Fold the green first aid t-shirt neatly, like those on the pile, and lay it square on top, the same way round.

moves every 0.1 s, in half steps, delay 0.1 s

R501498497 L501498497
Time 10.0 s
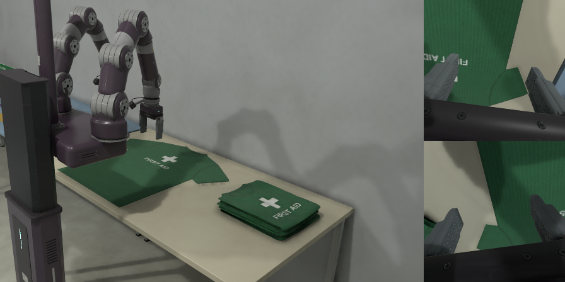C520 R447649669500600501428500570094e435533633 L388645749500600500429500570094e371537704

R503496497
R508490494502500499500
R515482489 L498498496
R520476486502500499500
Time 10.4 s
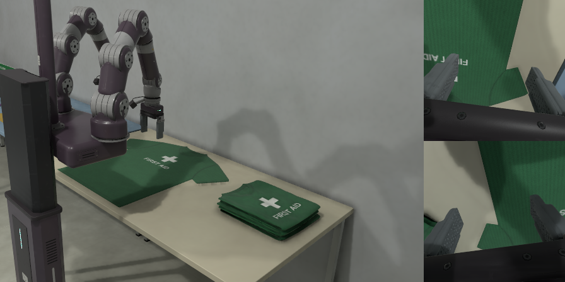C520 R448648669500600501428500570094e435533632 L388645749500600500429500570094e371537704

R527470483503500497500
R536464479503500497500
R543456474503500497500
R550450470505500496500
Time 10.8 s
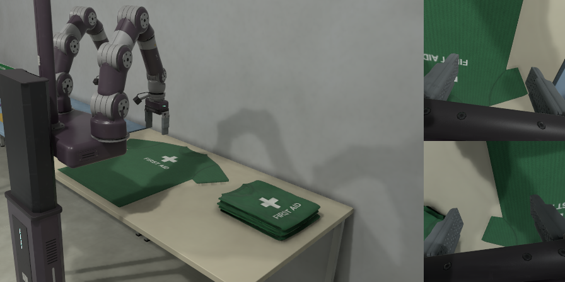C520 R455641665502600503428499570094e436529626 L388645749500600500429500570094e371537704

R556450468504500494500
R558452464504500494500
R558456464502500495500
R560458463502502495500
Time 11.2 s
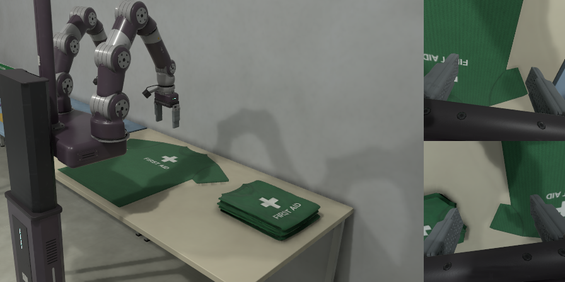C520 R466631659505600507428499569094e437525616 L388645749500600500429500570094e371537704

R562464463504502494500
R561470461504500494500
R545478468502500495500
R523490483
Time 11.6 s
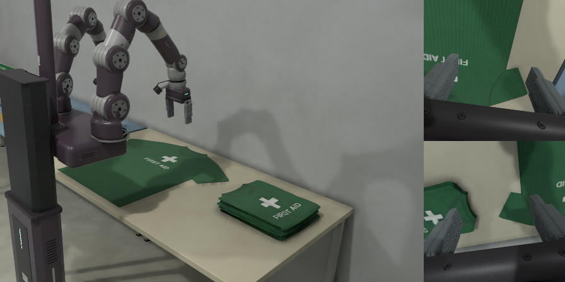C520 R479625652508599510428499570094e437523609 L388645749500600500429500570094e371537704

hold
hold
R497498499
hold
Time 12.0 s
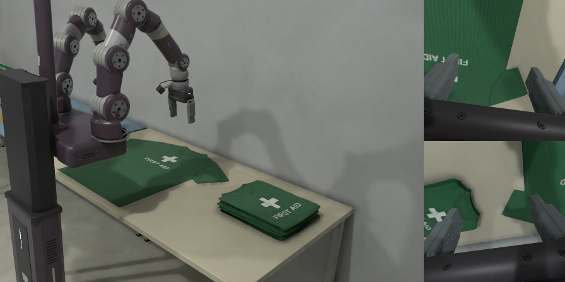C520 R480624651509599509428500570094e437523608 L388645749500600500429500570094e371537704

R498498496
R497498495
hold
R498498496
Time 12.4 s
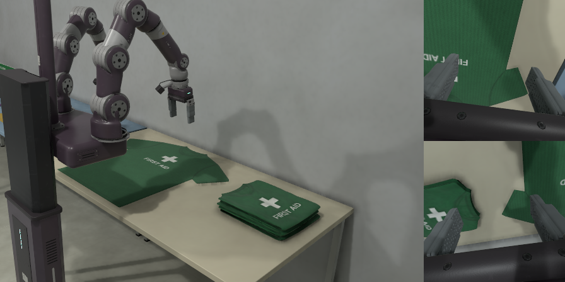C520 R480624650510599509428500570094e437523608 L388645749500600500429500570094e371537704

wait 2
R525490482502502499500
R549484464
R562484454502502499500
R564484453501504497500
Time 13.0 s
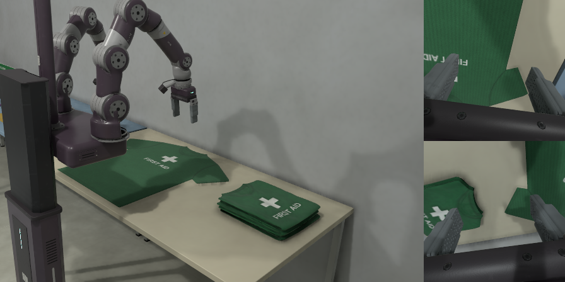C520 R485622647510599510429500570094e438522606 L388645749500600500429500570094e371537704

R564484453
R566484452501504497500
R565486450
R567488449499504498500
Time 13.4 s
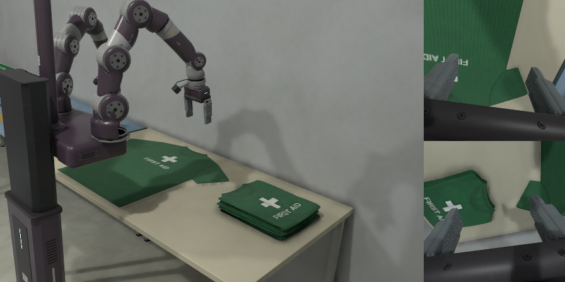C520 R498619638510599511431499572094e443523604 L388645749500600500429500570094e371537704

R568490447499504498500
R568490447501504497500
R568490447
R568492447498504496500
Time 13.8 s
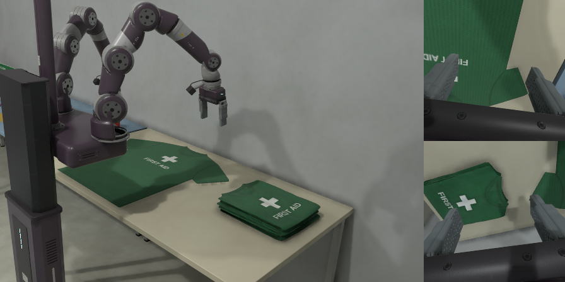C520 R513617627511599512433499574094e450525602 L388645749500600500429500570094e371537704

R562494449
R554494455501502497500
R544496462501502497500
R536498468
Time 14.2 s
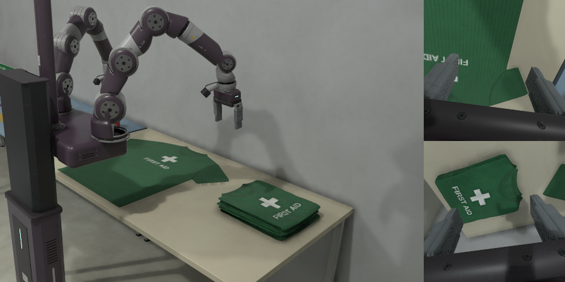C520 R526616617512599512434499575094e458528599 L388645749500600500429500570094e371537704

R527498477499502498500
R517498484
R507498492
hold
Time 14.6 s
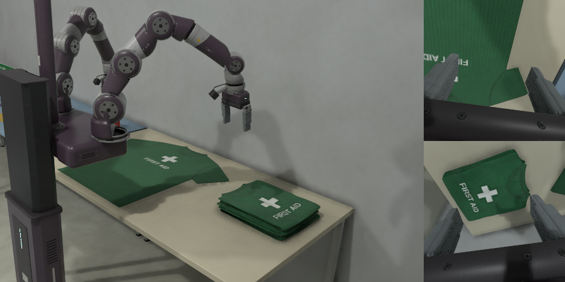C520 R532616612512599512435499576094e463530598 L388645749500600500429500570094e371537704

hold
R499498498
hold
B500502495
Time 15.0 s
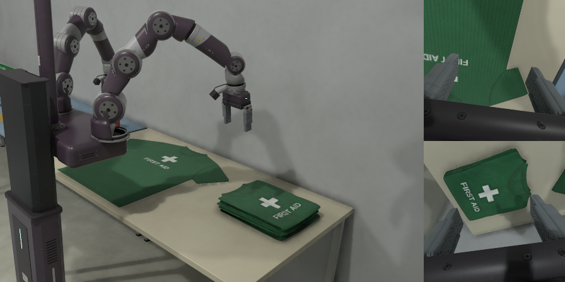C520 R532616612513599511435500576094e463530598 L388645749500600500429500570094e371537704

B499506485
B498512474
B497516463
B496520453
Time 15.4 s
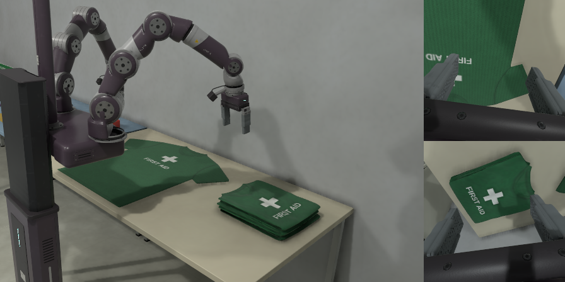C520 R530616606513599511439500579094e460530596 L393644749500600501432500574094e373537705

R494496501 B495524444
B495528437
B496531430
B496533424
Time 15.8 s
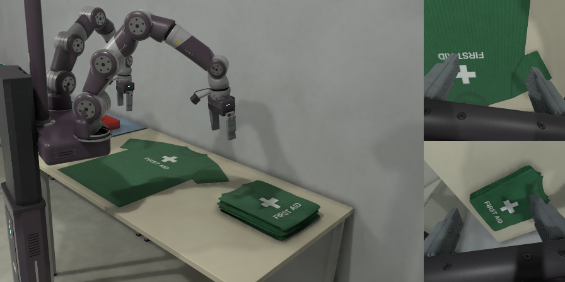C520 R517616586515598508453500588094e448530589 L406644751500600500446500584094e379537711

B495535420
B494536418
B495536417
B495535418
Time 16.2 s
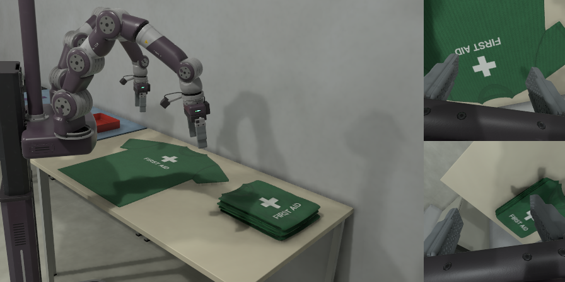C520 R495616565517599505475500597094e429530583 L426645751500600500467500594094e389537717

B495535420
B495533424
B496531429
B496528436
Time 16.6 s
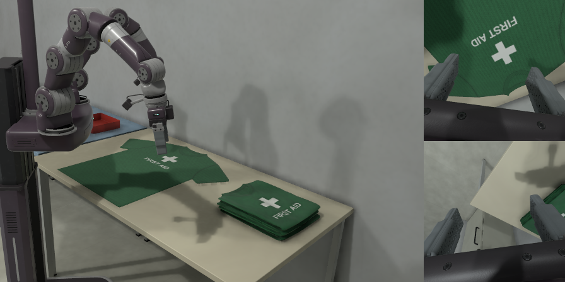C520 R469616548517598501497500600094e409530581 L444645745500600500489500599094e401537721

B496524444
B496520453
B497516463
B498511474
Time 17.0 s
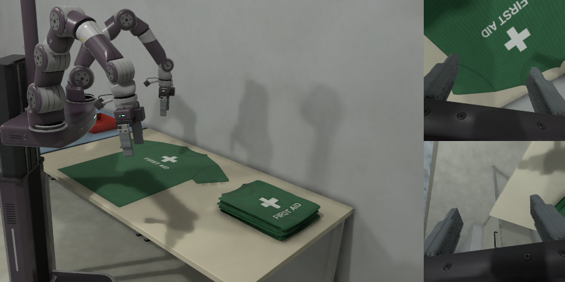C520 R450616541517598498513500599094e394530583 L455645739500600500505500600094e410537722

B499506485
hold
hold
hold
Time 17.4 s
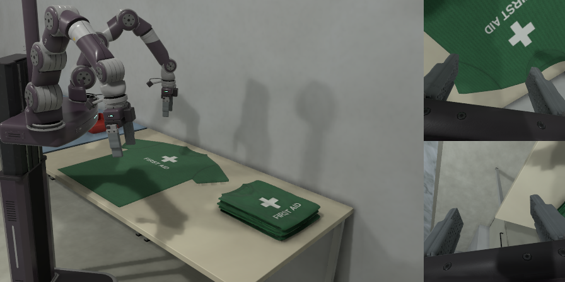C520 R445616539517598497517500599094e390530584 L458645737500600500508500600094e413537722

hold
hold
hold
hold
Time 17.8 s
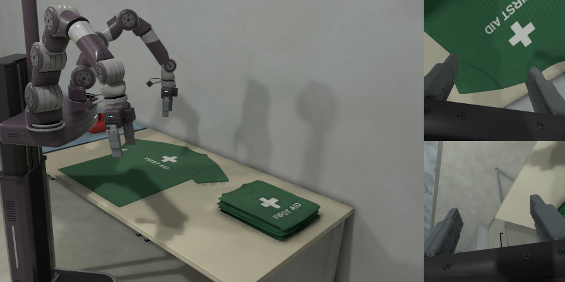C520 R445616539517598497516500599094e390530584 L458645737500600500508500600094e413537722

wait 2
R498506501e500508500 L498506501e500508500
R498518501e500522500 L498520501e500522500
R496536502e500538500 L498536501e500538500
R498548501e502546499 L498548501e503546501
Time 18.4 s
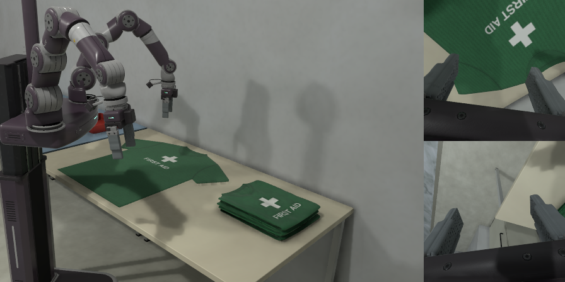C520 R445618539517598497516500599094e390532583 L458647737500600500508500600094e413539722

R498554501e503548497 L498554501e505550502
R498548501e502546499 L498548501e503546501
R496544502e500544500 L497544499e500546500
R496540502e500544500 L496542500e500544500
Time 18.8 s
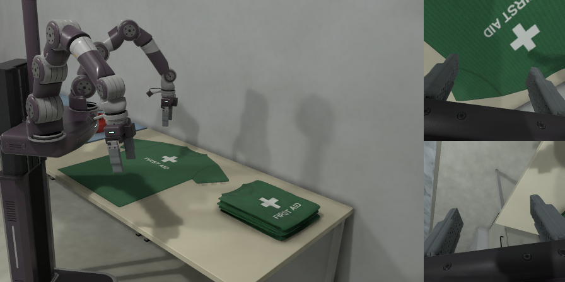C520 R445629539517599497516500599094e390542583 L458657737500600500508500600094e414549722

R496540500e500544500 L496540502e500542500
R498530501e498542501 L498530501e495538498
R498516501e499526503 L498516501e495524498
hold
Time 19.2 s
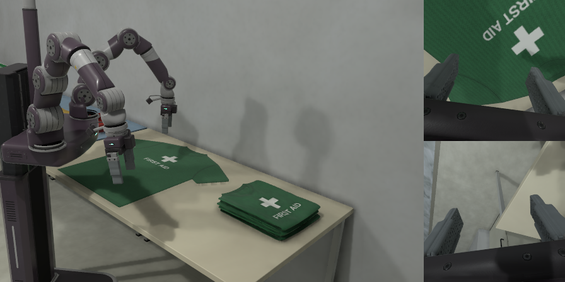C520 R445637539517599497516500599094e390551583 L458666737500600500508500600094e413558722

hold
L498500501
hold
R498498501500500500477 L500500500500500500477
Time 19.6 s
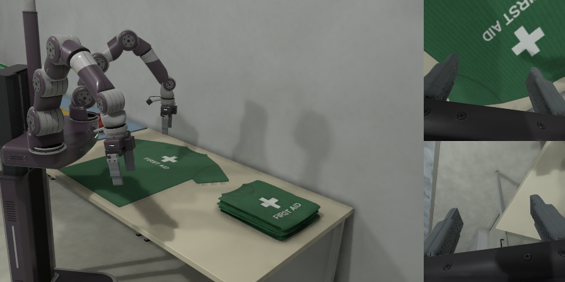C520 R445638539517598497516500599094e390552584 L458666737500600500508500600094e413558722

R499500507 L501500502
R501504517500498500500 L503500503499498498500
R504508529499494503500 L510502507501494497500
R505510540500492504500 L513504509501492497500
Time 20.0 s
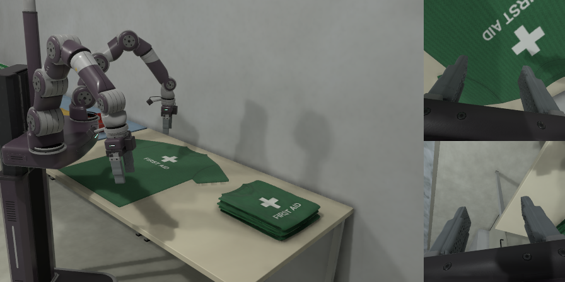C520 R445638541517599497516500599071e390552584 L458666737501600500508500600071e413559722

R506514552500490504500 L518506511501490497500
R507518563501490506500 L521508512501488497500
R509522573499488507500 L526510514500488496500
R508526580499484507500 L530512517500486496500
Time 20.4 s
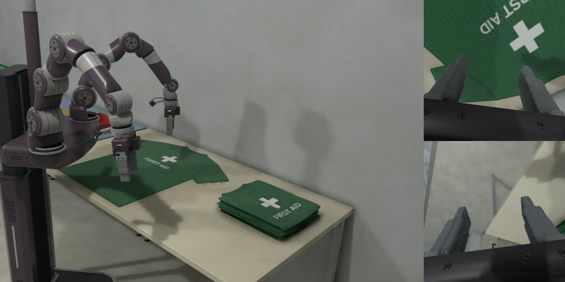C520 R447641551513599498510501600071e391551588 L462668740502600501501499600071e415561723

R506530590500482509500 L533514520502484495500
R503532593500482509500 L535516519502482495500
R502536594502482508500 L535516519501482493500
R498538591502482510500 L535518519501482493500
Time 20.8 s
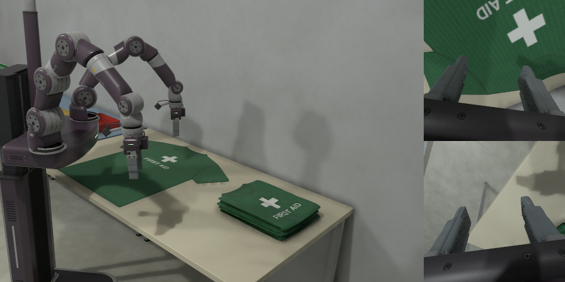C520 R449648569507600497498503600071e394551595 L470671743505600502489499599071e420565725

R495538588501482511500 L535518519502482495500
R492538587500482509500 L534520517502482495500
R486538584502482508500 L534520517501482493500
R480540580502482510500 L534520517501482493500
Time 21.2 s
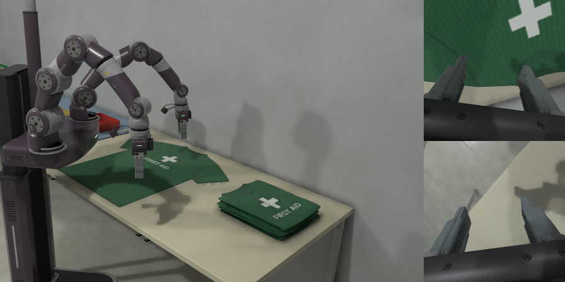C520 R449656588501600497484503599071e398552602 L478675747508600503476499597071e425571727

R475540575501482511500 L534520517502482495500
R472542573500482509500 L534522517502482495500
R467542566502482508500 L533524518501482493500
R460542562502482508500 L533524518501482493500
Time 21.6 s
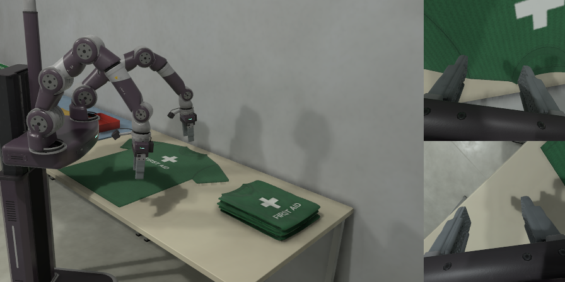C520 R444665604494600496472502596071e402555609 L485680751511599505463499593071e429578729

R457544560501482506500 L532522516502482495500
R454546559500480504500 L534522515502482495500
R454546557500480504500 L532526516504482494500
R451548556498480505500 L532528516504484494500
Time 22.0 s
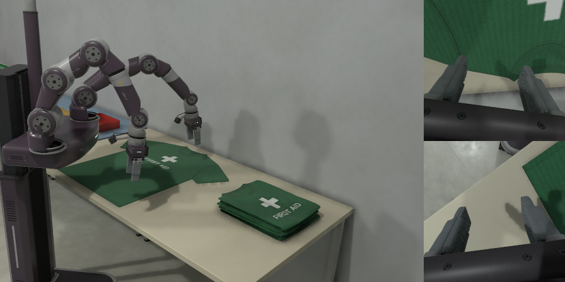C520 R436674617490599494459501591071e405558616 L493685755514599508451500587071e434586731

R449548557500480504500 L532528516504486494500
R449550557499480503500 L532528516504486494500
R447552557499482503500 L529530515505486496500
R445552558500482504500 L529532515505484496500
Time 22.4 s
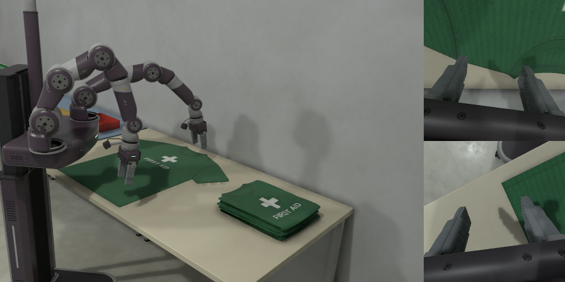C520 R426685629488599490446501584071e408564627 L500692759516598512441500581071e438595732

R446552556500482504500 L529532515505486496500
R449550552499482503500 L526532514503486497500
R453544546501484502500 L523528511502488495500
R457540540502486504500 L520524510502490495500
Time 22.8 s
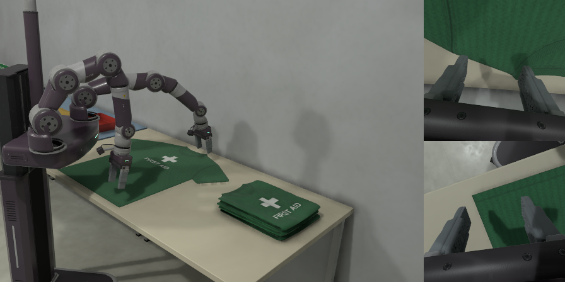C520 R415696641487598487435502576071e409572641 L506699762516597515433499574071e441607733

R462534533502488504500 L517518508503492497500
R471528527501490502500 L511516506504494498500
R478520519501494502500 L511512504503496497500
R482516513501496502500 L505508502501496497500
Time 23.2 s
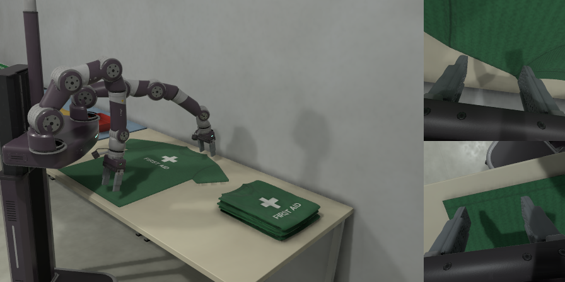C520 R408703649486598485428501570071e407578650 L510704765517597518428500570071e442616733

R490508507 L503502501
R495502503
hold
hold
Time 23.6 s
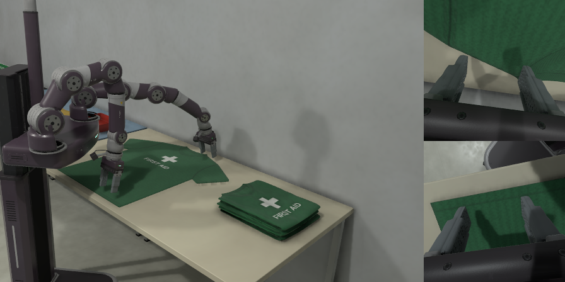C520 R405705651486598485427500568071e406580653 L511706765517597518427500568071e442619733

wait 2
R499500498
R501500497 L496494495
hold
L497496497
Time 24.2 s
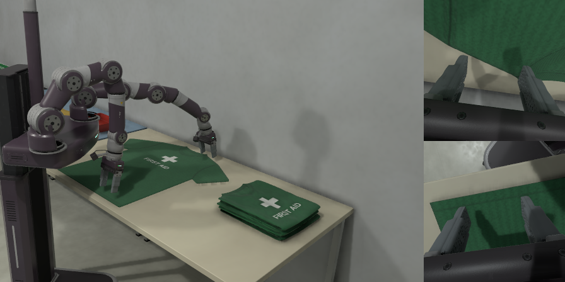C520 R406706651486598485427500568071e407581653 L511705765518597518427500568071e442618733

hold
hold
R497504499 L497502499
R497510497 L497508499
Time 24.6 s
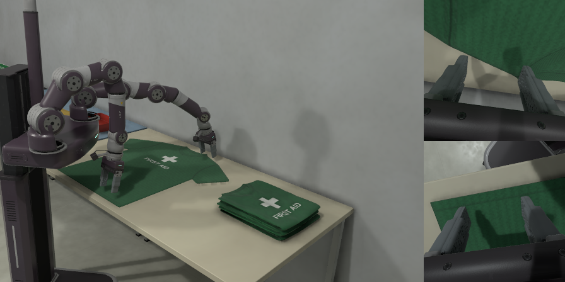C520 R406706651486598485427500568071e407581653 L511705765518597518427500568071e442618733

R497516497 L497516499
R497520497 L499518498
R497522499 L499520498
R497522499 L497520499
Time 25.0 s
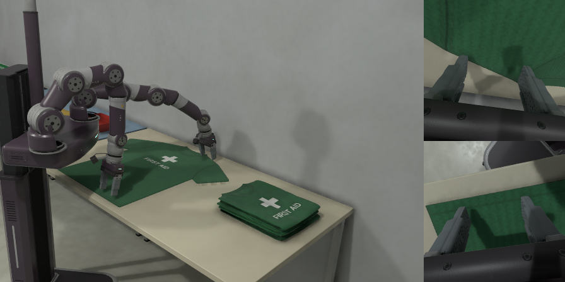C520 R405709651486598485427500568071e408584654 L511708765517597518427500568071e442622733

R497518497 L497516499
R497512499 L500510500
R499506498 L499506498
L497500499502500499497
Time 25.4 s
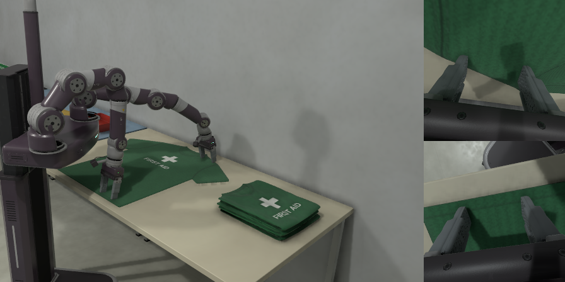C520 R405713651486598485427500568071e409588655 L511713765518597518427500568071e442627733

L497498497502500499509
hold
R497500499500500500497 L497498499
R497500499500500500496
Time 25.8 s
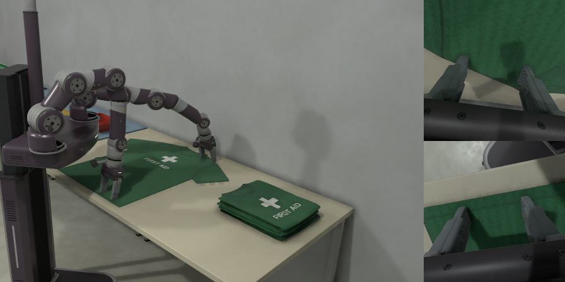C520 R405713651486598485427500568070e409588655 L511713765518597519427500568070e442627733

hold
R499498498500500500503
hold
hold
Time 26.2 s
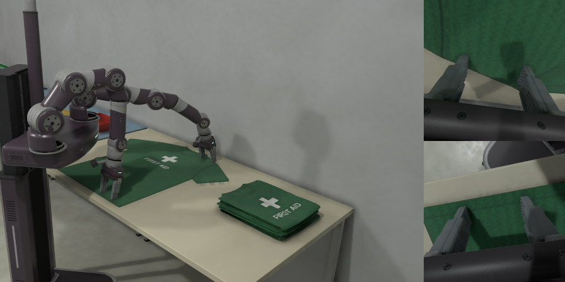C520 R405713651486598485427500568070e409588655 L511713765518597519427500568070e442627733

hold
R497502499 L497502499
R497506499 L497504499
R499506498 L497506499
R499508498 L497510499
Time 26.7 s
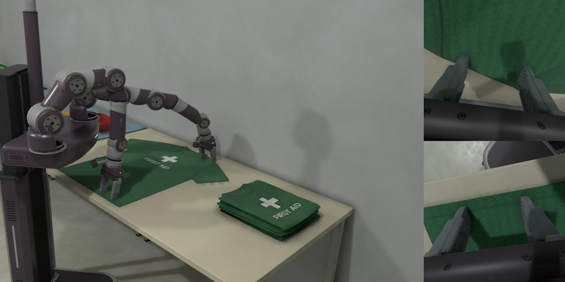C520 R405713651486598485427500568070e409588656 L511713765518597519427500568070e442627733

hold
hold
R499506498500500500490 L497506499498500501490
R499504498500500500490 L497502499500500500490
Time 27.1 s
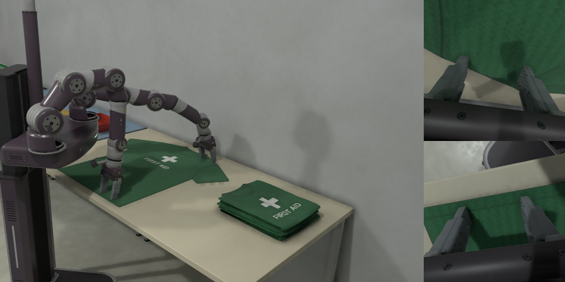C520 R405713651486598485427500568068e409588655 L511713765518597519427500568070e442628733

R497504499500500500490 L497500499500500500490
R497504499500500500490 L497500497500500500490
R497504497500500500490 L497502497500500500490
R497504497500500500490 L497502497500500500490
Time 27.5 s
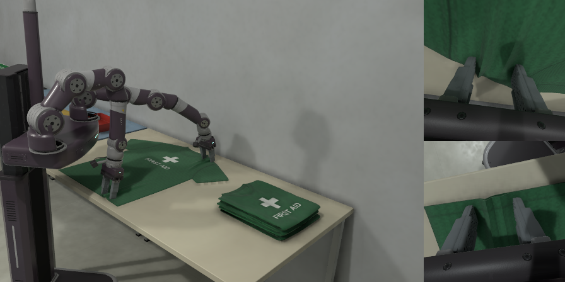C520 R405713651486598485427500568042e409588656 L511713765518597519427500568046e442627733

R498504496500500500490 L497500499500500500490
R498504496498500501490 L497502499500500500490
R497504497498500501490 L499502498500500500490
R497504499500500500490 L498500496500500500490
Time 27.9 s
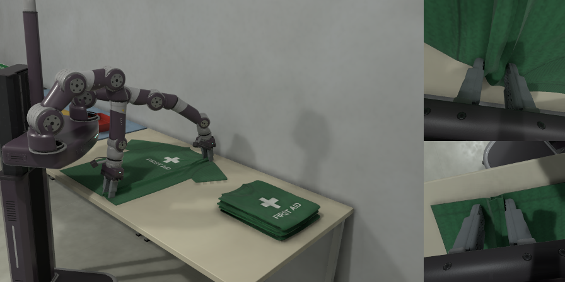C520 R405713651486598485427500568022e409588655 L511713765518597519427500568026e442627733

R499504498500500500490 L497502497500500500490
R498504496500500500490 L497502497500500500490
R497504497500500500494 L497502499500500500492
R497504497500500500494 L497502499500500500494
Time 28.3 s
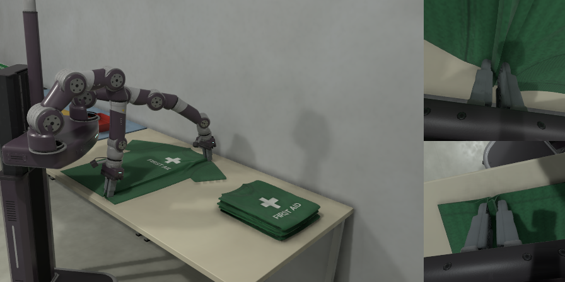C520 R405713651486598485427500568006e409588655 L511713765518597519427500568008e442627733

hold
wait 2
L497500497
R498498496 L497494497
R498488496e506488504 L497484499e500488500
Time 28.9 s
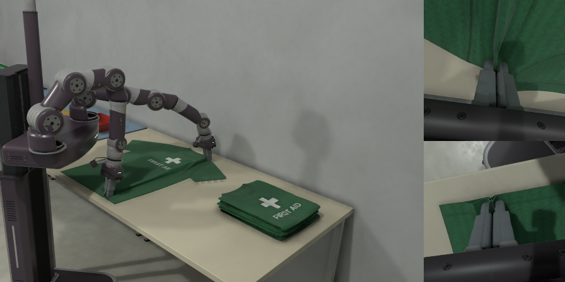C520 R405713651486598485427500568006e409588655 L511713765518597518427500568006e442627733

R497474499e507476506 L499472498500500500490e500478500
R497462499e502464504 L497460499e500466500
R497456497e499458498 L495454498e500458500
R497446497e498448496 L497440499e500448500
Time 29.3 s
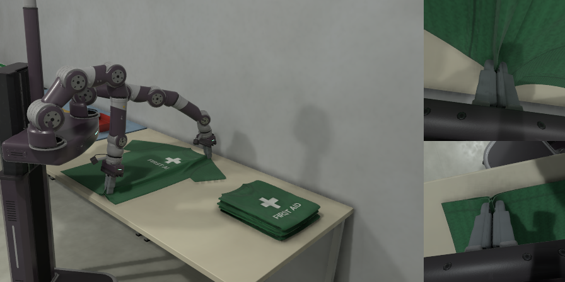C520 R405709651486598485427500568006e409583656 L511708765517597518427500568005e442622733

R497448499e499450498 L497444497e500452500
R499450498e500452500 L499448498e499456498
R499458498e503460501 L499456498e500464500
R499458498e502460499 L497458499e499464498
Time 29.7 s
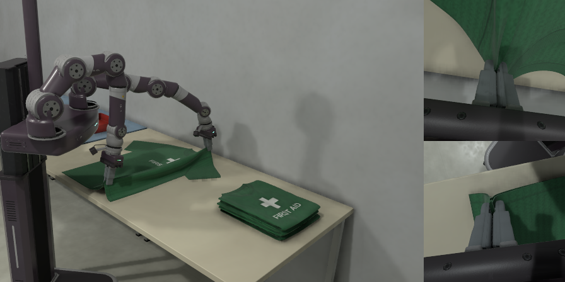C520 R405698651486598485427500568006e409573656 L511697765518597518427500568005e442611733

R497460499e503462501 L495460498e499464498
R497456497e503460501 L497454497e499460498
R497456497e502458499 L497452497e499460498
R499454498e500456500 L497450499e500458500
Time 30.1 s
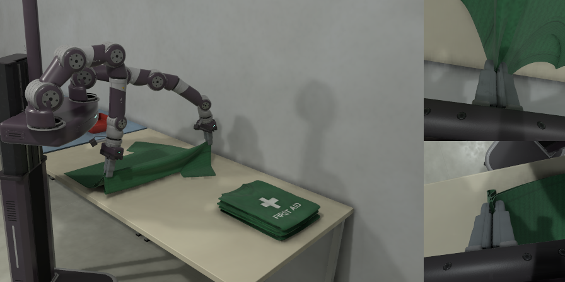C520 R405689651486598485427500568006e409564656 L511689765517597518427500568005e442602733

R499456498e500458500 L497454499e500462500
R497458497e502462499 L497458499e500466500
R497460497e502462499 L497458499e499466498
R497460499e502462499 L497456497e499462498
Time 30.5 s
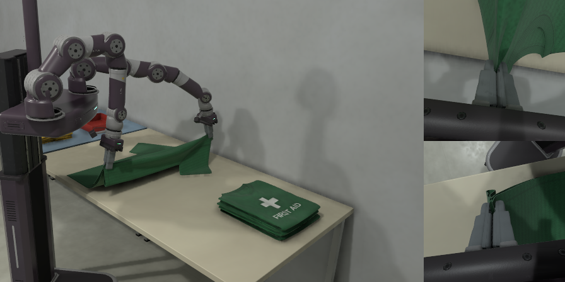C520 R405680651486598485427500568006e409555656 L511680765517597518427500568005e442593733

R497458499e500460500 L497454497e499460498
R497456497e502458499 L497454497e499462498
R498454496e503456501 L497452497e500462500
R499452498e503456501 L497450499e500458500
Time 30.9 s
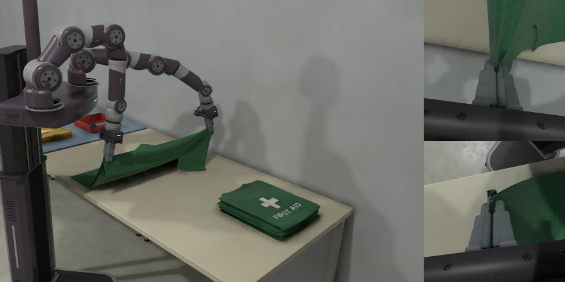C520 R405672651486598485427500568006e409546656 L511671765517597518427500568005e442585733

R497456499e500458500 L497454499e500460500
R497462497e500464500 L497460497e500468500
R497464497e503466501 L497460497e499470498
R499464498e503466503 L497460497e499470498
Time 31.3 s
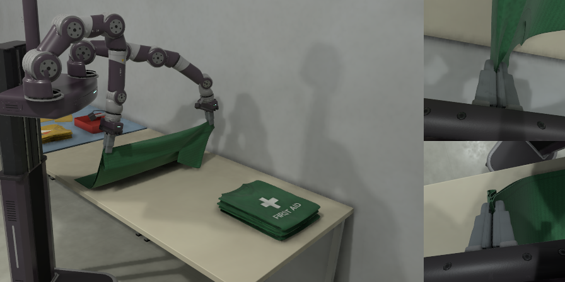C520 R405663651486598485427500568006e409537656 L511662765517597518427500568005e442576733

R499468498e505470502 L497466499e497476499
R497476497e503478503 L497476499e499486498
Re503490501 L497486499e499494498
hold
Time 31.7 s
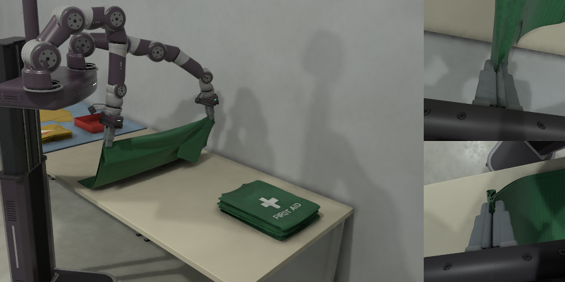C520 R405657651486598485427500568006e410531656 L511656765517597518427500568005e442570733

L497496497502500499500
hold
hold
hold
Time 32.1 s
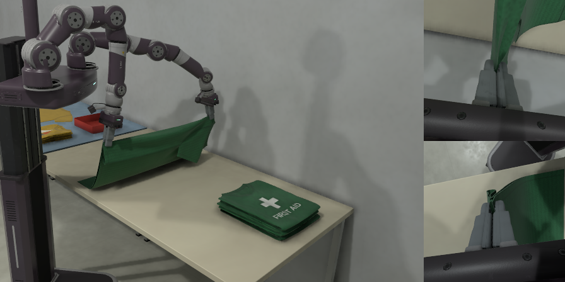C520 R405656651486598485427500568006e410531656 L511656765518597519427500568005e442569733

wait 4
R498496496
R499492494500498500500 L497494497500498500500
R502490490 L494492496499496498500
R504488485498496501500 L492488493499496498500
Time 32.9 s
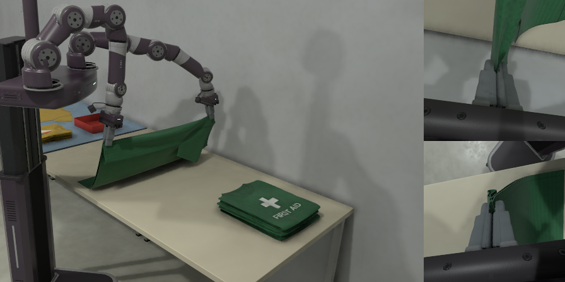C520 R406655650486598485426500568006e409530656 L511655765517597519426500568005e442569733

R506484480498496501500 L490484493500496500500
R509480476500496500500 L490478492500496500500
R511478471499494498500 L487476491499494498500
R514476467499492498500 L486472489499494498500
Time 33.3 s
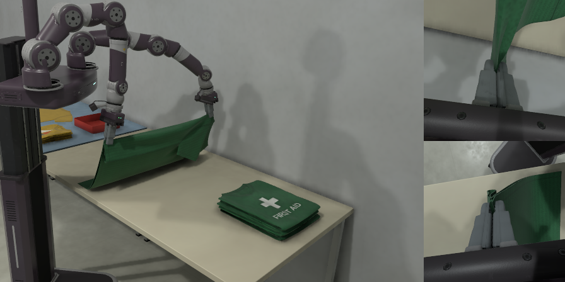C520 R408652646486598484425500566006e410528652 L510652764518597519424501566005e442564733

R516472464499492498500 L483470488499492498500
R518468459497492499500 L483466486500492500500
R519466456497492499500 L480462485498490501500
R523464454499490498500 L480460485497490499500
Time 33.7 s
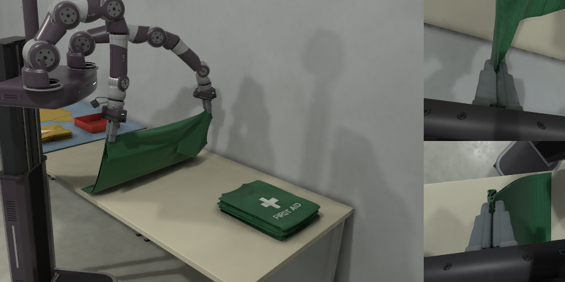C520 R412646639488598483421501561006e411522645 L507647762518596520421502561005e442554732

R524460452498490496500 L480460485499490498500
R524460452497490497500 L479458483499490498500
R526460451497488497500 L477458484497488499500
R527462452497488499500 L477458484497488499500
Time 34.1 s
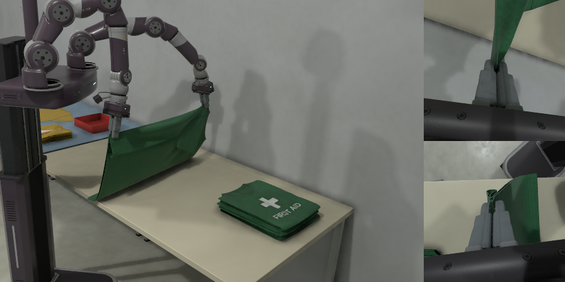C520 R417639629491598481417503555006e410515635 L503639759518596520417504555005e440543730

R527462454497490499500 L478458481499488498500
R527460452497490497500 L478458481499490498500
R527460452498490496500 L478460481500490500500
R527460454498490496500 L476458480498488501500
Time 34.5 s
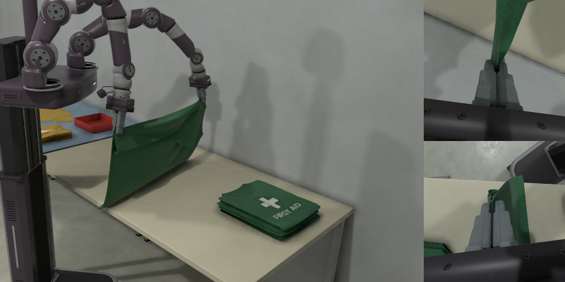C520 R424631619494598480413505549006e409509627 L499631756518596520413506549005e437534728

R527462454497488499500 L476460480497488499500
R527462454497488499500 L477460480499490498500
R528462456497490497490 L477460480499490498500
R528460456498490496500 L476458480499488498500
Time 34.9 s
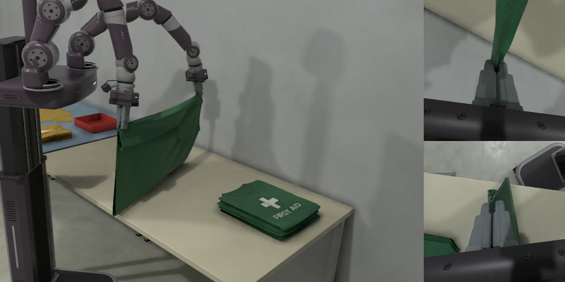C520 R430623610497598479409506541006e406503619 L495623752517596521410507542005e433525725

R529460458498490496500 L476458480499488498500
R526460457499490498500 L477458478499490498500
R529462458497490499500 L477460478500490500500
R529462458497490497500 L475460479500488500500
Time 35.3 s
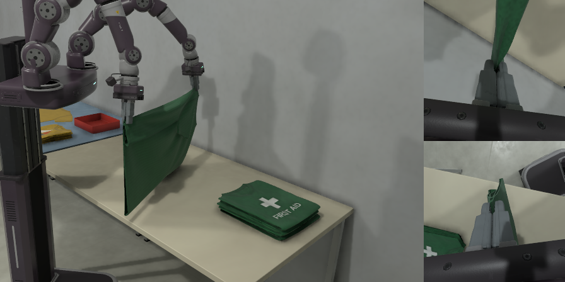C520 R436615601500598478407507535005e403498614 L490615747518596521407509535005e428517722

R530462460498488496500 L474460477499488498500
R528460461498488496500 L474460477499490498500
R528460461499490498500 L474460477497490499500
R528462461499490498500 L476460476497488499500
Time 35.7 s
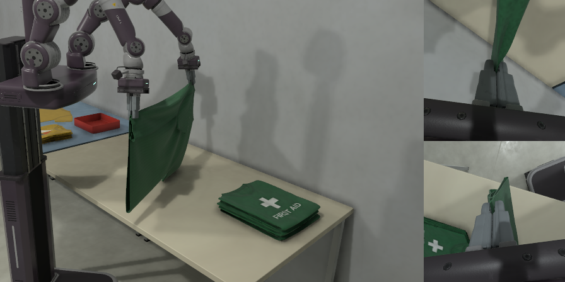C520 R443607593503597477404510527005e400495609 L485607743517596522405510528005e422510718

R530462460499490498500 L476460476499488498500
R531462462498490496500 L476460476500488500500
R529462462498490496500 L475458474500490500500e475470485
R530462464498488496500 L475460474499490498500e475470485
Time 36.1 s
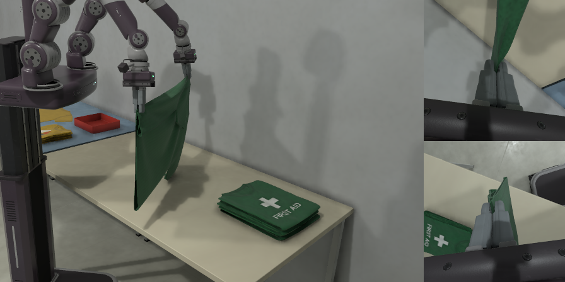C520 R449599585506597478403511520005e398494606 L480599738516596523403512520005e417504715

R528462465499490498500 L476462476499490498500e474474488
R523466469499492498500 L478468477499490498500e476482487
R521470473499492498500e499502494 L480470481500490500500e479482488
R520474477498492496500e498504492 L484472483500492500500
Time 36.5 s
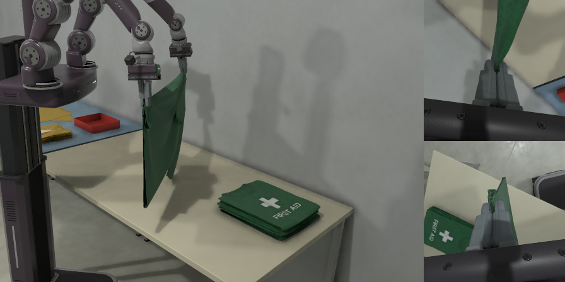C520 R455592578509597478402512514005e398492603 L476592732516596524402513514005e411498712

R518476481498494496500 L484476485500494500500
R515478484499494498500 L487478486499494498500
R509482487 L487482491
R507488490499496498500 L490486492500496500500
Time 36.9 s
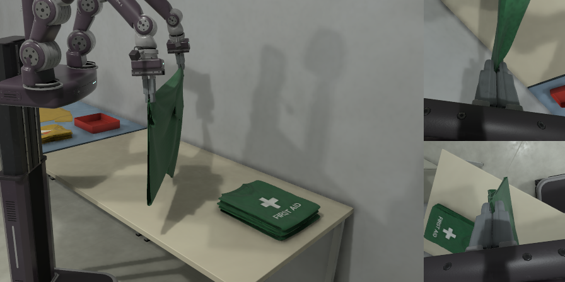C520 R459587574511597478401513509005e398493602 L474587729516596524401514509005e407495710

R503492492 L493490494
R502494495 L497494497
hold
R498498501
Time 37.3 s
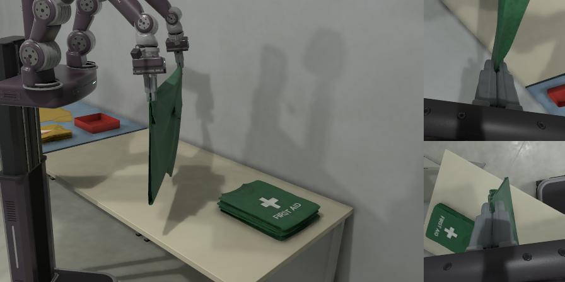C520 R460586573512597478401514508005e398493601 L473586728516596525401514508005e405494709

hold
hold
hold
L496498502
R496496502 L495498503
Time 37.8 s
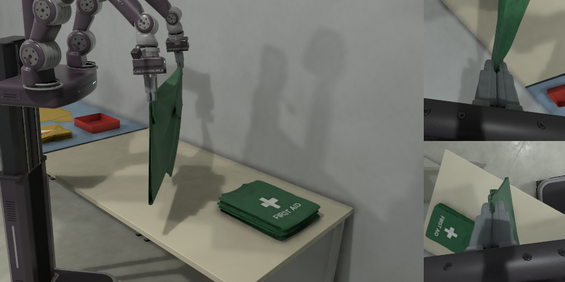C520 R460586573512597478401514508005e398493601 L473586728516596525401514508005e405494709

hold
hold
L498498501
hold
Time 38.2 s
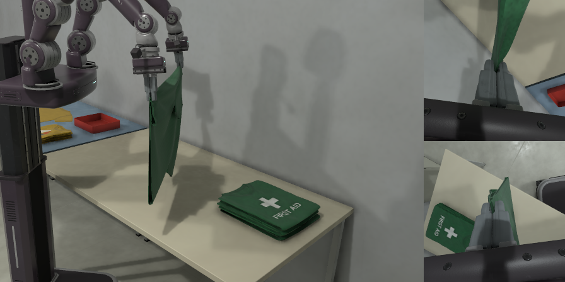C520 R460586573512597478401514508005e398493601 L472586728516596525401514508005e405494709

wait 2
R496498500
hold
B500500501
B500499508
B499498518
B499496529
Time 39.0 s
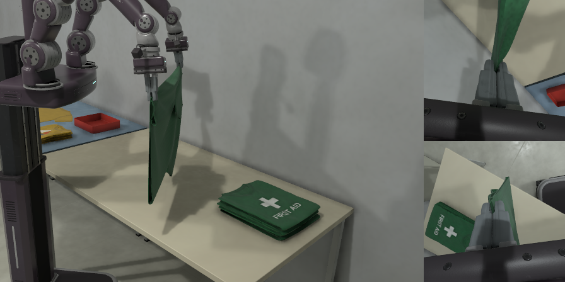C520 R461586575512597478401514507005e398492602 L471586730515596525401514507005e405494709

B499495539
B498494549
B498493557
B498492565
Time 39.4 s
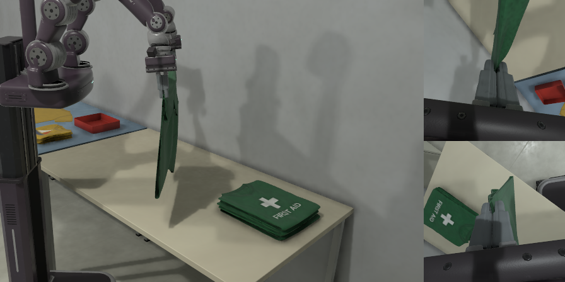C520 R470586587515597480401514495005e403492605 L461586742512596526401514495005e398494713

B498491572
B497490577
B497490580
B497490582
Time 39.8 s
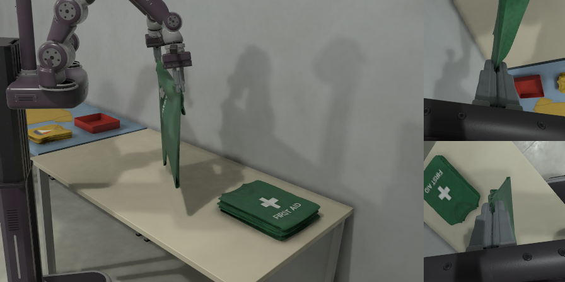C520 R482586610518597483404514474005e412492614 L440586761506596528404514474005e385494719

R497498499 B498490583
B498489582
B498490580
B497491576
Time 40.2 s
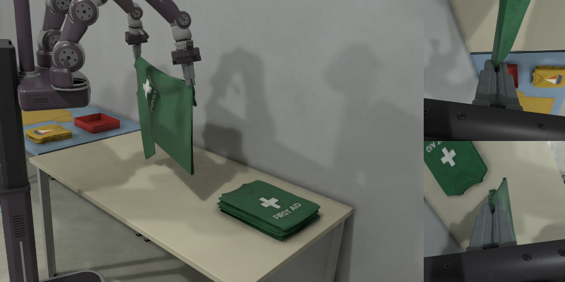C520 R489586639522597488413514452005e420493626 L412586775499596529413514452005e369494721

B497491570
B498492564
L497498497 B498493557
B498494548
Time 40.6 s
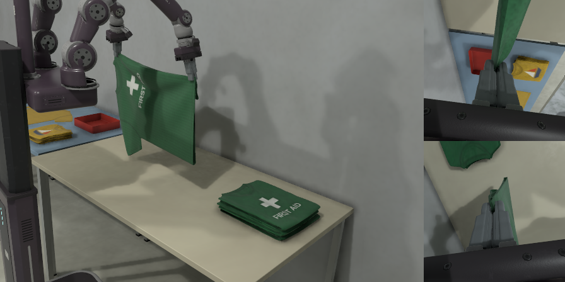C520 R489586664524597493425514436005e425493638 L387586782494596528425514436005e355494721

B499495538
B500497527
B499498516
hold
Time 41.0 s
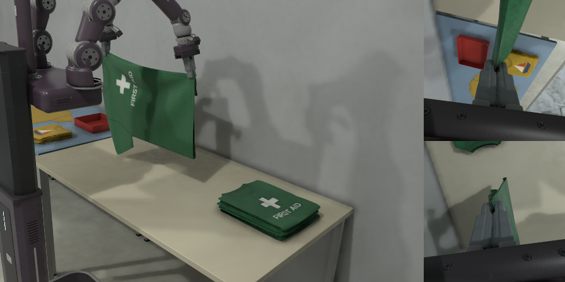C520 R487586677524597495432514428005e426493645 L374586784491596528432514428005e347494719

hold
hold
hold
hold
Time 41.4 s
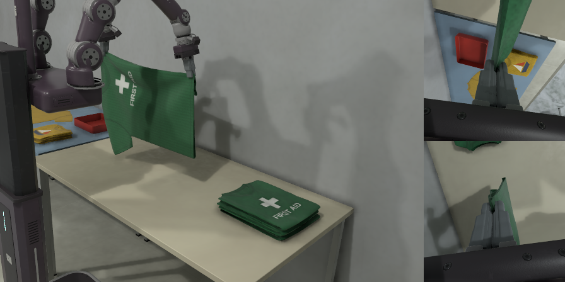C520 R487586677525597496432514428005e426492645 L373586783491596528432514428005e346494719

hold
hold
hold
hold
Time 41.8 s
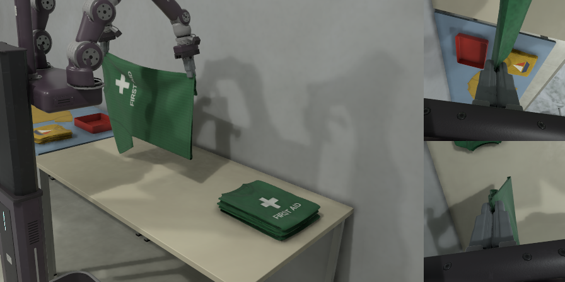C520 R487586677524597496432514428005e426493645 L373586783491596527432514428005e346494719

hold
hold
hold
hold
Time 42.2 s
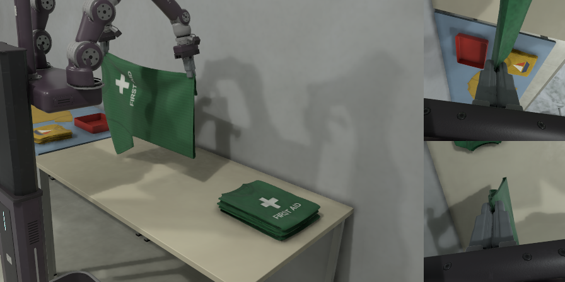C520 R487586677524597496432514428005e426493645 L373586783491596528432514428005e346494719

hold
hold
hold
hold
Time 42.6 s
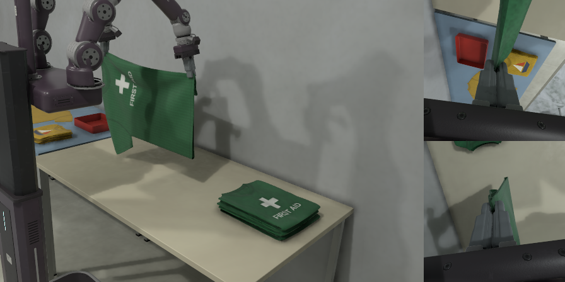C520 R487586677524597496432514428005e426493645 L373586783491596527432514428005e346494719

hold
hold
hold
hold
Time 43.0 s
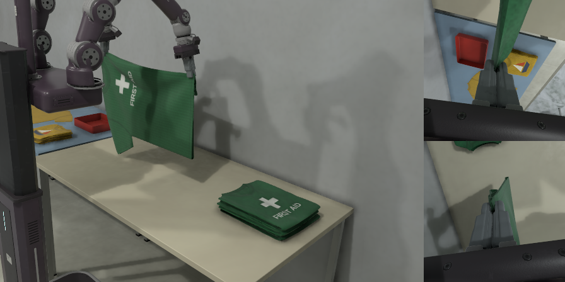C520 R487586677524597496432514428005e426493645 L373586783491596527432514428005e346494719

hold
hold
hold
R497502497 L496502495
R496508495500498500500 L493508494500498500500
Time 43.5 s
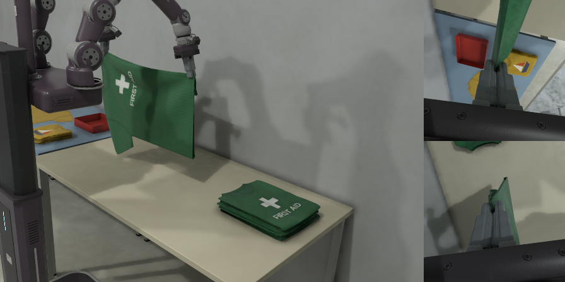C520 R487586677525597496432514428005e426493645 L373586783491596528432514428005e346494719

R494514492498498501500 L492514493
R490518489 L489518490499500503500
R486522484496500502500 L486522484497500503500
R483524482497500503500 L483524482497498503500
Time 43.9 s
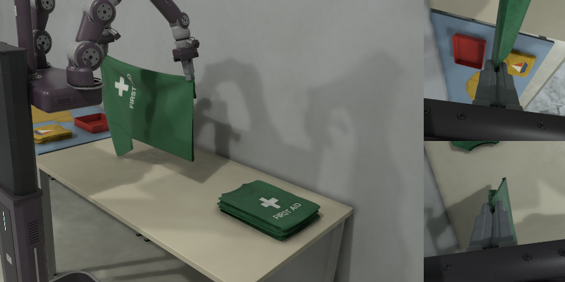C520 R486590675524597495432513427005e427493646 L372590782489596527432513428005e347495719

R478524477497500503500 L478524477497498503500
R474522472495500504500 L475522474495500504500
R473520471495500504500 L474520472495500504500
R474520472495500504500 L471522471495500504500
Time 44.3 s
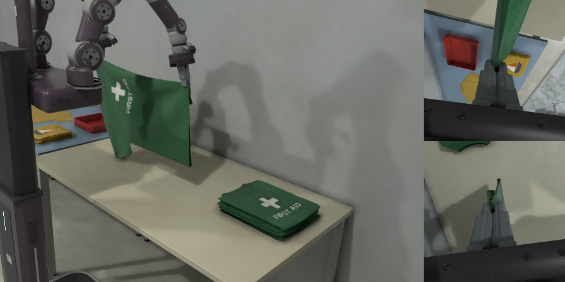C520 R482595671521597492432509427005e427493646 L368595777487596524432509427005e346495719

R474522472495498504500 L471522471495500504500
R475524474495498504500 L475522474495500504500
R475524474494500505500 L477524473494498505500
R477524473494500505500 L478524475494498505500
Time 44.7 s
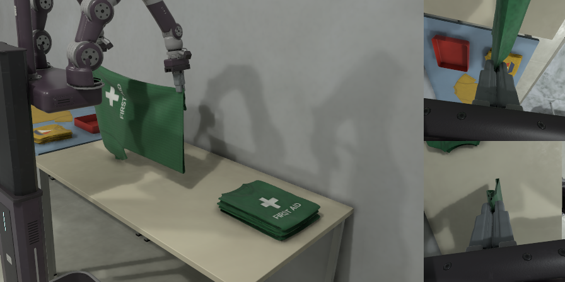C520 R477600666518598489432504427005e427494645 L363600772484596521432505427005e346495719

R478526475495500504500 L476526476494500505500
R478526475495500504500 L476526476495500504500
R475526474494500505500 L475526474496500506500
R476526476494500505500 L477526473494500507500
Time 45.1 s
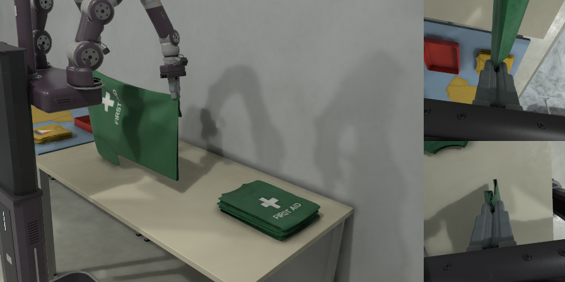C520 R472606661515598485432499427005e428495645 L358606767481597517432499427005e346497720

R478526475494500505500 L478526477494500505500
R478526477494500505500 L478528477494500505500
R482524480494500505500 L479526479494500505500
R483522482495500504500 L483522482495500504500
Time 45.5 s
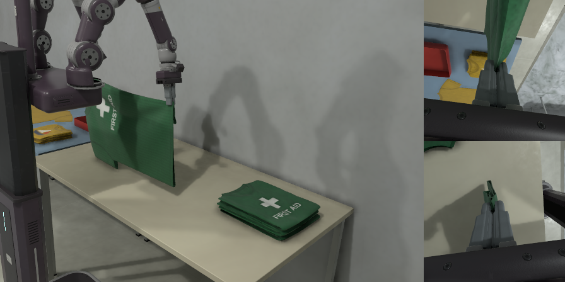C520 R468612656511598481432493427005e430497647 L354612763477596513432493427005e347499722

R487516486497500503500 L487514486497498503500
R490510489 L491508491
R495504494498500501500 L493504494499500503500
hold
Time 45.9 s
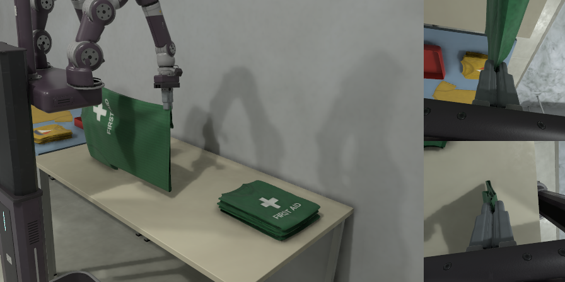C520 R466616654509597479432490427005e432499647 L352616760475596511432490427005e348501723

hold
L499498498
hold
hold
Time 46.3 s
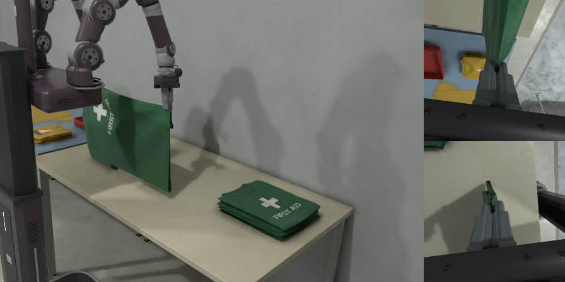C520 R466616654509597478432490427005e433499648 L352616760474596511432490427005e348501724

hold
hold
hold
hold
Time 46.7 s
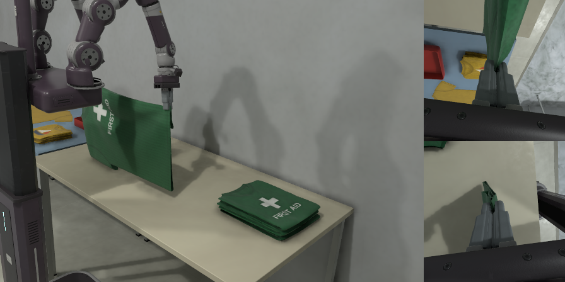C520 R466616654509597478432490427005e432499648 L352616760474596511432490427005e348501724

hold
hold
hold
hold
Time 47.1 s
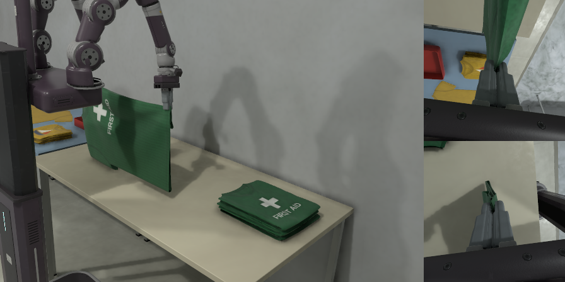C520 R466616654509597478432490427005e432499648 L352616760474596511432490427005e348501724

hold
hold
hold
hold
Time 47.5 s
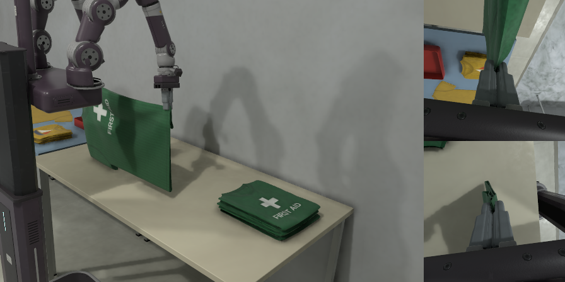C520 R466616654509597478432490427005e432499648 L352616760474596511432490427005e348501724

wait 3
R495502494498500501500 L496502495
R491506491 L492508493498500501500
R487514486499500503500 L487514486
R484518483497500503500 L484518483497500503500
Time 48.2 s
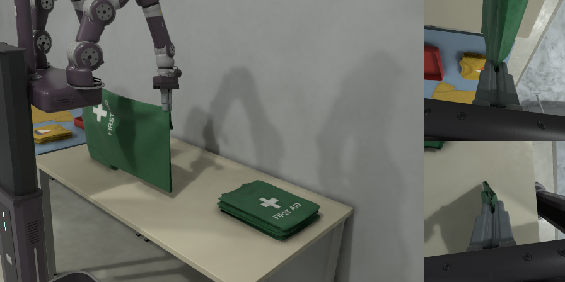C520 R465617653508597478432489427005e433500648 L351617759474596510432489427005e348502724

R478524477 L479524479497500503500
R475530474496498502500 L475530474495500504500
R474534472495498504500 L471532471495500504500
R471534471495500504500 L471534471495500504500
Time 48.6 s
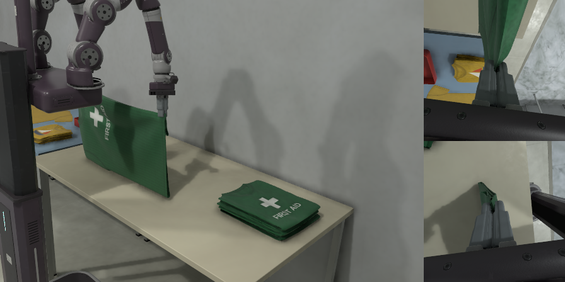C520 R461623648506597476433486427005e435502648 L347623755471596507432485428005e348504726

R471534470495500504500 L471536470495500504500
R472534469495500504500 L472536469495500504500
R473534471495500504500 L472534469495500504500
R473534471495500504500 L473534471497500503500
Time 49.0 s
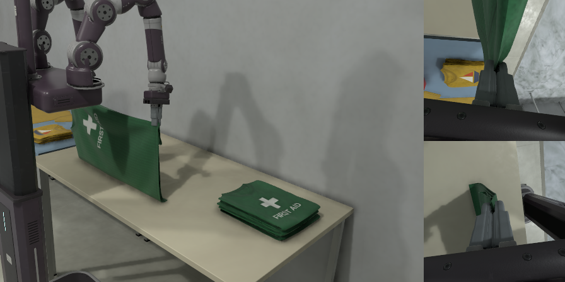C520 R455631642502596472433481428005e438508649 L341631749469595504433481428005e349509728

R471536470495500504500 L471534471497498503500
R471534470495500503500 L471534471495500504500
R471534471495500503500 L473534471495500504500
R473534471495500504500 L472534469495500504500
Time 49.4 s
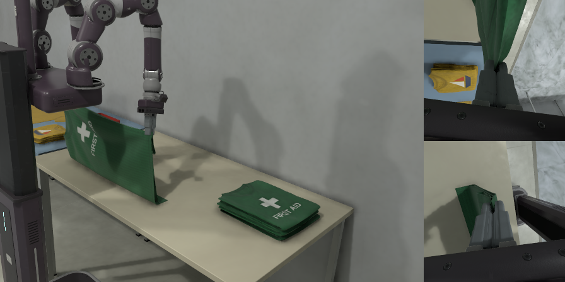C520 R449639636500595469434477429005e441514649 L335639743466594501433477429005e349516730

R473534471495500504500 L471534470495500504500
R473534471495500504500 L471534471495500504500
R474532472 L474532472497500503500
R476528476496500502500 L478528475497500503500
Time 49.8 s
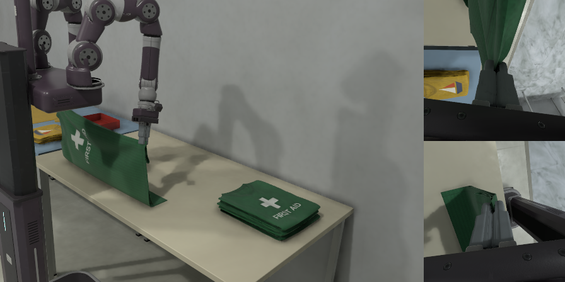C520 R444647630496594466434472430005e443522649 L330647737463593498435472430005e348523731

R479522479496500502500 L482522480497500503500
R483518482497498503500 L484518483
R488512488 L487514486499500503500
R491508491498500501500 L491508491
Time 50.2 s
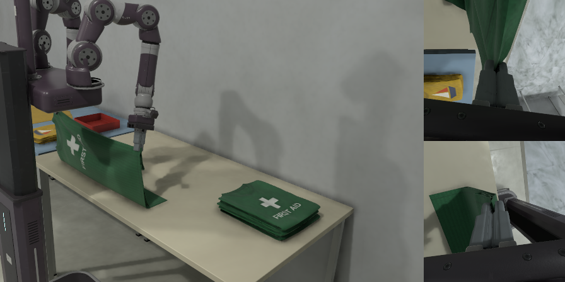C520 R440651627495593464435469430005e443528647 L326652733461592496435470430005e347529732

L496504495
L497500497
R497498499
hold
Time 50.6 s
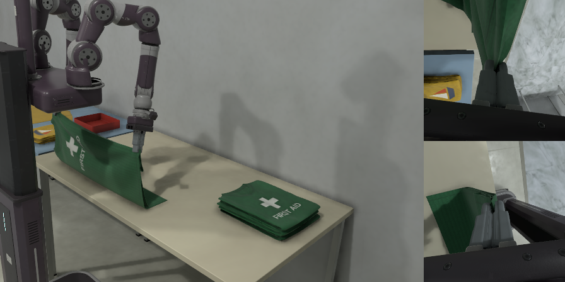C520 R440652626495593464435469430005e443530647 L326652733461592496435470430005e347530731

hold
hold
hold
hold
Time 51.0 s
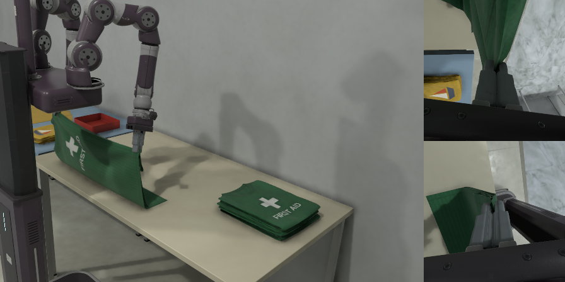C520 R440652626495593464435469430005e443530647 L326652733461592496435470430005e347530731

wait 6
R503502501 L501502502
R504506505 L505506506
R510512511 L510512511
R516516515 L514516516
R520520519 L518520520
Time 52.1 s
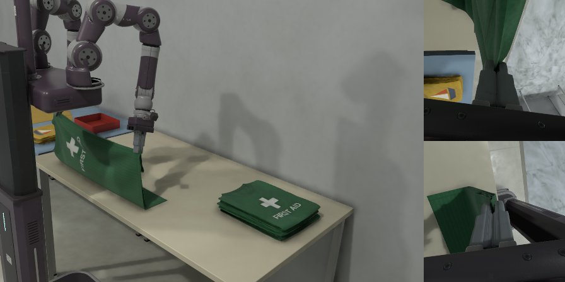C520 R441654627495593463435469430005e444531648 L327654734461592496435469430005e348532732

R521524521 L521522521e520524524
R522526523 L522526523
R522526523 L522526523
R522526523 L522526523
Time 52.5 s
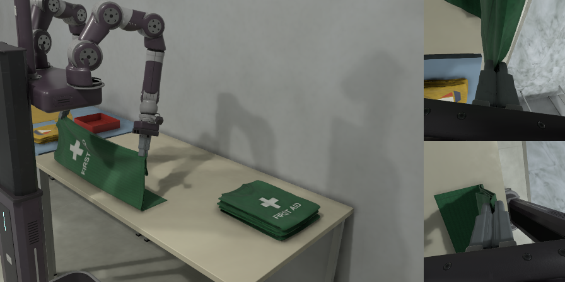C520 R445659632494593463435469431005e447536653 L331659739460592496435469430005e352537737

R521526521 L519526522
R521526521 L519526522
R519526522 L522526523
R522526523 L522528523
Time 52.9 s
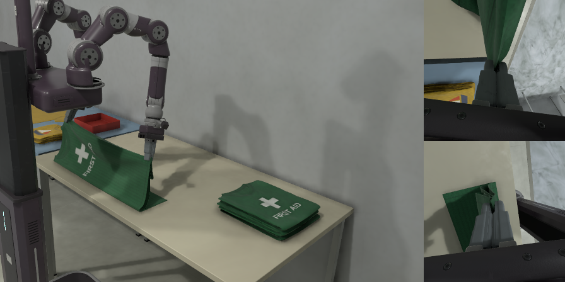C520 R450665637494593463435469431005e451542656 L336665744460592496436469430005e356543740

R521528521502500499500 L521528521
R521528521 L521528521
R518528520 L519526522501502497500
R517524518501500497500 L517524518
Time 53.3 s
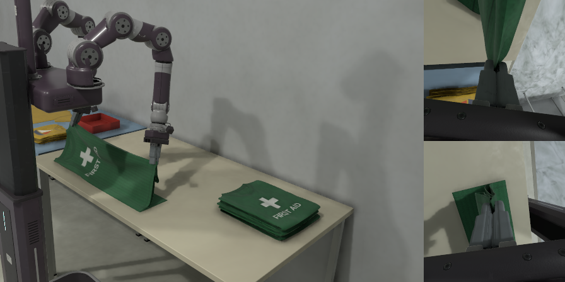C520 R455671642495593464435469430005e453548660 L341671749460592496435469430005e359550743

R516520515 L514520516502500499500
R511514510 L509516509502500499500
R505510506502500499500 L505510506
R501504502 L503504503
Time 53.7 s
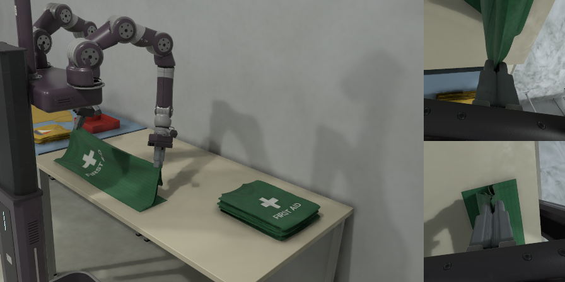C520 R458676646495593464435470430005e454553662 L344676752461592497435470430005e361554744

hold
hold
R499498498
hold
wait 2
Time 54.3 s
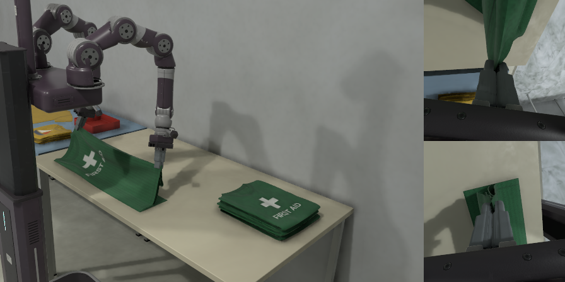C520 R459676646496593465435471430005e454554662 L345677753462592497434471430005e361555744

hold
R501498502 L501498502
R505498506 L504496505
R512498512 L510496511
R516498515 L515496517502500499500
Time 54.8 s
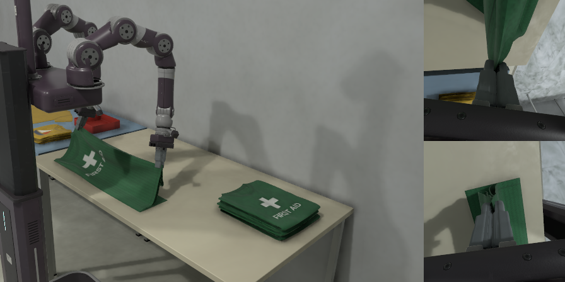C520 R460676647496593465435471430005e454554662 L345676754462592497434471430005e361555745

R517496518502500499500 L518498520
R518496520 L518496520
R517496518 L517496518
R517496518 L518496520501500497500
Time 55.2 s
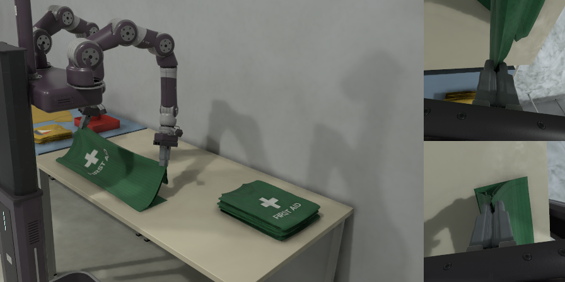C520 R464676651496594465435471430005e455554664 L350676758462593498434471430005e363555746

R517496518501500497500 L517498518
R517498518 L517496518
R514498516 L513496514
R508498507 L508498507
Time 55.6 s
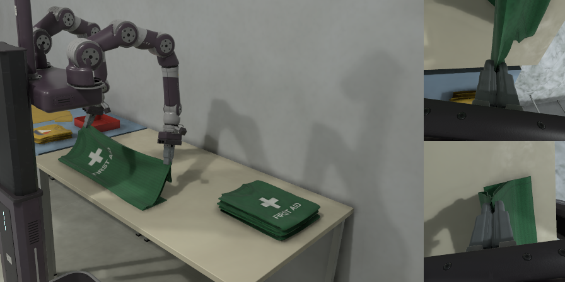C520 R467676656497594466434472430005e455554665 L354675762463593498434472430005e364555746

R503498503 L502498504
hold
L497498499
hold
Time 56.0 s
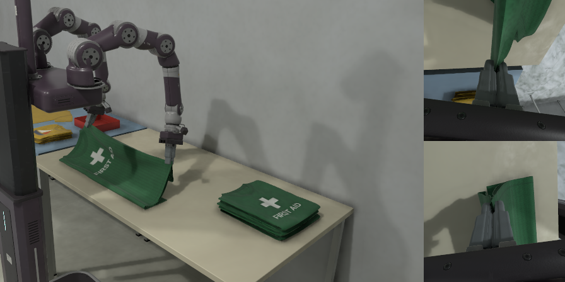C520 R468676657497594466434472430005e455554666 L354675763463593498434472430005e364556747

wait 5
L499498498
R503498501 L503500503
R507500506 L506500508
R512504512 L510504513
R515508517 L516508515
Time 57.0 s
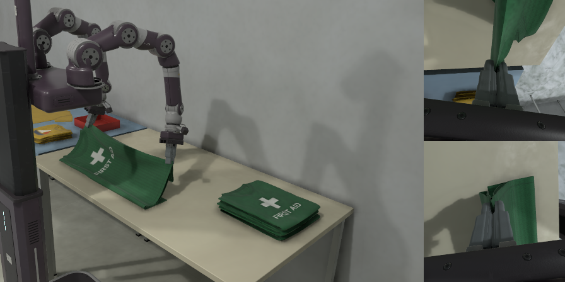C520 R469676657497594466434472430005e456555666 L355676764463593498434472430005e365556747

R514512516 L516512515
R510518511 L510518511
R507524506 L505524506502500499500
R503530503 L503530503
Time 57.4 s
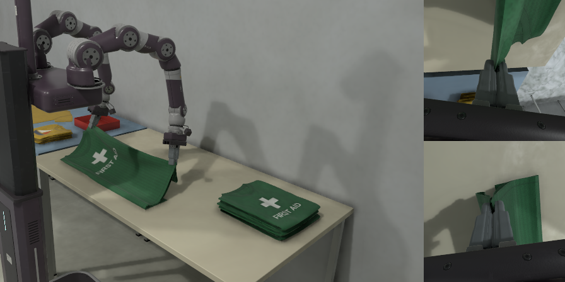C520 R472678661497594466434472430005e456559667 L358679767463593498434472430005e366560748

R503536501 L503534503502500499500
R503538503503500497500 L502538504502500499500
R502538504 L502538504
R502536504 L503536503504500498500
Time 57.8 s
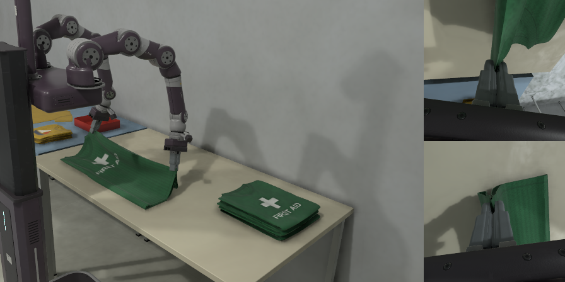C520 R473686661497594466434473430005e456567667 L359686768463593498434473430005e366568748

R504532505502498499500 L504534505
R508528507 L505530506
R511526510503500497500 L510526511501500497500
R513526514 L513526514503500497500
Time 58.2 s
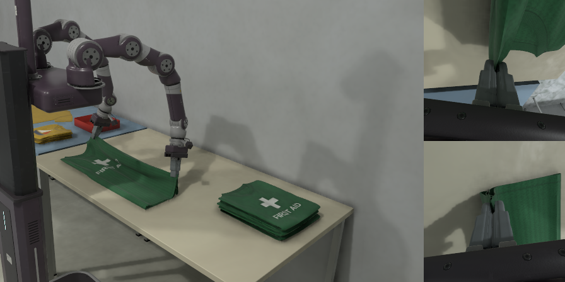C520 R474693663498594467434474429005e456574667 L360694770463593499434474429005e366576747

R515526517 L516524517503500497500
R517524518504500498500 L516524517
R516518517 L516518517504500498500
R513514514503500497500 L513514514
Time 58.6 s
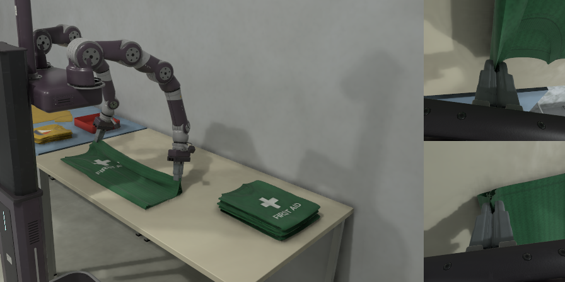C520 R478699667499595468434475429005e455582667 L364699773465594500434475429005e366583747

R509510509 L510508511
R507506506 L505506506501500497500
L504502505
hold
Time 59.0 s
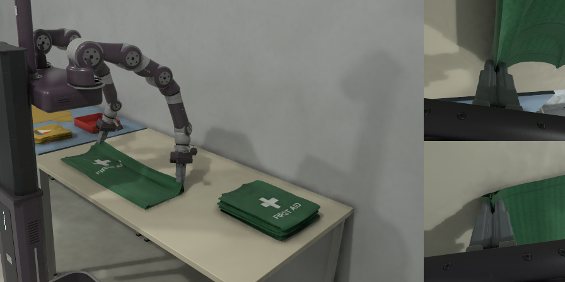C520 R480702669500595469433477429005e454586667 L366702776466594502434477429005e366587746

hold
hold
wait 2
R501500502 L500500500
R504504505 L504504505
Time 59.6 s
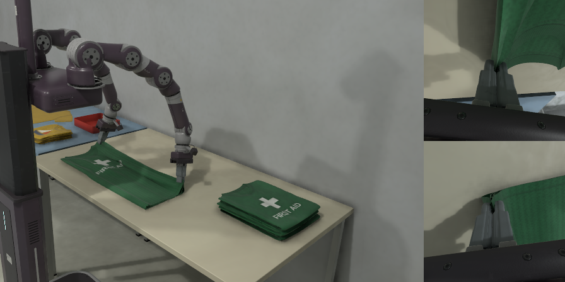C520 R480702669500595469433477429005e454586667 L367702776467594502434478429005e366588746

R509508509502500499500 L509508509502500499500
R510510511503500497500 L510510513
R513512514 L513512514503502497500
R514514516503500497500 L513512514503500497500
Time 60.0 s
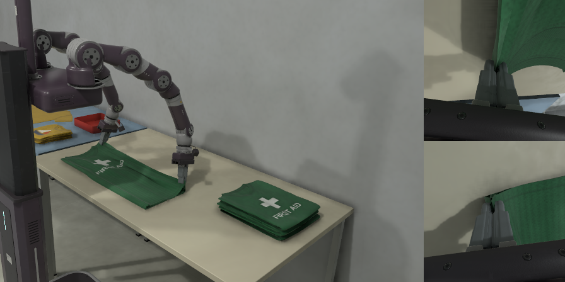C520 R482704672501595470433478429005e453589667 L369704778467594502434478428005e366591745

R514514516505500496500 L514514516505500496500
R513514514505498496500 L513514514
R512514512505498496500 L513514514505500496500
R513514514505500496500 L513514514505500496500
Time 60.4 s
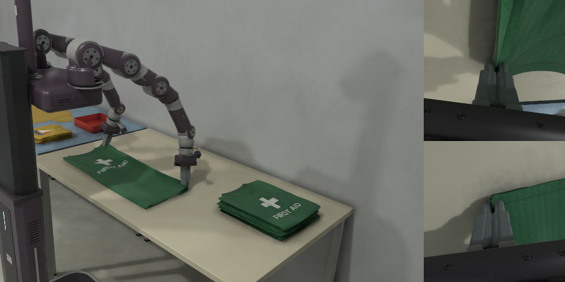C520 R486707675503596472433481428005e451595666 L372707782469595504433481428005e365597744

R512514512505500496500 L510514513505500496500
R509512509 L509512509505500497500
R508508507503500497500 L508508507
R504504505503500497500 L504504505504500498500
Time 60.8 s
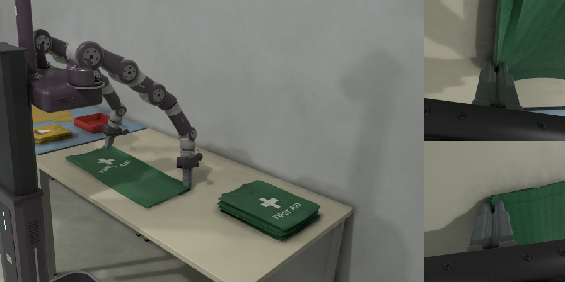C520 R488710678505597474433484428005e448602664 L374710784471595507433485428005e364604742

hold
hold
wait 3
R501498502504500498537 L500498500501500497537
R504498505505500496500 L503496503505500496500
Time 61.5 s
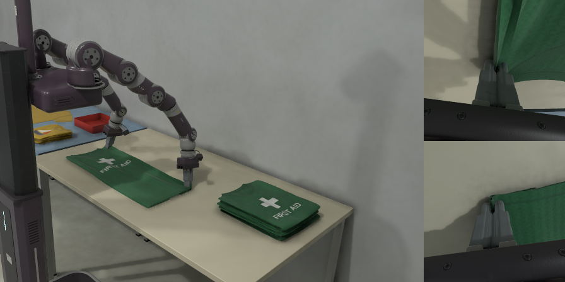C520 R489711678506597475433486427005e448604664 L375711785472596508433486427005e363606741

R505496506505500496500 L508494507506500495500
R508494507506500495500 L509494509506500495500
R509488509505500496500 L509488509505500496500
R509482509503500497500 L509482509
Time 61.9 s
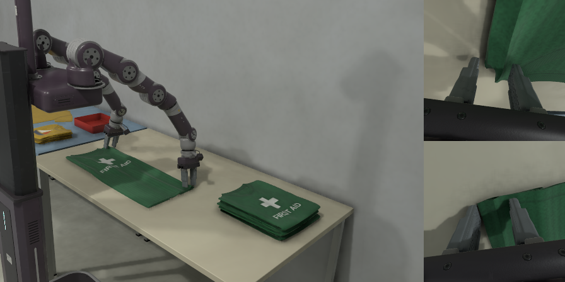C520 R490711680509597479432490427042e449602664 L376711787475596511432491427042e364604741

R506472508503500497500 L508472507501502497500
R504468505 L503468503501500497500
R501464502502500499500 L501464502503500497500
R499462498502500499500 L499464498
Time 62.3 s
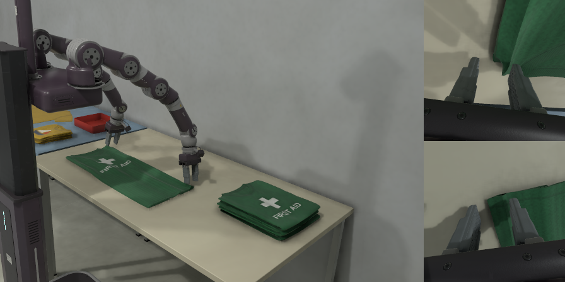C520 R492706682511598481432493427042e451596666 L378706789477596513432493427042e365598744

R499460498 L499460498502500499500
R497460499502500499500 L498460496502500499500
R497460499502500499500 L497460499
R499460498 L497460499
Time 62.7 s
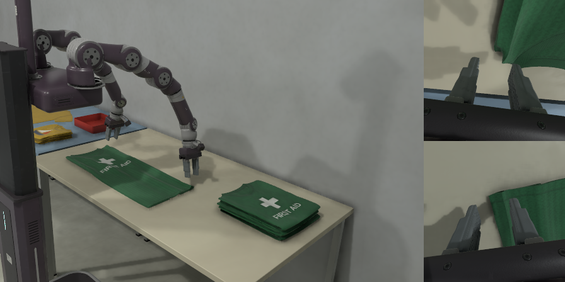C520 R492698682512598482432495427042e454585668 L378698789478596515432496427042e367587746

R499464498 L497464499500498500500
R497470497500500500500 L498470496
R497478497 L499476498502500499500
R499484498 L499484498
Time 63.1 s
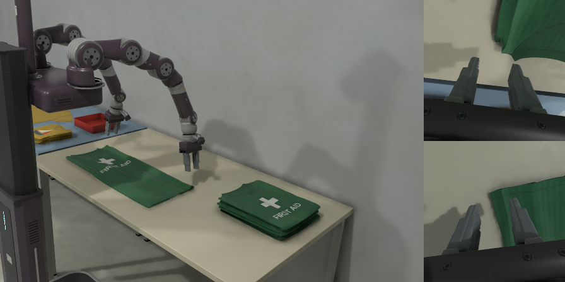C520 R492691682513598483432496427042e455576669 L378691789478596515432496427042e368579747

R500490500 L497492499
L497496497
hold
hold
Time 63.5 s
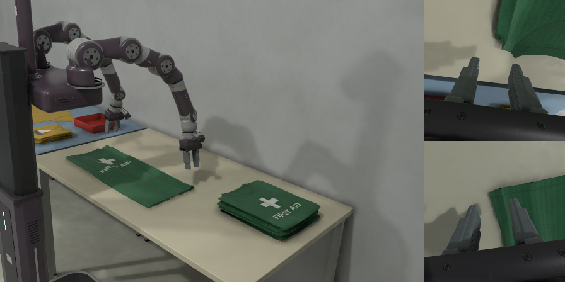C520 R492689682512598483432496427042e455574669 L378690789479596516432497427042e368577747

L499498498
B498500495
B495500484
B490501472
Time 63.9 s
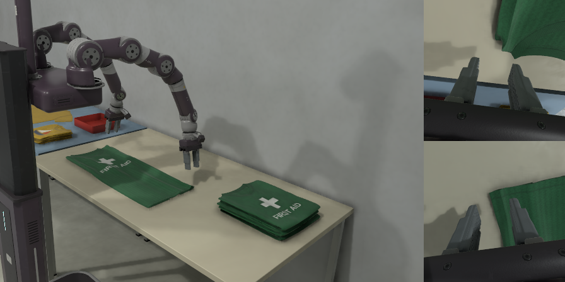C520 R492690681512598483431496427042e455575669 L379690788479596516431497428042e368577747

R497496495502500499500 B486501461
B483502451
B480502442
B477503434
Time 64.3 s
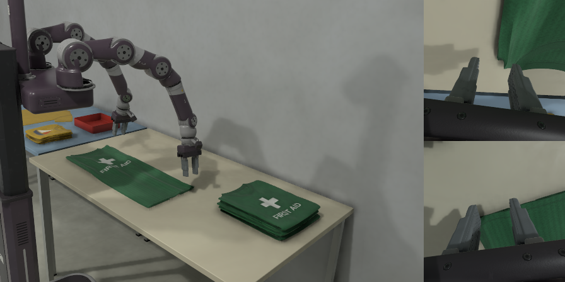C520 R491689659510598482423496436042e453574654 L392689779481596518423497437042e375576741

B475503427
B474504422
R497498499 B473504419
B472504418
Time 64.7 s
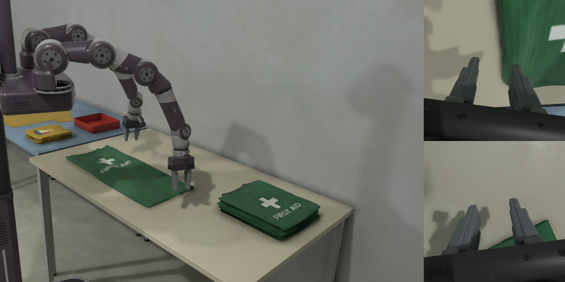C520 R482689622506598480411496454042e445574626 L412689761485596522411497455042e386577727

B472503419
B473503421
B475503425
B477503431
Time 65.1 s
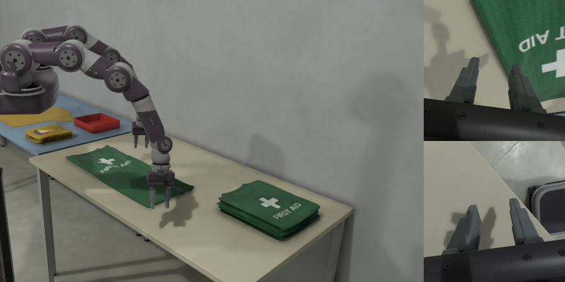C520 R464689584501598479403496476042e429574597 L428689736491596525403497477042e395577709

B479503438
B481502447
B485501456
B489501467
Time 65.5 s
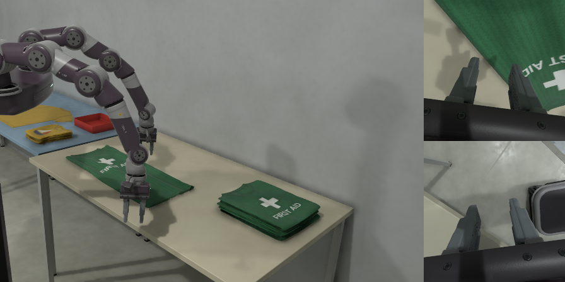C520 R446689560498598479400496493042e412574578 L436689716495596526400497494042e399577694

B493501479
L501500502498500501500 B496500490
hold
hold
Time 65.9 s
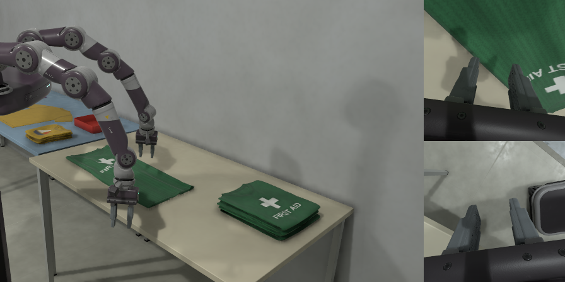C520 R439689553497598480400496499042e404574571 L438690709496597526400496499042e400577688

hold
hold
hold
R497494508500502500508 L496496502500502500508
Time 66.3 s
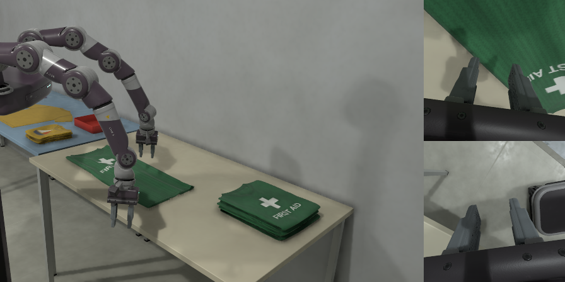C520 R439689553497598479400496499042e404574571 L438690709496597526400496499042e400577688

R499492518502502499500
R501486530504504498500 L497494503500504500500
R501482541504506498500 L495494504500506500500
R500478553504508498500 L494492507500508500500
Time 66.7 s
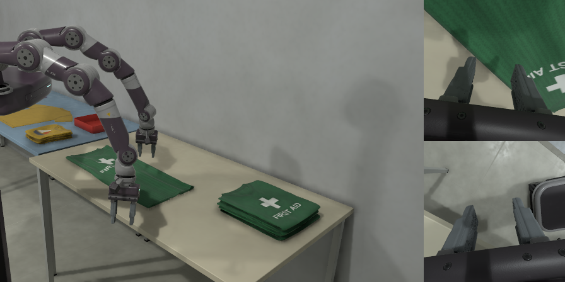C520 R440688558497598481400497501050e405573573 L438689710497597526400496501050e400576689

R500476562504508498500 L493490510499508498500
R500472572506510499500 L493486510499510498500
R499470584508512498500 L492486510500512500500
R496468592510514498500 L494486511500514500500
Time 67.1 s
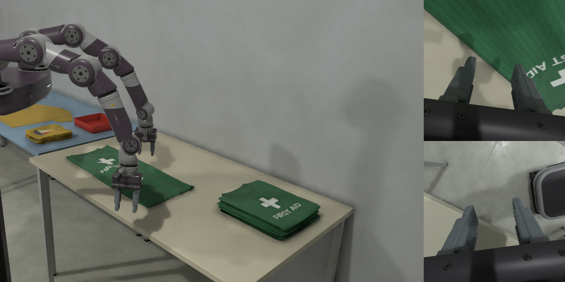C520 R440683572497599484400498507050e406567580 L437687712499597526400497508050e400573690

R493468596510516498500 L494484511500514500500
R492468596510516498500 L492484510500514500500
R490470597510514498500 L492484512499514498500
R487472596510514498500 L492486512499514498500
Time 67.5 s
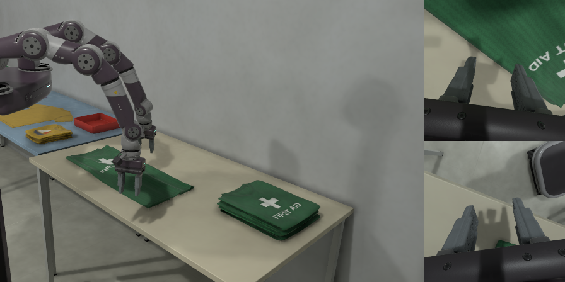C520 R439676592498600491402500518050e405560591 L436684714502597525402497519050e399569692

R483476596510514498500 L492484512500514500500
R480480595510514498500 L492484510500516500500
R477482594510516498500 L492484510500514500500
R477484592510516498500 L494484511500514500500
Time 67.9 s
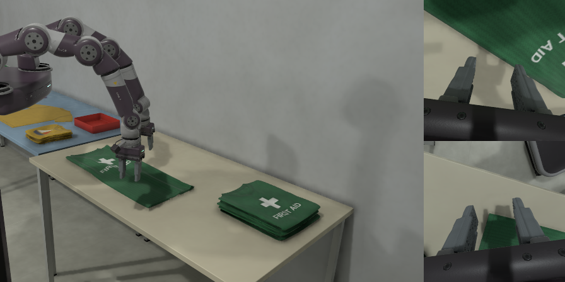C520 R436672612500600497404500528050e402555603 L435682717506597525404498529050e398566694

R473488590510514498500 L492484510500514500500
R470492587507514497500 L493484510501514497500
R468494588507514497500 L493484510501514497500
R463498587507514497500 L492486510500514500500
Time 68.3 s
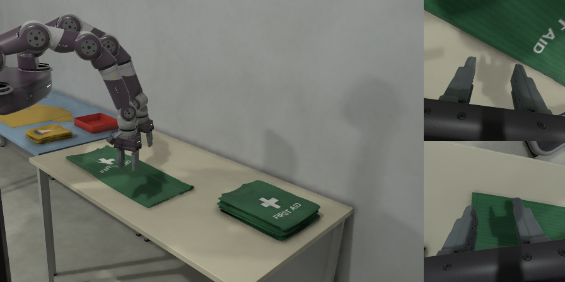C520 R430670631502600502408501538050e398552614 L434679720509597524408499539050e397562696

R462498586507516497500 L492484510500514500500
R460498585505516497500 L492484510500514500500
R458498585505514497500 L493484510500514500500
R454498587505514497500 L493484510500516500500
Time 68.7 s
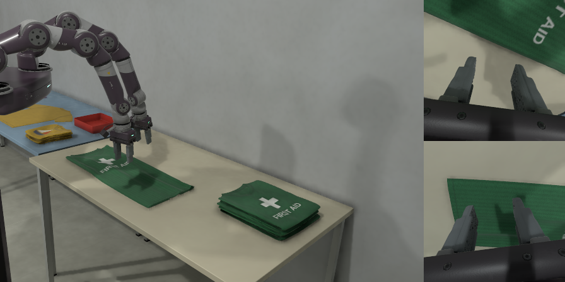C520 R422670650505600505413502548050e392552625 L432676722512597523413499549050e396559699

R454498587505514497500 L493484510500514500500
R453498588505514497500 L493484510500514500500
R450498587505516497500 L493484510499514498500
R448498583505514497500 L493484508499514498500
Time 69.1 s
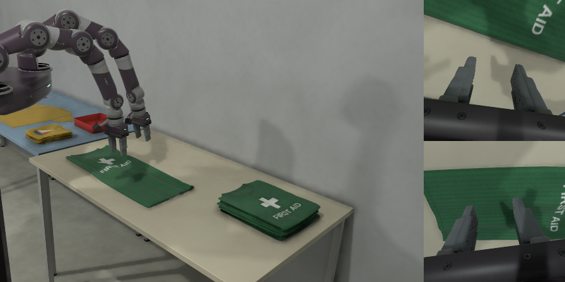C520 R413670668507599507418502557050e384553636 L432673725514597521418499558050e394555701

R449498576505512497500 L491486509500512500500
R454498567505512497500 L494488507502512499500
R458498557505510497500 L494490505500510500500
R465498547504508498500 L495490503500508500500
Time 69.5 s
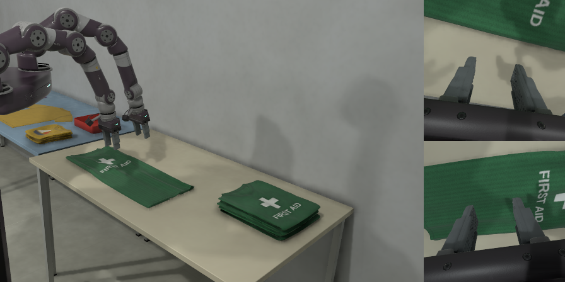C520 R403670684510599509424501565050e375556645 L431671727517597520424500565050e393553704

R469498538504506498500 L495490503500506500500
R476498529504506500500 L496492502500504500500
R482498517 L496496500500504500500
R491498509 L497498499
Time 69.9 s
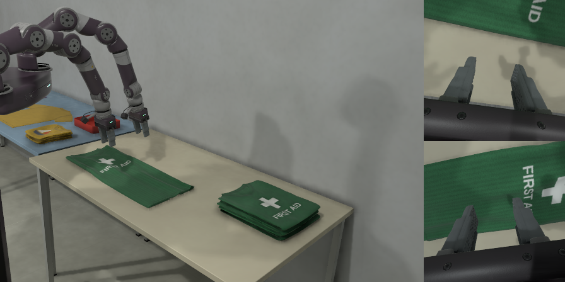C520 R397670692511599511427500569050e369557649 L430669728518597519427500568050e393551705

hold
hold
hold
hold
hold
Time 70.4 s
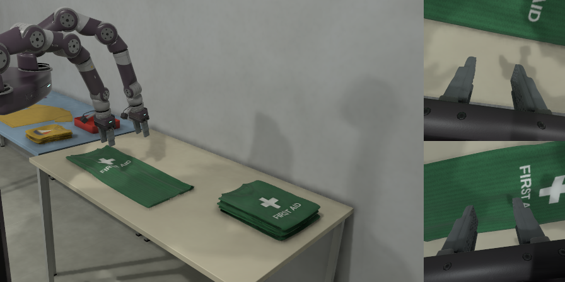C520 R397670693511599512427500569050e369558650 L430669728518597519427500569050e393551705

R498498496 L497496495
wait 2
R498498496
hold
L497500497
R497504497e499508503 L497506497e501510502
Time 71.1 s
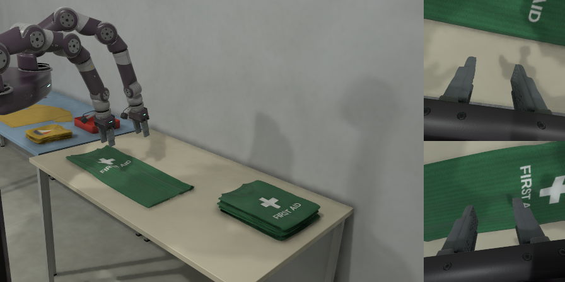C520 R397670692511599512427500568050e369557649 L430669728518597519427500569050e393551705

R497518497e499520503 L497518497e501520502
R499532498e501536502 L499530498e501534502
R499544498e501548502 L499544498e501546502
R498552496e501556502 L497550497e501554502
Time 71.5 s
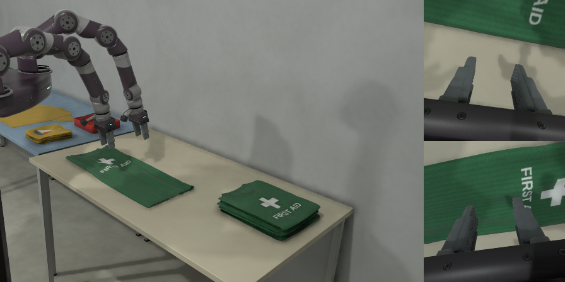C520 R397673692511599512427500568050e369561650 L430673728518597519427500569050e393555705

R497550497e498554501 L497548497e500552500
R497546499e498550501 L497546499e500550500
R497544499e499550503 L499544498e501548502
R498546496e501550502 L497544497e501548502
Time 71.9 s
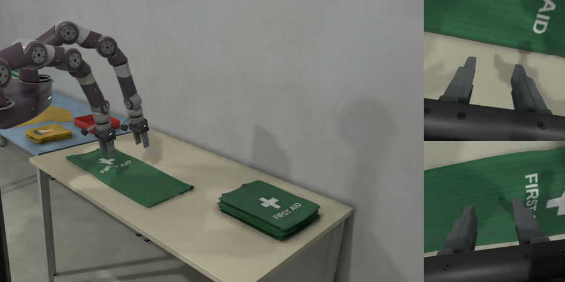C520 R397684692511599512427500568050e369572650 L430684728517597519427500569050e393566705

R499542498e500546500 L498540496e501544502
R499538498e500544500 L499540498e501542502
R499538498e498544501 L499540498e501542502
R498542496e498546501 L497540497e501544502
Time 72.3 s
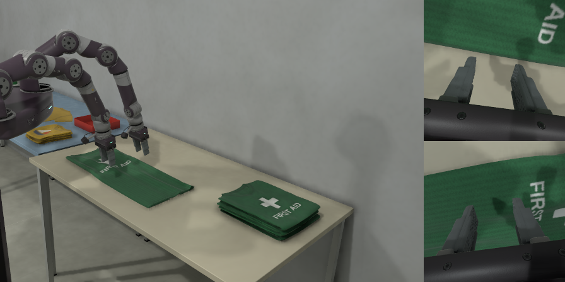C520 R397694692511599512427500568050e369582650 L430694728518597519427500569050e393575705

R497536499e499540503 L497534497e498538501
R497524499e498530501 L497524499e498528501
Re498514501 Le501512502
Re498506501 Le501504502
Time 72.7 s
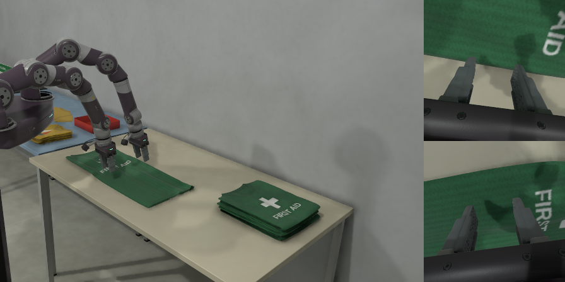C520 R397701692511599511427500568050e369589650 L430701728518597519427500569050e392583705

hold
hold
hold
R498504496 L497504497
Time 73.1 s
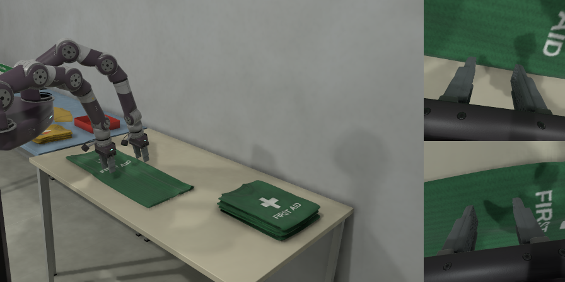C520 R397702692511599512427500568050e369589650 L430701728518597519427500569050e392583705

R498508496 L498508496
R499516498 L498516496
R499522498 L499520498
R499526498499500498500 L497526499
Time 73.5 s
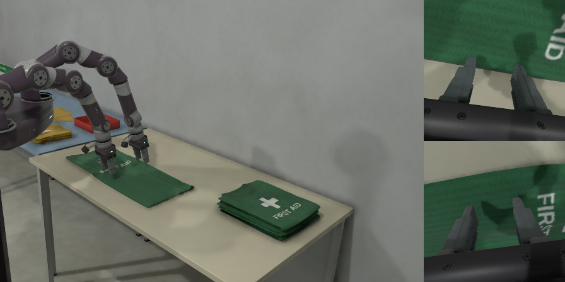C520 R397704692510599511427500569050e369591650 L430704728517597519427500569050e392585705

R498526496 L497524499
R497524497 L497524497
R498522496 L499520498
R499518498 L498518496
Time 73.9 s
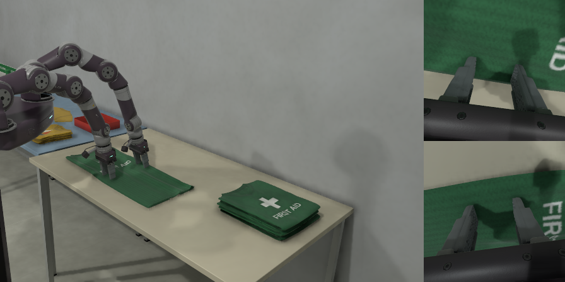C520 R397710692511599511427501569050e369597650 L430710728517597519427500569050e393590705

R499514498 L499512498
R497510499 L497508499
R497506499 L499506498
hold
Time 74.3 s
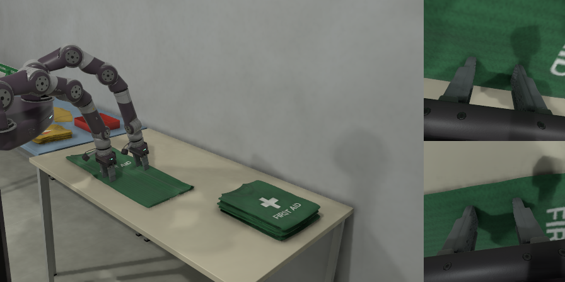C520 R397713692511599511427501568050e369601650 L430712728518597519427500569050e393594705

R498504496
L497502499
hold
hold
R498504496500502500490 L497502499500500500490
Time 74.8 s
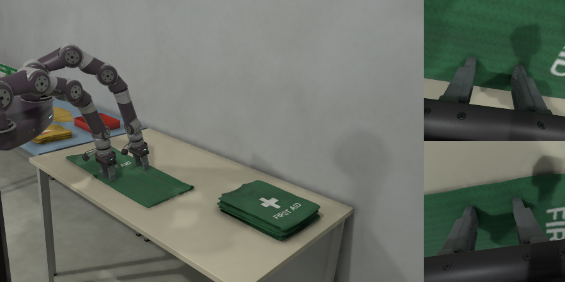C520 R397713692511599511427500568050e369601650 L430713728518597519427500569050e393594705

R498504496500502500490 L497504499500500500490
R498504496500500500490 L497504499500500500490
R498504496500500500490 L497504497500500500490
R498504496500500500490 L497504497500500500490
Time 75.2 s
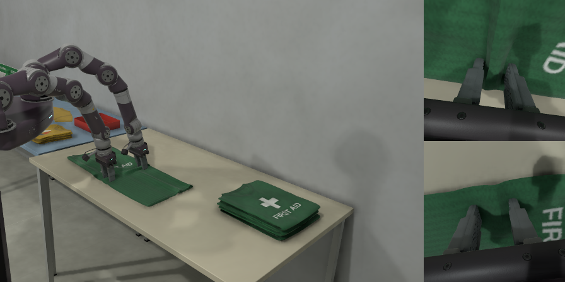C520 R397713692511599511427500569031e369601650 L430713728518597519427500569031e393594705

R497504497500500500490 L497504499500500500490
R497504497500500500490 L497504499500500500490
R498504496500500500490 L497504497500500500490
R498504496500500500490 L497504497500500500492
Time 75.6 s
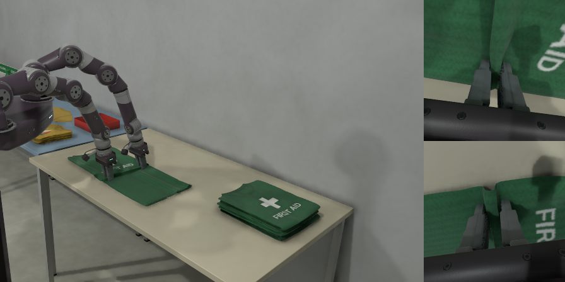C520 R397713692511599511427500569013e369601650 L430713728518597519427500569013e393594705

R498504496500500500493 L497504499500500500493
R498504496500500500494 L497504499500500500495
hold
R497504497
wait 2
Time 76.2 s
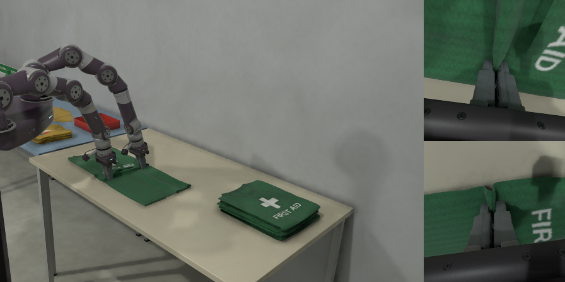C520 R397713692511599512427500569008e369601649 L431713728518597518427501569008e393594705

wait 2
R497500497 L496500500
R497496497 L496496500
R497488499 L496488500
R497480499 L495480498
R497474499 L496472500
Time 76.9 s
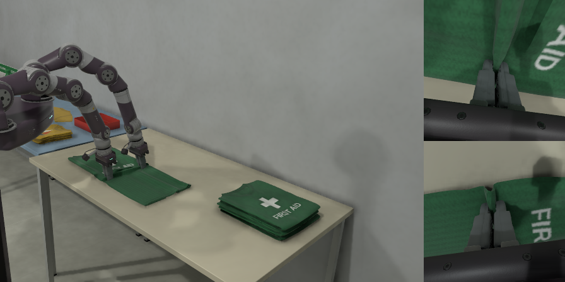C520 R397712692511599511427500569008e369600650 L430712728518597518427501569008e392593705

R495470498 L496468500
R496464500 L496464500
R495460503 L496460500
R495456503 L492456502
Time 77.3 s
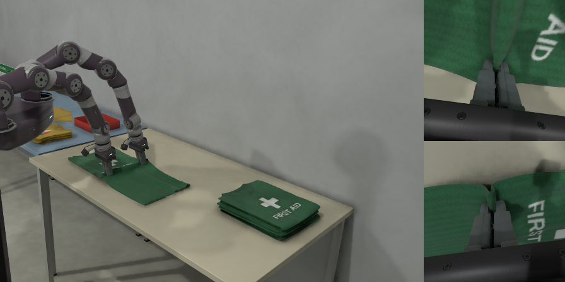C520 R396706692511599512427500569008e368594650 L430706728518597518427501569008e392587705

R493452503 L491452504
R491450504501500502500 L491450504
R492450506 L491450504499498498500
R492452506502500504500 L491452504497498497500
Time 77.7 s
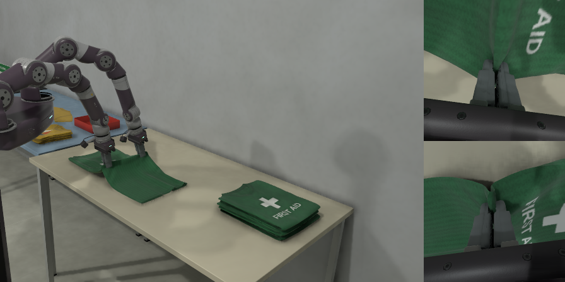C520 R395696694511599512427500569008e367585650 L429696729519597518428501569008e390578706

R490452507502500504500 L489452505497500497500
R490452507502500504500 L491452504
R489450505502500504500 L489452505499500498500
R491450504503500503500 L491450504497500497500
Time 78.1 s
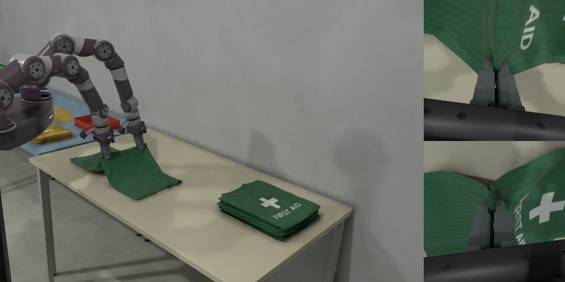C520 R394687695509599513427497569008e366576649 L427686731520596517427503569008e388568707

R491450504 L491450504
R492452506501500502500 L491452504497500499500
R492454506502500504500 L493456503499500498500
R495470503 L494472501499500498500
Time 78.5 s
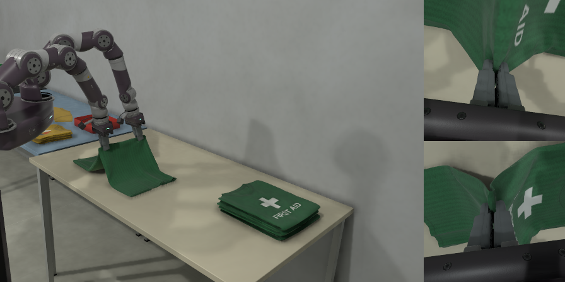C520 R392676697507599515428495569008e365568647 L426676732522596515427506569008e388557709

hold
hold
hold
hold
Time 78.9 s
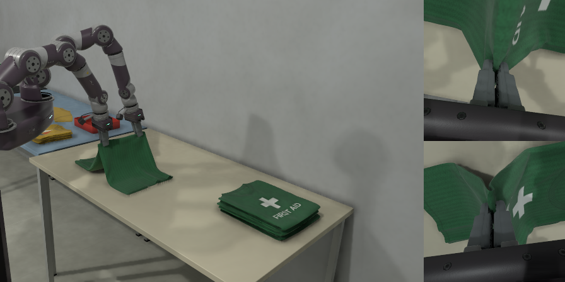C520 R392673697506599515428494569008e364566647 L425673732523596514427507568008e387554710

hold
hold
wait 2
R496482500 L496482500
R493466503503500501500 L495464503499500498500
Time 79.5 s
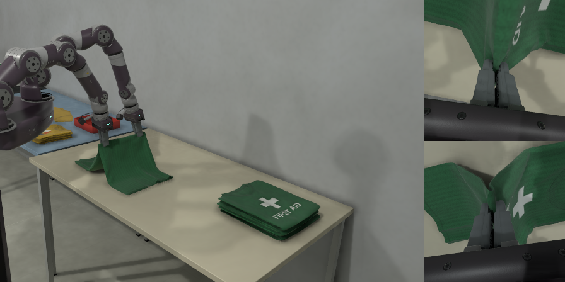C520 R392673697506599515428494569008e365566647 L425672733523596514427507569008e387554710

R491458504 L490458502
R492462502 L489464501497500499500
R495462503501500502500 L492466502e486476502
R494460505 L495460504497500497500e475476498
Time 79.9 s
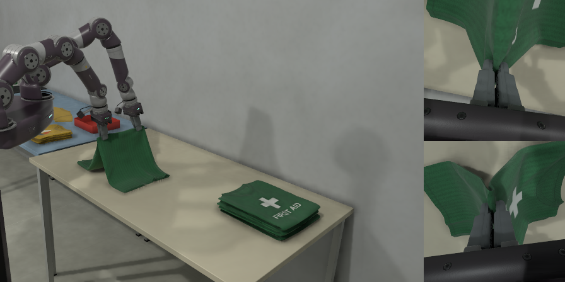C520 R390664698505598517428492569008e363560645 L424664734524596514427508568008e385547710

R491458504502500504500 L493452499e466470494
R492446506 L494440501496502495500
R490448502503500503500 L490448502
R491450504 L493450503497500499500
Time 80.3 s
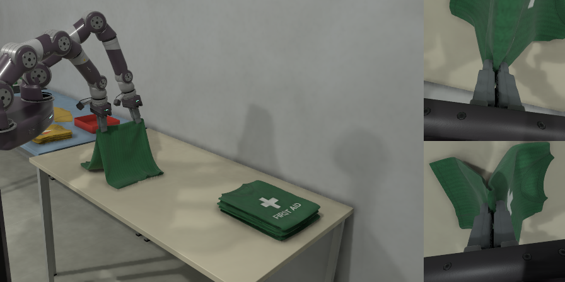C520 R389656700504598518428490569008e362555643 L423655735526596512428511568008e380540709

R494452505 L494450505497500499500
R492450506501500502500 L494450505498500496500
R491450504502500504500 L492450506498500496500
R491450504503500503500 L491450504
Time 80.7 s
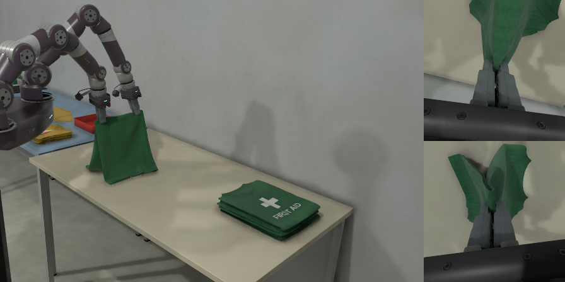C520 R388645701502598520428488569008e360549641 L422645736527596511428513568008e373534708

R491452504503500503500 L493450503497500499500
R491450504 L493450503497500497500
R491450504502500504500 L493450503
R491450504 L491450504499500498500
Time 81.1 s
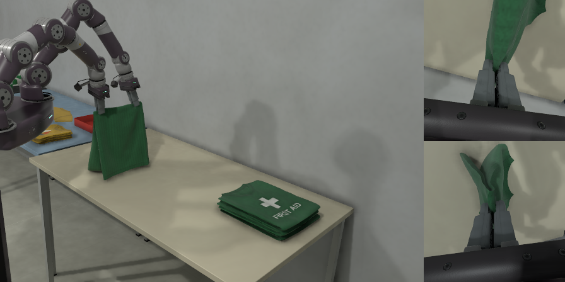C520 R386635702501598521428486568008e358544638 L420635737529595509428515568008e367528706

R493450503503500503500 L491450504497498499500
R492450506 L493450503497500497500
R491450504502500504500 L493450503
R491454504 L493452503498500496500
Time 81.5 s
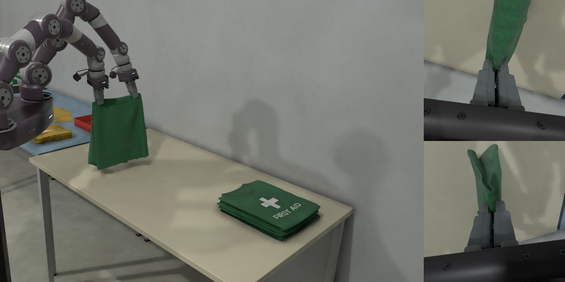C520 R385625704499597523429483568008e356540635 L419625738530595507428518568008e361524703

R493456503503500501500 L493456503
R493462503503500501500 L495460503497500499500
R494466501 L495466503497500499500
R496472502501498502500 L496472502
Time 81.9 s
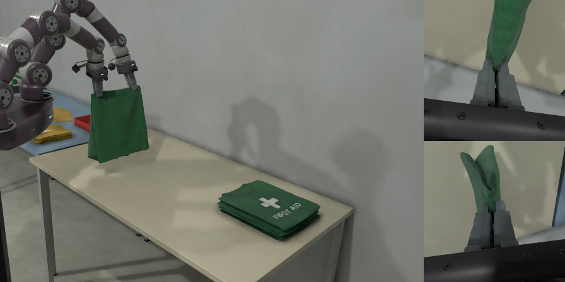C520 R384617705497597524429481568008e355538634 L418617739531595506429519567008e357521701

R496476502 L496476500499500498500
R496482500501500502500 L496480500
R495486498 L496484500499500498500
R497490497 L497490497
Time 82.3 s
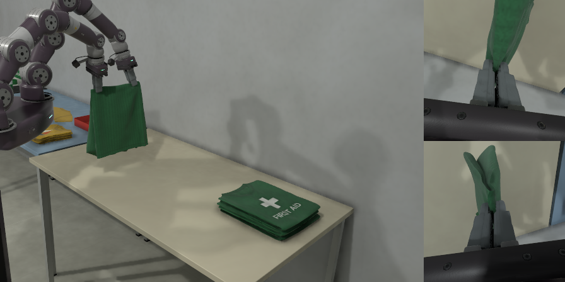C520 R383613706496597525429480567008e355537633 L417612740532595505429520567008e354520700

hold
hold
hold
hold
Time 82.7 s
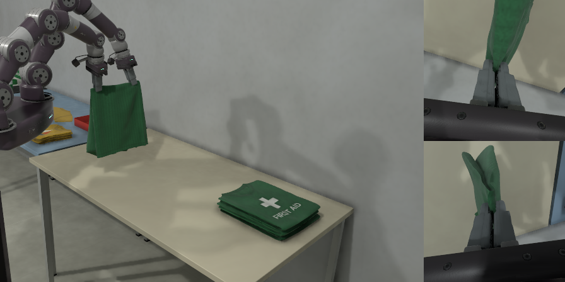C520 R383612705496597525429480568008e355536633 L417612740532594505429521567008e354520700

R497498499502500499500
hold
R497498497
hold
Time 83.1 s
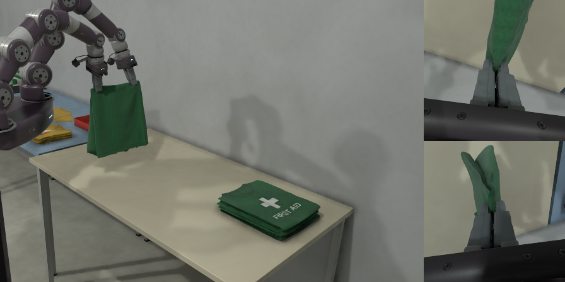C520 R383612706496597525429480567008e355536633 L417612740532594505429521567008e354520700

hold
hold
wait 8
B503499500
B509496500
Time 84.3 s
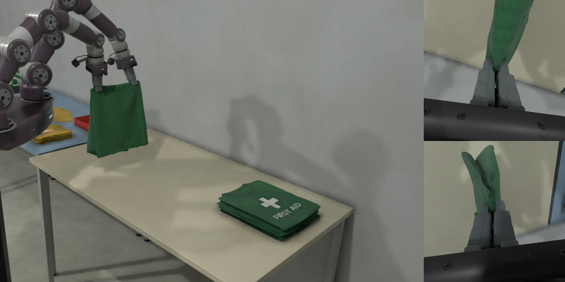C520 R383612706496597525429480567008e355536633 L417612740532594505429521567008e354520700

B517493500
B524490500
B531487500
B537484500
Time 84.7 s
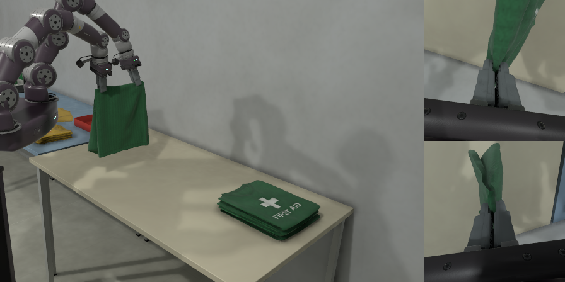C520 R390612703497597525429480567008e361536630 L424612737533594505429521567008e360519697

B543482500
B548480500
B553477500
B557476500
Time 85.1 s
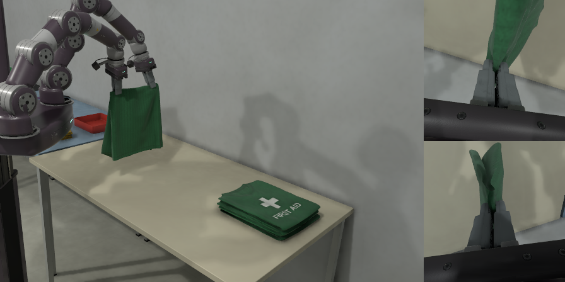C520 R409612695496597525429480567008e378536623 L443612729533594505429521567008e377520690

B561474500
B564473500
B567472500
B568471500
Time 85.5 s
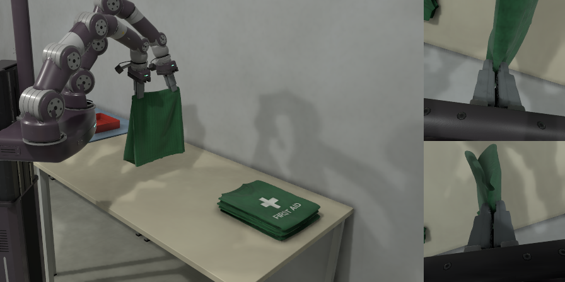C520 R435612684496597525429480567008e403536612 L469612718533594505429521567008e403520679

B569471500
B569471500
B569471500
B567471500
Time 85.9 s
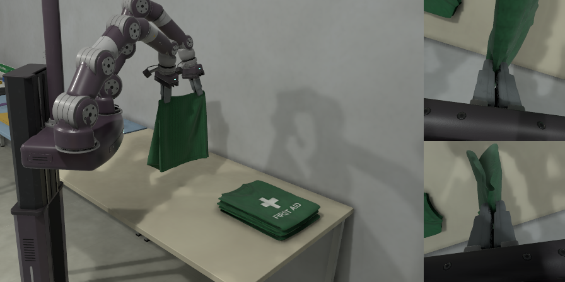C520 R465612672496597525429480567008e432536600 L499612706532594505429521567008e432520668

B565473500
B562474500
B559475500
B554477500
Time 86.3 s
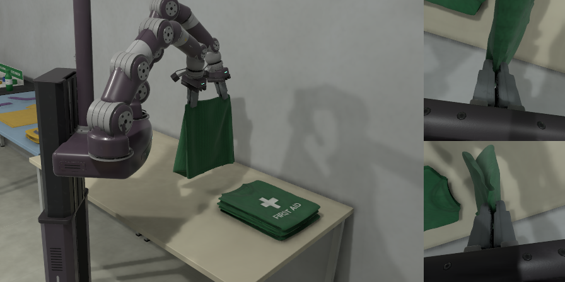C520 R492612661496597525429480567008e460536589 L526612695532594505429521567008e459520656

B550479500
B544481500
B538484500
B532486500
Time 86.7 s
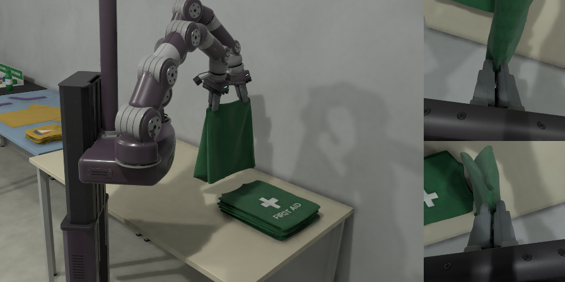C520 R512612652496597525429480567008e481536580 L546612687532595505429521567008e480519647

B526489500
B519492501
B512495500
hold
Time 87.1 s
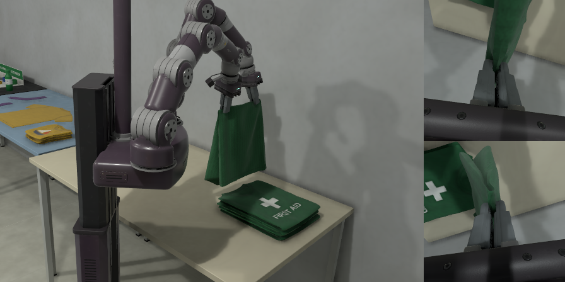C520 R522612648496597525429480567008e492536576 L556612683532595505429521567008e491519643

hold
hold
hold
hold
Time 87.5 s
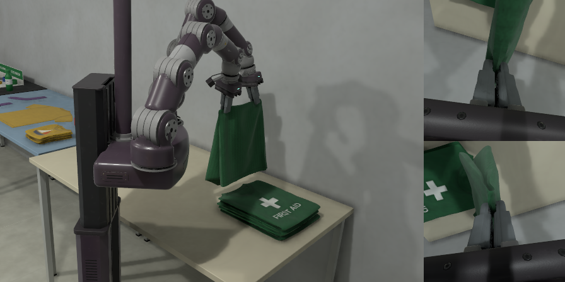C520 R522612648496597525429480567008e493536575 L556612683533594505429521567008e493519642

hold
hold
hold
hold
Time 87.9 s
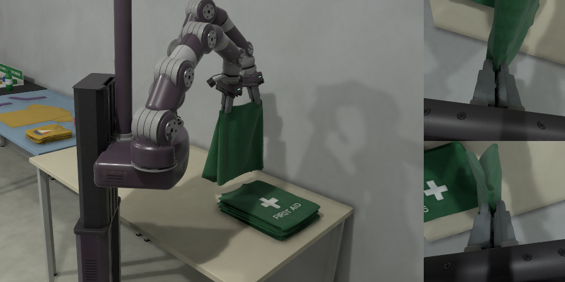C520 R523612648496597525429480567008e494536575 L557612682532594505429521567008e493520642

hold
hold
hold
hold
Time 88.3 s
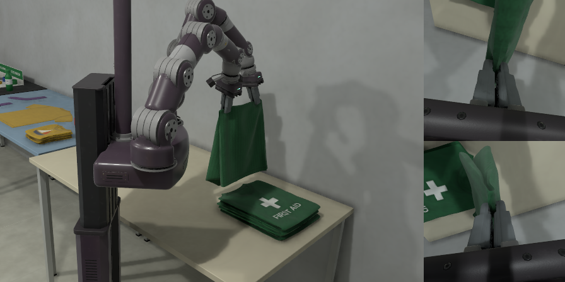C520 R522612648496597525429480567008e494536575 L556612683532594505429521567008e493520642

hold
hold
hold
hold
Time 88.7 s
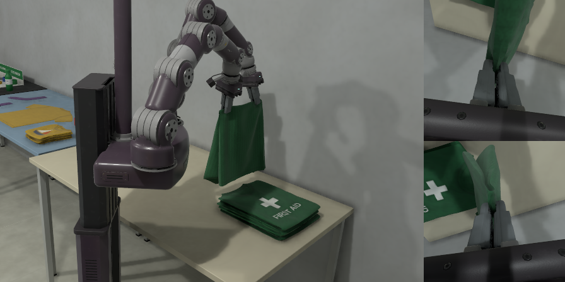C520 R522612648496597525429480567008e494536575 L556612683532594505429521567008e493520642

hold
hold
hold
hold
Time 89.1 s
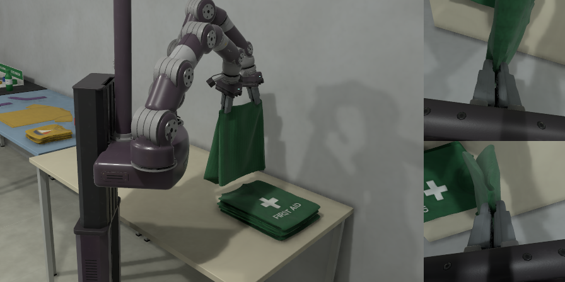C520 R522612648496597525429480567008e494536575 L556612683532594505429521567008e493520642

hold
hold
hold
hold
hold
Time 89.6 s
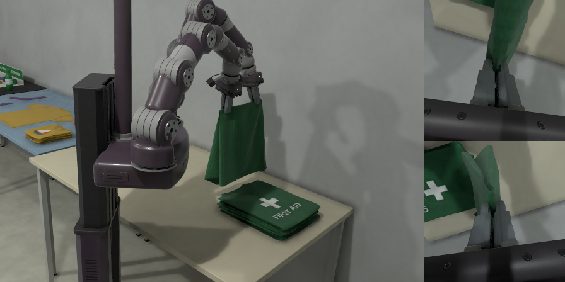C520 R522612648496597525429480567008e494536575 L556612683532594505429521567008e493520642

hold
hold
hold
R497498497 L497498497
R493502499 L494502501
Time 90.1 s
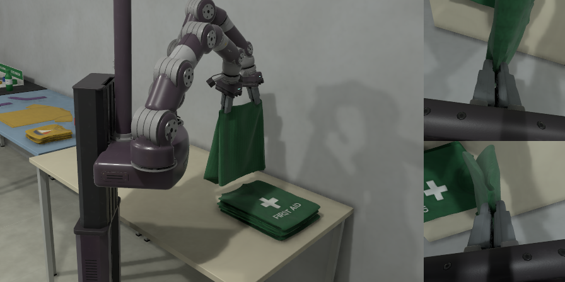C520 R522612648496597525429480567008e494536575 L556612683532594505429521567008e493520642

R488506499 L491506504
R487512501501498502500 L487512506
R484518503 L485518505
R484526503 L484524503
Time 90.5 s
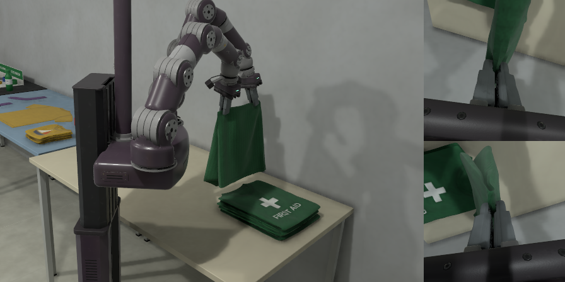C520 R521614649495597525429479567008e493536576 L555614684532594505429521567008e493520643

R484530503 L484530503
R489532501 L487532501
R494534496 L492534497
R504534489 L504534489
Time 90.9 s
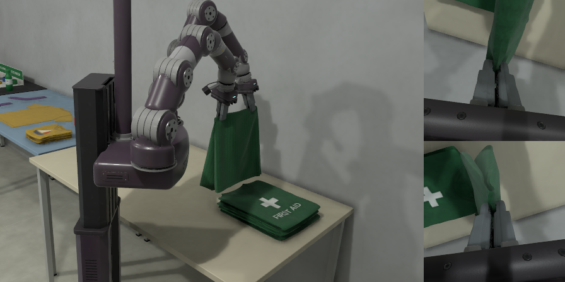C520 R518621650495597525429479567008e493538577 L552621685532594505429521567008e494521646

R514534483 L514532483
R521532475 L521532475500498500500
R524530471 L524532471
R524530471 L525528473
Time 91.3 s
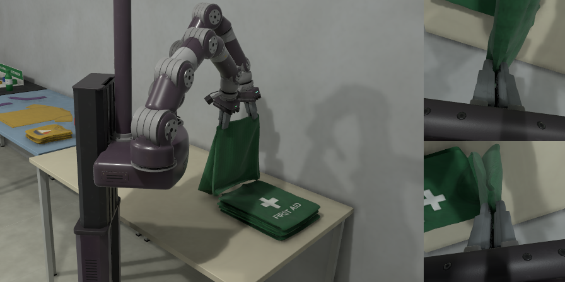C520 R522629646495597525429479567008e495540578 L556629681532595505428520566008e499524647

R523530474 L523528474
R521528475 L522528477
R521528475 L521528475
R523528474 L523526474
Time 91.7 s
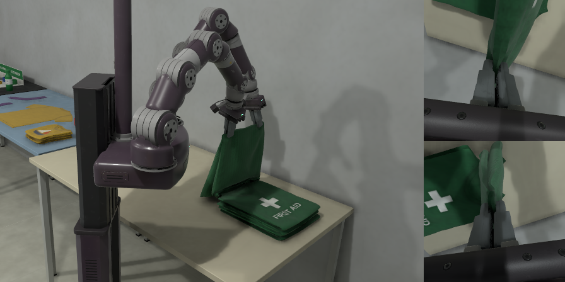C520 R527636641495597525428479567008e499542577 L561636677532595505428520566008e505528648

R524528476 L523526474
R523528474 L523524474
R523528474 L524524476502500499500
R523526474 L526524475
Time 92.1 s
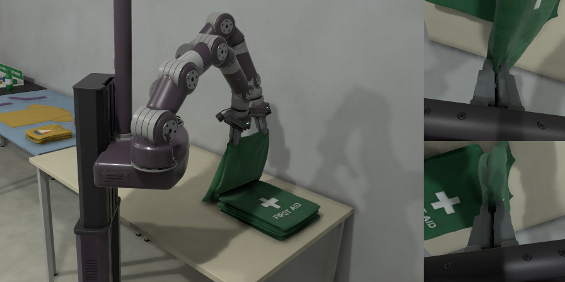C520 R533642636495597525428479567008e503545576 L566642672532595505428520566008e511531647

R524524476 L526524475
R524522476 L524522476500500500500
R522520477 L522518477
R517516479 L519514480
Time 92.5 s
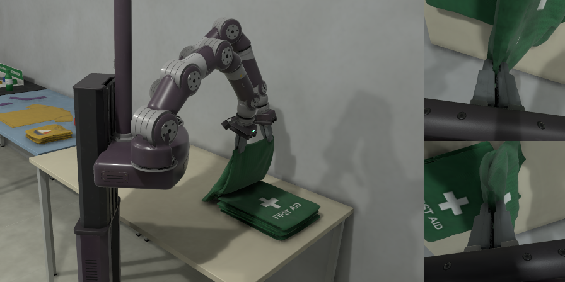C520 R538647632495597525428479567008e507548575 L572648667531595506428519567008e517536646

R512512483 L516510482
R509508487 L509506487
R507504490 L507502490502500499500
R502502495 L502500495
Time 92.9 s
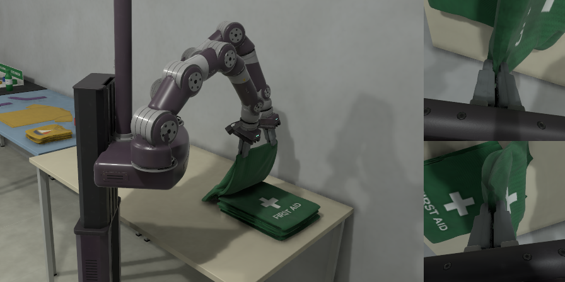C520 R541650629495597525429479567008e509549574 L575650664531595506428519567008e521538644

L499498498500500500500
R499498498
hold
hold
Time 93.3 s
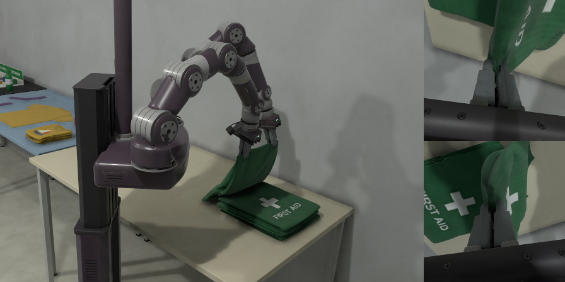C520 R542651629495597525429479567008e510550574 L576650664531595506428519567008e521539644

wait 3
R500498496 L502498495
R505498491 L505498491
R509500487 L511498486
R514500483 L516498482
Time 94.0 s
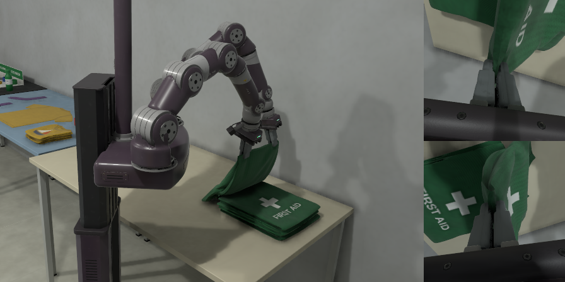C520 R543651628495597525429479567008e510550574 L577651663531595506428519567008e522539644

R519500478 L519500478503502501500
R520500477 L520500477
R522500477 L522498477
R521500475 L522498477500500500500
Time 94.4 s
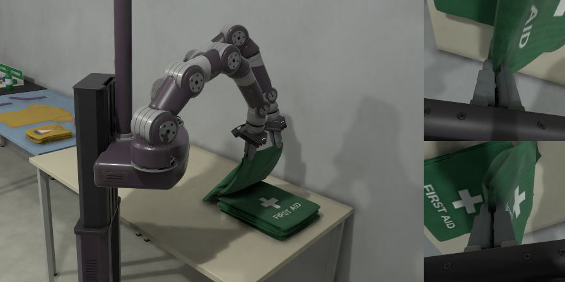C520 R547651624495597525429479567008e513550572 L581651659530595507428518567008e524540641

R520500476 L522498477
R520500477 L521498475
R522500477 L521500475502500499500
R522500477 L522500477
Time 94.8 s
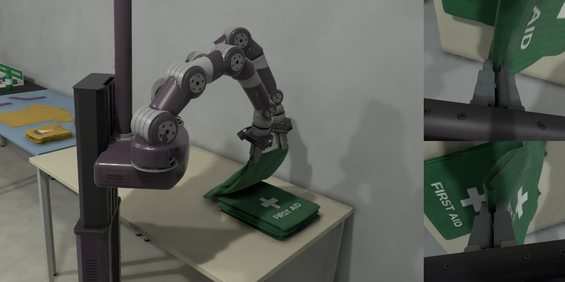C520 R552652619495597525428479567008e515551570 L586651655530595507428517567008e526542638

R522498477 L522498477501500502500
R520498477 L520498477
R517500479 L519500478
R514500483 L514498483
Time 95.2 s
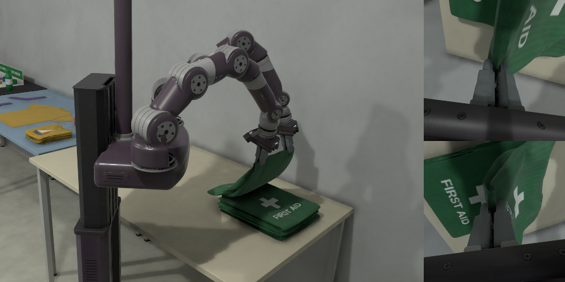C520 R557652615495597525428479567008e518551567 L591652650529595508428516567008e529544635

R509498487 L509498487
R507498490 L505498491
L502498495502500499500
hold
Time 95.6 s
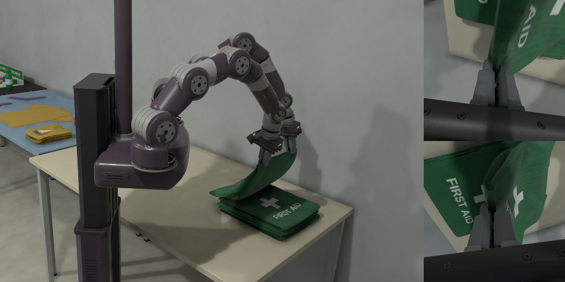C520 R559652613495597525428479567008e520552566 L593652648529595508428516567008e530546634

hold
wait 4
R502498495 L501496493
R507498490 L506498489501500502500
R512500483 L513498485
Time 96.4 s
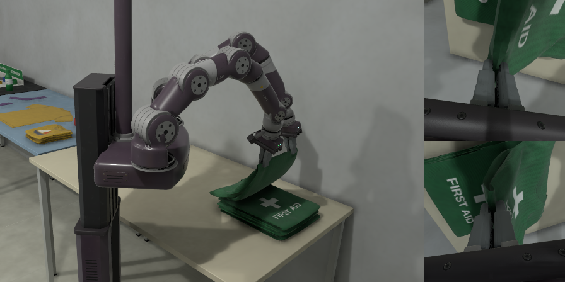C520 R560652613496597525428479567008e520552566 L594652648529595509428516567008e531546633

R517500479 L518500481
R522502477 L523504474503500501500
R527506472 L526508470
R528510470 L527508472503500501500
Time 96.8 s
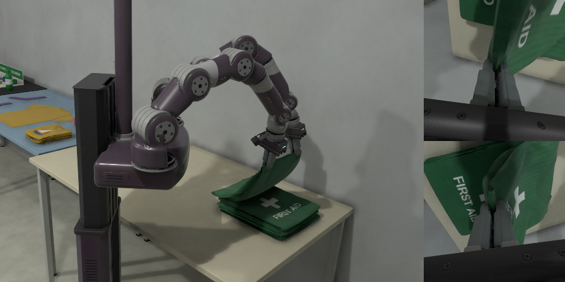C520 R564653609495597525428479567008e522553564 L597653644527596510428514568008e533548631

R526512470 L527512472
R523516474 L523516474501500502500
R522522477 L521520475503500501500
R520528477 L520526477
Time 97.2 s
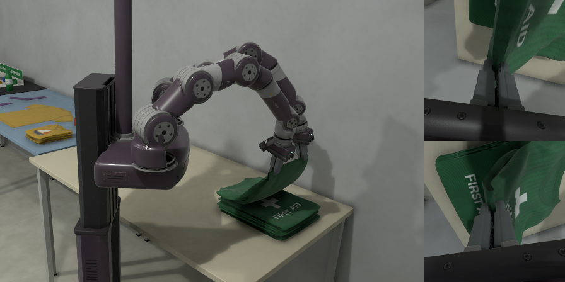C520 R570656604495597525428479567008e526556561 L603656639526596511427512568008e537554627

R519534478 L519532478503500501500
R517538479499500498500 L515538480
R515542480 L516540482
R515542480 L514542483500500500500
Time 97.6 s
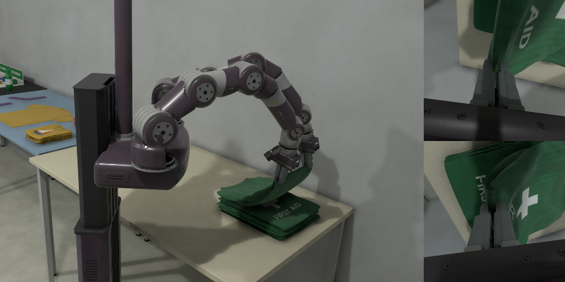C520 R574663600495597525428479567008e530562560 L608663635524596513427510568008e541562624

R514540483498500496500 L514540483503500501500
R514538483 L514538483503500501500
R514538483 L514538483
R514538483499500498500 L514538483503500501500
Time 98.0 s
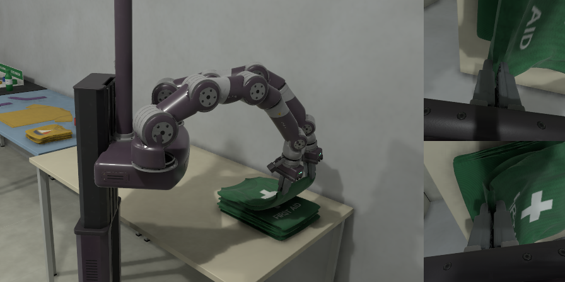C520 R578672596497597524428481567008e534570559 L612672631523596514427508568008e544572622

R515538484498500496500 L513538485
R511536486 L511534486
R508530488498500496500 L508530490500500500500
R507524490 L507524490
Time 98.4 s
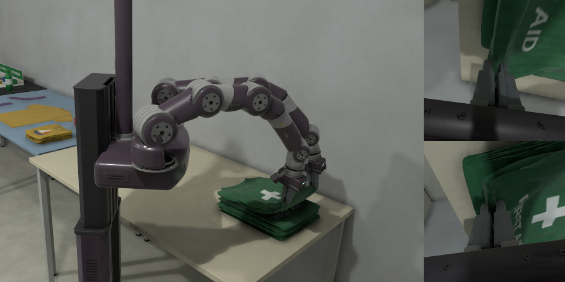C520 R581681593497597523428482567008e536577558 L615680628522596515427507568008e546583620

R505520491 L503520492503500501500
R504514494499500498500 L502514495
R502508495 L500508496
R500502496 L500502496
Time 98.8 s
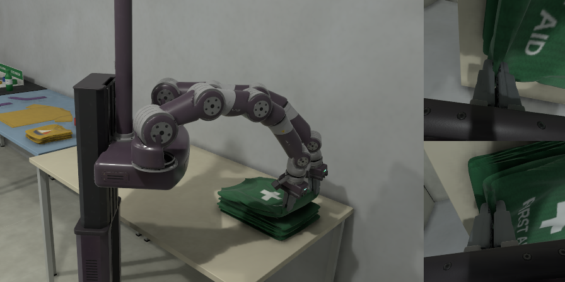C520 R583685592498597522427484567008e537582558 L616685627521596516427505568008e547590619

hold
R497498499
hold
hold
hold
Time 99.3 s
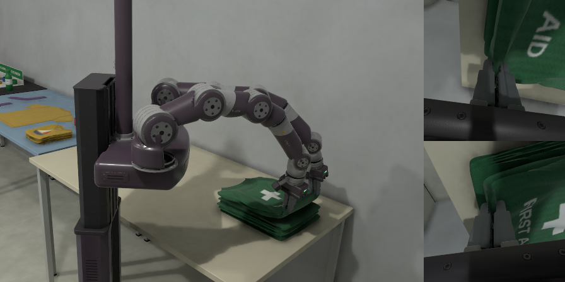C520 R583686591499598522427484567008e537582557 L617686627521596516427505568008e547591618

hold
L496496502
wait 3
R498502496 L498502496
R500506496 L502504495
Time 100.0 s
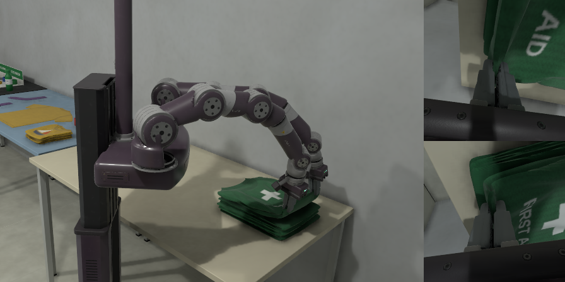C520 R583686591499598522427484567008e537582557 L617686627521596516427505568008e547590619

R503510492 L503510492499500498500
R505514491 L505512491
R505516491 L503518492499500498500
R503518492 L504516494
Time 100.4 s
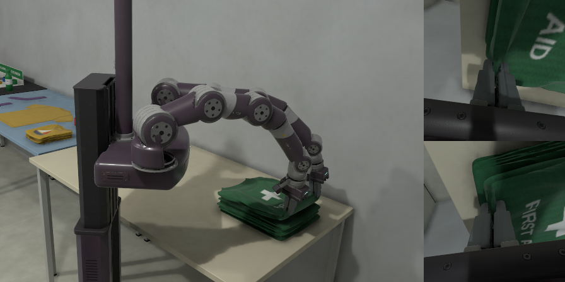C520 R584688590499598522427484567008e538585557 L618688626522596515427506568008e547594618

R502518495 L502518495499500498500
R500520496 L500518496
R500518496 L498518496
R500516496 L497516497
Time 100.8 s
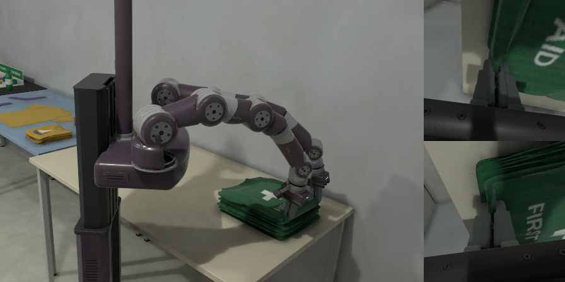C520 R585693589499598522427484567008e539589556 L619692625522596515427507568008e547600618

R498510496 L497510497
R498506496 L497506497
hold
R497500499
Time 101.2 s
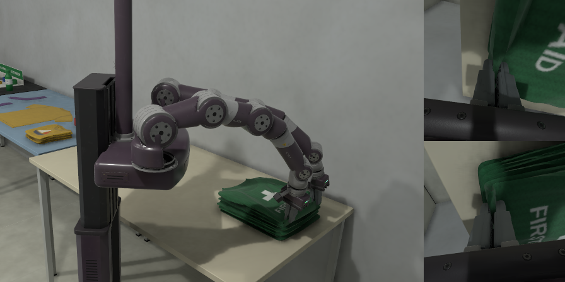C520 R585695589499598522427484567008e539591556 L619695624523596515427507568008e546604618

hold
hold
R500500496500500500537 L499500498500500500537
R504500494 L502500495499500498500
R506496493 L505498491
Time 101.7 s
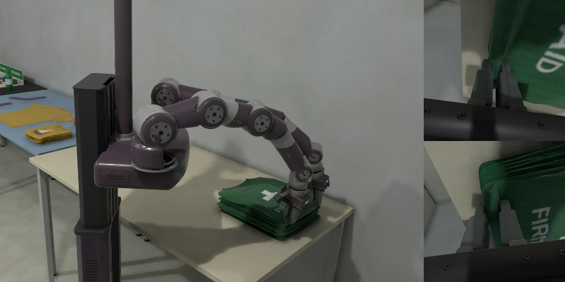C520 R585696588499598522427484567035e539592556 L619695624522596515427507568026e546605617

R507492490 L507492490497500497500
R508486488499500498500 L508486488
R509482487 L508480488498500496500
R507474490499500498500 L504474489498500496500
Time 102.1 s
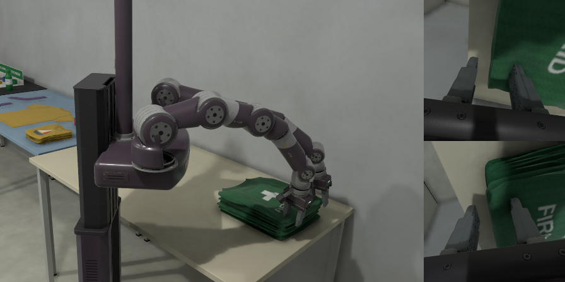C520 R587694586499598522427485567045e540592555 L621694622524596513427509567045e546607617

R504470494499500498500 L503468492
R501466497 L498464496497500499500
R499466498 L496462500497500499500
R497462499 L496460500498500496500
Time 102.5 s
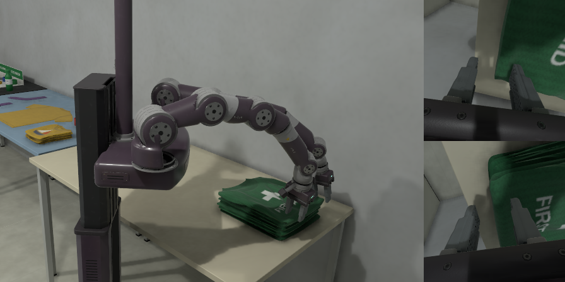C520 R589688586500598521427486567045e540587554 L622688621525596511427511567045e546601617

R495462498 L496462500
R495462498 L495460498499500498500
R496462500 L494460501
R496464502 L494464501
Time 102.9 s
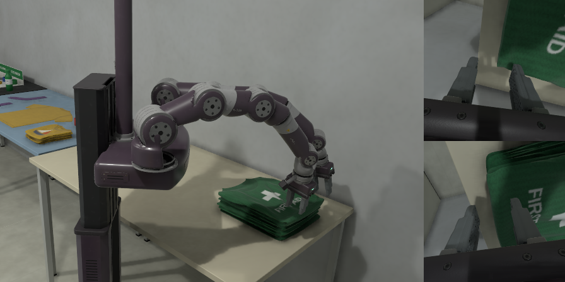C520 R588681585500598521427486567045e539580554 L622680621527596511427513567045e547590617

R495470503 L494470501498500501500
R494478501 L494478501
R496484500 L496484502
R497492499
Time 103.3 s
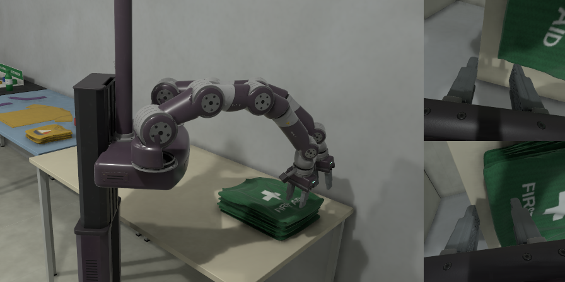C520 R588675586500598521427486567045e538575554 L621675622527596510427514567045e546584617

L497494499
hold
hold
R495496498499500498540 L492494502500502500540
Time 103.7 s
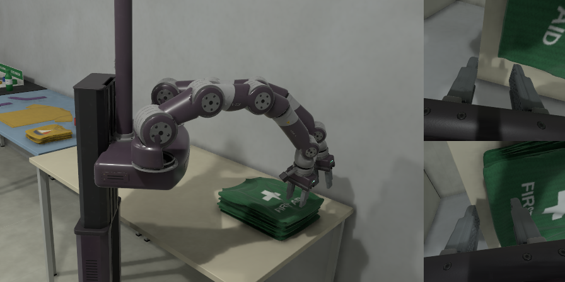C520 R588675586500598521427485567045e538574554 L622674622527596510427514567045e546583618

R491492500499500498540 L485488507500504500540
R488486499498500501540 L478480510501508502540
R486484498498498501540 L475474512501510502500
R481482498498498501540 L468468517500512504500
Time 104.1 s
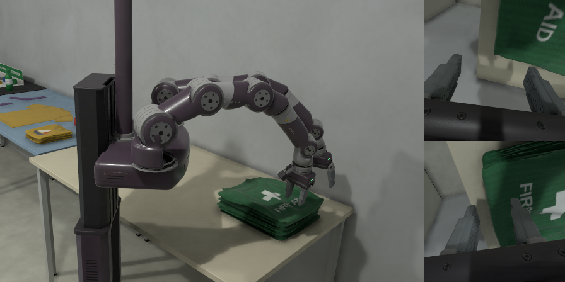C520 R586673586500598520427486567045e537572554 L619672623527596509430513570094e546579619

R479478497497498499540 L461464520500514504500
R474472497497498499516 L454458524500518504500
R472468497497498499500 L449454528501520506500
R470466496 L444452530501522506500
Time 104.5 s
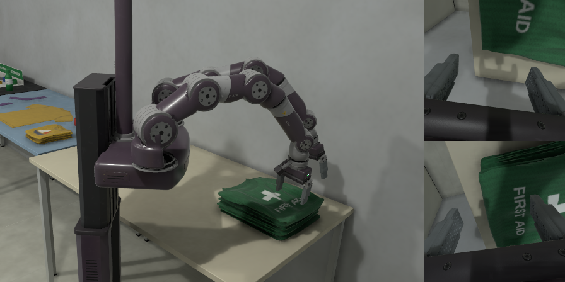C520 R582668586501598519426488566094e534566554 L611665628525597506438512578094e543567622

R468466497496498502500 L438452533500524509500
R468466497496498500500 L436454534500524509500
R468464497496498500500 L435456536502524508500
R468464497496498500500 L435462536502524508500
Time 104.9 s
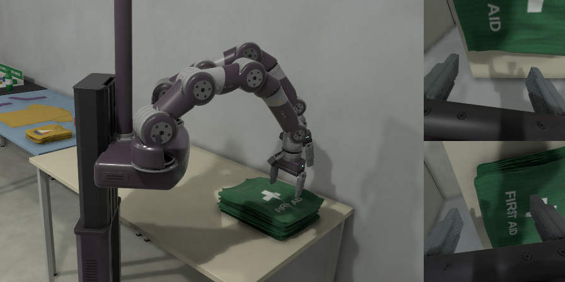C520 R576662585501599516425490566094e530558554 L598655635522598502452509587094e536553627

R468464497496496500500 L434466535502524508500
R470466496 L434466535501526506500
R470466496498498501500 L433466535503526505500
R467464495496498502500 L430468535503526505500
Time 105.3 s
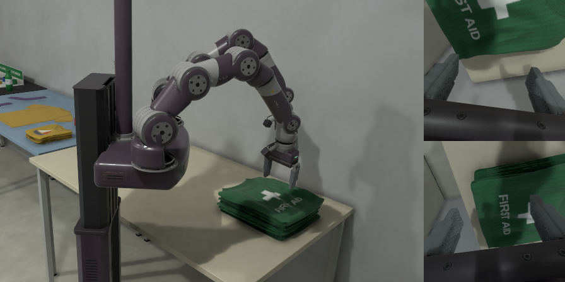C520 R570655585501599514424492565094e525550554 L585648643518598500468506595094e528543632

R467464495496498500500 L430470535503526505500
R467464495496498500500 L433470535503526505500
R468466497496496500500 L433470535503526505500
R470466496 L430472535503528505500
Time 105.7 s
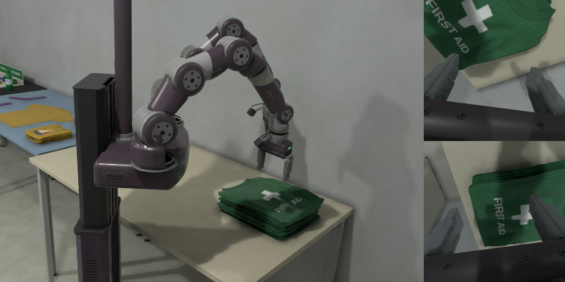C520 R563647584501599511423494564094e519543554 L571642651515599498487504599094e519534636

R470466496497498499500 L428474535503528505500
R469464495496498500500 L428474535503526505500
R467464495 L428474535503526505500
R467464495496498502500 L426476536503526505500
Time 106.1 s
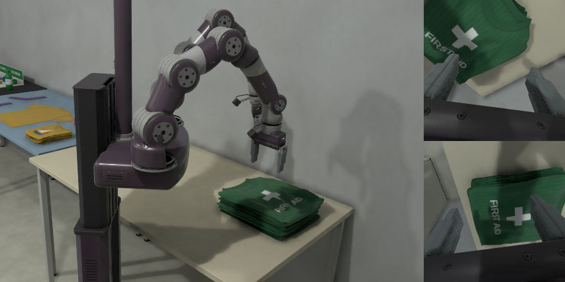C520 R557640584502600509422496562094e513537553 L557637658512599497506502600094e510528640

R468466497496496500500 L426478536503526505500
R470466496 L426480536502526504500
R469466495496498502500 L426482536502526504500
R470466496496498502500 L428484535503526505500
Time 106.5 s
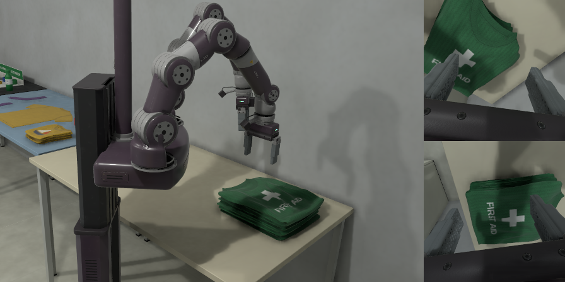C520 R551633583502600507421498561094e506532551 L542633666510599496525501597094e500523642

R472468496497498499500 L432486534504524505500
R474472497497498499500 L439490530504520505500
R479476497 L446492525502518504500
R483480497498498501500 L455494521502516504500
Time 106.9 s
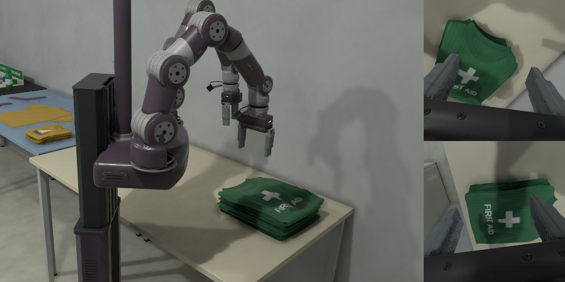C520 R545627583502600504420499560094e500527549 L529631673507600497540500591094e493521644

R485484496 L464494517502512504500
R488486497498498501500 L472496511502508504500
R490490498 L479496507501506502500
L488498503
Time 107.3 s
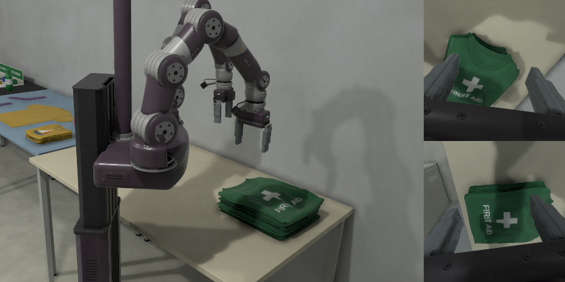C520 R543624583502600503419500559094e497525548 L522630676505600497548500588094e489520645

R497498497
hold
hold
hold
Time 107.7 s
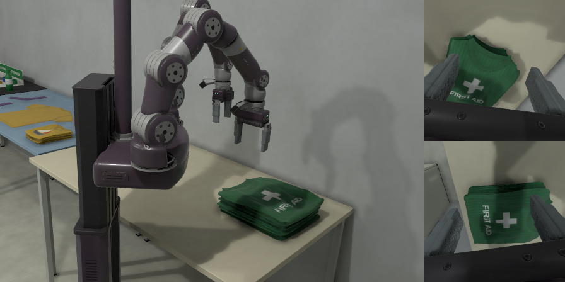C520 R542624583502600503419500559094e497525548 L521630677504600497549501587094e489520645

hold
hold
L498498496
hold
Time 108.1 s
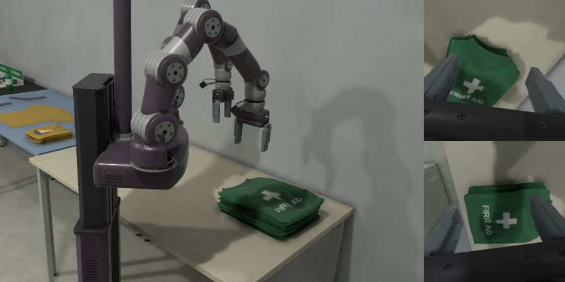C520 R542624583502600503419500559094e497525548 L521630677504600497549501587094e489520645

hold
hold
hold
hold
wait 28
done
